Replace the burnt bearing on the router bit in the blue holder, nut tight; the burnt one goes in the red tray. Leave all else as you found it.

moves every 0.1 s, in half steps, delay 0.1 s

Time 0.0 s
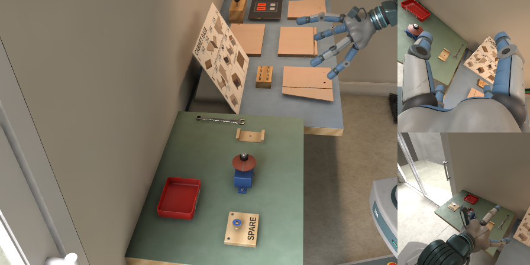C539 R574652529417553516526510596161t500407658i593500658m500593658r407500658e661628464

hold
R500494500
R500482500e500482500
R500466500e500464500
R500454500e500456500
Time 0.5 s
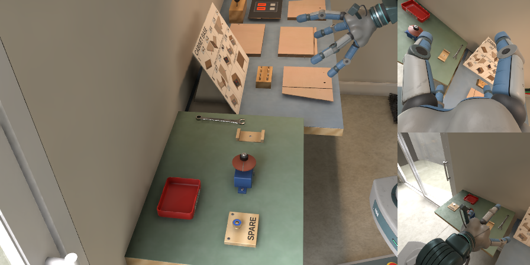C539 R574646529417553516526510596161t500407658i593500658m500593658r407500658e661624464

R500450500e499456503
R500450500e499456503
R500454500e500456500
R500456500e500456500
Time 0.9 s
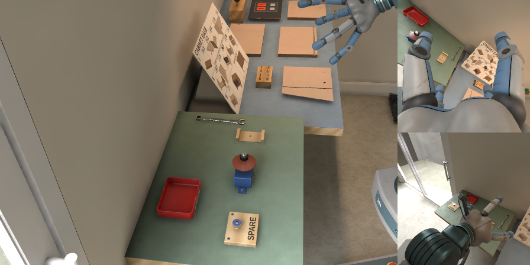C539 R574636529417553516526510596161t500407658i593500658m500593658r407500658e661614465

R500460500e500458500
R500470500e501460497
R500484500e500472496
hold
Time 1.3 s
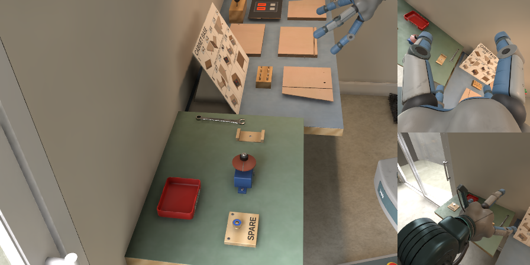C539 R574631529417553516526510596161t500407658i593500658m500593658r407500658e661606464

hold
hold
hold
hold
R496500501
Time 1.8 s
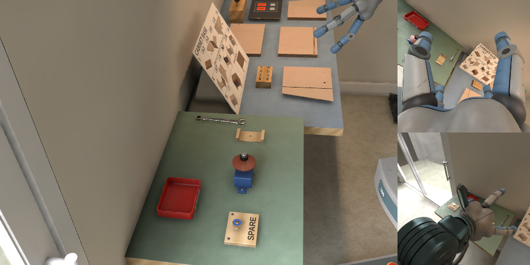C539 R574631529417553516526510596161t500407658i593500658m500593658r407500658e661606464

R490504508497502499500
R481508518495504498500
R469514531491508499500
R457520538488510498500e469494531
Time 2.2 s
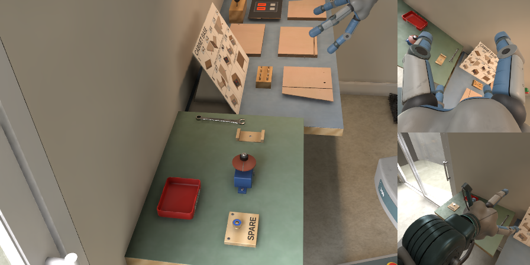C539 R571632533418554517529514595161t500407658i593500658m500593658r407500658e659605468

R447528545486512497500e459494538
R435536547484516493500e450494541
R428544548482518492500e443492542
R421550544481520490500e434492541
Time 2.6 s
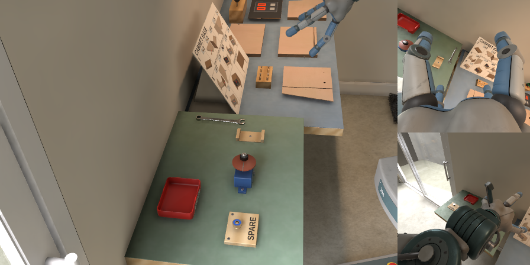C539 R555642544423561518541525588161t500407658i593500658m500593658r407500658e648604477

R416558538482520488500e427492538
R412566528484522487500e420494532
R413572519483524485500e414496523
R417574507484522482500e410496516
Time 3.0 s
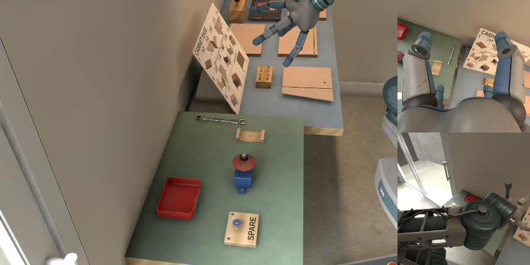C539 R539654550432570520555531578161t500407658i593500658m500593658r407500658e631602485

R423574496488522481500e410496507
R429572485490522480500e413498498
R439570477492522480500e417500492
R448564473495520481500e421502486
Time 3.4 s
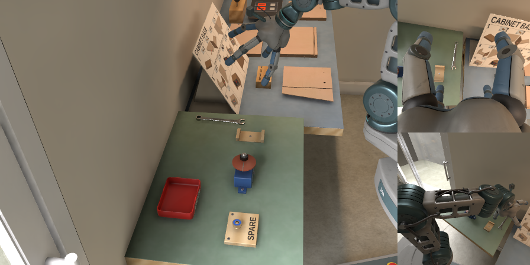C539 R523672547448582523572527564161t500407658i593500658m500593658r407500658e612602486

R460558469495516483500e430502480
R468550468498514484500e441502480
R477540470499512486500e451502480
R484530476500510489500e463500482
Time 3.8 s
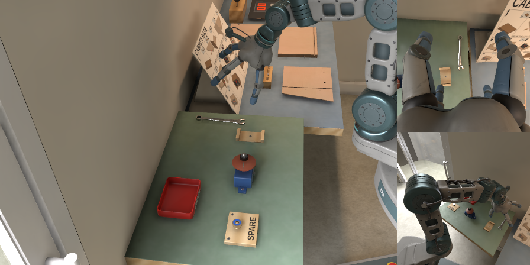C539 R517682540460588526580520556161t500407658i593500658m500593658r407500658e599602482

R489522483502506493500e473500487
R493514488500504496500e484500491
hold
hold
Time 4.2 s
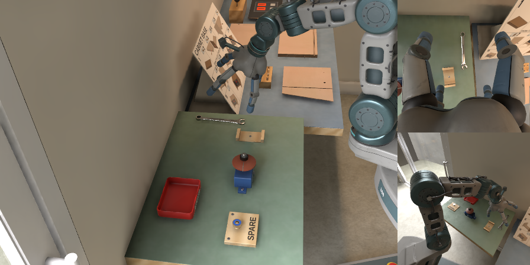C539 R516685538463589527582518554161t500407658i593500658m500593658r407500658e595602480

hold
hold
R493512505499500498500t500509500i491500500m500491500r509500500
R487528511499500496500t500512500i488500500m500488500r512500500
R476548520498500494500t500511500i489500500m500489500r511500500
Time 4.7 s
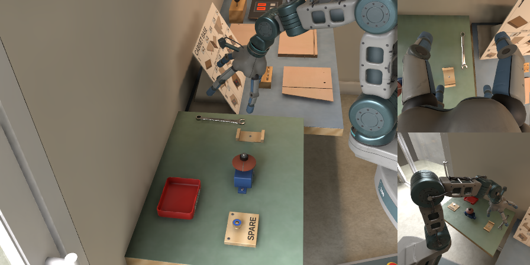C539 R515687539464589527582517554158t500412658i589500658m500589658r411500658e592603482

R470562527496500495500t500511499i490500499m500490499r510500499
R470570527496500495500t500511500i489500500m500489500r511500500
R472572526499500496500t500511500i489500500m500489500r511500500
R479566517499500498500t500512500i489500500m500489500r511500500
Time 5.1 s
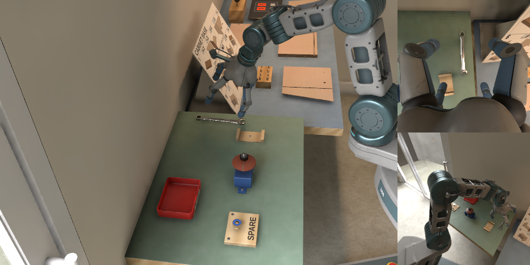C539 R508702545468592524583515553127t500428658i573500658m500573658r427500658e580608491

R487554510499500498500t500511500i489500500m500489500r511500500
R496538506t500511500i489500500m500489500r511500500
R499526503t500512500i489500500m500489500r511500500
Rt500512500i489500500m500489500r511500500
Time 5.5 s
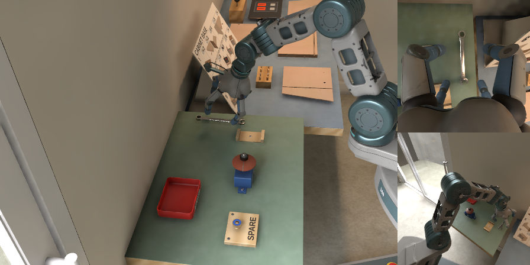C539 R507711547469592524583514553103t500440658i562500658m500562658r438500658e575611495

Rt500512500i488500500m500488500r512500500
Rt500512500i488500500m500488500r512500500
Rt500511500i488500500m500488500r512500500
R500500500t500506500i488500500m500488500r512500500
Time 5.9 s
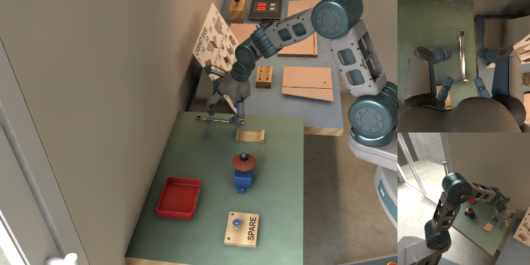C539 R507712547469592524583515553075t500456658i549500658m500549658r451500658e575611495

Rt500504500i494500500m500494500r506500500
Rt500501500
Rt500506499i492500498m500492498r508500498
Rt500501500i497500500m500497500r503500500
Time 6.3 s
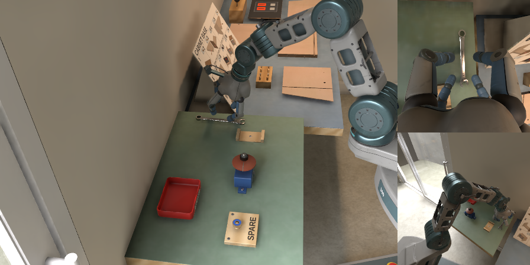C539 R507712547469592524583515553060t500462658i540500658m500540658r460500658e575611495

hold
R500502500497500499500t500504500i496500500m500496500r504500500
R496506501493500494500i490500500m500490500r510500500
R492510507490500485500t500505500i495500500m500495500r505500500
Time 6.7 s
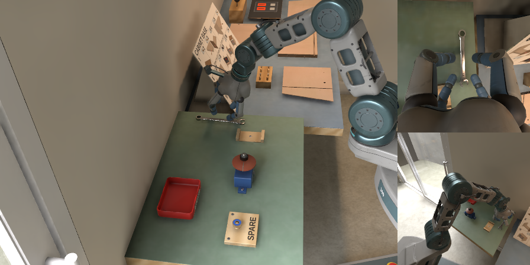C539 R506712547470593522584514553049t500466657i534500657m500534657r466500657e574612496

R485518510482500475500t500505500i495500500m500495500r505500500
R479524513477500468500t500505500i496500500m500496500r504500500
R482530514476500466500t500503499i494500498m500494498r506500498
R485536510478500472500t500511495i481500492m500481492r519500492
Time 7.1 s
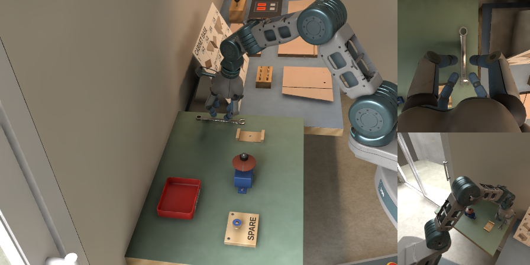C539 R504716549488599509585506552039t500471657i529500657m500529657r471500657e562624504

R490534506486500482500t500505498i493500497m500493497r507500497
R495530504494500491500t500510496i486500494m500486494r514500494
R498522501t500495503i510500504m500510504r490500504
R500516500i510500505m500510505r490500505
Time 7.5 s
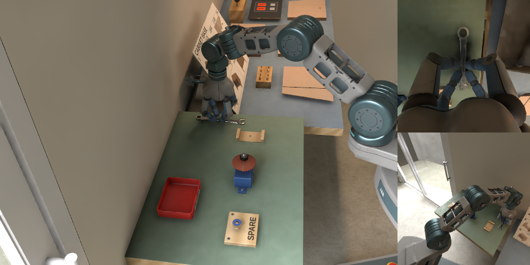C539 R502724549500600500586500552017t500480654i516500652m500516652r484500652e556634509

Rt500492504i513500506m500512506r487500506
Rt500492504i509500504m500509504r489500505
Rt500493503i508500503m500509503r489500504
Rt500493503i508500503m500509503r489500504
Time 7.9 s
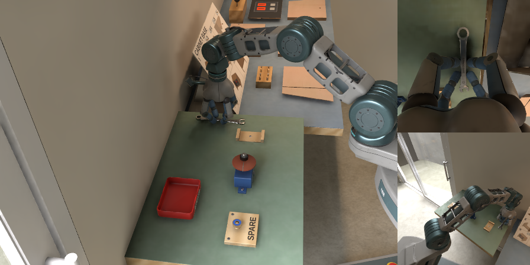C539 R502723550500600501586500552029t500476656i524500657m500524656r477500656e557633509

Rt500493502i507500502m500508502r489500503
Rt500493502i507500502m500508502
Rm500507502r490500503
R499508498
R499500498t500502501i498500501m500499501r500500502
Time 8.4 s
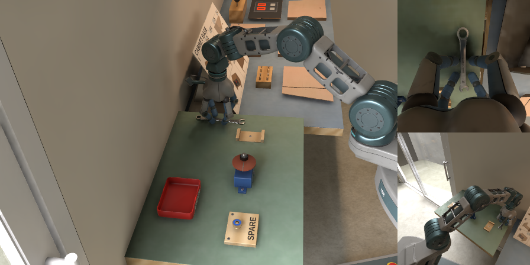C539 R502723550500600500586500552040t500471658i529500658m500530658r472500658e557633509

R501498497t500505500i495500500m500496500r504500500
Rt500507499i493500499m500493499r507500499
R500500500t500507499i493500499m500493499r508500499
Rt500506500i494500500m500494500
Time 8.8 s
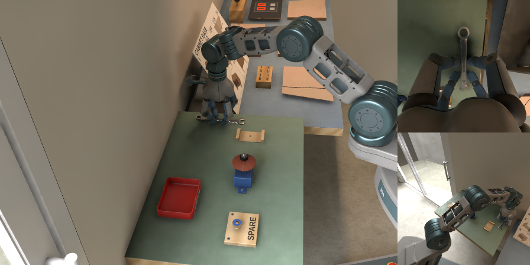C539 R502723549500600500586500552029t500477658i524500658m500525657r476500658e557633508

Rt500505500i495500500m500495500r505500500
Rt500505500i495500500m500495500r505500500
Rt500506500i494500500m500495500r505500500
Rt500505500i494500500m500495500r505500500
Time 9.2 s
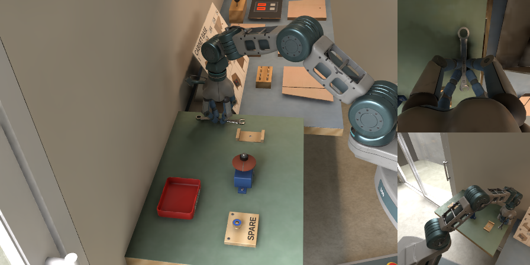C539 R502723549500600500586500552016t500484658i518500658m500519658r482500658e557633508

Rt500506500i494500500m500495500r505500500
Rt500506499i493500499m500495500r506500500
Rt500506499i493500499m500494500r506500500
Rt500502499i493500499m500499499r501500499
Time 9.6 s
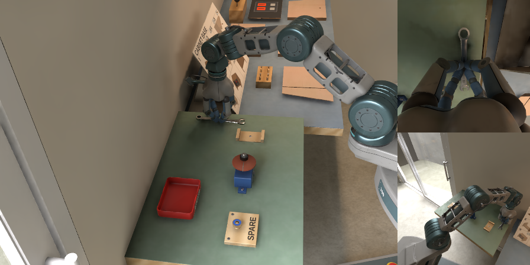C539 R502722549500600500586500552009t500487659i514500659m500515659r487500659e557633508

Rt500515492i479500487m500480488r520500488
Rt500527481i462500470m500463471r537500471
Rt500536472i452500453m500452456r548500455
Ri452500454
hold
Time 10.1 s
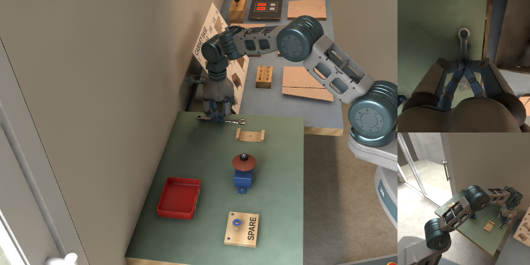C539 R502723549500600500586500552007t500488658i513500658m500514658r487500658e557633508

hold
R500490500
R501476497
R506462489
R513454473
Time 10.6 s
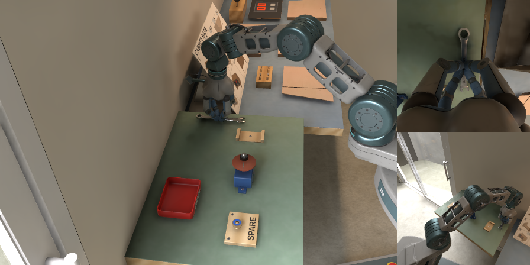C539 R503719549500600500586500552006t500488658i513500658m500513658r488500658e558630507

R526452447
R539454420499498498500
R549456401
R553460395500496500500e562432433
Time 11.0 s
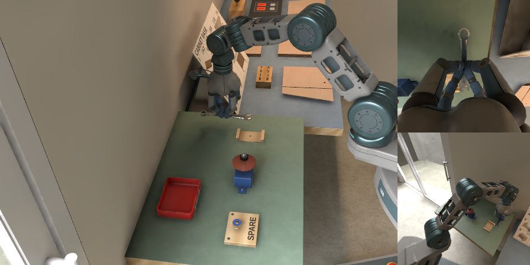C539 R509710536500600500585500552006t500488658i513500658m500513658r488500658e566616495

R556464392
R556466392497498499500
R554468386
R554472391499498498500
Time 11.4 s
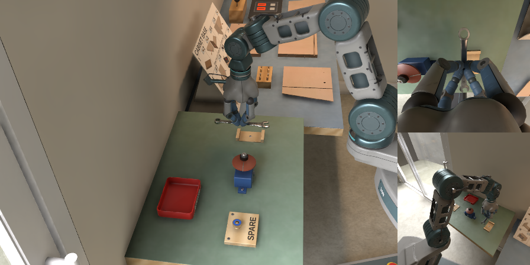C539 R521702513499600500584501554006t500488658i513500658m500513658r488500658e581605480

R551476400499496498500
R545480411
R537484425
R530488441e542498475
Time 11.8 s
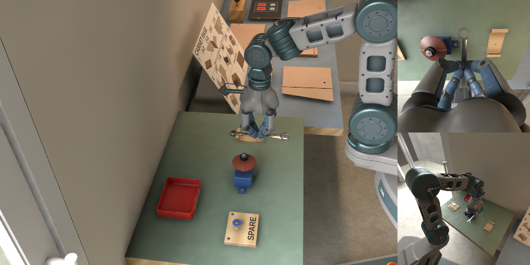C539 R532697491499600501583500555006t500488658i513500658m500513658r488500658e595602468

R520492458499498498500
R512496476
R506498487
hold
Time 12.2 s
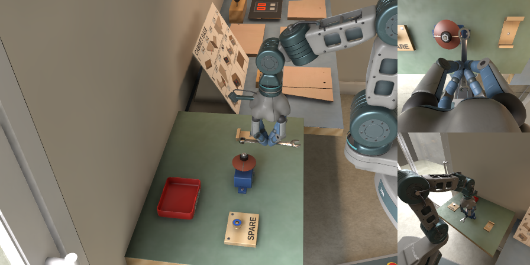C539 R535696484500600501583500556006t500488658i513500658m500513658r488500658e599602465

hold
hold
hold
hold
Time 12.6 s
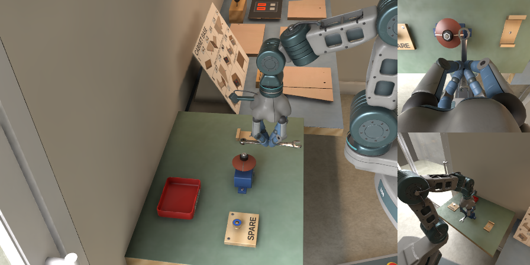C539 R535696484500600500583500556006t500488658i513500658m500513658r488500658e599602465

hold
R499500487
R499500475
R499500466
R499500464
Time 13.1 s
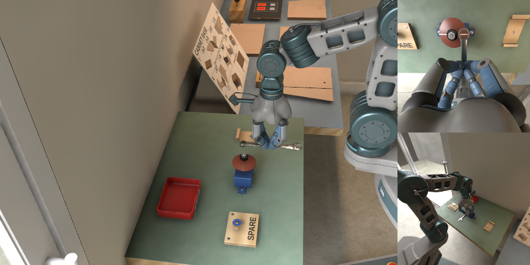C539 R535696480500600500583500556006t500488658i513500658m500513658r488500658e600602464

R500504472
R501508480
R500510489
R499510496
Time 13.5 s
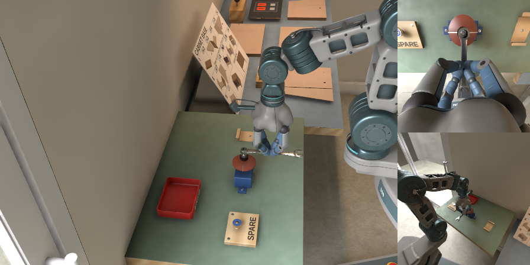C539 R535697475500600500583500556006t500488658i513500658m500513658r488500658e599602462

R500506500
hold
hold
R500500500
hold
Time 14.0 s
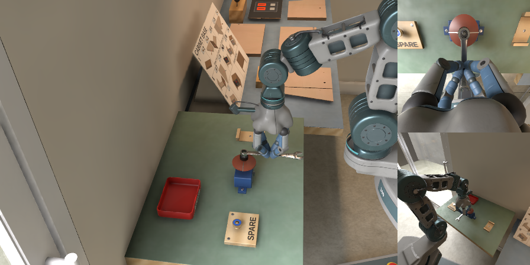C539 R535698475500600500583500556006t500488658i513500658m500513658r488500658e599602462

hold
R500502500
R500504500
R500506500
R500508500
R500510500
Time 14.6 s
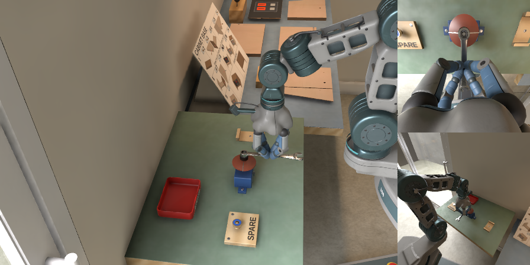C539 R535699475500600500583500556006t500488658i513500658m500513658r488500658e598602462

R500508500
R500504500
hold
hold
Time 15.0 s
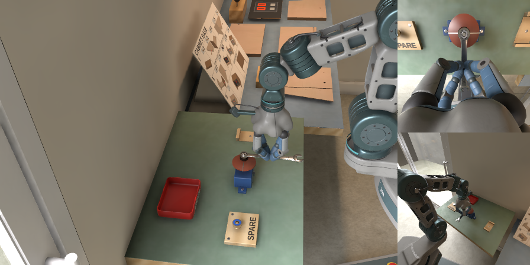C539 R535701475499600500583500556006t500488658i512500658m500513658r488500658e598602462

R500504500
R500506500
R500506500
hold
hold
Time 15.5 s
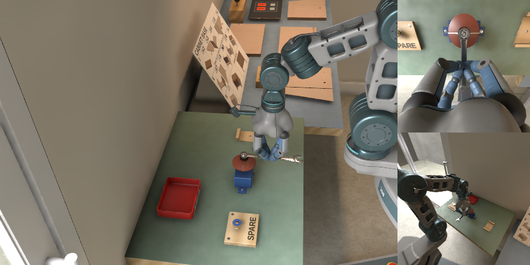C539 R535701475499600501583501556006t500488658i512500658m500513658r488500658e598602462

R501504504499496496500
R501504508499490496500
R503504512499488498500
R501504514499488498500
R501504519499490496500
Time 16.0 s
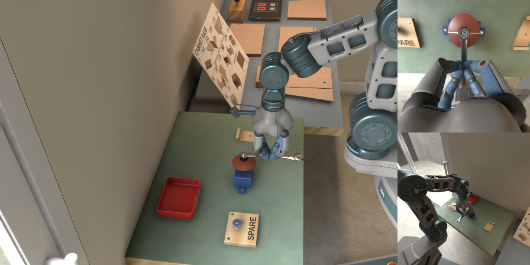C539 R535701476498600500579501562006t500488658i512500658m500513658r488500658e598602463

R502504521501488497500
R502504521501488497500
R500504522501490497500
R501504519499494498500
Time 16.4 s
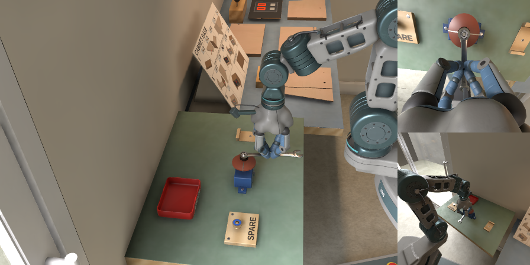C539 R536701478500600500573501568006t500488658i512500658m500513658r488500658e598602465

hold
hold
hold
R500504517502496499500
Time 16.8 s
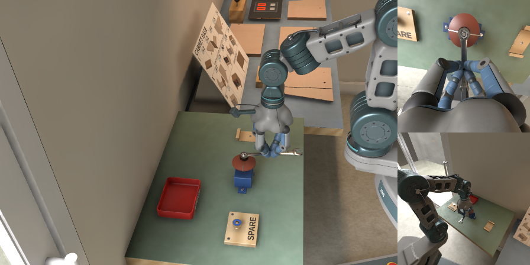C539 R536701478499600499571501570006t500488658i512500658m500513658r488500658e598602465

R500504522502490499500
R499504524501484497500
R498504522501480497500
R496504523502476499500
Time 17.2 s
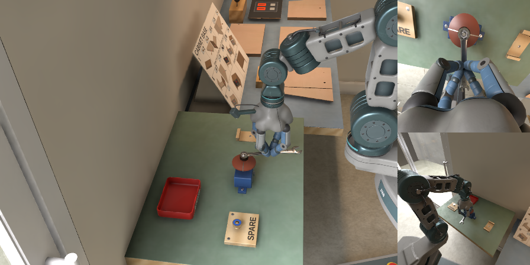C539 R535701480500600499562501578006t500488658i512500658m500513658r488500658e598602466

R496504523502474499500
R496504523502472499500
R494504524501470497500
R494504522501468497500
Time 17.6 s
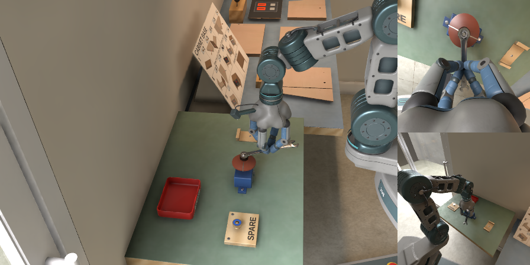C539 R535701484499600500547501588006t500488658i512500658m500513658r488500658e597602469

R493504520501468497500
R491504521502468499500
R490504519501468497500e487502522
R490504519501468497500
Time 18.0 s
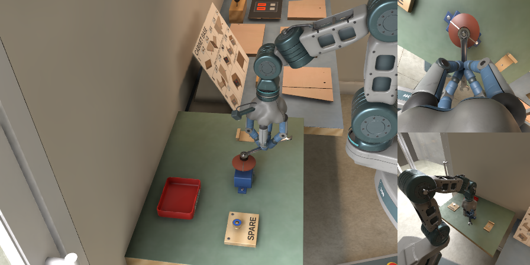C539 R533701488499600500525501597006t500488658i512500658m500513658r488500658e595602473

R490504517501472497500
R492504512501478497500
R493504509501486497500
R499504503502498499500
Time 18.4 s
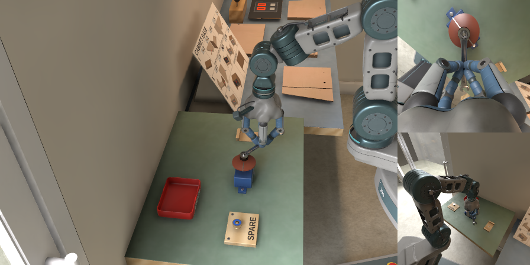C539 R531701490499600499506501600006t500488658i512500658m500513658r488500658e593602475

R504504499502508499500
hold
hold
R500504500501502497500
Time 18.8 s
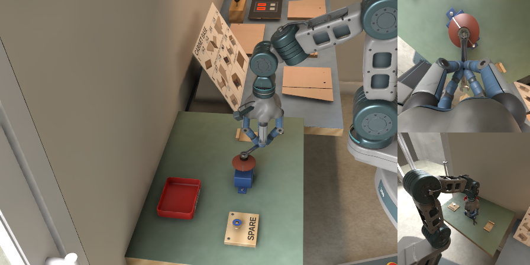C539 R531701490499600499508501600006t500488658i512500658m500513658r488500658e594602475

hold
hold
R500496500
R501490502
R501484502
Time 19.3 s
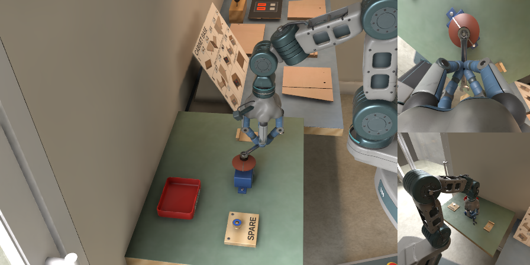C539 R531700490499600499508501600006t500488658i513500658m500513658r488500658e594602474

R500482504502502499500
R492480518502508499500
R483480533500516500500
R470494559500528500500
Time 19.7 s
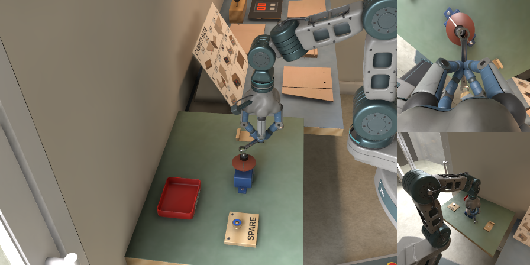C539 R530696494500600500514500599006t500488658i513500658m500513658r488500658e593602475

R460512583500538500500
R448526598500544500500
R445532606500548500500
R446534607500550500500
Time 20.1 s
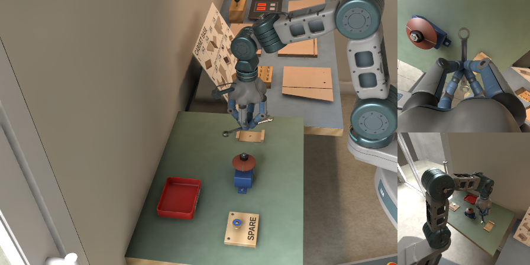C539 R518701517501600499549500587006t500488658i513500658m500513658r488500658e579607485

R446538607501550502500
R447540605503548501500
R448542602503546501500
R454542589503542501500
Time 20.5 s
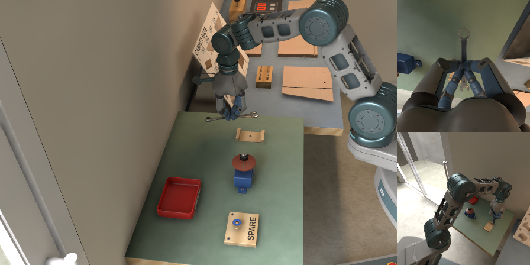C539 R507710539501600499576500565006t500488658i513500658m500513658r488500658e564619499

R461540576503536501500
R472540554501526502500
R481540533501516502500
R490532517
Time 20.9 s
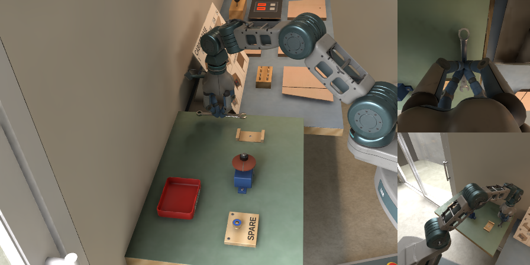C539 R502719549501600499586500551006t500488658i513500658m500513658r488500658e557632508

R494524507503502501500t500534474i453500456m500454458r546500457
R498518501t500524482i464500470m500465471r535500471
R499514498501500502500t500502494i491500490m500491491r509500491
Rt500486499i512500499m500511499r488500499
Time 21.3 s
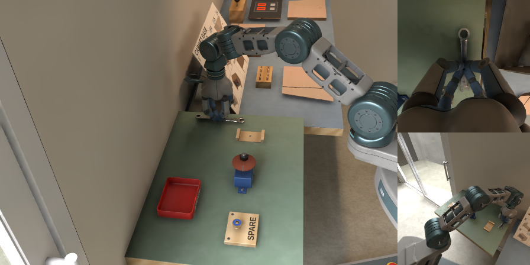C539 R501722550500600500586500551007t500488656i513500657m500514657r487500657e556634508

R500500500t500483501i516500501m500515501r484500501
Rt500483502i518500502m500517502r482500502
Rt500493501i509500501m500509501r490500501
Rt500500501i502500500m500502500r498500500
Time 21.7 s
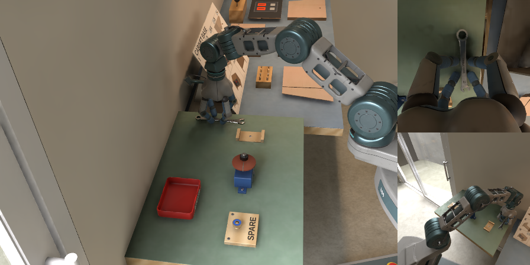C539 R501722550500600500586500551040t500470657i529500657m500529657r471500657e556634508

R500494500
R500482500t500502500
R500462500500502500500
R501446497500504500500
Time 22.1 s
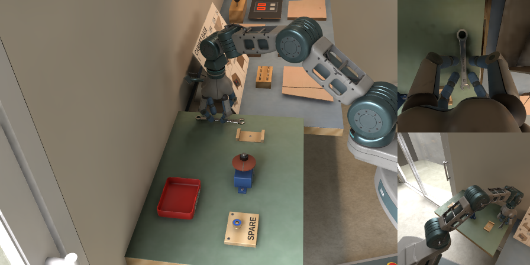C539 R501718550500600500586500550036t500473658i528500657m500528657r472500657e557633508

R502426493500506500500
R503406486500508500500
R509402462499510498500e523454471
R516418427499512498500e532438451
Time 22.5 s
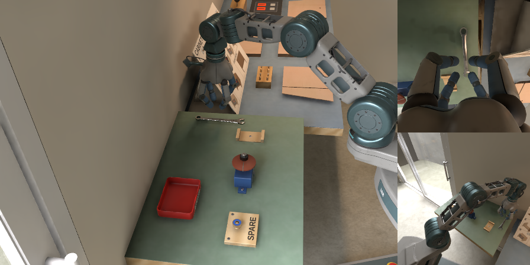C539 R502700546500600500589500545036t500473657i528500657m500528657r472500657e560625503

R522444399500512500500
R526472382499510498500
R526488382499508498500
R525494389499508498500
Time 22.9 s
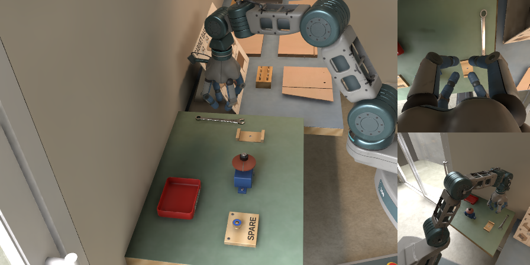C539 R507692522499600500592500538036t500473657i528500657m500528657r472500657e569611487

R522496399499506498500
R520496415497506499500
R515498434
R511498453499504498500
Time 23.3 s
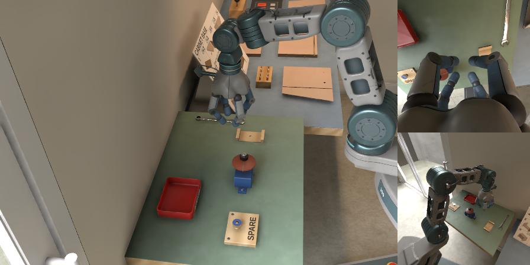C539 R512691504500600500594500534036t500473657i528500657m500528657r472500657e575606476

R507498469
hold
hold
hold
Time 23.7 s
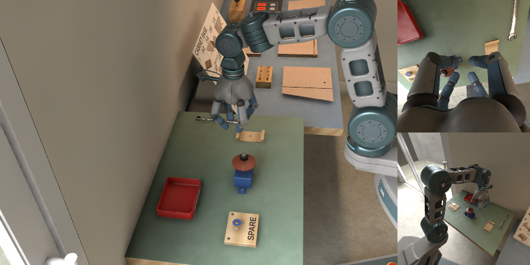C539 R513691500500600500594500533036t500473657i528500657m500528657r472500657e576605474

R500500500
Rt500496501i505500502m500503501r495500502
Rt500481505i524500506m500519505r476500506
Rt500460506i554500503m500542506r446500503
Rt500447501i580500487m500555501r420500487
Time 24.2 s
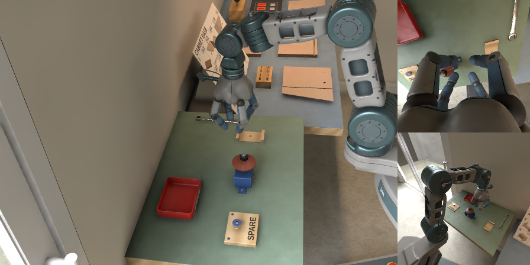C539 R513691500500600500594500533057t500461661i540500661m500537660r460500661e576605474

Rt500453495i566500483m500549496r434500483
Ri540500483m500531494r459500483
Ri516500490
Ri509500493r490500492
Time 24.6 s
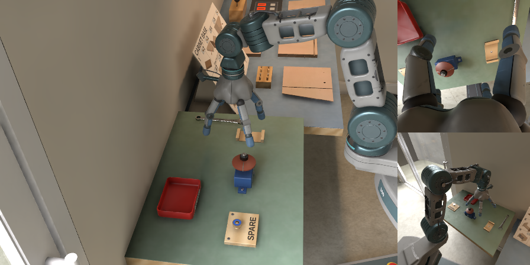C539 R513691500500600500594500533161t500408658i613500648m500591659r387500647e576605474

Ri507500494
R500500496t500511500i508500493m500489500r492500493
R501502491t500512500
R502502484t500511499m500490499
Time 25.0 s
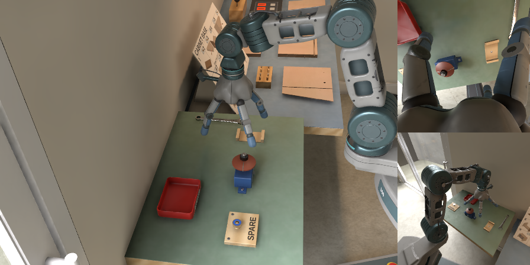C539 R513691499500600500594500533156t500413658i621500640m500588659r378500640e576605473

R506504478t500510499m500491499
R508506471t500511500m500490499e514496492
R507506463t500512500m500489500
R508506460t500512500m500489500
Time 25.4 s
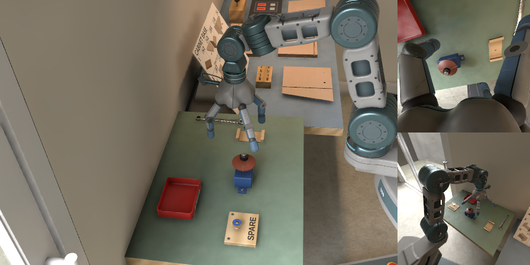C539 R514692494500600500594500533130t500427658i624500639m500575658r376500638e579604471

R508506456t500512500m500488500
R510506455t500512500m500489500
R508506460t500512500m500489500
R508508465t500512500m500488500
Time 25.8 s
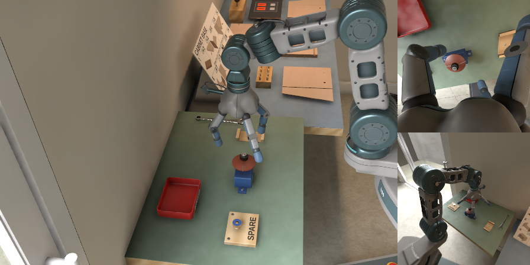C539 R516693485500600500594500533102t500442658i624500638m500562658r376500638e581603467

R506510472t500512500m500488500
R505510479t500512500m500488500
R503512486t500512500m500488500
R501512491t500512500m500488500
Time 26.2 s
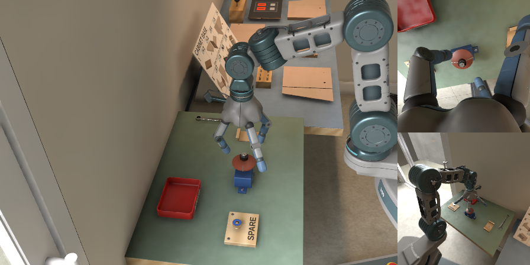C539 R517696479500600500594500533069t500459658i624500638m500547658r376500638e582603464

R500510496t500512500m500487500
R500506500t500512500m500487500
R500504500t500512500m500487500
Rt500506500m500487500
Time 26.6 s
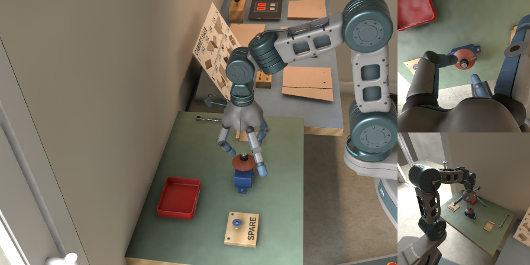C539 R517698478500600500594500533039t500474658i624500638m500532658r376500638e581603464

Rt500501499m500494499
Rt500505498i499500500m500493497r501500501
Rt500502500i500500499m500496500r500500499
Rt500503499i499500501m500494498r501500500
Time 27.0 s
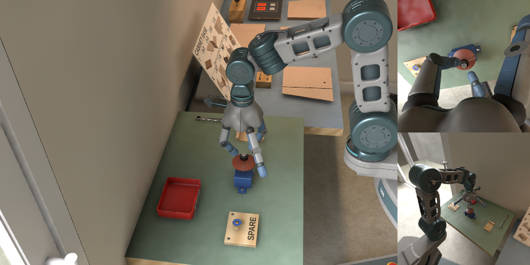C539 R517698478500600500594500533027t500478657i623500639m500524656r377500639e581603464

Rt500505498i497500503m500490497r504500503
Rt500499501i501500500m500501501r499500499
R500504500t500501500i499500500m500499500r499500500
R500512500t500498501i502500498m500502501r498500498
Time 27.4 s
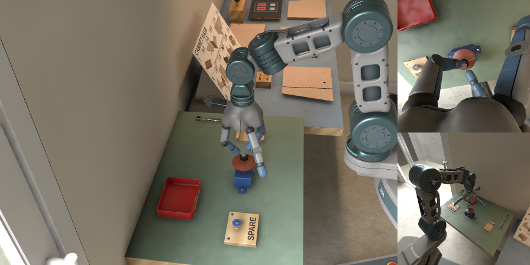C539 R517698478500600500594500533020t500480657i623500639m500519656r377500639e581603464

R502518499t500503499i498500502m500495498r502500502
R501518502t500503501i502500499m500498501r499500499
R501514502r499500499
Rt500503501m500499502
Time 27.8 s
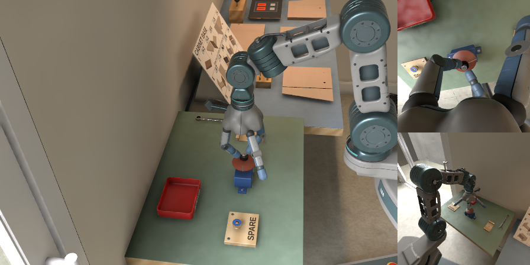C539 R517701479501600500594500533016t500483657i623500639m500517656r377500639e580604465

Rt500504500m500497501
Rt500505500m500496500
R499500498501488502500t500505500m500499500
R499502498501464502500t500501499m500498499
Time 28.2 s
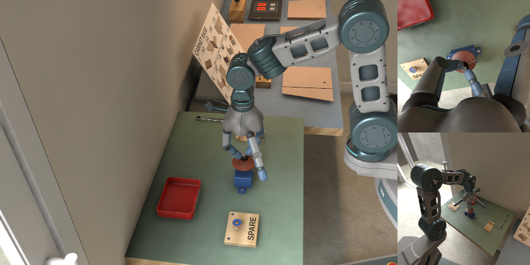C539 R517702479500600500594500534011t500486658i624500638m500516658r376500638e580604465

R502502499500436500500t500504497i499500501m500491495r502500502
R502502499499408498500t500507495i495500504m500485492r507500506
R500500500500390500500t500509495i493500506m500483491
R502500499500386500500i493500506m500485492r507500506
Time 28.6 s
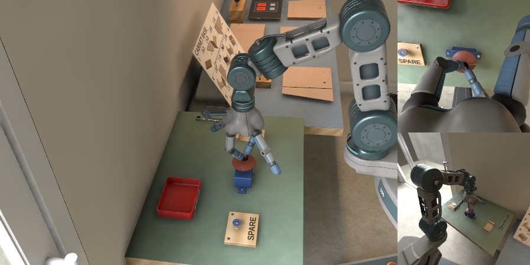C539 R517702478500600500554500584008t500488656i620500642m500514657r381500642e581604467

R502500499500386500500i493500505r507500505e506502526
R500502500500386500500i493500505m500486493r507500505
R503502501498384501500i493500505r507500505
R502500499500384500500i493500505r507500505
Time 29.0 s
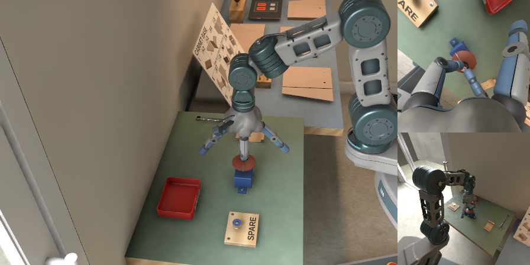C539 R517702478500600500482500598008t500488656i613500647m500514656r388500648e582604472

R501500502500386500500i493500505r507500505
R501502502500386500500i493500504
R501502502500386500500
R501502502500386500500i498500501r499500499
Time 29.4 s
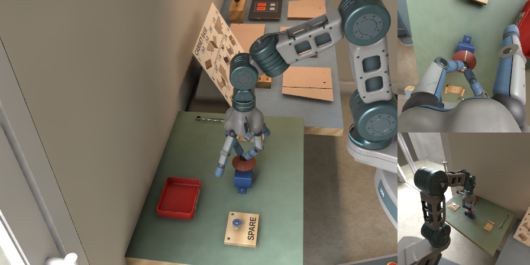C539 R518702478499600500409500541008t500488656i604500653m500514657r395500653e582604475

R501502502500386500500i497500502r497500498
R499502503500386500500
R499502503502386499500r501500501
R499502503502386499500i500500499r502500501
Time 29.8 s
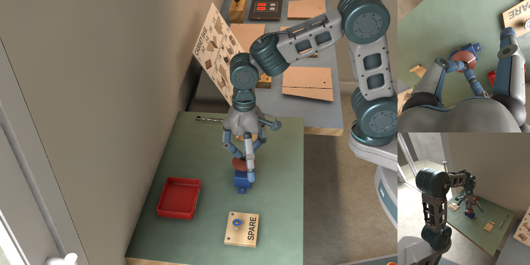C539 R518702478500600500409500458008t500488656i601500655m500514657r393500651e583605477

R499502503500386500500i501500499r501500500
R499502503500386500500i500500499r498500498
R499502503500386500500i497500501r497500498
R497502503500386500500
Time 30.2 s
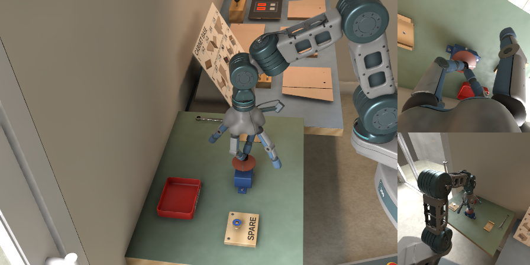C539 R518702479500600500462500408008t500488656i602500654m500514657r393500651e583606479

R496502501501384502500i496500502r503500502
R498502501501384502500r503500501
R498502501500398500500t500504498i499500500m500493496r501500500
R496502501500422500500t500500501i502500499m500501500r498500498
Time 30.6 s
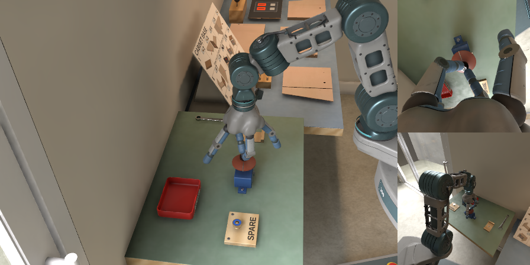C539 R517701479500600500551500414008t500488656i597500656m500514657r394500652e583606480

R498502501500450500500t500498500m500502500r497500499
Rt500496500m500503500r499500500
Rt500496499r499500500
R498500501501500502500m500502500
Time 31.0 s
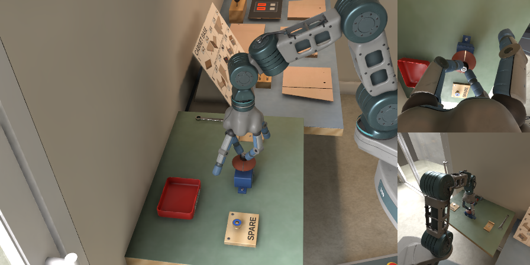C539 R517702479500600500569500428015t500484656i599500655m500518657r392500651e583607481

hold
hold
R500500500500524500500t500499501i506500497r497500498e500502506
R500500500500552500500t500498501i514500492r491500493
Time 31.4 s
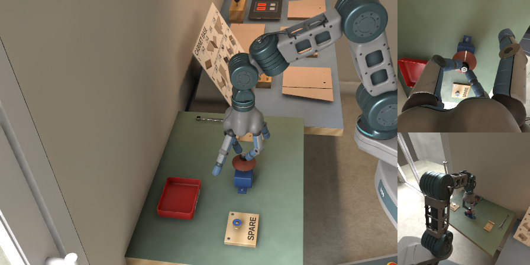C539 R517702479500600500568500427017t500483656i600500655m500519657r391500650e583607481

R500500500500582500500i515500491m500501500r491500493
R501500497499602498500i514500490r491500493
R500500500498612501500t500499500i512500490r494500495
R501500502500614500500i509500492r494500495
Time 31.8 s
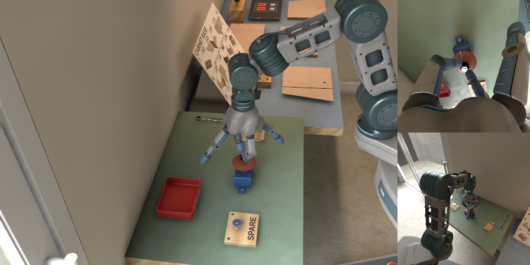C539 R517702479500600500510500401020t500481657i616500645m500520657r381500643e583606480

R502500499500614500500
R501500497500616500500i502500499r497500497
R502500499500616500500i502500499
R500500500499614498500
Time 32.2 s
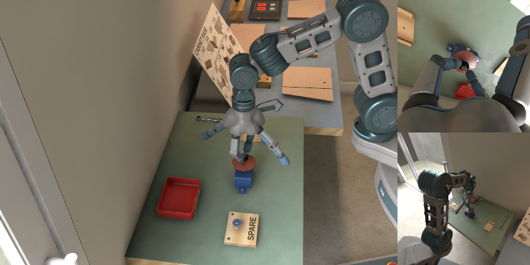C539 R518702479499600500424500435021t500480657i623500639m500520657r377500639e583605478

R499500498497614499500
R499500498500614500500
R502500499500614500500e502500493
R502500499500614500500
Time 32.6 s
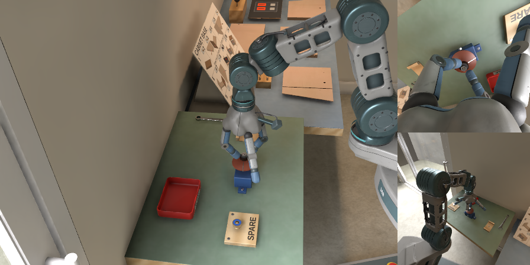C539 R518702478500600500401500515021t500480657i624500638m500520657r376500638e582605475

R500500500500614500500
R497500499500614500500
R499500498500614500500
R500500500500614500500
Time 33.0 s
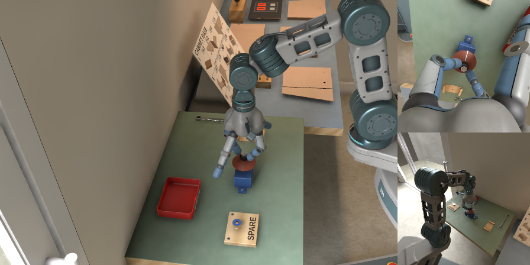C539 R517702478500600500446500584021t500480657i624500638m500520657r376500638e582604472

R500500500500614500500
R497500499500614500500e496498491
R498500501500614500500
R499500503500616500500
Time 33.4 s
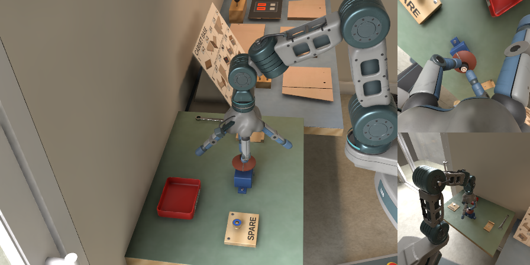C539 R517702478500600500528500596021t500480657i624500638m500520657r376500638e581604469

R500500500500616500500
R500498500500610500500t500504500m500495500
R500498500500590500500
R500500500500564500500t500504500
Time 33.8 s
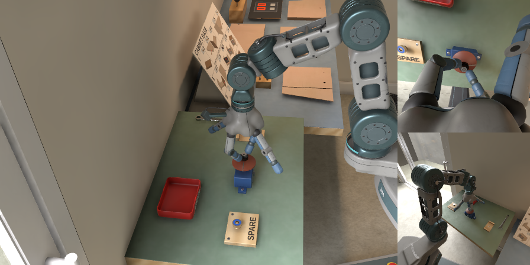C539 R517702478500600500588500548015t500483657i624500638m500517658r376500638e580604465

R500500500500534500500t500504500m500500499
R500500500500512500500t500504500m500500499
Rt500504500
Rt500501499m500496499
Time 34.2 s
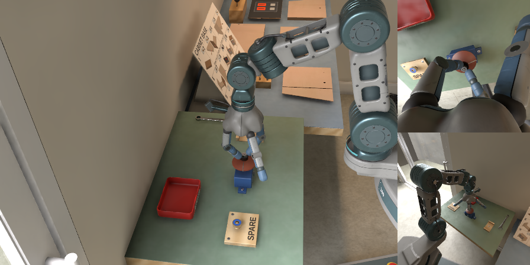C539 R517702479500600500594500533013t500486658i624500638m500518657r376500638e580604465

R500500500500494500500t500504497i497500502m500489496r502500502
R500502500500476500500t500508495i494500506m500484492r506500505
R500500500500450500500i493500506r507500506
R500500500500420500500t500508496i493500505r507500506
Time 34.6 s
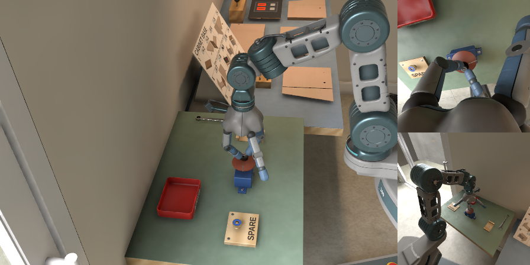C539 R517702478500600500590500544009t500487656i621500641m500515657r380500641e580604465

R499500498500398500500i493500505m500486493r507500505
R499500498500388500500i493500505r507500505e505502524
R500500500500386500500i493500505r507500505
R502500499498384501500i493500505r507500505
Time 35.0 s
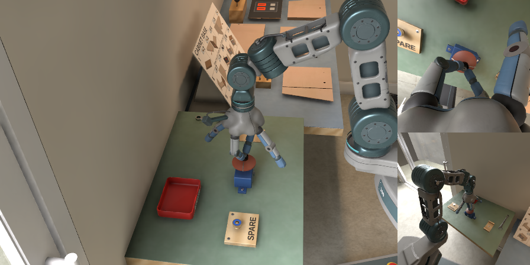C539 R517702478500600500535500594009t500488656i612500647m500515657r388500648e581604470

R502500499500386500500i493500505r507500505
R500500500500386500500i493500504r505500503
R501500502500386500500r501500500
R501500502498386501500
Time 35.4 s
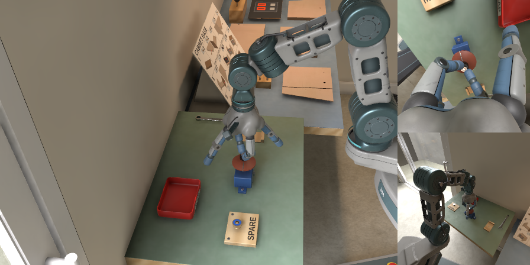C539 R517702478500600500443500582009t500487656i603500653m500515657r395500653e582604473

R501500502500386500500i497500501r501500500
R501502502500384500500i496500502r505500502
R501502502500384500500
R501500502500386500500i497500502r506500503
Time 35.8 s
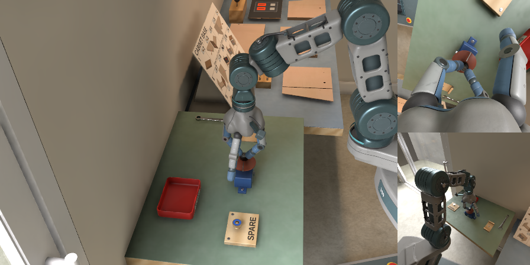C539 R518702478500600500401500510008t500487656i599500655m500514657r398500654e582605475

R499500503500386500500
R499502503500386500500
R499502503500386500500
R498500501500386500500i501500499r501500501
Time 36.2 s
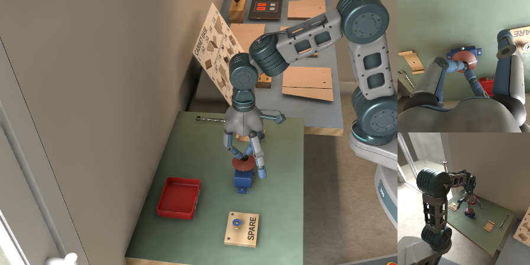C539 R518702479500600500427500432008t500487656i598500656m500514657r402500655e582605478

R498500501500386500500
R498502501501386502500e502506516
R498502501501384502500i499500500
R498500501500384500500
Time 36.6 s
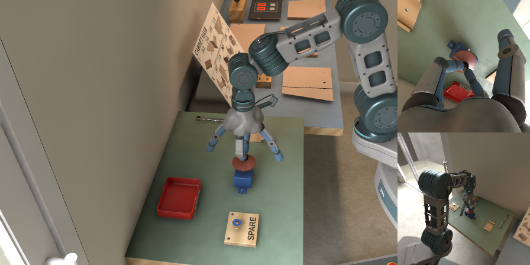C539 R517702479500600500504500400008t500488656i598500655m500515657r402500656e583606480

R498502501500390500500t500506497m500490495
R498500501500410500500t500502499i501500500m500496498
R498500501500434500500t500499500m500501500
R498502501500464500500t500496500m500503500
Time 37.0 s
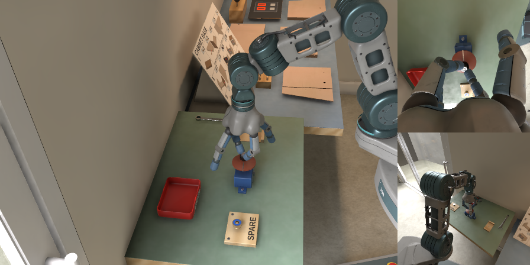C539 R517702479500600500565500424011t500487656i598500656m500516657r402500656e583607481

Rt500496500
Rm500502499
hold
R500500500500504500500
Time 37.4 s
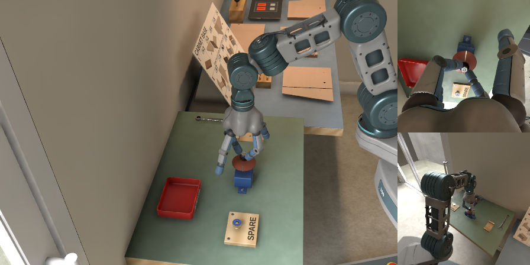C539 R517702479500600500569500428017t500483656i599500656m500519657r402500656e583607481

R500500500500524500500t500499500i503500498r497500498
R502500499500550500500t500498501i513500492m500500501r486500492
R502500499500580500500t500498501i515500491r485500491
R500500500500602500500t500498501i514500491m500501501r485500491
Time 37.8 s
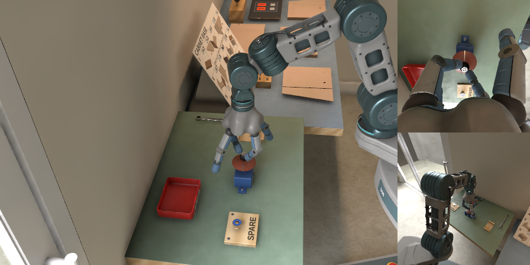C539 R517702479500600500540500408019t500482657i608500650m500519657r392500651e583606481

R500500500500612500500i513500491r486500490
R502500499500614500500i511500491r488500491
R502500499500614500500
R502500499500614500500r495500496
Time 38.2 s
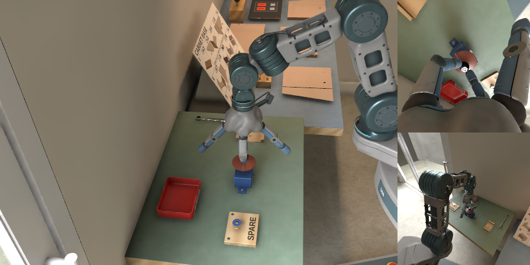C539 R517702479500600500458500409021t500481657i622500640m500520658r378500640e583605479

R500500500499614498500i502500498e499500496
R500500500499616498500
R500500500500616500500
R501500497500614500500
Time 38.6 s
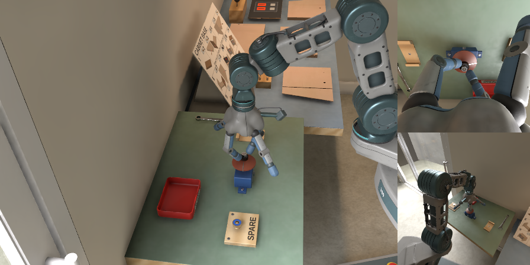C539 R517702479500600500407500463021t500481657i623500639m500520658r376500639e582605477

R501498497500614500500
R500500500500614500500
R499500498500614500500
R499500498500614500500
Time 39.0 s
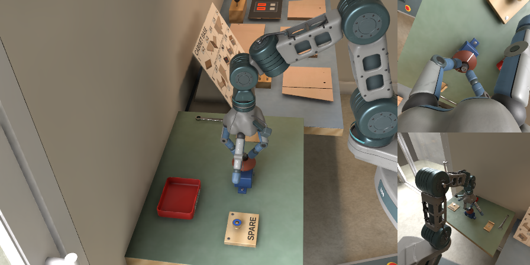C539 R518702479500600500411500545021t500481657i624500639m500520658r376500638e582604474

R499500498500614500500e497498493
R498500501500614500500
R499500503500614500500
R499500498500614500500
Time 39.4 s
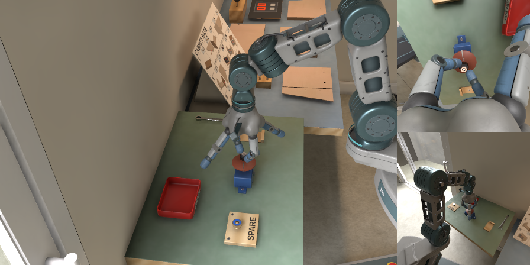C539 R517702479500600500476500597021t500481658i624500639m500520658r376500638e581604471

R499500498500614500500
R500500500500614500500
R498500501500614500500
R498498501500610500500t500505500m500495500
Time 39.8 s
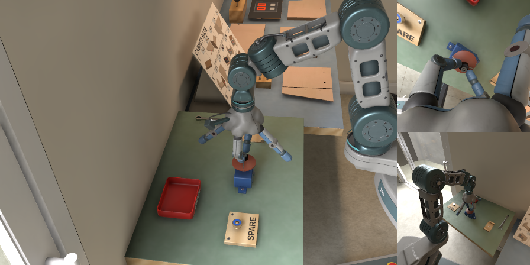C539 R517702478500600500565500576021t500481658i624500639m500520658r376500638e580604467

R500498500500592500500
R500500500500566500500t500505500m500495500
R500500500500534500500t500505500m500500499
Rt500505500m500500499
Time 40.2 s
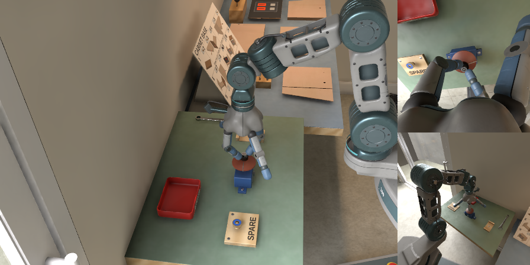C539 R517702479500600499594500534013t500486658i624500639m500517658r376500638e580603465

Rt500502498m500494497
R500502500500500500500t500505496i498500502m500487495r502500502
Rt500508494i494500505m500482491r506500505
R500500500t500509495i493500506m500483492r507500506
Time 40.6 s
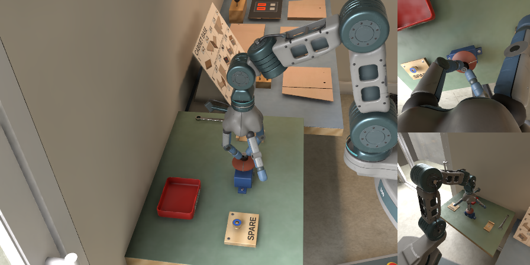C539 R517702479500600499594500533010t500487657i623500639m500516657r377500639e580604465

Ri493500506r507500506
R499500498500486500500i493500505r507500505e504500509
R499500498500464500500i493500505r507500505
R500500500500436500500i493500505m500485492r507500505
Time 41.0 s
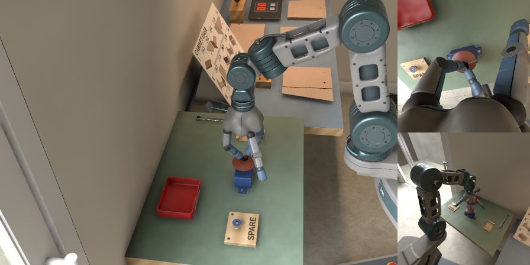C539 R517702478500600500590500544009t500487656i613500647m500515657r387500647e580604466

R500500500501408502500i493500505r507500505
R500500500501390502500i493500505r507500505
R500500500500386500500
R500500500500386500500i499500500r501500500
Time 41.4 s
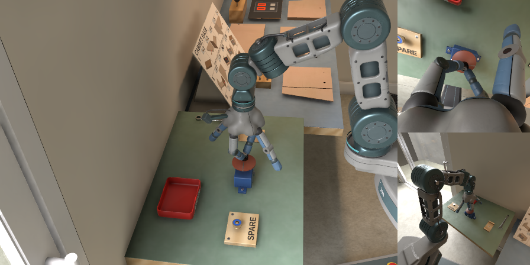C539 R517702478500600500544500590009t500487657i606500652m500515657r394500652e581604469

R502500499500386500500i503500498r497500498
R502500499500386500500
R500500500500384500500i498500501r502500501
R501500502500384500500i498500501r502500501e503504525
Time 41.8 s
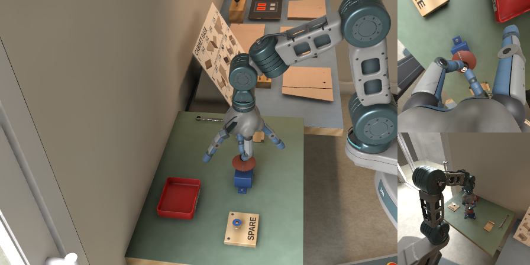C539 R517702478500600500452500588008t500487656i607500651m500515657r392500651e582604472

R501500502500386500500
R501500502500386500500i498500501r502500501
R501500502500386500500
R501500502500386500500i497500501r503500502
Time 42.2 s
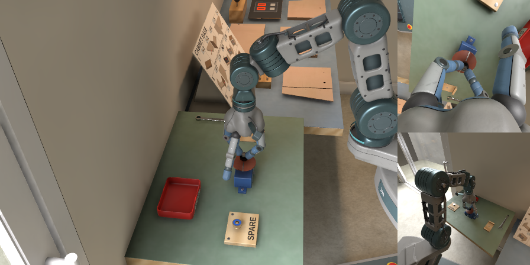C539 R518702478499600500402499521008t500487657i604500653m500514657r396500653e583604476

R501500502500386500500
R499500503500386500500i497500502
R499500503500386500500i495500502r500500499
R498500501500384500500
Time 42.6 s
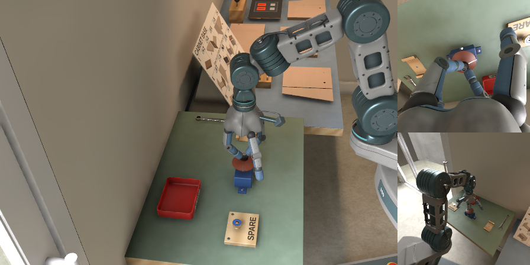C539 R518702479500600499420499440008t500487657i601500655m500514657r398500654e583605478

R498500501502384499500i498500501r499500499
R498500501502386499500i499500501m500486493r504500502
R498500501500386500500
R498500501500386500500
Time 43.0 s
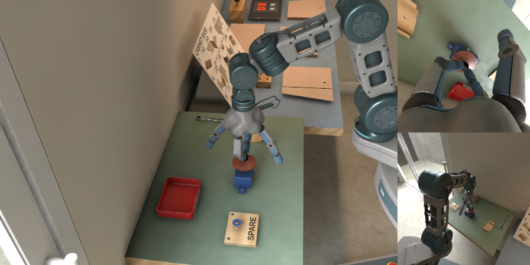C539 R517702479500600500493500400008t500487656i598500656m500514657r400500655e583606480

R498500501501386502500
R498500501501398502500t500504498m500493496
R498500501500420500500t500499500m500499500r499500499
R498500501500450500500t500498500m500502500
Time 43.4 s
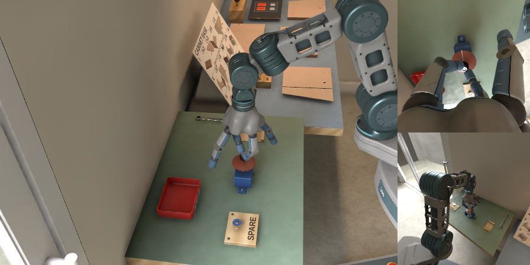C539 R517702479500600500562500421010t500487657i598500656m500516657r401500655e583607481

R500500500500478500500t500496500m500504500
R500500500t500496500r499500500
hold
Rt500498500i508500496r493500496
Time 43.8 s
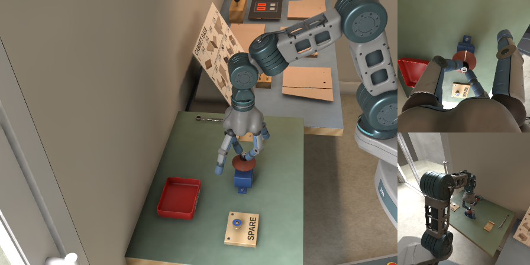C539 R517701479500600500569500428018t500483657i598500656m500519657r400500655e583607481

R500500500500514500500t500498501i514500492r485500491
R500500500500536500500i514500491r485500491
R500500500500564500500i517500488r485500489e503500503
R502500499500592500500t500499500i514500489r490500492
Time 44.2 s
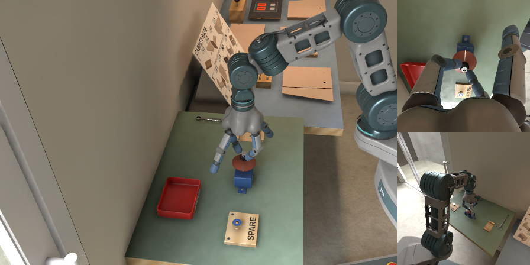C539 R517702479500600500555500416020t500481657i610500649m500520657r386500647e583607481

R503500501500608500500i511500491r493500494
R500500500500614500500r495500496
R500500500500616500500
R503500501500616500500
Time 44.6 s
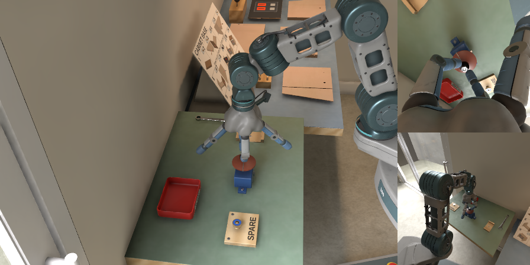C539 R517702479500600500468500405021t500480657i623500639m500520657r377500639e583606479

R502500499500614500500i501500499r499500499
R501500497499614498500
R500500500497614499500
R500500500500614500500
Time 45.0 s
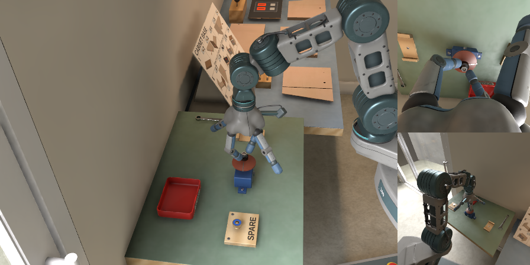C539 R518702479500600500412500453021t500480657i624500638m500520657r376500639e582605477

R501498497500614500500e500498494
R501500497500614500500
R500500500500614500500
R497500499500614500500
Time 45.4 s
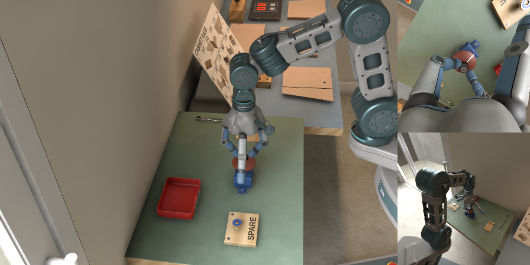C539 R518702479500600500406500535021t500480657i624500638m500520657r376500638e582604475

R497500499500614500500
R500500500500616500500
R500500500500616500500
R500500500500614500500
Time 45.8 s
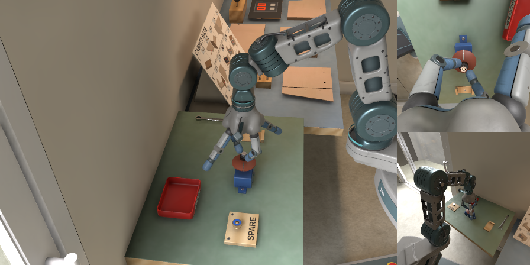C539 R517702478500600500466500594021t500480657i624500638m500520657r376500638e581604471

R500500500500614500500e498500490
R498500501500614500500
R498500501500614500500
R499500498500614500500
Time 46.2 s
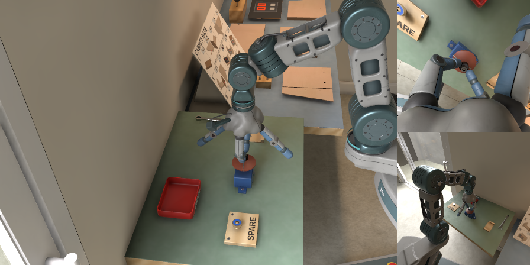C539 R517702479500600500548500588021t500480657i624500638m500520657r376500638e581604468

R500498500500602500500t500505500m500495500
R501498502500578500500
R500500500500550500500t500505500m500495500
Rt500505500m500500499
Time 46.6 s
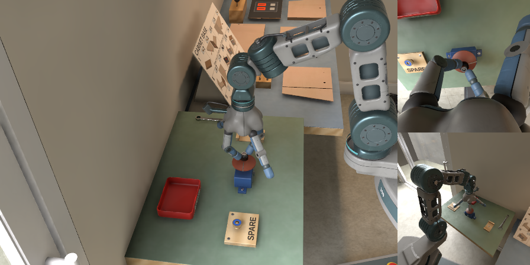C539 R517701479500600500594500535013t500485657i624500638m500516658r376500638e580604465

R497500499500504500500t500505500m500500499
R498500501t500502498m500494497
Rt500504496i497500502m500486494r502500502
R502500499500486500500t500507495i494500506m500481491r506500505
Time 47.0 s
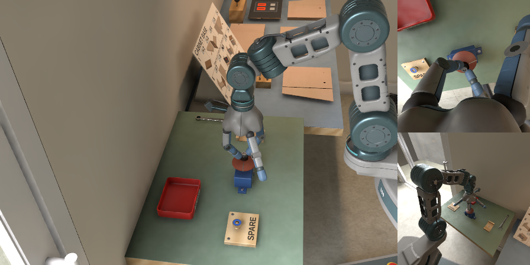C539 R517701478500600500594500533012t500487657i624500638m500517658r376500638e580604465

R500500500500464500500t500508496i493500506r507500506
R500500500501436502500i493500505r507500506
R499498498501408502500t500508496i493500505m500485493r507500505
R499498498500390500500i493500505r507500505e504502522
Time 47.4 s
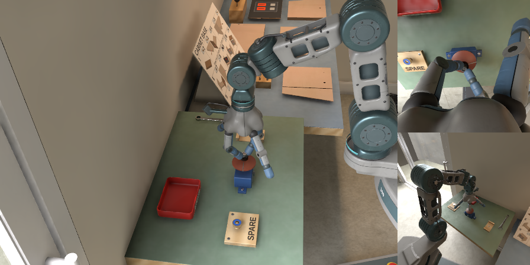C539 R517702478500600500577500564009t500487656i616500645m500514657r383500645e581603467

R500500500500386500500i493500505m500485492r507500505
R500500500500386500500i493500505r507500505
R502500499500386500500i493500504r507500505
R500500500500384500500i493500504r505500503
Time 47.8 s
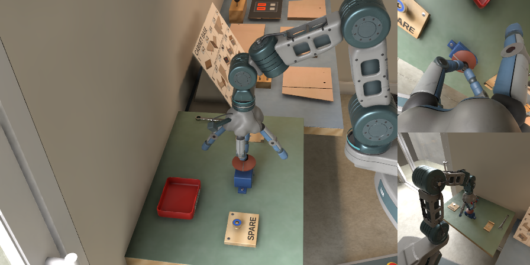C539 R517702478500600500493500600009t500487656i607500651m500514657r393500651e582604471

R500498500500384500500r501500500
R502498499500386500500i494500503r498500499
R500500500500386500500r501500500
R501500502500386500500i496500502r503500502
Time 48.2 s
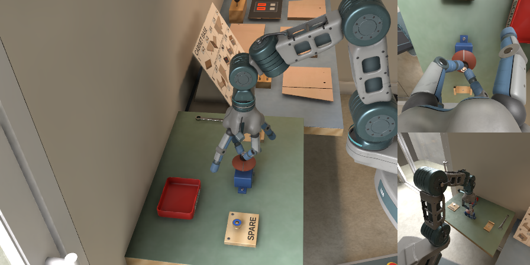C539 R517701478500600500427500568009t500487656i601500654m500514657r393500652e582604474

R501500502500386500500i497500501r501500501
R501498502500386500500r502500501e504504520
R501498502500386500500r500500499
R501500502500386500500r498500499
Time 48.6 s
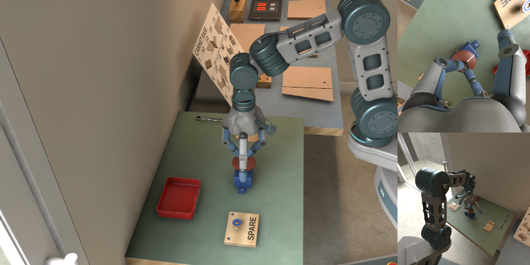C539 R518701478500600500401500489009t500487656i597500656m500514657r396500653e583605477

R501500502500386500500r501500500
R501498502500384500500r503500502
R499500503500384500500r501500500
R499500503500386500500r502500501
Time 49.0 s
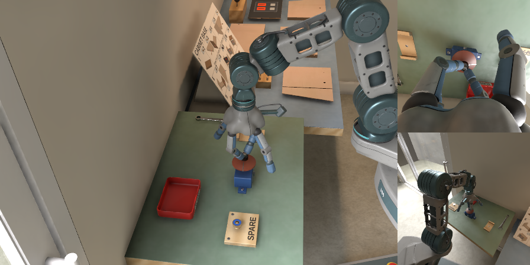C539 R517701479500600499452499412008t500487656i597500656m500514657r397500654e583606479

R498498501501386502500
R498500501501386502500r503500501
R498500501501386502500
R498500501500398500500t500504498m500492496r501500500
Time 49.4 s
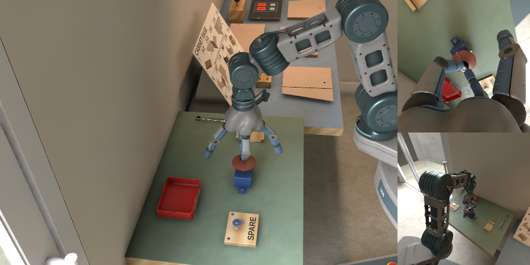C539 R517701479500600499525499403008t500487656i597500656m500514657r399500654e583606481

R498498501500420500500t500499500m500499500r498500499
R498498501501450502500t500498500m500502500
R500500500501478502500t500496500m500503499
Rt500496500
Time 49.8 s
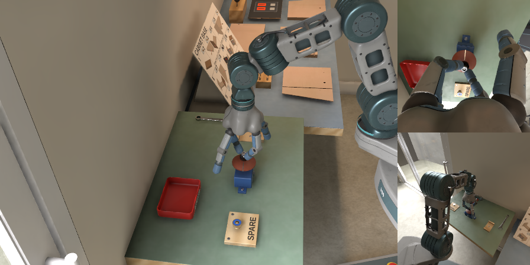C539 R517701479499600500569500428013t500485656i597500656m500517658r398500654e583607481

Rt500498500m500502499
Rt500499500m500501500
R500500500500514500500i505500498m500501500r496500498
R500500500500536500500t500499501i514500493r488500493
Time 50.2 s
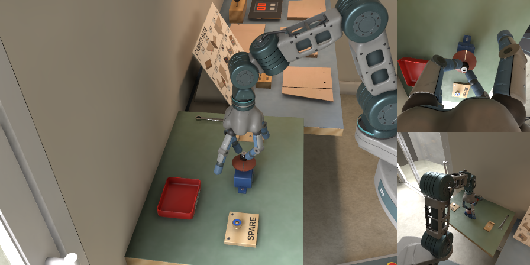C539 R517701479499600500567500425018t500482656i598500655m500519657r397500653e583607481

R500500500499564498500t500498501i515500491r486500491
R500500500499592498500i514500491r487500491
R500500500500608500500i513500490r491500493e499500498
R502500499500614500500i511500492r492500493
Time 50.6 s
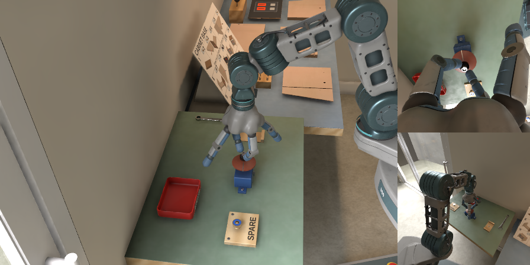C539 R517701479500600499521499402020t500481657i613500647m500519657r383500645e583606480

R503500501500616500500i509500493r494500495
R500500500499614498500
R499500498499614498500r498500498
R502500499500614500500
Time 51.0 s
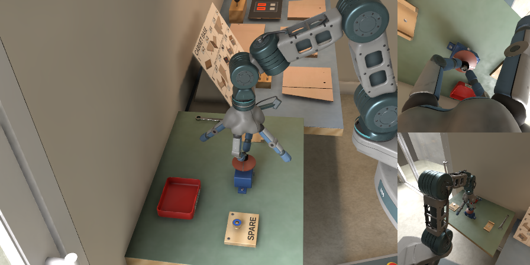C539 R517701479500600500432500427020t500481657i624500638m500519657r377500639e583605479

R502500499500614500500
R502500499500616500500
R499500498499616498500e498498494
R499500498499614498500
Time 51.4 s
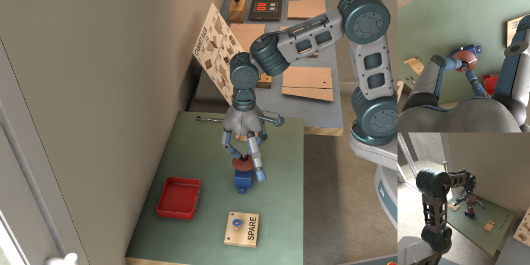C539 R518701478500600500400500504020t500481657i624500638m500519657r376500639e583605476

R500500500500614500500
R499500498500614500500
R499500498500614500500
R500500500500614500500
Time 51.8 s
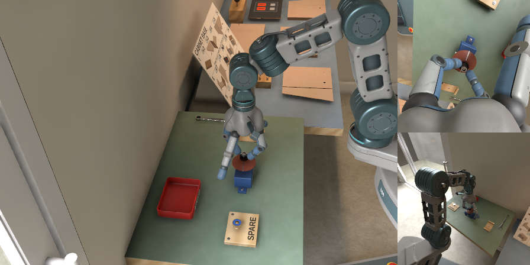C539 R517701478500600500430500571020t500481657i624500638m500519657r376500639e582604473

R500500500500614500500
R498500501500614500500
R498500501500614500500e497498488
R498500501500614500500
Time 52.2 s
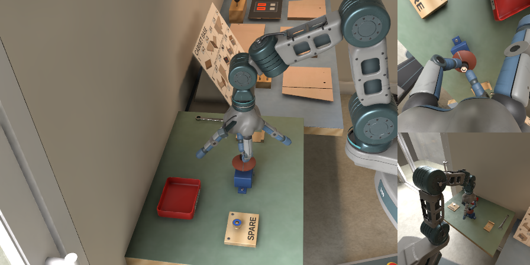C539 R517701478500600500507500600020t500481657i624500638m500519657r376500639e581604470

R500500500500614500500
R499500498500614500500
R500500500500602500500t500505500m500496500
R501500502500580500500
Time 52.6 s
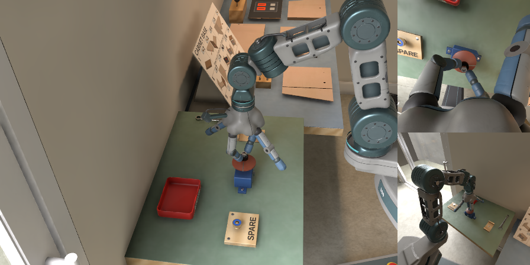C539 R517701478500600500579500561020t500481657i624500638m500519657r376500639e580604466

R500500500500550500500t500505500
R499500498500520500500t500505500m500501500
R500500500500504500500t500501500m500499500
Rt500503498i499500501m500493497
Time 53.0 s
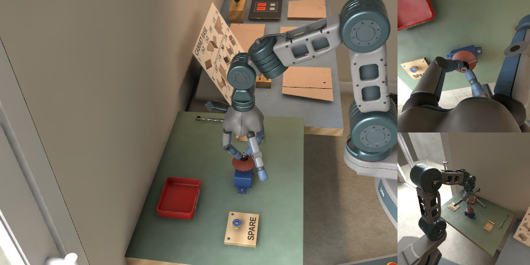C539 R517701478500600500594501533012t500486658i624500638m500517657r376500639e580603465

Rt500506496i496500503m500486494r504500503
R500500500t500509495i493500506m500484492r507500506
R500500500500496500500t500509495i493500506
R498500501500476500500i493500505r507500505
R500500500500450500500i493500505r507500505e501500514
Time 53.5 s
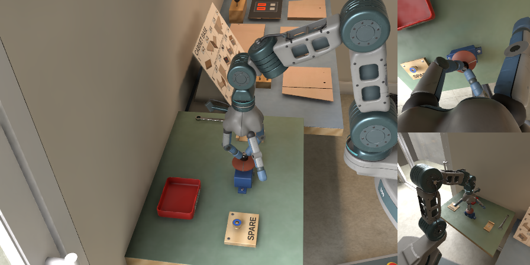C539 R517702478500600499592500540009t500487656i616500645m500515657r383500644e580604465

R499498498500420500500i493500505r507500505
R500498500500398500500i493500505r507500505
R500500500500388500500i493500505r507500505
R500498500501386502500i493500504r507500504
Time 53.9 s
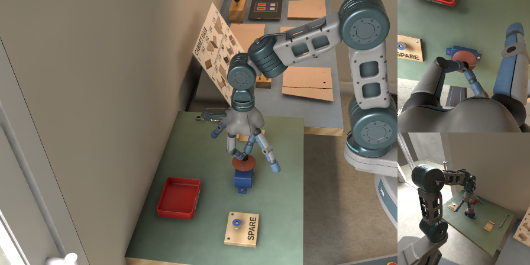C539 R517702478500600500544500590009t500487656i608500651m500515657r392500650e581604469

R502498499501386502500r507500504
R502500499500386500500
R500500500499384498500i496500502r505500502e503504523
R501498502500384500500i495500502r504500502
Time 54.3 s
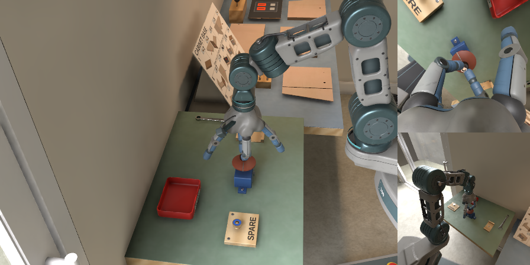C539 R517702478500600500472500596009t500487656i603500653m500515657r398500654e582604472

R501498502500386500500
R501500502500386500500i496500502r503500501
R501500502500386500500
R501498502500386500500
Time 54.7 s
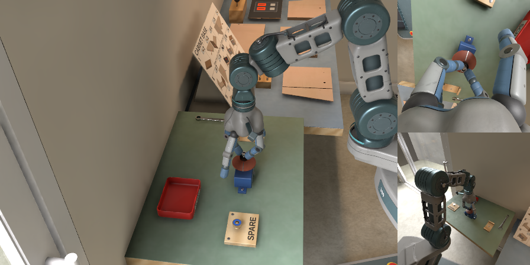C539 R518701478500600500405500531009t500487656i598500656m500514657r403500656e582604475

R501498502500386500500
R501500502500386500500
R499500503500386500500
R499498503500384500500
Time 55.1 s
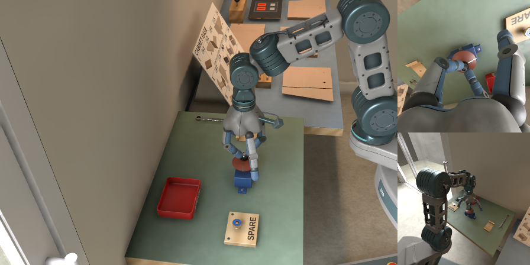C539 R518701479500600500409500459009t500487656i597500656m500514657r403500656e583605478

R499498503500384500500
R500498500500386500500
R498498501500386500500
R498498501501386502500
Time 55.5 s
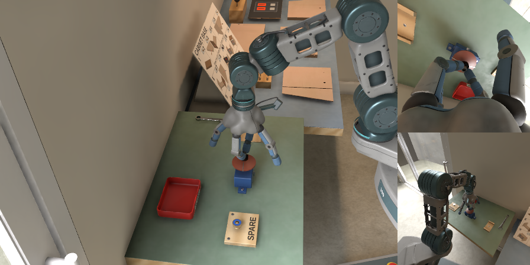C539 R517701479500600500482500402008t500487656i597500656m500514657r403500656e583606480

R498498501501386502500
R498498501500390500500
R500500500500408500500
R499498498500434500500
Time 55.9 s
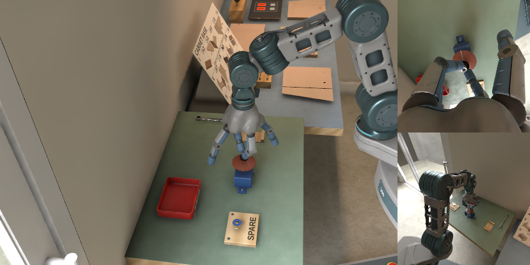C539 R517701479500600500557500418008t500487656i597500656m500514657r403500656e583606481

R500496500500464500500
R500494500
R500492500
R499488498
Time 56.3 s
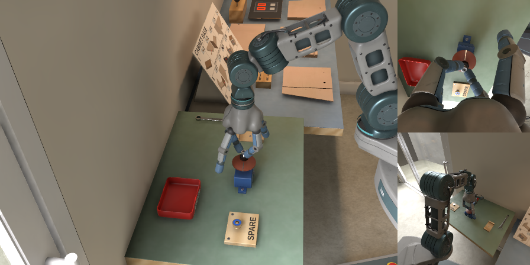C539 R517699479500600500569500428008t500487656i597500656m500514657r403500656e584606481

R499488498
R500488500
R501492502
R500496500
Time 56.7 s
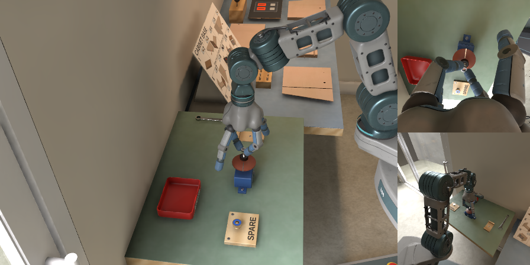C539 R517697479500600500569500428008t500487656i597500656m500514657r403500656e584606481

Rm500486492
hold
R501500502501502502500e505502507
R505500507502510506500
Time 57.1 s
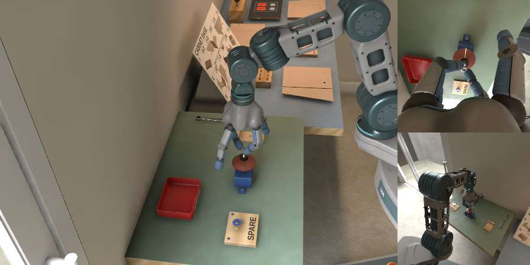C539 R517697479499600500568501427008t500487656i597500656m500514656r403500656e585606481

R508498514503522512500
R513498521504538520500
R516496530505552528500
R521496541501566534500
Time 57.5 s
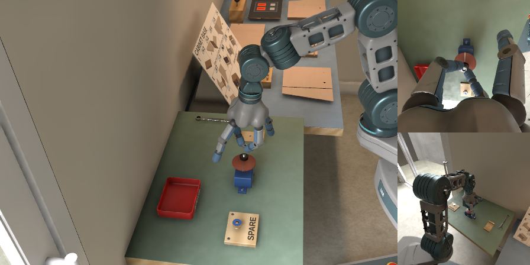C539 R519697485483598505541512409008t500487656i597500656m500514656r403500656e594604483

R525496548498576538500
R527496552491582536500
R527496556485588532500
R525498559477590524500
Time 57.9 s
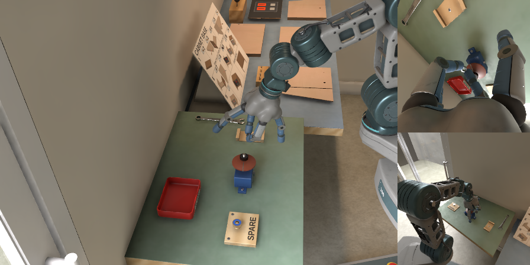C539 R524696495466593514485509402008t500487656i597500656m500514656r403500656e610602485

R524500560473592519500
R524502560470592512500
R524502560467592504500
R523502558465590494500e482502516
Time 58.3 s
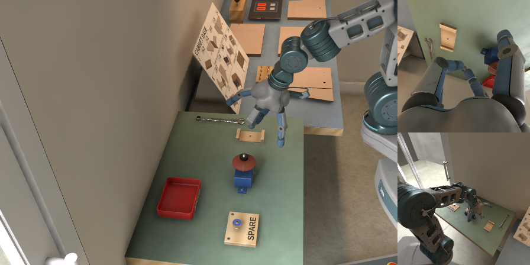C539 R529696508468593517426486434008t500487656i597500656m500514656r403500656e613602486

R521502558465586488500e466504522
R519506555467582481500
R515516550469576476500
R512542541477564475500
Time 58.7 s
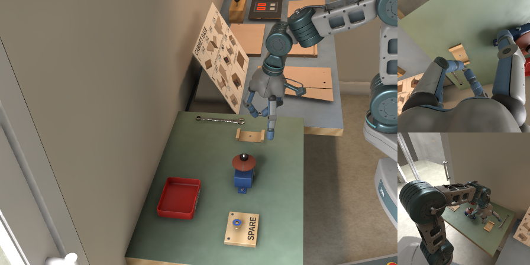C539 R534698519488599507401489493008t500487656i597500656m500514656r403500656e603603491

R510566530483548479500
R507572517490528487500
R503564507498512494500
R500546500
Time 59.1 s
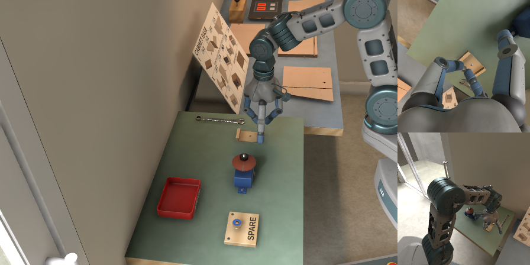C539 R536712524500600500402500518008t500487656i597500656m500514656r403500656e590607498

R499530498501500502500
R500514500
hold
hold
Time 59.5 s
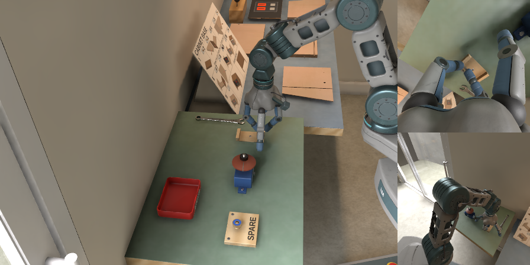C539 R536716524500600500402500518008t500487656i597500656m500514656r403500656e588608499

hold
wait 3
R504510499
R507522495t500507497m500485492
R505522496
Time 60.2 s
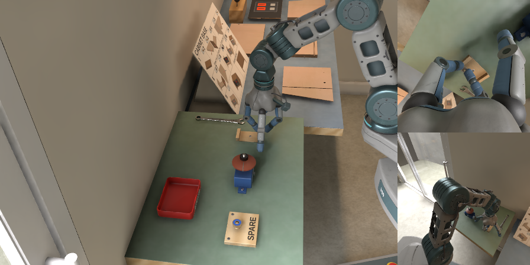C539 R536718523500600500402500518008t500487656i597500656m500514656r403500656e588608499

R502518499
R502514499
R500510500
R500504500
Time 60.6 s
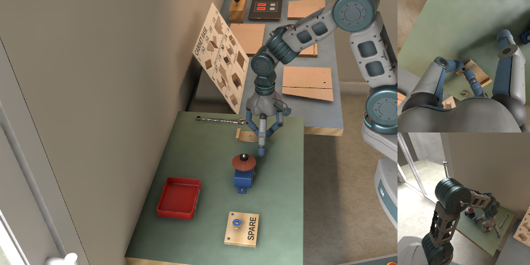C539 R537721523500600500402500518008t500486657i597500656m500513656r403500656e586609499

hold
hold
Rt500504498m500493497
Rt500499500m500499500
Rt500498500m500502500
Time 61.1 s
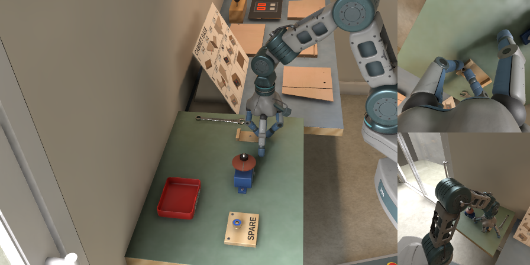C539 R537721523500600500402500518009t500486657i597500656m500514657r403500656e586609499

Rt500496500m500504500
Rt500494500i508500496m500506500r492500496
Rt500494500i515500491m500507500r486500492
Ri520500487m500504500r481500489
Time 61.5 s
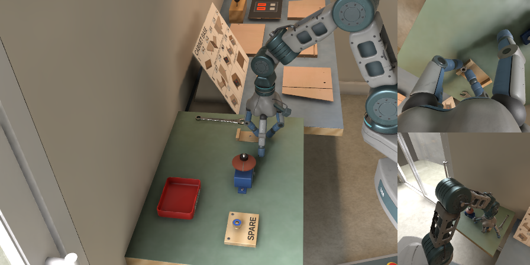C539 R537722523500600500402500518019t500481657i601500654m500518657r400500654e586609499

Rt500499500i516500489m500502501r485500490
Ri513500490r489500492
R500498500r491500493
R500492500i505500496
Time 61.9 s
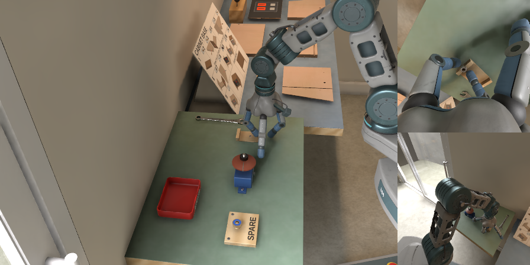C539 R537721523500600500402500518024t500479657i621500641m500522658r381500642e586609499

R500482500r495500496
R500472500t500494500i502500499m500506500
R500466500
R499452498
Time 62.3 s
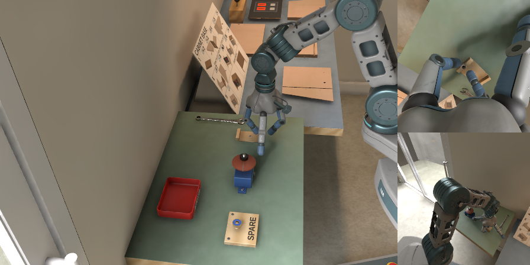C539 R537717523499600500402499518029t500476657i624500638m500524658r376500638e589608498

R499432496501500502500
R496420484506500510500
R489420466514500525500
R481438441521500537500e595480452
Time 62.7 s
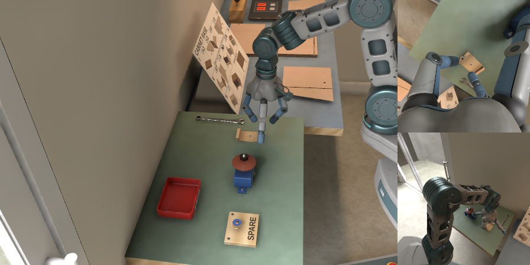C539 R535700520490599505402489518036t500473657i624500638m500527658r376500638e601603491

R471466417522500545500
R464486403515500537500
R456494395504498520500
R453498396492498497500
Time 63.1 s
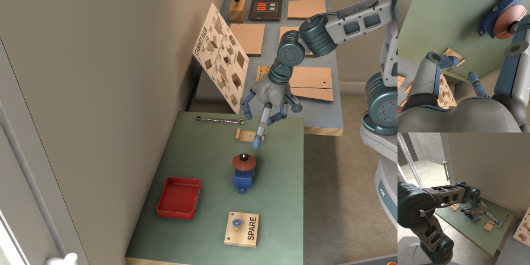C539 R527695500466593516408463515036t500473657i624500638m500527658r376500638e613602483

R455500404483500474500
R460504421480500461500
R468506442484498459500
R478514461487498467500
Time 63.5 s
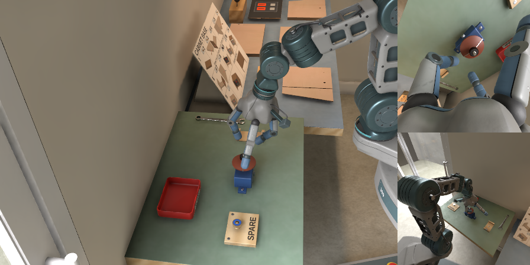C539 R519696482489599504402488518036t500473657i624500638m500527658r376500638e593603479

R488524475491500478500
R492530486496500489500
R498530494
R499528498t500505500m500495500
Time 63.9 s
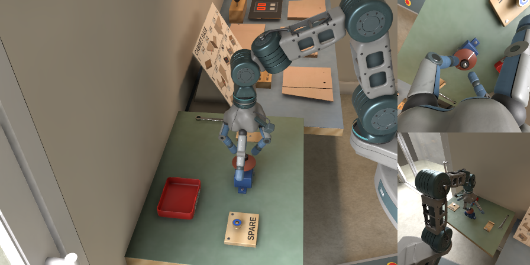C539 R518701478500600500402500518036t500473657i624500638m500527658r376500638e583605477

R500524500
R500516500t500505500m500495500
Rt500505500m500494500
Rt500505500m500495500
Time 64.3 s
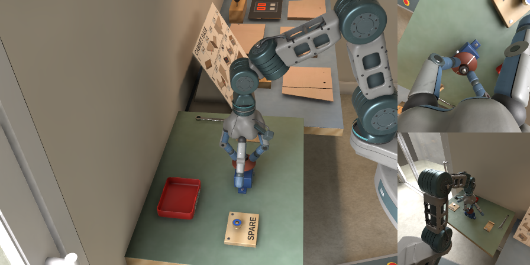C539 R518705478500600500402499518026t500478657i624500638m500523658r376500638e581606478

R500500500499500498500t500505500m500494500
Rt500501500m500497499
Rt500513493i498500502m500478488r502500502
Rt500525483i495500504m500461472r505500504
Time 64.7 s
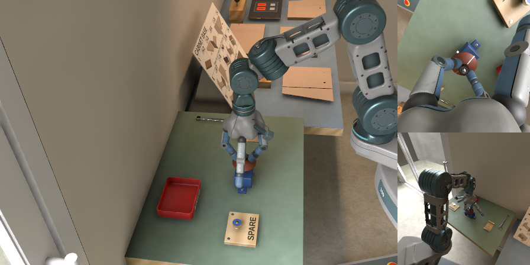C539 R518705478500600500402500518020t500481658i624500639m500520658r376500638e581606478

Rt500533476i493500506m500452458r507500506
Rt500531477i493500506m500453459r507500506
R500500500500500500500i493500505r507500505
Rt500530479i493500505r507500505
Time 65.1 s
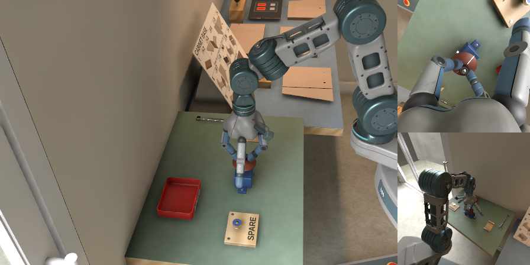C539 R518705478500600500402500518016t500484656i617500644m500519657r383500644e581606478

Ri493500505r507500505
R500494500i493500505r507500505
R500486500i493500505r507500505
R500480500i494500504m500453459r506500504
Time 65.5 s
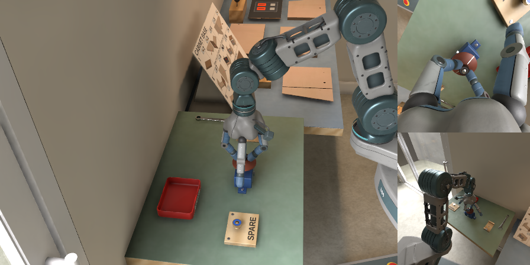C539 R518705478500600500402500518016t500484655i608500651m500519657r392500651e582606478

R500474500i497500501r503500502
R500474500i500500499
R500470500i500500499r499500499
R500470500i495500502
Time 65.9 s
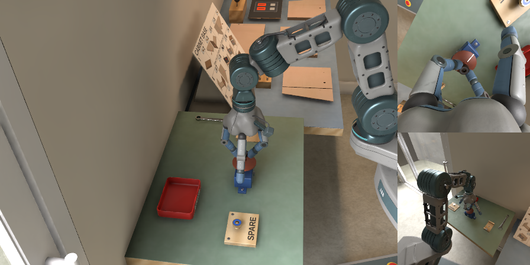C539 R518699478500600500402500518016t500484655i605500652m500519657r395500653e584605477

R500480500500500500500t500529480i493500504r500500499
R490484497501500508500r503500501
R479482491503500518500i496500502r505500502
R463492482505500530500r507500503
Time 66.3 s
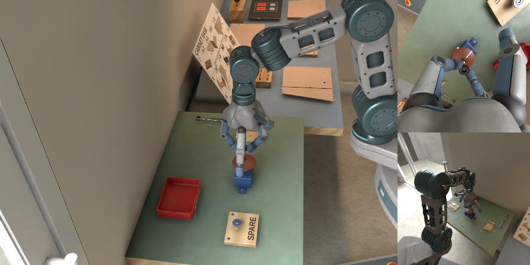C539 R515695478493600501402493518016t500484655i598500656m500519657r397500653e587604477

R443504475506500543500
R419514470506500547500
R402520464505500545500
R389528458503498529500
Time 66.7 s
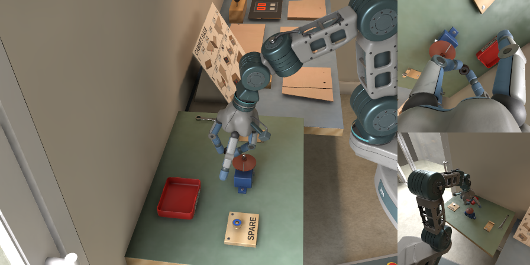C539 R501697473466594504408466518016t500484655i597500656m500519657r402500655e586604474

R386530457
R395530462499500496500
R408528468497500488500
R423524474500500485500
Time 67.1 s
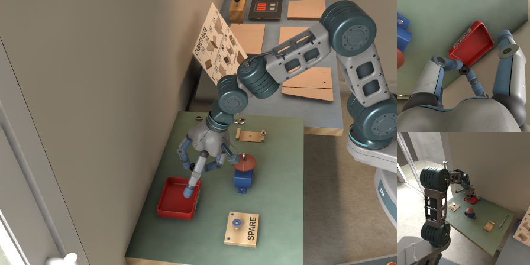C539 R476703463463593504409463517016t500484655i597500656m500519657r402500655e565611466

R438522479500500485500
R457516483500500489500
R472510489502500493500m500453458r501500501
R486504497500500496500
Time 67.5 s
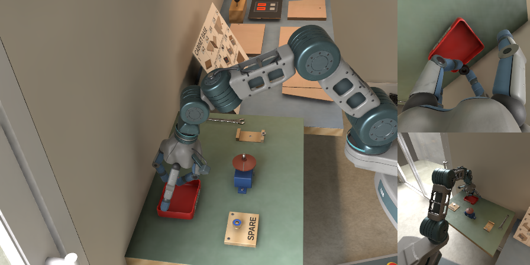C539 R467707460472596505406471517016t500484655i597500656m500519657r402500655e552620462

hold
hold
R502498499501500502500
hold
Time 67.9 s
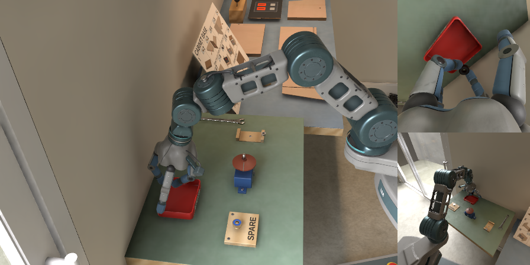C539 R465707460473596505405473517016t500484655i597500656m500519657r403500656e551620462

R500500500
hold
hold
hold
R506510500
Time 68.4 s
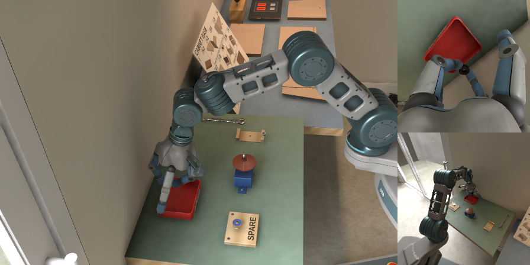C539 R466707460472596505406472517016t500484655i597500656m500519657r403500656e551620461

R514524499
R517536500e501506508
R513542499500502500500
R509540501
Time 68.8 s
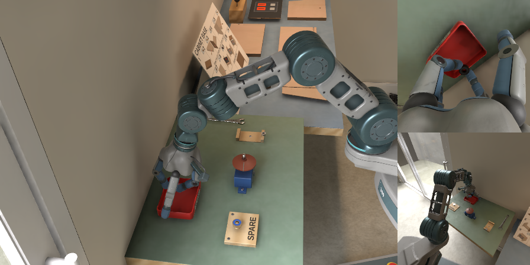C539 R469715460473596505406472518016t500484655i597500656m500519657r403500656e551621462

R504530499t500522486m500461470
R502520499t500508496m500485492
R500514500t500499500m500501500
R500508500t500497500m500503500
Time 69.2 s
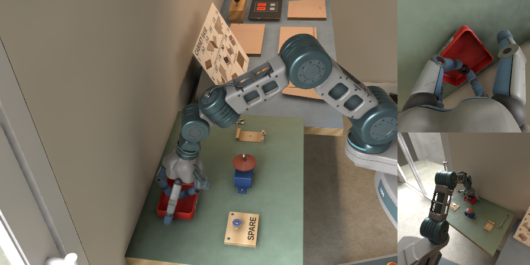C539 R469720460473596505406472518020t500482656i597500656m500521658r403500656e550623462

Rt500496500m500505500
Rt500492500i513500493m500507499r487500493
Rt500492501i518500490r485500492
Rt500495501i520500487m500503500r485500491
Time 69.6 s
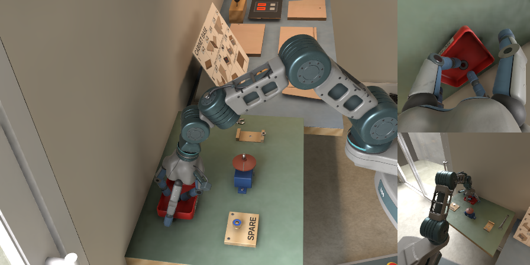C539 R469720460473596505406472518035t500473656i610500649m500527657r392500650e550623462

Ri514500490r486500490
Rt500500501i510500492r488500490
Ri507500494r490500492
R500492500
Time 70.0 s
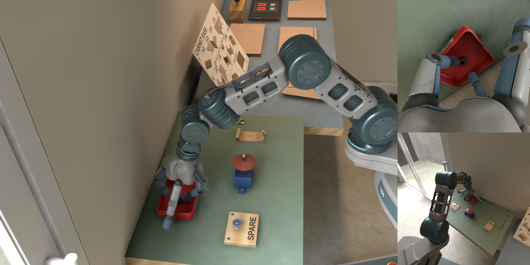C539 R469720460473596505406472518036t500473658i622500640m500527657r378500640e550623462

R500478500
R505466496499500503500r499500499
R513460490498498505500r499500499
R534462478496498512500
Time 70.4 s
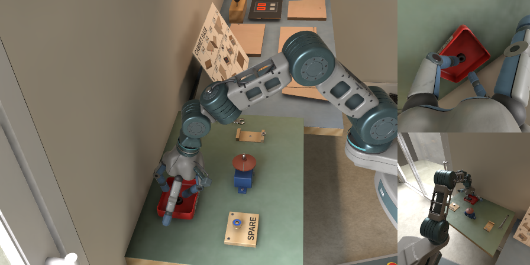C539 R471712458469595504406469517036t500473658i624500639m500527657r376500638e554619463

R561472463494500522500
R585480447494498522500
R596484438493498514500
R596490434492498497500
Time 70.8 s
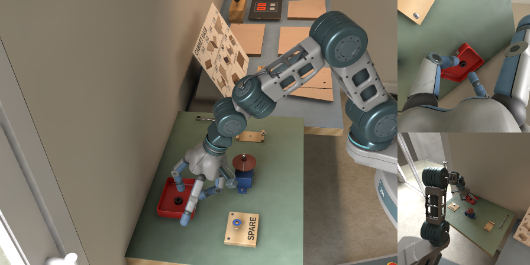C539 R488708446457590499411458519036t500473658i624500638m500527657r376500638e571608463

R593494435496500478500
R579498443501500463500
R561500454502500456500
R542502466502500456500
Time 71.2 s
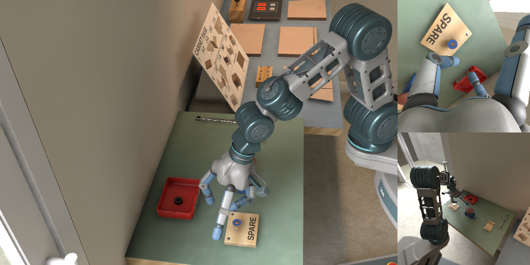C539 R505707435481598498404481519036t500473658i624500638m500527657r376500638e576606459

R532502477502500462500
R522500485502500473500
R513500490502498482500
R507500495502498488500
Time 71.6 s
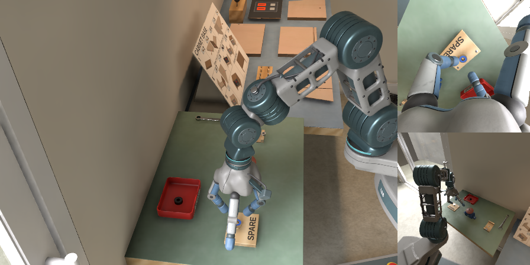C539 R509707432497600500402497518036t500473658i624500638m500527657r376500638e570608455

R503502497
R500500500499500498500
R501500502
hold
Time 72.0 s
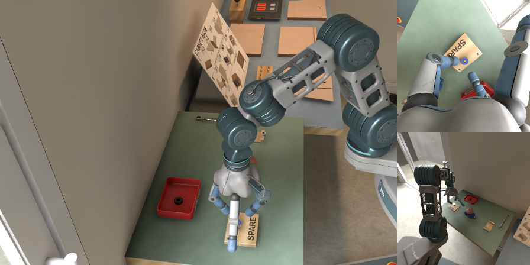C539 R510708432500600500402500518036t500473658i624500638m500527657r376500638e569609455

hold
hold
R500502500t500502500m500499500
R497516499t500503499m500496499r501500501
R497530497t500507497i498500502m500490496r504500504
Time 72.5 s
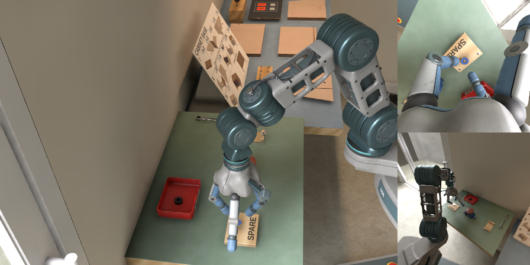C539 R509710432500600500402500518031t500475657i624500638m500525657r376500638e569609455

R497536497t500500501i500500499m500499500r499500500
R497532499t500503501m500497501r499500499
R500524500
R500516500t500505500m500497501
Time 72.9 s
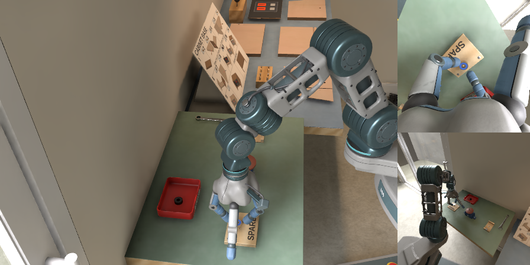C539 R509716431500600500402500518025t500478658i624500638m500522657r376500638e565611453

Rt500505500m500496500
R500502500t500505500m500495500
Rt500505500m500495500
Rt500501499m500499499
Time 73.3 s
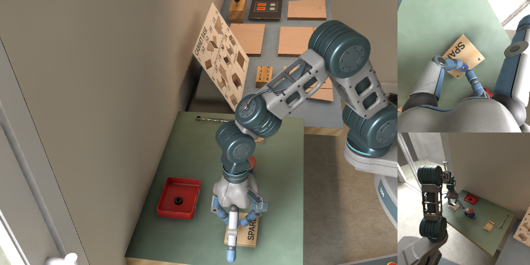C539 R509717431500600500402500518016t500483658i624500638m500518658r376500638e565611453

Rt500505497i499500501m500492496r502500502
Rt500507497i498500502m500490496r504500503
Rr504500504
Ri498500502
Rt500503498i498500502m500494497r503500503
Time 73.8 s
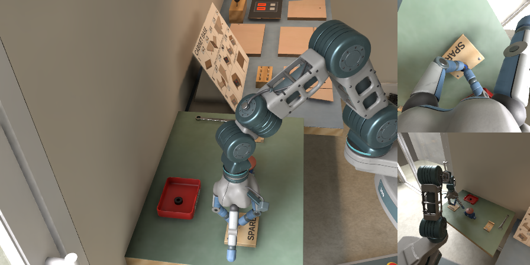C539 R509716431500600500402500518006t500488656i622500640m500513656r380500641e565611453

Rt500504498m500493496r502500501
Rt500505498i498500502m500492496
Rt500506497m500491495
R500502500
R500494500t500507496i499500501m500489493
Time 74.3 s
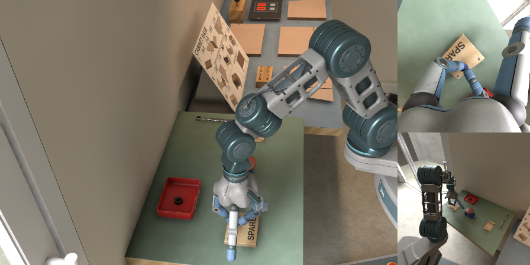C539 R509716431500600500402500518006t500488656i620500642m500513656r381500643e565611453

R500486500t500508496m500487493
R500480500t500509495i498500501m500486492r501500501
R500476500i497500502m500485491r503500502
R501466502t500510494i495500504m500484490r504500503
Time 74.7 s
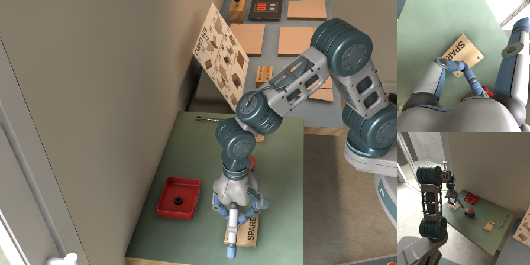C539 R509713431500600500402500518006t500488656i618500644m500513656r382500643e567610454

R502452506500500504500t500511494i493500505m500483490r505500504
R506438521499500520500i493500505m500482489r507500505e562474536
R511432543499500535500t500512493i494500504m500481488r507500505
R518444572499502546500t500513492i493500504m500480487
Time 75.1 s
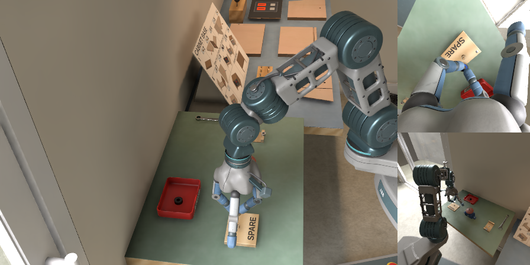C539 R510700436486599499403486518006t500488656i610500649m500513656r389500649e580605461

R521464593500502549500i493500504r505500503
R523476607505500535500i493500504
R522480616508500510500i493500504r504500502
R516484610505502481500t500516491m500475484r504500502
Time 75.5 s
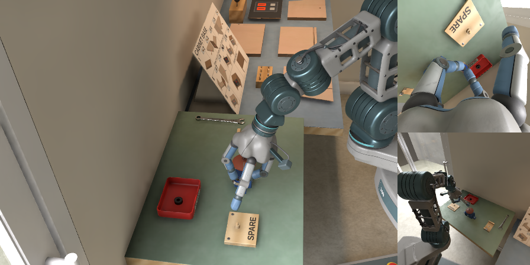C539 R514694455462593501409463518006t500488656i603500653m500513656r394500652e600602474

R513488598501502459500t500516490m500474483
R507494577497500454500t500517490i499500500m500473482r503500501
R504502554496500458500t500518489i501500499m500472481
R503514535498500468500t500518488i503500498m500472479r500500499
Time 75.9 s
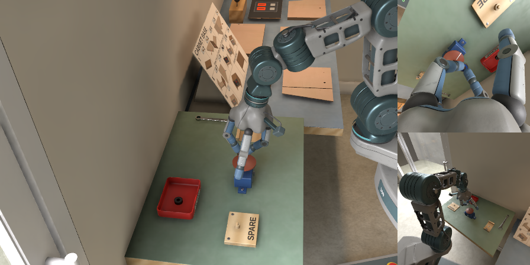C539 R517692474487599501402487518005t500489656i599500655m500513656r398500654e591603477

R502522521499500481500t500519488i504500498m500471479r498500499
R500522511499500492500t500520487i502500499m500470477r499500500
R501518502t500515491i497500501m500476484r503500502
Rt500513493i495500502m500479487r505500503
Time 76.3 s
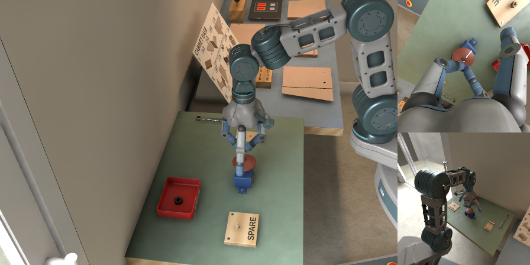C539 R517697478500600499402500518005t500489655i602500654m500513656r397500653e584605478

R499502498i496500502r505500502
R500500500
hold
hold
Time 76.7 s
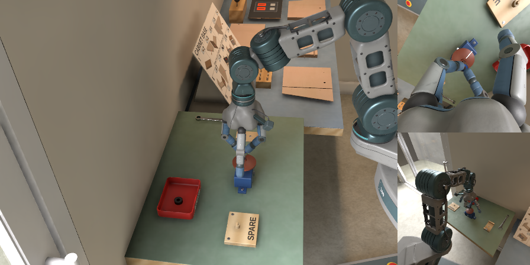C539 R517697478500600500402500518005t500489656i598500655m500513656r403500655e584605478

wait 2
R500502500
hold
R500504500
R500506500
R500510500
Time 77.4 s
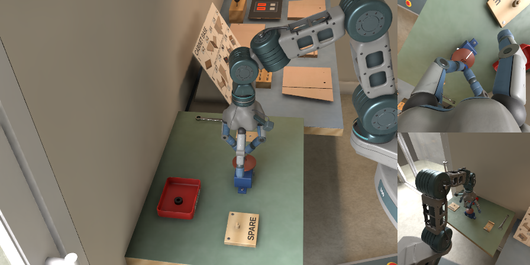C539 R517698478500600500402500518005t500489656i598500655m500513656r403500655e584605478

R500516500t500516490i499500500m500475483
R500524500t500519487m500470478
R500526500t500522485m500466474
R498530501t500525482m500463469
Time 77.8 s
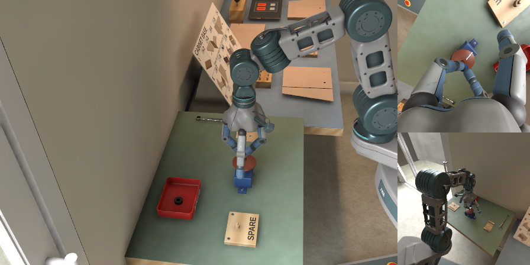C539 R517700478499600500402499518006t500488655i597500656m500513656r403500655e583605478

R498530501t500528479m500459464
R498530501t500529478m500458461
R499528503
hold
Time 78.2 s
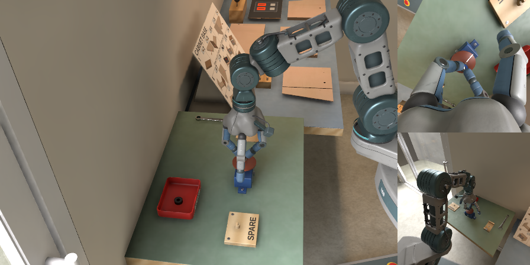C539 R517702478499600500402499518006t500488655i597500656m500512656r403500655e582605478

R498526501
hold
hold
hold
R498528501
R498530501
R498532501
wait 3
R500524500
R500516500
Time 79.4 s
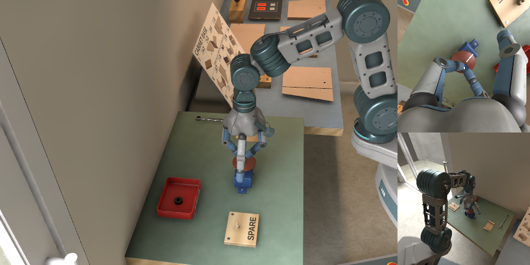C539 R517702478499600500402499518006t500488655i597500656m500512655r403500655e582605478

R500508500
R500502500t500529479i501500500m500459463
R500500500t500520486i507500497m500468475r493500497
Rt500503497i517500490m500491493r486500492
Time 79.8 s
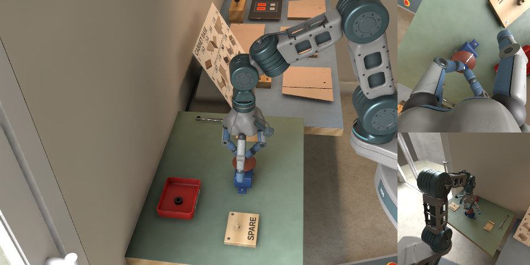C539 R517702478499600500402500518006t500488655i599500655m500512655r402500655e583605478

Rt500489502i520500487m500510501r480500488
Rt500487503i518500488m500513503r485500490
Rt500487504i513500490m500516504r488500491
Rt500495501i508500494m500508502r491500492
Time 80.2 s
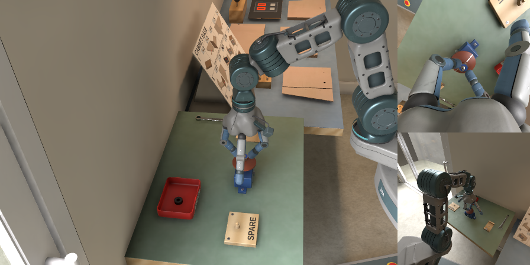C539 R517702478500600500402500518028t500476658i620500642m500523657r383500643e583605478

Rm500502500
Rr496500497
hold
R500498500
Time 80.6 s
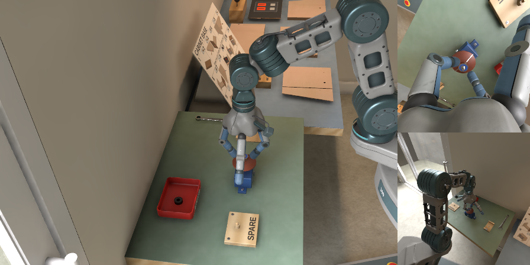C539 R517702478500600500402500518031t500475657i624500638m500525657r376500638e583605478

R500486500
R501476502
R504470509502500506500
R509468518506500515500
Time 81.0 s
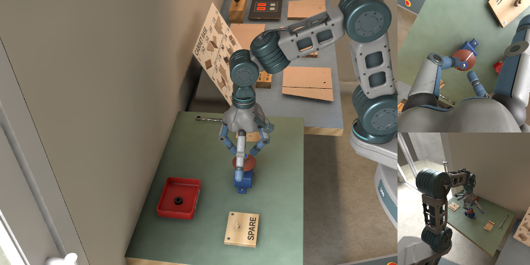C539 R518697479496600501402496518031t500475657i624500638m500525657r376500638e585604478

R520476535512500530500
R528488554516500541500e606488523
R540498579519502542500
R548502599518502534500
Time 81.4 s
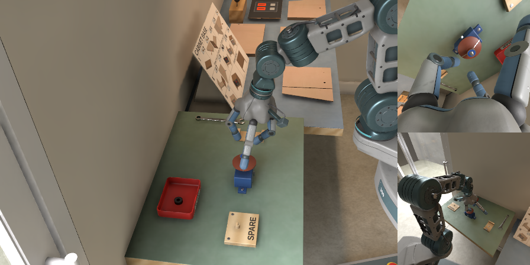C539 R523694491472595511406471517031t500475657i624500638m500525657r376500638e606602482

R549506608511500511500
R545508607502500488500
R538514601487502467500
R531522589478502455500
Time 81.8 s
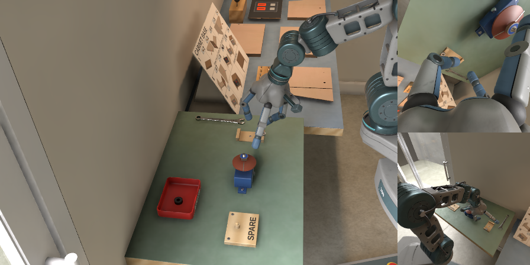C539 R533696513477597512405475517031t500475657i624500638m500525657r376500638e610602487

R521546565479500459500
R512568541485500472500
R507570519492500486500
R503560507498500494500
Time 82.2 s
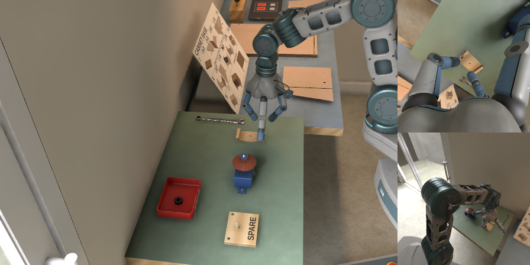C539 R537710523499600499402500518031t500475657i624500638m500525657r376500638e593606497

R502542499
R499526498
R500512500
hold
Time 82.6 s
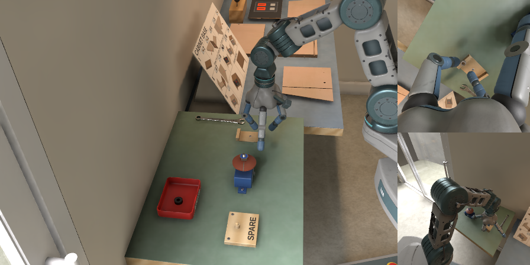C539 R537715523500600499402500518031t500475657i624500638m500525657r376500638e590608498

hold
hold
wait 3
R501512497500510500500t500501499m500498499
R503522497500516500500t500504498i498500501m500493497r502500502
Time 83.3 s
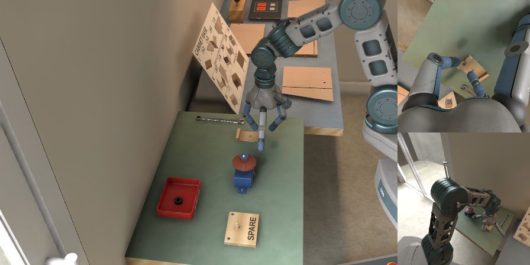C539 R537717523500600500403500523030t500476657i624500638m500524657r376500638e589608498

R504524499500512500500t500501500i499500500m500498500r501500500
R502520499500506500500t500503499i498500502m500495498r502500502
R500516500t500502502i501500499m500499502r499500499
R499512498m500498501
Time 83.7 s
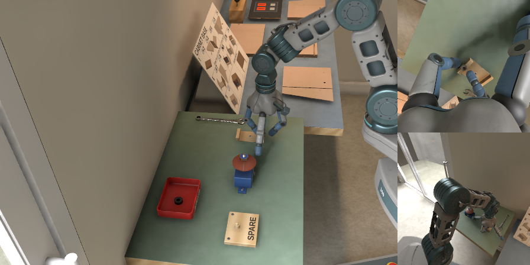C539 R537721523500600499404500527022t500479657i623500639m500520656r377500639e587609499

R499506498t500503501m500499502
Rt500505500m500496501
Rt500506499m500496500
Rt500505500m500495500
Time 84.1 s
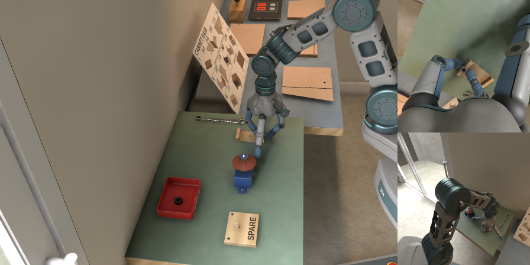C539 R537721523500600499404500527014t500485657i624500638m500517658r376500638e587609499

Rt500505500m500494500
Rt500505500m500499500
Rt500501499m500496498
Rt500504497i498500501m500490495r502500501
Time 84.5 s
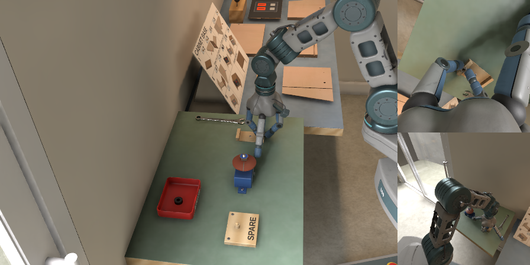C539 R537721523500600500404500527010t500487658i624500638m500516658r376500638e587609499

Rt500507495i495500505m500484491r505500505
R500492500t500509495i493500506m500483491r507500506
R500482500i493500505r507500505
R499474498503496501500i493500505r507500505
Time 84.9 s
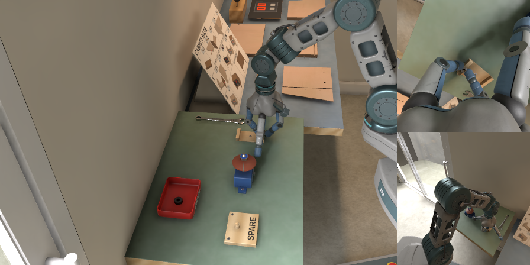C539 R537719523500600500404500527008t500488657i618500644m500514657r382500644e588609499

R497472493504488505500i493500505r507500505
R495472483509472512500i493500505r507500505
R492472475514456518500i493500505r507500505
R489472466520442522500i493500505r507500505
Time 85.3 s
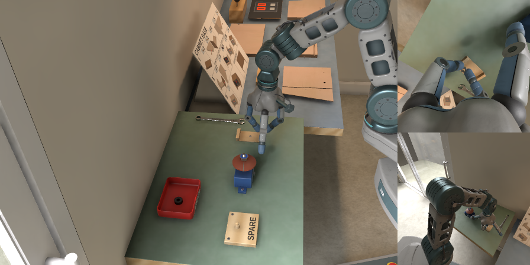C539 R536713520491599505401491507008t500488657i610500649m500514657r390500649e595605494

R486474458526432522500i493500504r507500504
R484476455531424518500i494500504r506500504e553488477
R481476452533418513500e545492484
R480474450533416506500i497500502r503500502
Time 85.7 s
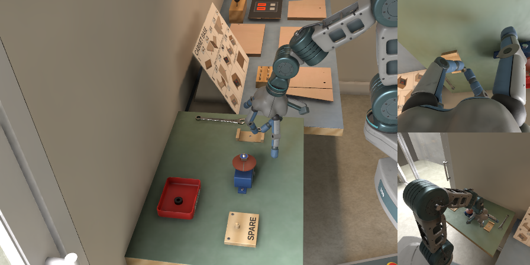C539 R531707509469594516419483443008t500488657i602500654m500514657r398500654e606602489

R477474447532414500500i500500499r500500499
R474476446530414495500
R476476449530414488500i501500499r500500499
R476476449528412483500i496500502r504500502
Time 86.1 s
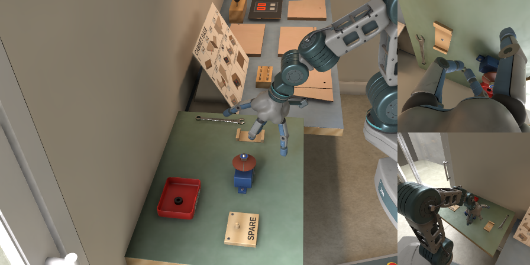C539 R526701498464592515470504405008t500488657i602500653m500514657r398500654e609602487

R476476449523412478500
R476480451518414474500
R475480454514418469500
R477482458508424467500
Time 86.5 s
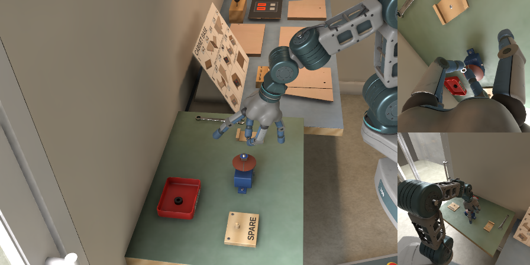C539 R521697487477597508534516407008t500488657i598500656m500514657r402500656e603602485

R478486459504430466500
R481492469499440470500
R485498474496450474500
R488508481495464483500
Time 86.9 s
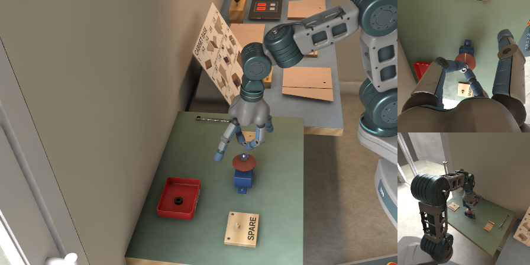C539 R518696481494600502569505428008t500488657i598500656m500514657r402500656e589605482

R492516486496476489500
R497518493498486494500
R499518498
hold
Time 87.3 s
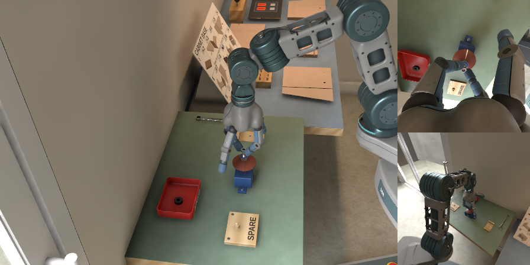C539 R517699479500600500578500437008t500488657i598500656m500514657r402500656e584607482

hold
hold
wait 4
R502504499
R503508501
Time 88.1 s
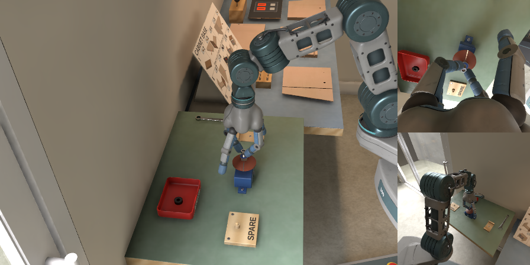C539 R517700479500600500577500437008t500488657i598500656m500514657r402500656e584607482

R501508502
R500506500
hold
R500502500
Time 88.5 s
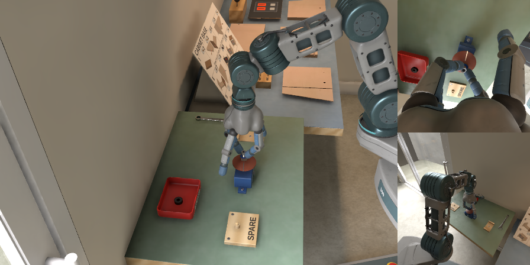C539 R517701479500600500577500437008t500488657i598500656m500514657r402500656e584607482

hold
hold
R500500500500522500500
R500502500500550500500
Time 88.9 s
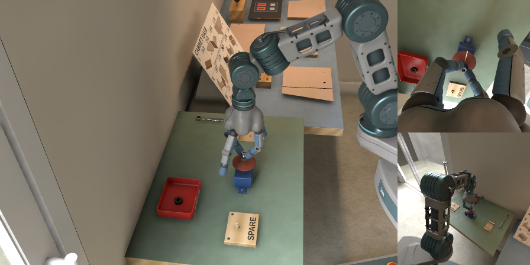C539 R517701479500600500576500435008t500488657i598500656m500514657r402500656e584607482

R500502500500578500500
R501500502500600500500
R499500503500610500500e500500500
R498500501500610500500
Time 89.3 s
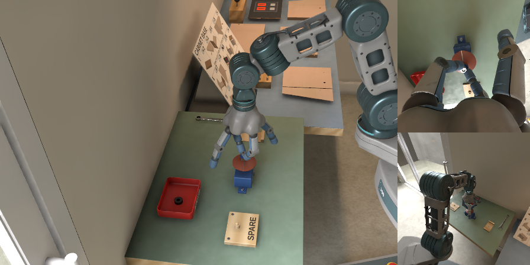C539 R518701479500600500524500403008t500488657i598500656m500514658r402500656e584606481

R499500503500610500500
R499500503500612500500
R499500503500612500500
R499500503500612500500
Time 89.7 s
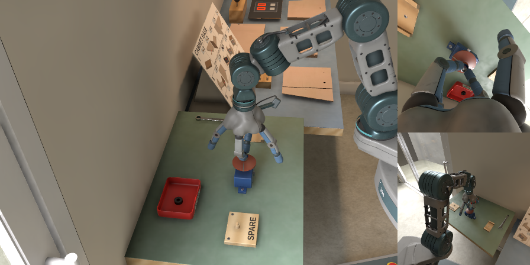C539 R518702479500600500445500416008t500488657i598500656m500514658r402500656e583606480

R501500502499612498500
R499500503499612498500
R499500503500612500500
R501502502500612500500
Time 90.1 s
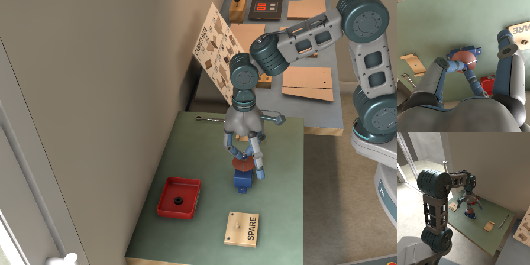C539 R518702478500600500400500494008t500487657i598500656m500514657r402500656e583605477

R501500502500610500500e500500494
R501500502499610498500
R501502502499612498500
R501502502500612500500
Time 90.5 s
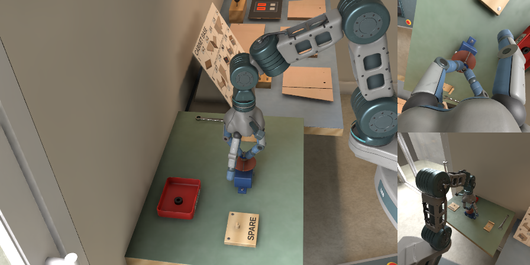C539 R517702478500600499428500569008t500487657i598500656m500514657r402500656e582605475

R501502502500610500500
R501500502499610498500
R500502500499612498500
R500502500500612500500e496498491
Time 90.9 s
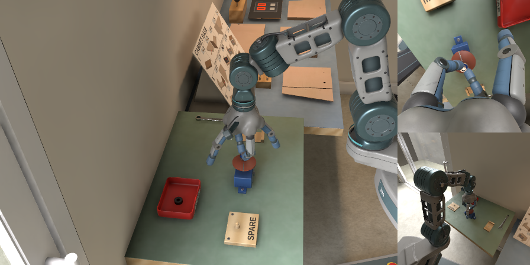C539 R517702478500600499492501600008t500487657i598500656m500513657r402500656e581604472

R500500500500610500500
R500502500499610498500
R500502500499612498500
R499502498500608500500t500507497m500488494
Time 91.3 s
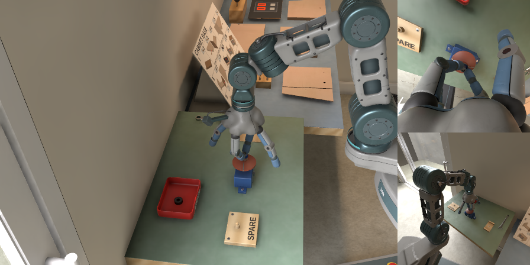C539 R517702479500600500575500566008t500487657i598500656m500514657r402500656e581604469

R499502498500588500500t500502499m500496498
R499502498500562500500t500499500m500501500
R499502498500532500500t500497500m500503500
R499502498500510500500t500495500m500505500
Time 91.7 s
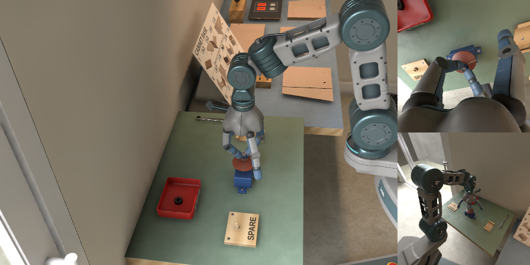C539 R517702479500600500597500524011t500486657i598500656m500515657r402500656e580604466

Rt500494500i513500493m500505500r487500493
R498500501500500500500i515500491m500505500r483500490
R500500500500496500500i515500491m500504500r480500487
R500500500500476500500i513500491m500501500r485500489
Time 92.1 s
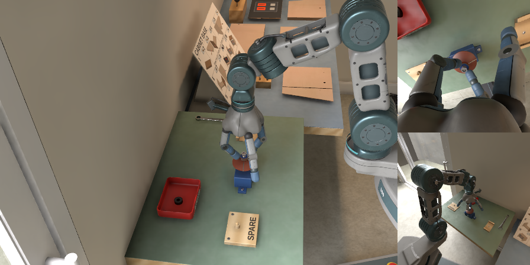C539 R517702478500600500597500523023t500480657i611500648m500521657r387500647e580604466

R500498500500452500500i512500491r490500492
R500498500500424500500r494500495
R500500500501402502500i506500495e506502521
R500500500501392502500r498500498
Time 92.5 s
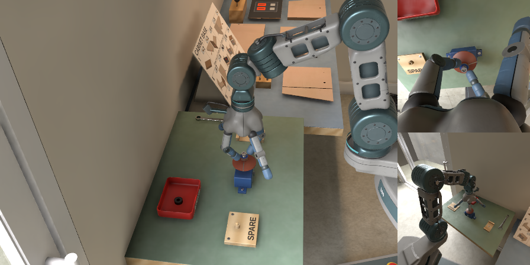C539 R517702478500600500579500561023t500479657i622500640m500521657r378500640e581604469

R502500499500390500500
R501500497500388500500
R502500499500388500500
R501500502500390500500
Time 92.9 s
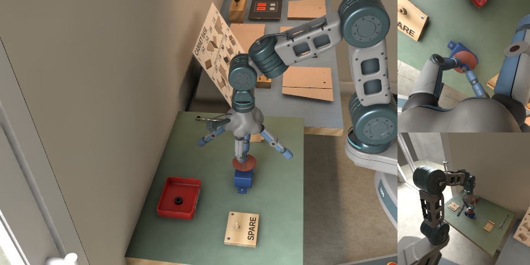C539 R517702478500600500508500600023t500479657i624500639m500521657r376500639e582604472

R501500502500390500500
R500500500500390500500
R500498500500390500500
R501500502500390500500
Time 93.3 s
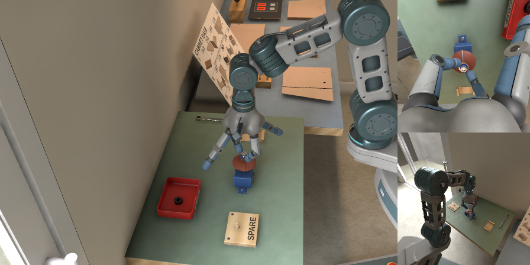C539 R517702478500600500433500574023t500479657i624500638m500521657r376500639e582604475

R501500502500390500500e504504520
R500500500500390500500
R501500502500390500500
R500500500500390500500
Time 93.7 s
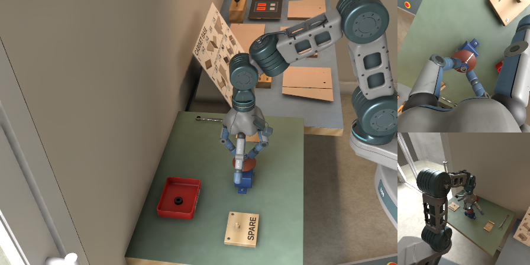C539 R517702479500600500400500490023t500479657i624500638m500521657r376500638e583605478

R500500500500390500500
R500498500500390500500
R498498501500388500500
R500500500500388500500
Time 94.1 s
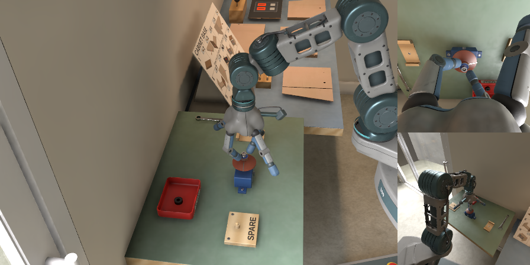C539 R517701479500600500440500420023t500479657i624500638m500521657r376500638e583606480

R498500501501390502500
R498500501501390502500
R500500500500390500500
R500500500500390500500
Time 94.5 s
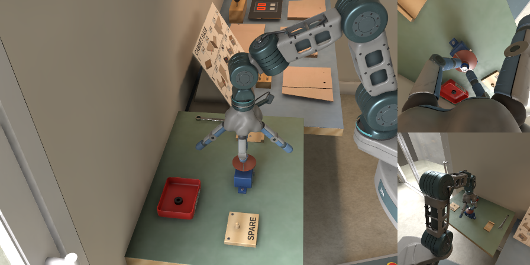C539 R517702479500600500508500400023t500479657i624500638m500521657r376500638e583607481

R497500499501394502500t500504500m500495500
R499500498501412502500
R500500500500436500500t500504500m500495500
R500500500500466500500t500504500m500495500
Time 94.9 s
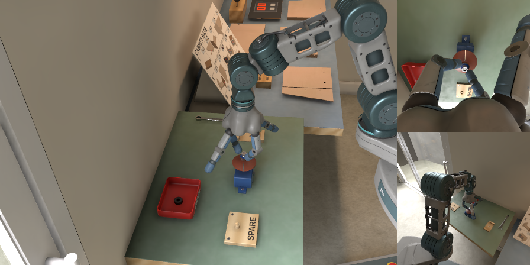C539 R517702479500600500574500433015t500483657i624500638m500517658r376500638e583607482

Rt500504500m500499500
Rt500504500
Rt500505500m500500499
Rt500501499m500495498
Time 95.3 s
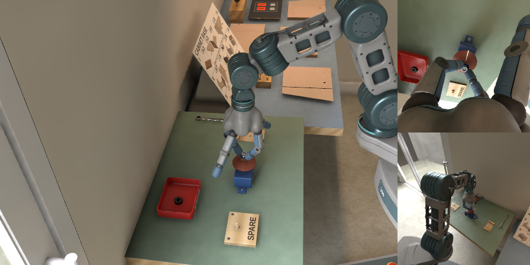C539 R517701479500600500577500437011t500488658i624500638m500517658r376500638e583607482

Rt500504497i498500502m500488495r502500502
R500500500500512500500t500507495i494500505m500483491r506500505
R500500500500534500500t500508495i493500506m500483491r507500506
R501500502500562500500i493500506m500484492r507500506
R501500502500590500500i493500505m500485492r507500505e501500502
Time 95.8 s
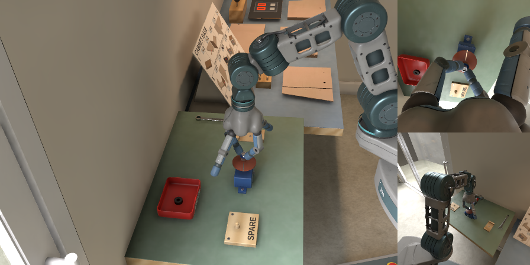C539 R517702479500600500559500419008t500488656i617500644m500515657r383500644e583607481

R500500500500606500500i493500505r507500505
R501500502500610500500i493500505r507500505
R500500500499610498500i493500505r507500505
R500500500499610498500i493500505r507500505
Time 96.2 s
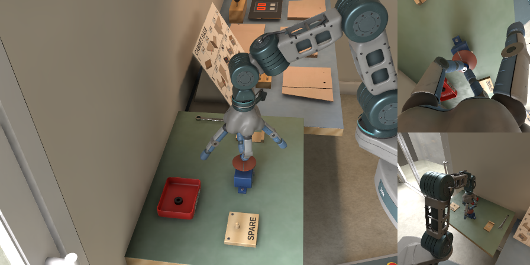C539 R517702479500600500483500401008t500487656i609500650m500514657r391500650e583606481

R500500500500610500500
R500500500500612500500i499500500r501500500
R500500500500612500500t500509496i503500498m500486493r497500498
R500500500499610498500
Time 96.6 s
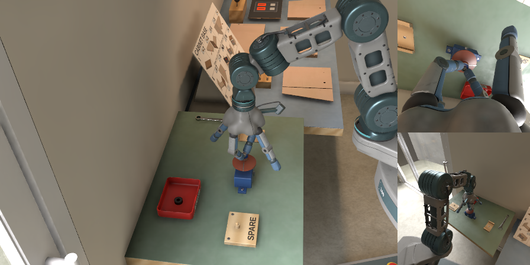C539 R517702479500600500422499437008t500487656i605500653m500514657r395500653e583605479

R500500500499610498500i498500501r502500501
R499500498500610500500i498500501r502500501e500500496
R499500498500610500500
R499500498500612500500i498500501r502500501
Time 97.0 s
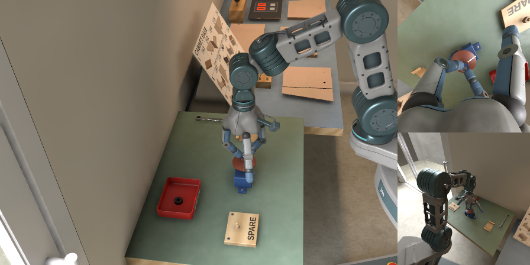C539 R518702479500600500401500515008t500487657i605500652m500514657r395500652e583605477

R497500499500612500500
R497500499500610500500i497500502r503500502
R497500499500610500500
R497500499500610500500
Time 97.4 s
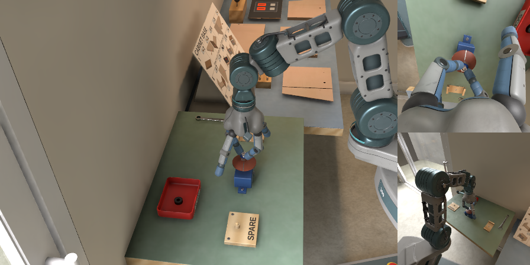C539 R518702478500600500444500583008t500487657i603500653m500514657r397500654e582604474

R497500499500610500500t500509495i500500499r500500499
R497502499500612500500
R497502499500612500500e496498491
R498500501500610500500i496500502r504500502
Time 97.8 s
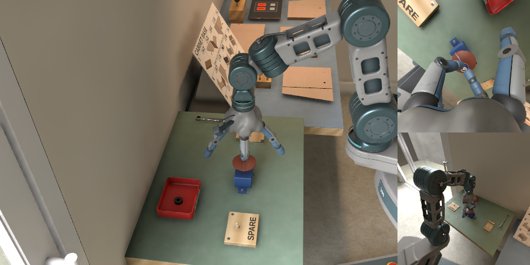C539 R517702478500600500533500594008t500487656i603500653m500514657r397500653e581604471

R498502501500610500500
R498502501500612500500
R498502501500598500500t500504498i499500500m500493497r501500500
R498502501500576500500t500499500i503500498m500499500r497500498
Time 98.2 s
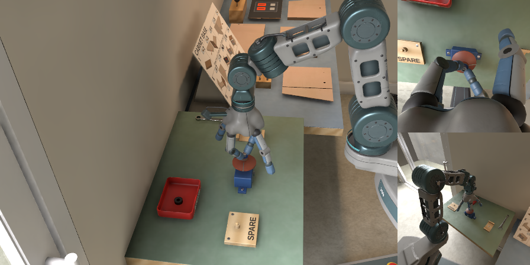C539 R517702478500600500590500543008t500487656i599500655m500514657r401500655e580604467

R498502501500548500500t500498500m500502500
R498502501500522500500t500496500m500504500
Rt500496500m500504499
hold
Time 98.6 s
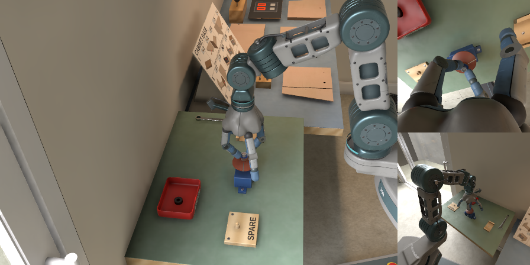C539 R517702479500600500598500521016t500483657i602500653m500518657r398500653e580604466

Rm500502500
R500500500500486500500
R500500500500466500500
R502500499500438500500
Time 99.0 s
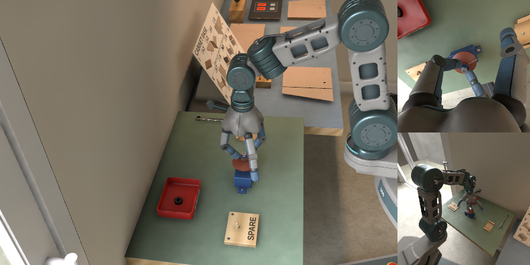C539 R517702479500600500594500533019t500482657i602500653m500519657r398500653e580604467

R502500499500410500500t500499500i505500497r495500497e508502520
R500498500500394500500i514500492r486500492
R500498500498390501500t500498500i516500490m500501500r484500490
R501500497498390501500i515500490r485500490
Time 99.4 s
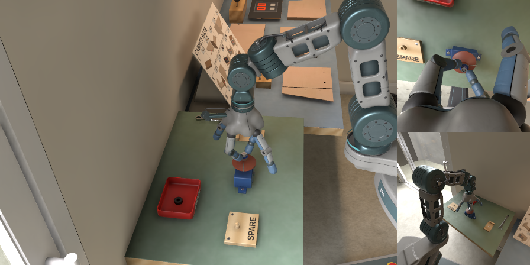C539 R517702478500600500548500588020t500481657i613500647m500520657r387500647e581604470

R502500499500390500500i509500492r491500492
R501500502500390500500t500499501i506500494r494500494
R500500500500390500500
R502500499500388500500
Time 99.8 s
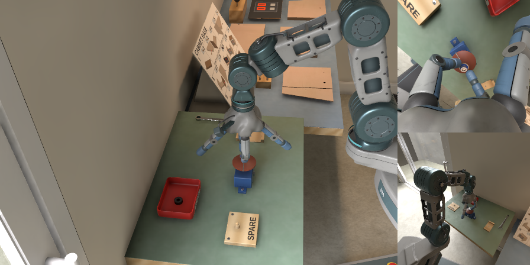C539 R517702478500600500478500598022t500479657i622500640m500520657r378500640e582604473

R503500501500388500500r499500499
R501500502500390500500i501500499r499500499
R500500500500390500500
R500500500500390500500
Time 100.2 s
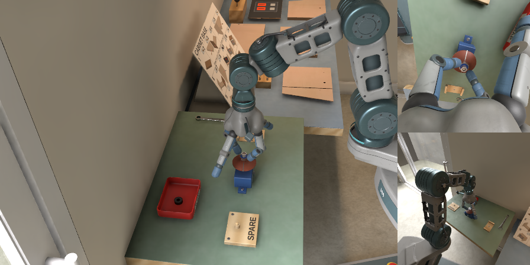C539 R517702478500600500409500540023t500479658i624500639m500520657r376500638e582605476

R501500502500390500500e503504518
R501500502500390500500
R501500502500390500500
R499500498500390500500
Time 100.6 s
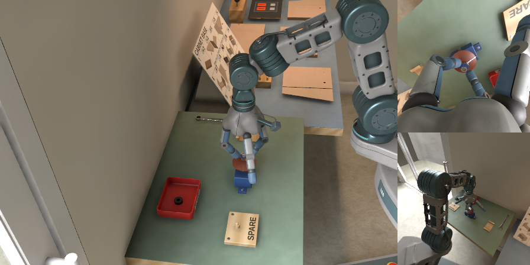C539 R518702479500600500408500460023t500479658i624500638m500520657r376500638e583606479

R497500499500390500500
R498500501500390500500
R501500502500390500500
R500500500500388500500
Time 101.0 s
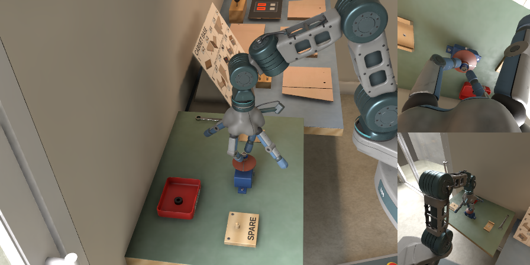C539 R517702479500600500467500406023t500479658i624500638m500520657r376500638e583606480

R500500500500388500500
R497500499501390502500
R498500501501390502500
R500500500500402500500t500506500m500496501
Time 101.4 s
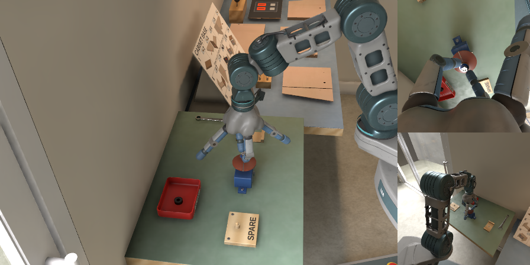C539 R517702479500600500538500408023t500479658i624500638m500520657r376500638e583607481

R500500500500424500500
R499500498500452500500t500506500m500495500
R500500500500480500500t500506500m500500499
Rt500502499m500498499
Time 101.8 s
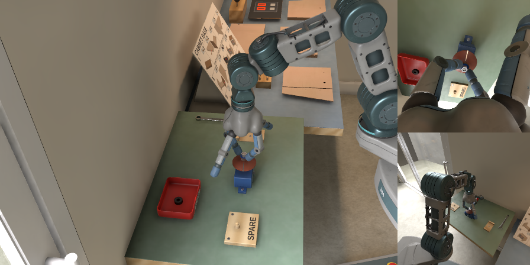C539 R517702479500600500577500437013t500486658i624500638m500518658r376500638e583607482

Rt500504497i499500500m500492496r502500501
Rt500506496i497500503m500488495r505500504
R500500500500512500500i493500506m500488495r507500506
R500500500500534500500t500507497m500488495r506500505
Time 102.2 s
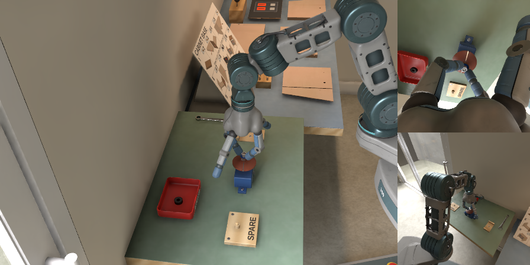C539 R517702479500600500575500434009t500487657i621500641m500515657r380500641e583607482

R500500500500562500500i493500505m500488494r507500505
R500500500500590500500t500508496i493500505m500487493r507500505e501500502
R500502500500606500500i493500505m500486493r507500505
R501500502500610500500t500509495i493500505r507500505
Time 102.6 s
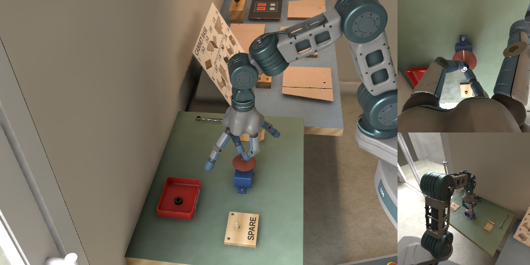C539 R517702479500600500534500406008t500488657i614500646m500515657r387500647e583607481

R500502500500610500500i493500505m500485493r507500505
R500500500500612500500i493500504r507500504
R500500500500612500500i494500504r508500504
R500502500499610498500
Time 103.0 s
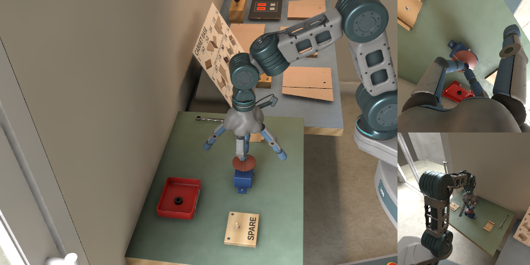C539 R517702479499600500454500411008t500488657i605500652m500514657r395500652e583606480

R500502500499610498500i496500502r506500503
R500502500500612500500i499500500
R499502498500612500500
R499502498500610500500i498500501e499500496
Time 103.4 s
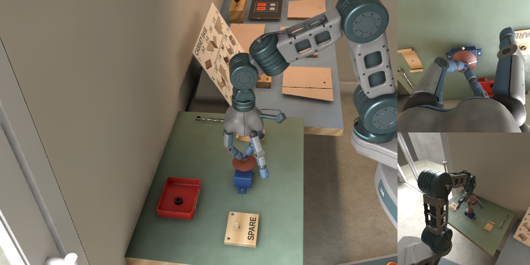C539 R518702479499600500403499474008t500487657i602500654m500514657r402500655e583605477

R500502500499610498500
R500500500499610498500i496500502
R499502498500612500500
R499502498500612500500
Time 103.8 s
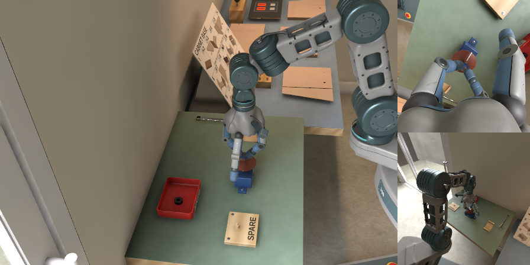C539 R518702478500600500421500562008t500487657i599500655m500514657r402500656e582605476

R498500501500610500500
R497502499499610498500
R497502499500612500500
R498502501500612500500
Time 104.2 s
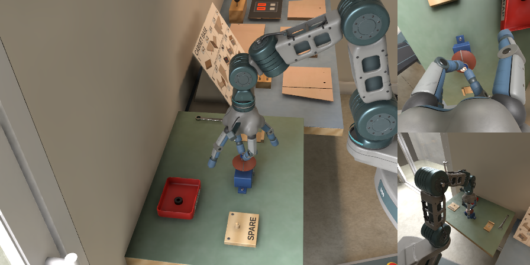C539 R517702478500600500482500598008t500487657i598500656m500514657r402500656e581604472

R498502501500610500500e498498490
R498502501500610500500
R498502501500610500500
R497502499500612500500
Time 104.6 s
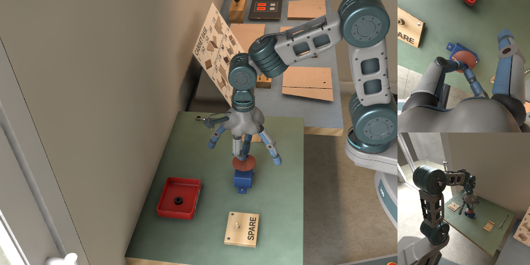C539 R517702478500600500568500573008t500487657i598500656m500514657r402500656e581604469

R498502501500598500500t500504498m500493497
R497502499500576500500t500499500m500499500
R497502499500548500500t500498500m500502500
R498502501500522500500t500496500m500504500
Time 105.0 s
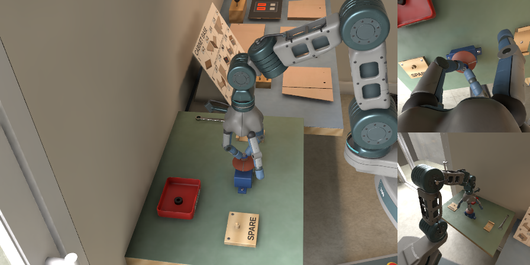C539 R517702479500600500597500524011t500486657i598500656m500515658r402500656e580604466

Rt500495500m500504499
hold
Rt500498500m500503500
R500500500500486500500
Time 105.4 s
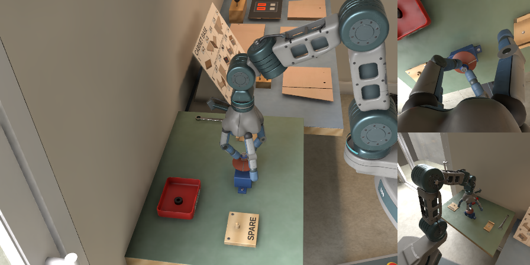C539 R517702479500600500598500522019t500481657i598500656m500519657r402500656e580604466

R500500500500464500500i503500498m500501500r497500498
R500498500500438500500t500499500i514500492r486500492e507500517
R501498497498412501500i517500490r482500489
R502500499498394501500i517500489r484500490
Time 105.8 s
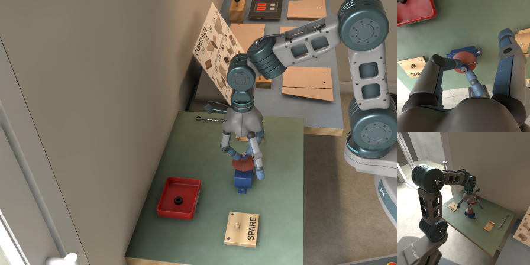C539 R517702478500600500579500561021t500480657i609500650m500520657r392500650e581604469

R502500499500390500500i513500490r489500492
R500500500501390502500i509500492r491500494
R500500500500390500500i506500494r493500494
R500500500500388500500i504500497r495500496
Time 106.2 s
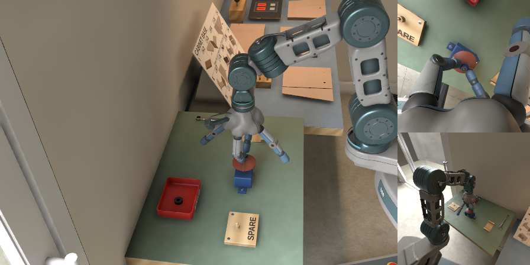C539 R517702478500600500519500598021t500480657i621500641m500520657r380500642e581604472

R500500500500388500500t500499501
R503500501500390500500m500501501r499500499
R503500501500390500500r499500499
R500500500500390500500e504504520
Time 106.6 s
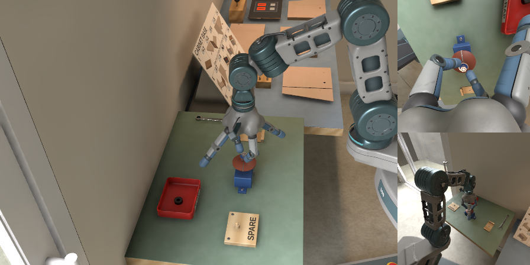C539 R518702478500600500441500580023t500479658i624500638m500520657r377500639e582604474

R500500500500390500500
R501500502500390500500
R500500500500390500500
R500500500500390500500
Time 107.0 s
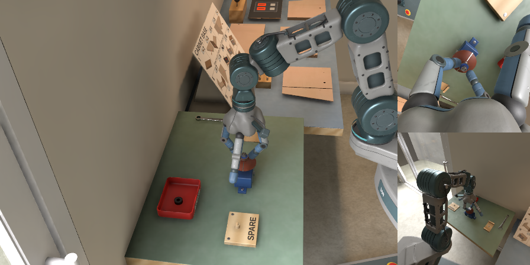C539 R517702478500600500400500500023t500479658i624500638m500521658r376500638e583605478

R501500502500390500500
R500500500500390500500
R498500501500390500500
R498500501500388500500
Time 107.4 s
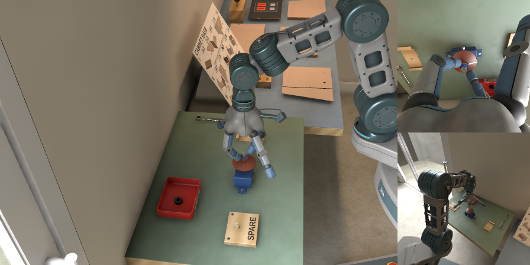C539 R517702479500600500432500427023t500479658i624500638m500521658r376500638e583606479

R500500500500390500500
R500500500500390500500
R500500500501390502500
R498500501501390502500
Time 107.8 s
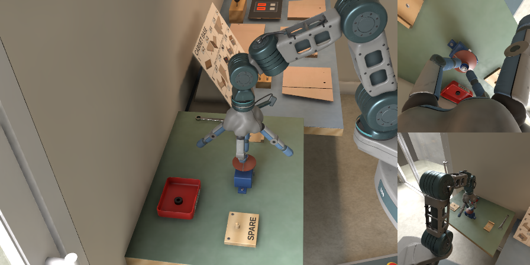C539 R517702479500600500508500400023t500479658i624500638m500521658r376500638e583606481

R498500501500390500500
R499500498500402500500t500506500m500494500
R500500500500424500500
R499498498501450502500t500506500m500494500
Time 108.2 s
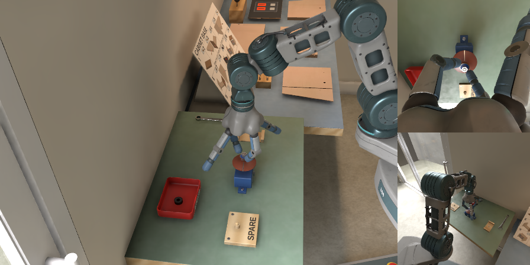C539 R517702479500600500571500430016t500483658i624500638m500518658r376500638e583607482

Rt500506499m500500499
R501500502500496500500t500506499
R501502502t500502499m500495498
Rt500505497i498500501m500489496r502500501
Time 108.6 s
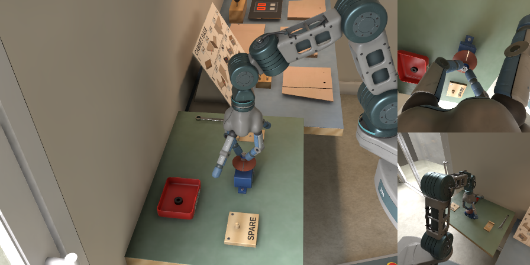C539 R517702479500600500578500437012t500488658i624500638m500518658r376500638e583607482

R502500499500514500500t500508495i495500505m500483493r505500505
R500500500500534500500t500510495i493500506m500483492r507500506
R500502500500562500500i493500505r507500505e499502503
R500502500500590500500t500509495i493500505m500485492r507500505
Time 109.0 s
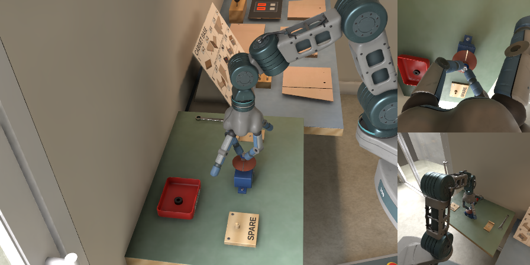C539 R517702479500600500565500424008t500488657i619500643m500515657r381500643e583607482

R501502502500606500500i493500505r507500505
R500502500500610500500i493500505r507500505
R500502500499610498500i493500505r507500505
R500502500499612498500i493500505r507500505
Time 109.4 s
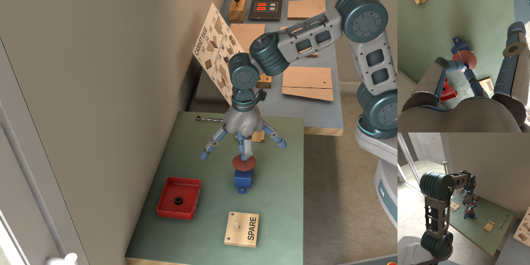C539 R517702479500600500484500401008t500488657i610500649m500514657r390500649e583606481

R500502500500612500500i493500504r507500504
R500502500500610500500i494500504r507500504
R499502498500610500500
R499502498500612500500i497500502r504500502e499500496
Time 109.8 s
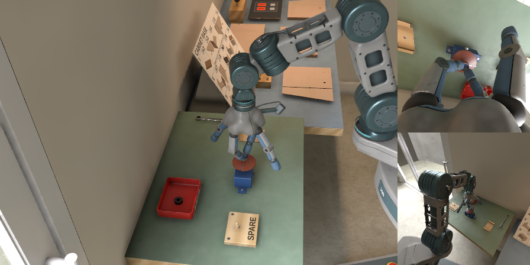C539 R518702479500600500416500445008t500488657i603500654m500514657r398500654e583605479

R499502498500612500500i500500499r503500501
R499502498500610500500
R499502498499610498500i501500499r503500501
R497502499498610501500i496500502
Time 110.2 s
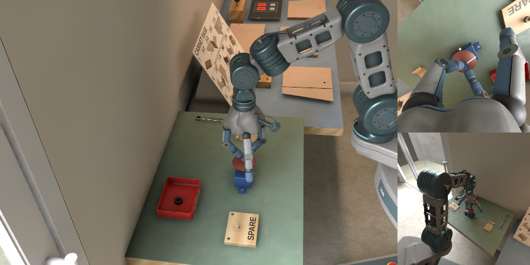C539 R518702478500600500403500525008t500487657i602500653m500514657r401500655e582605477

R497502499500612500500
R497502499500612500500
R497502499500610500500
R497502499500610500500
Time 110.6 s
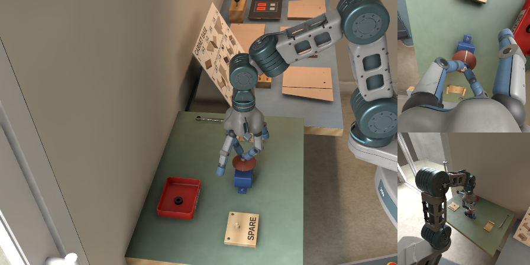C539 R518702478500600500453500588008t500487657i598500656m500514657r403500656e582604474

R497502499500610500500
R497502499500612500500e499500492
R498502501500612500500
R498502501500610500500
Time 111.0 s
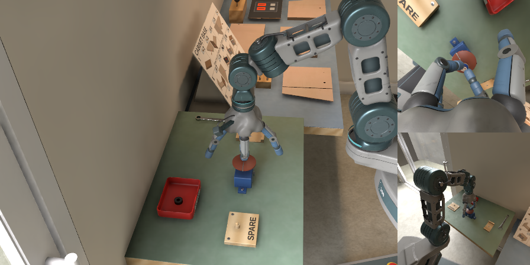C539 R517702478500600500533500594008t500487657i598500656m500514657r403500656e581604471

R498502501500610500500
R498502501500610500500
R498502501500598500500t500505498m500493497
R498502501500578500500t500501500m500501500
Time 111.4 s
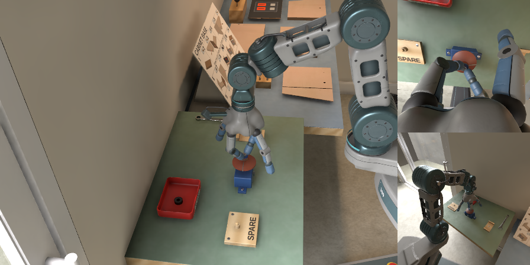C539 R517702478500600500586500550008t500488657i598500656m500514657r403500656e580604468

R498502501500550500500t500498500m500502500
Rt500496500m500504500
R500502500500504500500t500493500i507500496m500505500r492500496
Rt500493500i515500491m500505500r483500490
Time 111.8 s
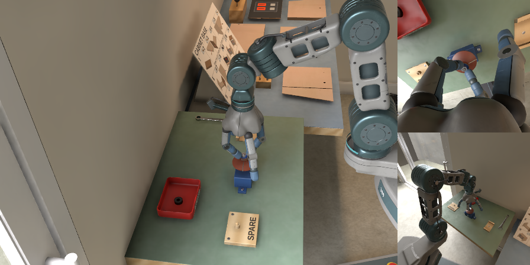C539 R517702479500600500598500522016t500483657i599500655m500518657r402500655e580604467

Rt500496500i517500490m500505500r482500489
R500498500500486500500i517500488m500501500r483500488
R500498500500464500500i513500490r488500491
R500500500501438502500e504500516
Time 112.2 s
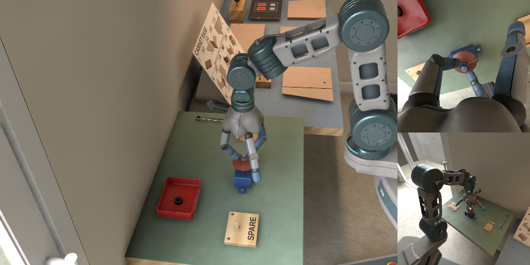C539 R517702478500600500596500529024t500479657i617500644m500522657r383500644e580604467

R500500500501412502500i505500496m500499500r495500496
R500500500500396500500
R500500500500390500500
R502500499500388500500i501500499
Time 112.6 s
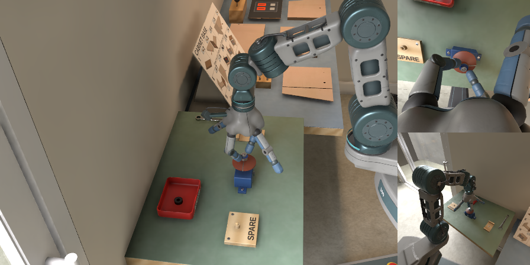C539 R517702478500600500548500588023t500479657i623500639m500521657r376500638e581604470

R503500501500390500500
R500500500500390500500
R500500500500390500500
R500500500500390500500
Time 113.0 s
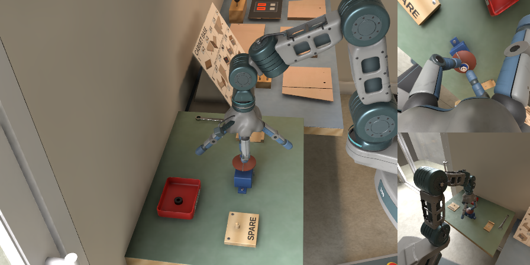C539 R517702478500600500478500598023t500479657i624500638m500521657r376500638e582604473

R500500500500390500500e504504520
R500500500500388500500
R501500502500388500500
R502500499500390500500
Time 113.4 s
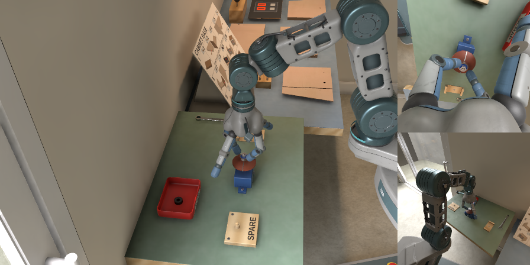C539 R517702479500600500408500540023t500479657i624500638m500521657r376500638e582605477

R500500500500390500500
R501500502500390500500
R501500502500390500500
R500500500500390500500
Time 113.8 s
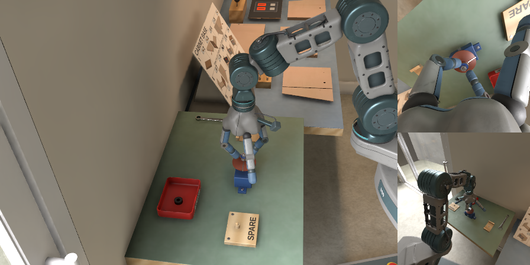C539 R518702479500600500405500470023t500479657i624500638m500521657r376500638e583606479

R498500501500390500500
R498500501500390500500
R500500500500390500500
R500500500501390502500
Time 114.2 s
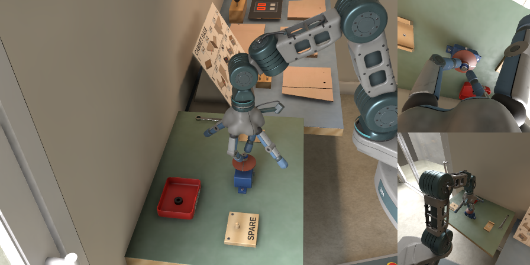C539 R517702479500600500467500406023t500479657i624500638m500521657r376500638e583606480

R500500500501390502500
R498500501500388500500
R498500501500388500500
R499500498500402500500t500504500m500495500
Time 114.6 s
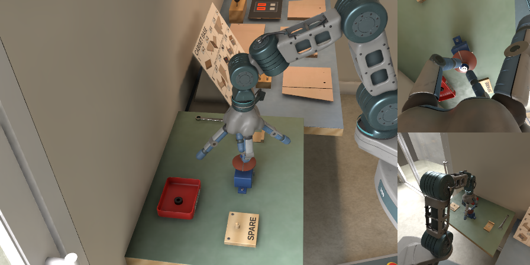C539 R517702479500600500538500408023t500479657i624500638m500521657r376500638e583607481

R500500500501424502500
R499498498501452502500t500504500m500495500
R500498500500480500500t500504500m500501500
Rt500504500
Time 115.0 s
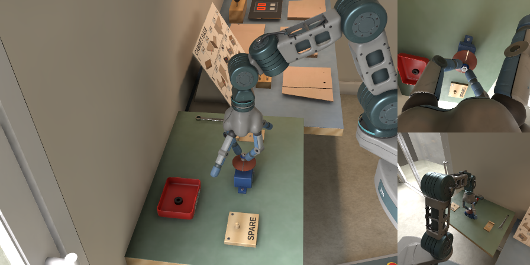C539 R517702478500600500577500437015t500484657i624500638m500517658r376500638e583607482

Rt500504500
Rt500505500
R500500500500512500500t500505500
R500502500500534500500t500502498m500495498e501502504
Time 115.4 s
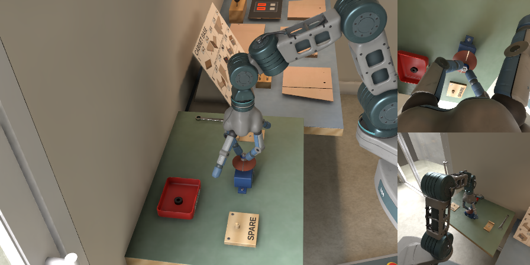C539 R517702479500600500575500434012t500488658i624500638m500519658r376500638e583607482

R502502499500562500500t500505496i497500502m500489495r504500504
R504502499500590500500t500508494i494500506m500484492r507500506
R502502499499606498500i493500506m500486493
R502500499499610498500i493500505r507500505
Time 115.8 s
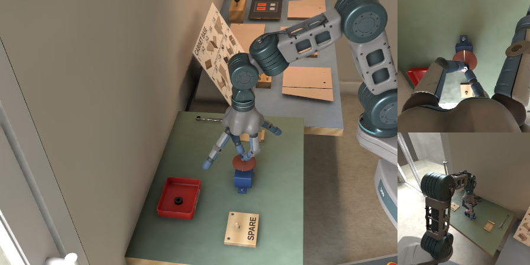C539 R517702479499600500534500406008t500489656i620500642m500516656r380500642e583607481

R502500499500610500500i493500505r507500505
R501500497500610500500i493500505r507500505
R499500498500612500500i493500505r507500505
R499500498499612498500t500508496i493500505r507500505e497500499
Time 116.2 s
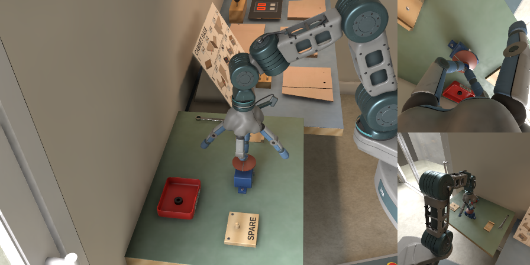C539 R517702479500600500445500417008t500489656i611500648m500515656r389500649e583606480

R499500498500610500500i493500504r507500504
R499500498500610500500i493500504m500489494r507500504
R499500496500610500500
R497500499498610501500i494500503r506500503
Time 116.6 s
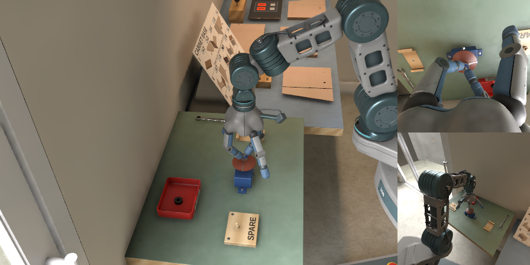C539 R518702479500600500403500474008t500488656i604500653m500515656r396500653e583605478

R497500499498610501500
R497500499500612500500
R497500499500612500500i497500501r503500501
R497500499500610500500
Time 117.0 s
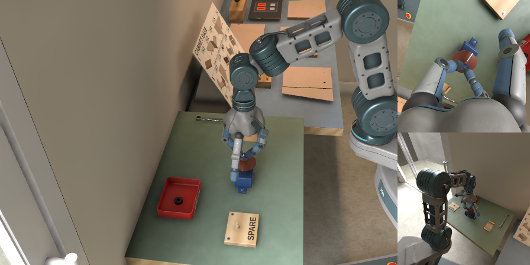C539 R518702478500600500415500553008t500488656i599500655m500515656r401500655e582605476

R496500500500610500500
R496500500500612500500e497498493
R496500500500612500500
R496502501500610500500
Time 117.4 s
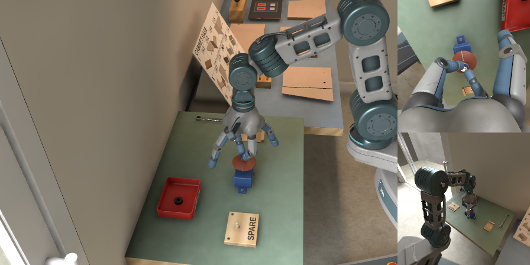C539 R517702478500600499492501600007t500489656i597500656m500514655r403500656e581604473

R498502501500610500500t500507497i501500500m500493497r499500500
R499502503500610500500t500503499i505500498m500498500r495500498
R501506502500610500500i508500496m500498500r491500496
R502508499500612500500i508500496m500499500r492500495
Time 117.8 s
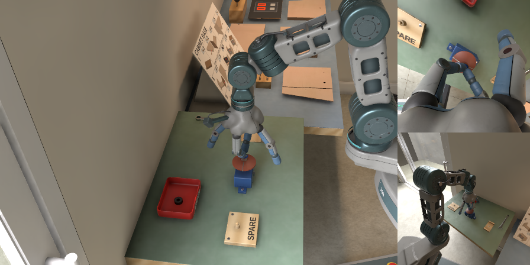C539 R517701478499600499560501580000t500494654i600500655m500510654r400500655e581604469

R502508499499600498500t500498501i508500496m500500501r493500496e496502491
R502508499499576498500t500493502i511500493m500504502r489500493
R500508500499548498500t500484503i514500490m500514504r486500491
Rt500482503i515500488m500517504r486500490
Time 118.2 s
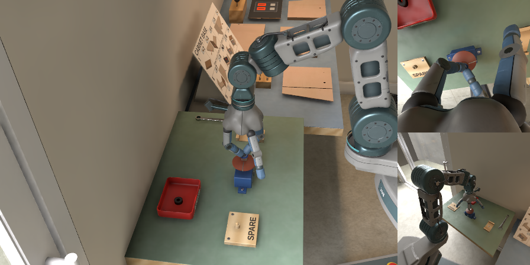C539 R517701479499600500596501527002t500489655i611500649m500510654r389500649e581604468

Rt500487502m500519505r489500491
R500502500500500500500t500494500m500512502
Rm500504501
Rm500499500
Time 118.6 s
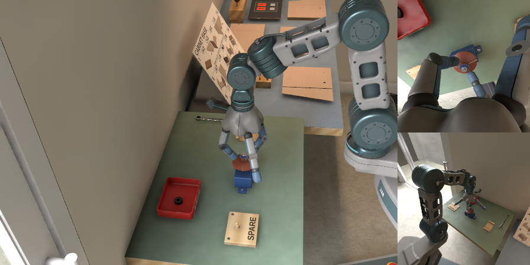C539 R517702478500600500598500522036t500473657i623500639m500529658r376500639e580604467

R500490500t500497500m500501499
R502474499
R502466499
R500468500m500501500
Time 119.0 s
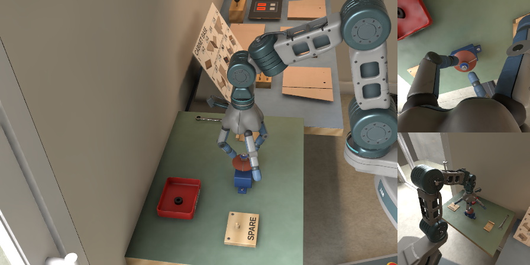C539 R517697478500600500598501522040t500471657i624500638m500529657r376500638e583603467

R498478501
R500490500
hold
hold
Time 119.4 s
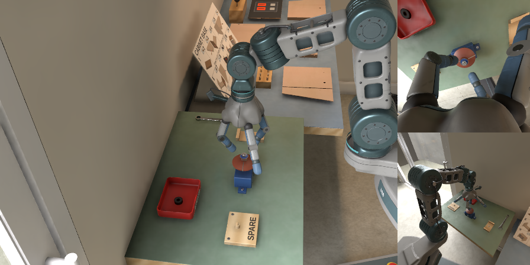C539 R517694478500600499598500522040t500471657i624500638m500530657r376500638e583603467

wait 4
Rt500497501i499500501m500503501r501500501
Rt500482505i492500507m500518505r508500507
Rt500462506i481500514m500541506r519500514
Rt500449501i474500517m500554501r526500517
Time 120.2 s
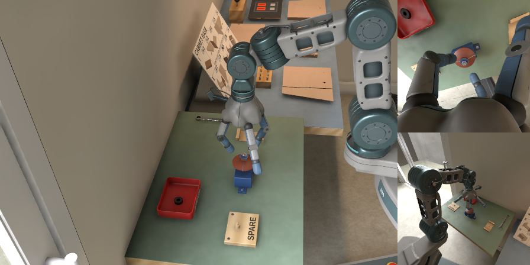C539 R517694478500600499598500522074t500452663i617500644m500546662r383500644e583603467

Rt500455495i477500513m500548495r523500513
Rt500472494r515500507
Ri493500503
hold
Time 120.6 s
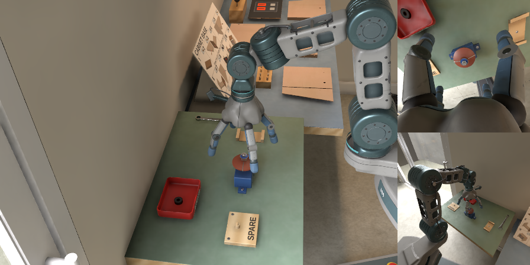C539 R517694478500600499598500522161t500408658i595500657m500592658r406500657e583603467

hold
R498492512503498501500t500512500i487500500m500488500r512500500
R496486527503496503500r512500500
R492492555506492509500t500510500i489500500m500488500r512500500
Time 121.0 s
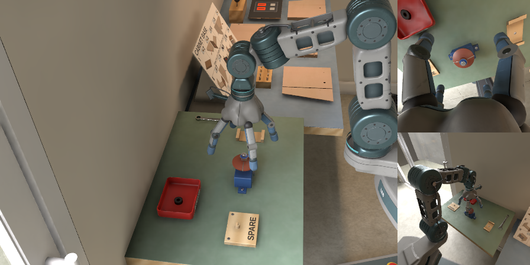C539 R516692482498600501597502524146t500418658i583500658m500583658r417500658e584603467

R489504580509490512500t500510499i489500499m500489499r511500499
R487514602511488513500t500510500i489500500m500489500r511500500
R485520614512484515500t500510500i489500500m500489500r511500500
R484524618515484516500t500511500i488500500m500488500r512500500
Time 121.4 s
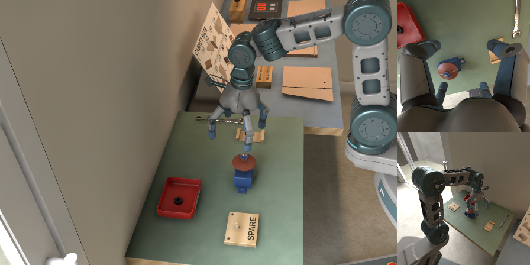C539 R513696505488599508593509535122t500429658i571500658m500570658r429500658e583604474

R483526621517484515500t500510500i488500500m500488500r512500500e493508552
R482528619517484515500t500510500i489500500m500489500r512500500
R484532616515486516500t500511500i488500500m500488500r512500500
R485532605515488516500t500511500i488500500m500488500r512500500
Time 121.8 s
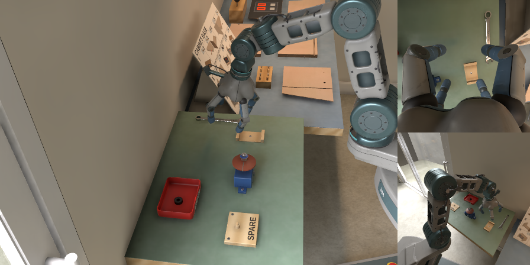C539 R509701527478596516588513545099t500441658i559500658m500559658r441500658e581606486

R487530591514488514500t500511500i488500500m500488500r512500500
R490528573513490510500t500512500i488500500m500488500r512500500
R492528555509492507500t500513500i488500500m500488500r512500500
R494524535506496504500t500503499i497500499m500497499r503500499
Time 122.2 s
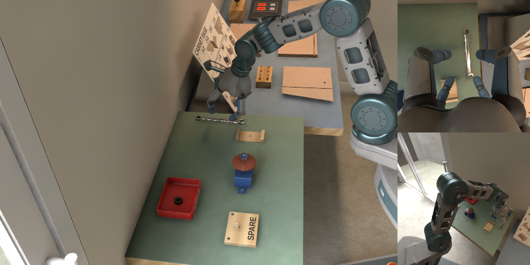C539 R507708544470593522584515552070t500456658i545500658m500544658r455500658e578610495

R498520516503498503500t500506498i491500498m500491498r509500498
R500512504t500502499i498500499m500498499r502500499
R500504500t500507499i492500499m500492499r508500499
R500500500t500509498i489500497m500489497r511500497
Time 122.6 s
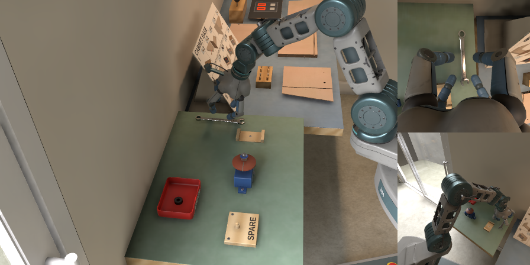C539 R506710546468592523583515553056t500462656i538500656m500537656r462500656e577611496

Rt500500501i499500500m500499500r501500500
Rt500503500i494500499m500495499r505500499
Rt500496501i505500502m500506502r495500502
Rt500498501r496500502
Rt500497501m500505502
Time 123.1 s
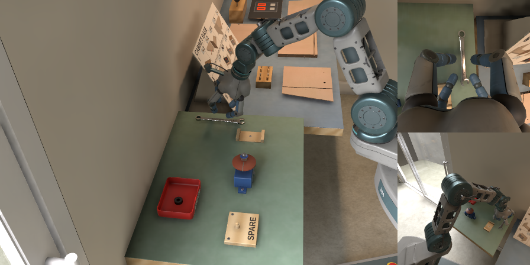C539 R506710546468592523583515553055t500463657i536500657m500536656r464500656e577611496

hold
hold
R497504503495500493500t500505500i496500500m500495500r505500500
R493510505490500485500
R487516510484498476500t500505500m500495500r505500500
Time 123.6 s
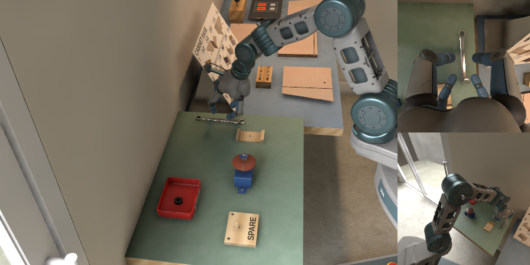C539 R506711547471594521584514553054t500464658i537500657m500536658r464500657e574613498

R483522511477498470500t500505500i496500500m500495500r505500500
R482526514477498468500i496500500m500495500
R485532512480498471500
R490534506486498480500t500502499m500497499r503500499
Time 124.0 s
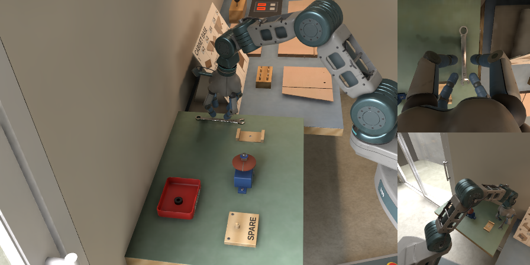C539 R503717549495600504585502553041t500470657i531500657m500530657r470500657e561626507

R495532504491498488500t500507497i491500497m500490496r510500496
R497524503t500500501i499500500m500500501r501500500
R498516501t500502501i497500501m500498501r502500501
Rt500501502i499500502m500499502r500500502
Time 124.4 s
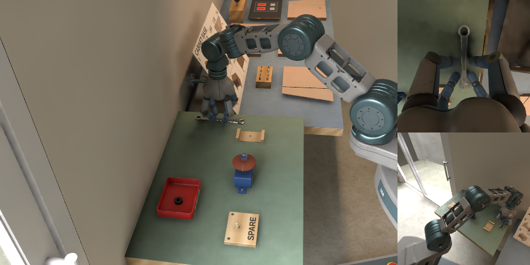C539 R503723549500600500584500554035t500472657i528500656m500527657r474500656e557633509

R500502500t500505500i497500501m500496500r502500501
Rt500505500i496500500m500495500r504500500
Rt500506500i495500500m500495500r504500500
Rt500505500i495500500m500496500r505500500
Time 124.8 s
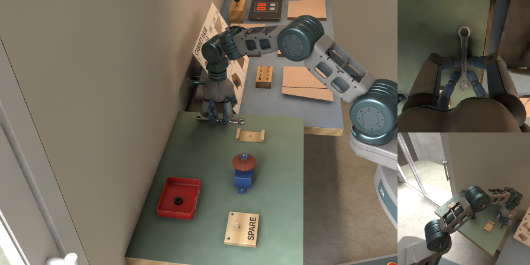C539 R502723549500600500584500554026t500477658i525500657m500522657r476500657e558633509

Rt500505500i495500500m500495500r504500500
Rt500506500i495500500m500495500r504500500
Rt500505500i495500500m500495500r505500500
Rt500500499i495500500m500495500
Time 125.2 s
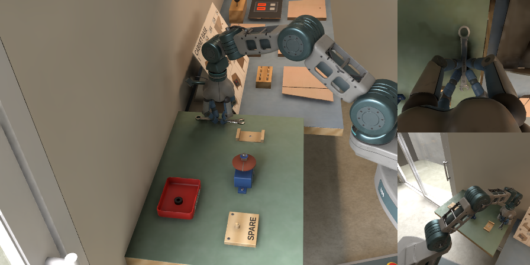C539 R502723549500600500584500554016t500483658i519500658m500518658r481500657e558633509

Rt500499499i495500500m500494500r505500500
Ri494500499m500494499r505500500
Ri494500499m500493499r505500500
Ri494500500m500492499r506500500
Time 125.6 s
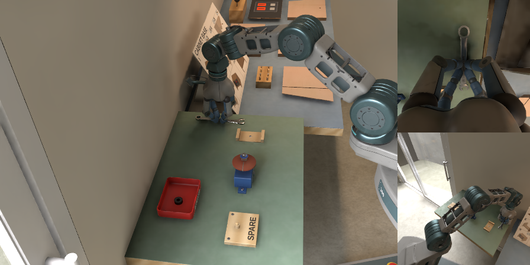C539 R503722549500600500584500554012t500483657i514500658m500514659r485500658e558633509

Ri495500500r507500499
Ri498500499m500496498r504500498
Rt500512494i479500487m500478486r523500486
Rt500524485i462500470m500461469r540500469
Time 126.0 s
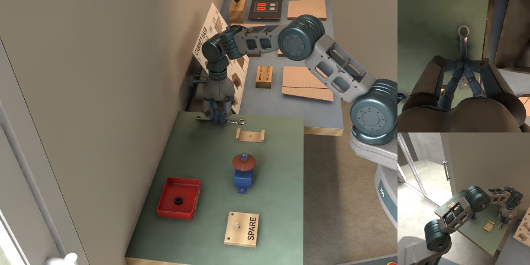C539 R503722549500600500584500554009t500484657i513500658m500512659r486500659e558633509

Rt500532477i453500455m500451453r549500454
Rt500531477
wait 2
R500492500
R499480498
R501464491500494500500
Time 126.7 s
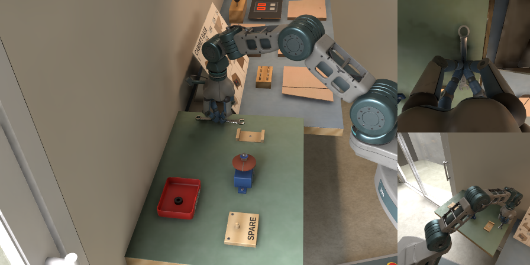C539 R503721549500600500584500554008t500485656i512500658m500512659r486500659e558632509

R505454481500484500500
R512450454500464500500
R518450426500442500500
R523450405500424500500e543438451
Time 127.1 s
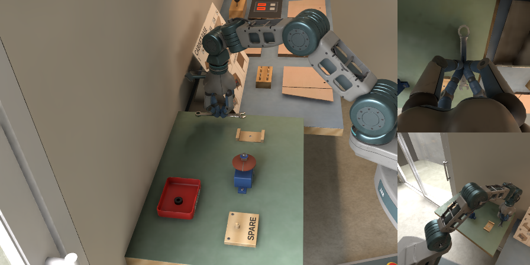C539 R505711540499600500568500574008t500485656i512500658m500512659r486500659e563622502

R525454395499416498500
R529458394499414498500
R526460393499414498500
R526464402499420498500
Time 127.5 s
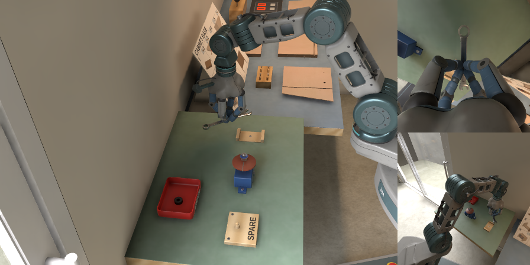C539 R511701517499600500511500599008t500485656i512500658m500512659r486500659e573611491

R522472414499430498500
R517480429497444499500
R514484443497454499500
R511488461500468500500
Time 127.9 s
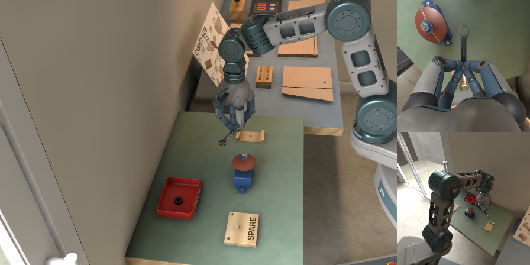C539 R515697502500600500467500594008t500485656i512500658m500512659r486500659e580606484

R506492476500480500500
R501496487499490498500
hold
R500500500
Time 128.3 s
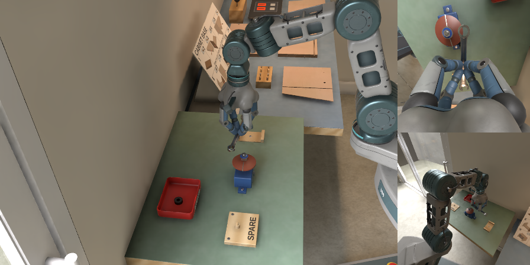C539 R515696498500600500458500591008t500485656i512500658m500512659r486500659e581606482

hold
hold
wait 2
R514500497500502500500
R526500494500504500500
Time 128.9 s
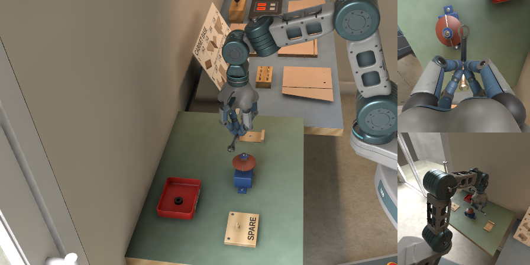C539 R516696498500600500458500591008t500485656i512500658m500512659r486500659e582606482

R535498490500506500500
R538500492500506500500
R531504492500504500500
R520508496500504500500
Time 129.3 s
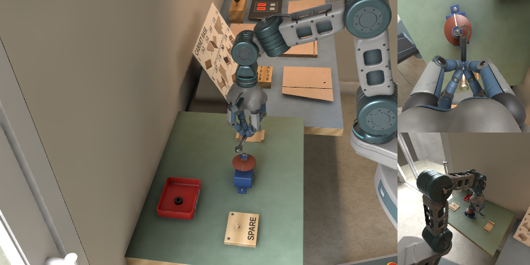C539 R523696496500600500462500593008t500485656i512500658m500512659r486500659e589604481

R510512498
R504512499
hold
hold
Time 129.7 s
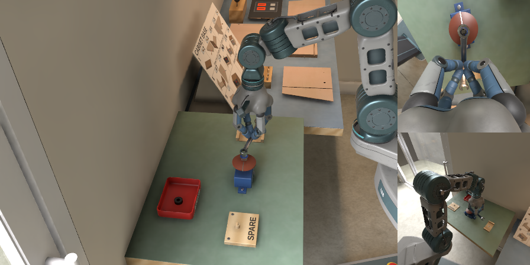C539 R525698496500600500463500593008t500485656i512500658m500512659r486500659e589604481

hold
R500500500
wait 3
R500500500
R501504502
R501506502
R500508500
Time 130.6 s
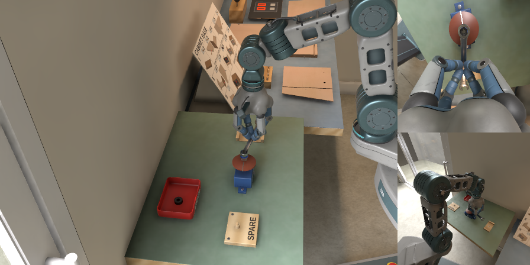C539 R525699496500600500463500593008t500485656i512500658m500512659r486500659e589604481

R500508500
R500508500
hold
R500502500
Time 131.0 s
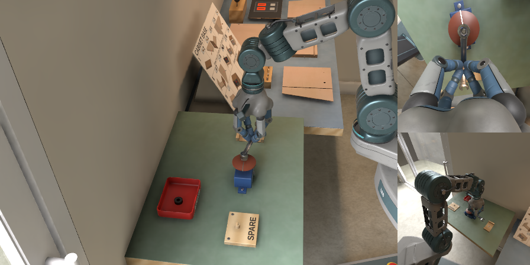C539 R525701496500600500463500593008t500485656i512500658m500512659r486500659e588604481

hold
hold
hold
R504500499500506500500e505500507
R509500494500514500500
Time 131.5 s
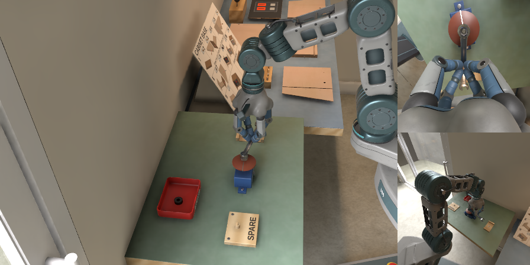C539 R526701496500600499466501594008t500485656i512500658m500512659r486500659e589604482

R514498492500520500500
R519498488502526499500
R520500486502528499500
R521500483500528500500
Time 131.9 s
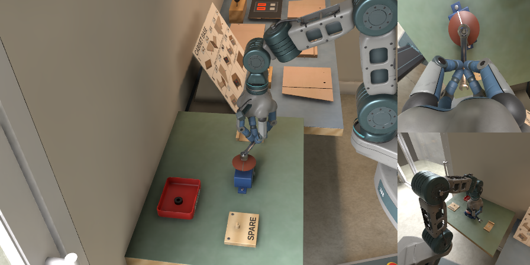C539 R529700494499600500485500599008t500485656i512500658m500512659r486500659e592603481

R521500481499528498500
R521500481499526498500
R516500485499516498500
R509500490497506499500
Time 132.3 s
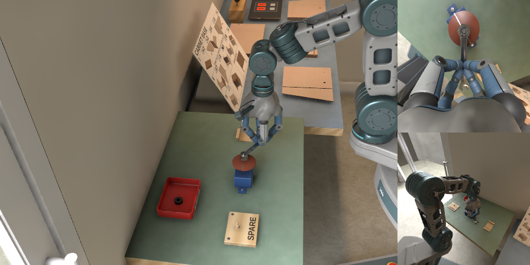C539 R531700492499600501500499600008t500485656i512500658m500512659r486500659e595602479

hold
hold
R512500487499508498500
R516500481499518498500
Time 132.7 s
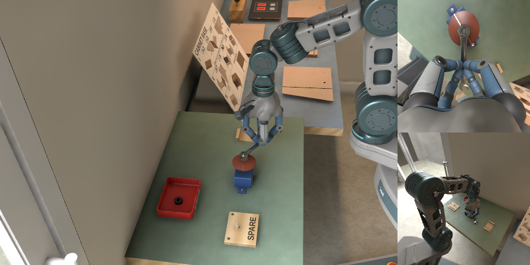C539 R532700491499600500504500600008t500485656i512500658m500512659r486500659e595602478

R516500476499524498500
R516500476497522499500
R513500480497514499500
R509500486
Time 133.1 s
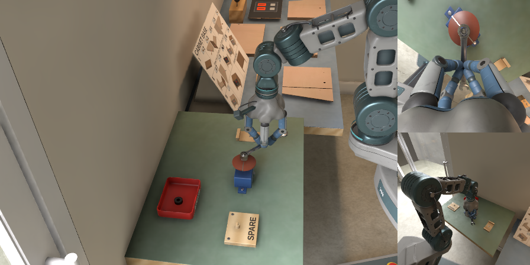C539 R533700489499600500519500598008t500485656i512500658m500512659r486500658e597602477

hold
hold
R508500488499500498500
R507500486499502498500
R507500486497502499500
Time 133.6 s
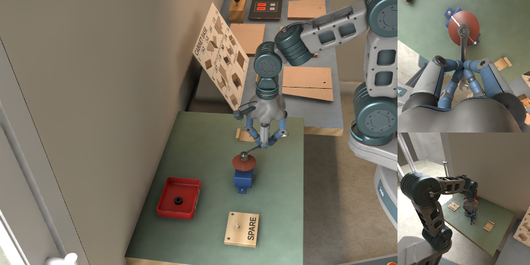C539 R534700489499600501520499598008t500485656i512500658m500512659r486500658e597602476

hold
hold
R507500486499502498500
R509500484499504498500
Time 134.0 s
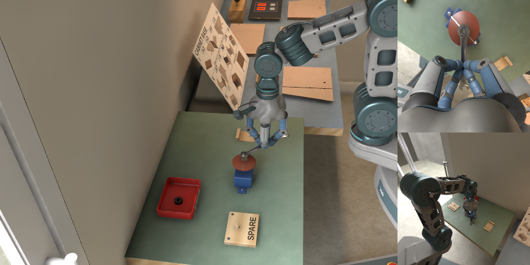C539 R534700489499600501522499598008t500485656i512500658m500512659r487500658e597602476

hold
R509500486497502499500
hold
hold
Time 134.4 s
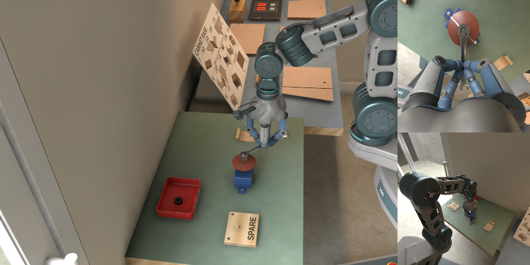C539 R534700489499600501523499597008t500485656i512500658m500512659r487500658e598602476

R505500491497496497500
R501500497497490497500
R499500503499490498500
R496500506499490498500
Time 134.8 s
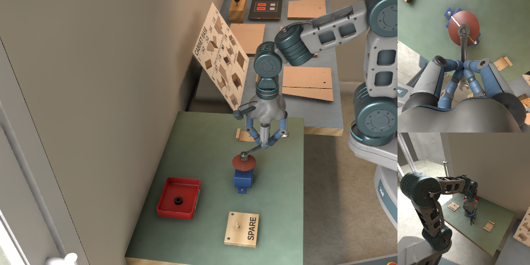C539 R533700489500600500519500598008t500485656i512500658m500512659r487500658e597602477

R496500506499490498500
R497500503500492500500
R498494501
R500488500
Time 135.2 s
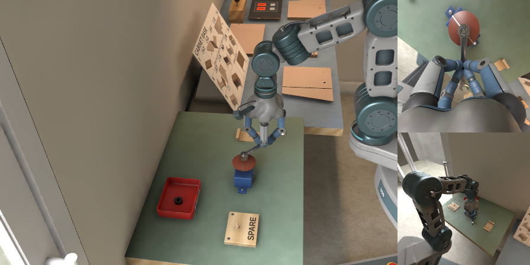C539 R533700490500600500514500599008t500485656i512500658m500512659r487500658e596602477

R500484500
R499482503
R491480516500508500500
R481480533500516500500
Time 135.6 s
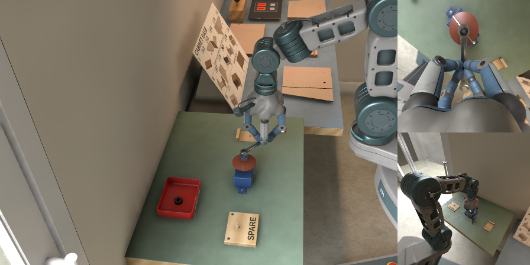C539 R533697490500600500514500599008t500485656i512500658m500512659r487500658e597602477

R468496560499526498500
R457514582500536500500
R450528597500544500500
R447532605500548500500
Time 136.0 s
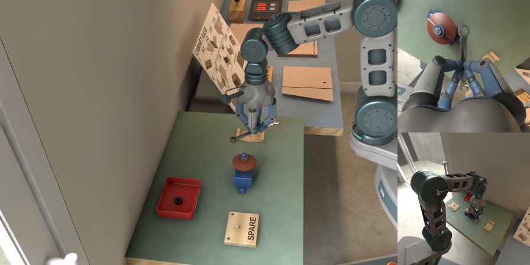C539 R525697505500600500536500593008t500485656i512500658m500512659r487500658e585605484

R446536607501548502500e431538564
R444540608501548502500
R445542606501546502500
R447544600503546501500
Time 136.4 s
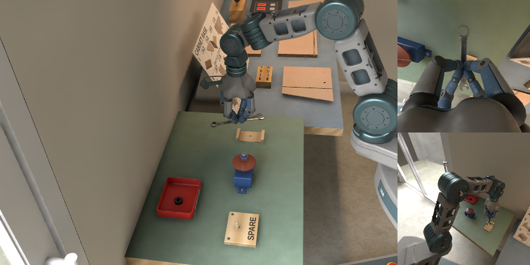C539 R512706530501600499569501572008t500485656i512500658m500512659r487500658e570615498

R454542589503540501500
R461540576503534501500
R472542554503524501500
R478542532501516504500
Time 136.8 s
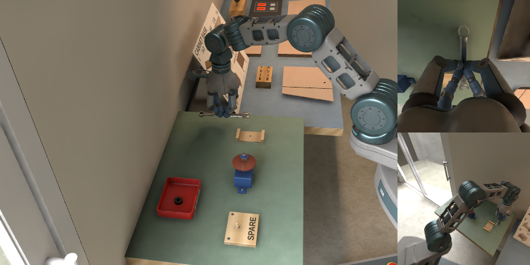C539 R504716547501600499585500553008t500485656i512500658m500512659r487500658e560629508

R489532515501508504500
R496524506t500530478i454500456m500452455r547500456
R498518501t500522485i465500470m500464469r537500470
R499514498t500503496i491500490m500491490r510500490
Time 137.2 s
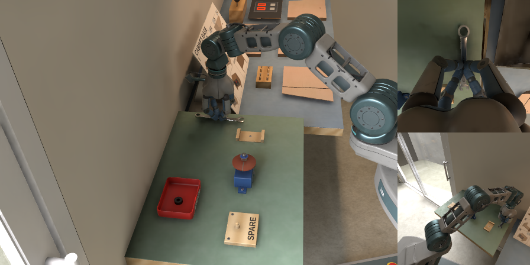C539 R502722549500600499587500549008t500485656i512500658m500512658r487500658e558633509

R500506500t500489501i512500498m500513498r489500498
Rt500487502i516500500m500516500r485500500
Rt500486503i518500502m500518502r484500501
Rt500495501i510500502m500510501r491500501
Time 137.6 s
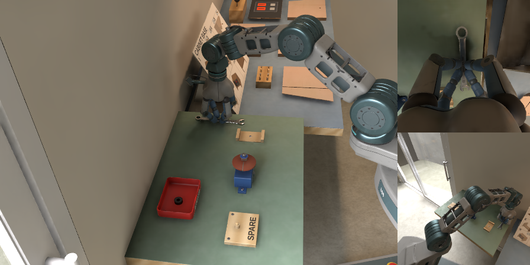C539 R502723549499600500587501550029t500475657i523500656m500523656r477500657e558633509

R500498500i502500501m500503501r498500501
R500488500m500499500
R499474498t500501500
R500462496r501500500
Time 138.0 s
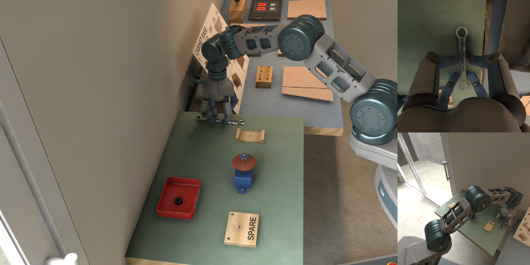C539 R502721549500600500587501550038t500472657i528500658m500528657r472500658e558632509

R500450494
R502430488503502503500
R504412483505502507500t500494500i506500500m500506500r494500500
R512398476510500515500t500482500i518500500m500518500r482500500e556428463
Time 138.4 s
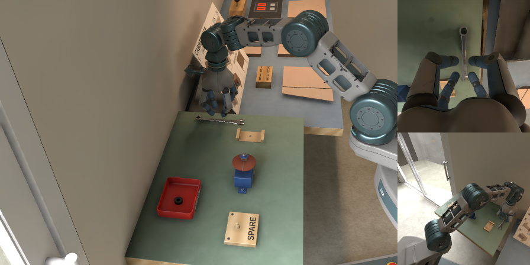C539 R502708547498600501587501549037t500472657i528500658m500528657r472500658e562624505

R521396470515500522500t500471500i529500500m500529500r471500500
R529406469520500529500t500465500i536500500m500536500r464500500
R528422467521500531500t500463500i539500500m500539500r461500500
R526440473519500527500t500463499i540500499m500540499r460500499
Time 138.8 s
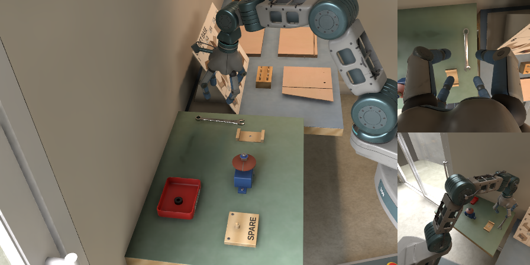C539 R507685540477596516586513550115t500432658i565500659m500565658r435500659e581607492

R522454480516500524500t500475500m500528499
R516470485511500517500t500487499
R509480490508500510500
hold
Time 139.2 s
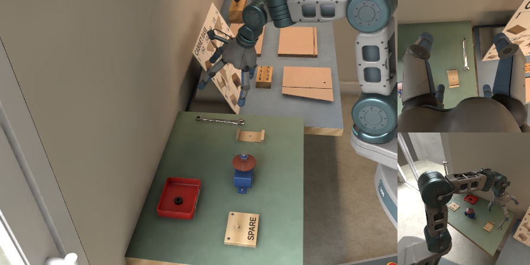C539 R510678537464590525584519551161t500407658i593500657m500593657r407500657e593603484

R500498500
hold
hold
hold
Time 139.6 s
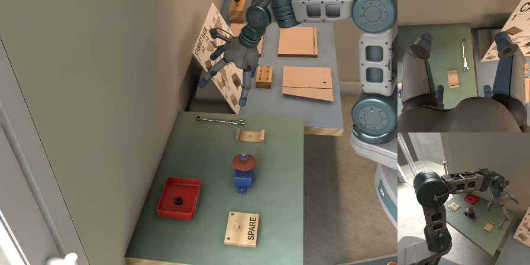C539 R510678537464590525583519552161t500407657i593500657m500594657r407500657e593603484

hold
hold
hold
hold
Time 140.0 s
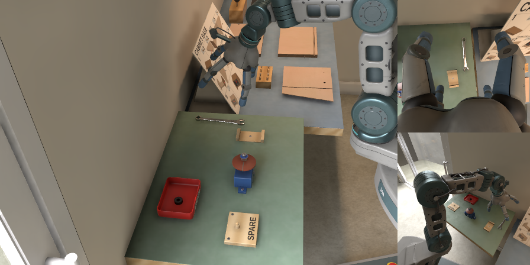C539 R510678537464590525584519552161t500407657i593500657m500594657r407500657e593603484

hold
hold
hold
hold
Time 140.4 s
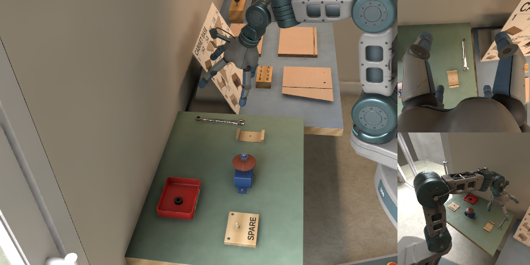C539 R510678537464590525584519552161t500407657i593500657m500594657r407500657e593603484

done
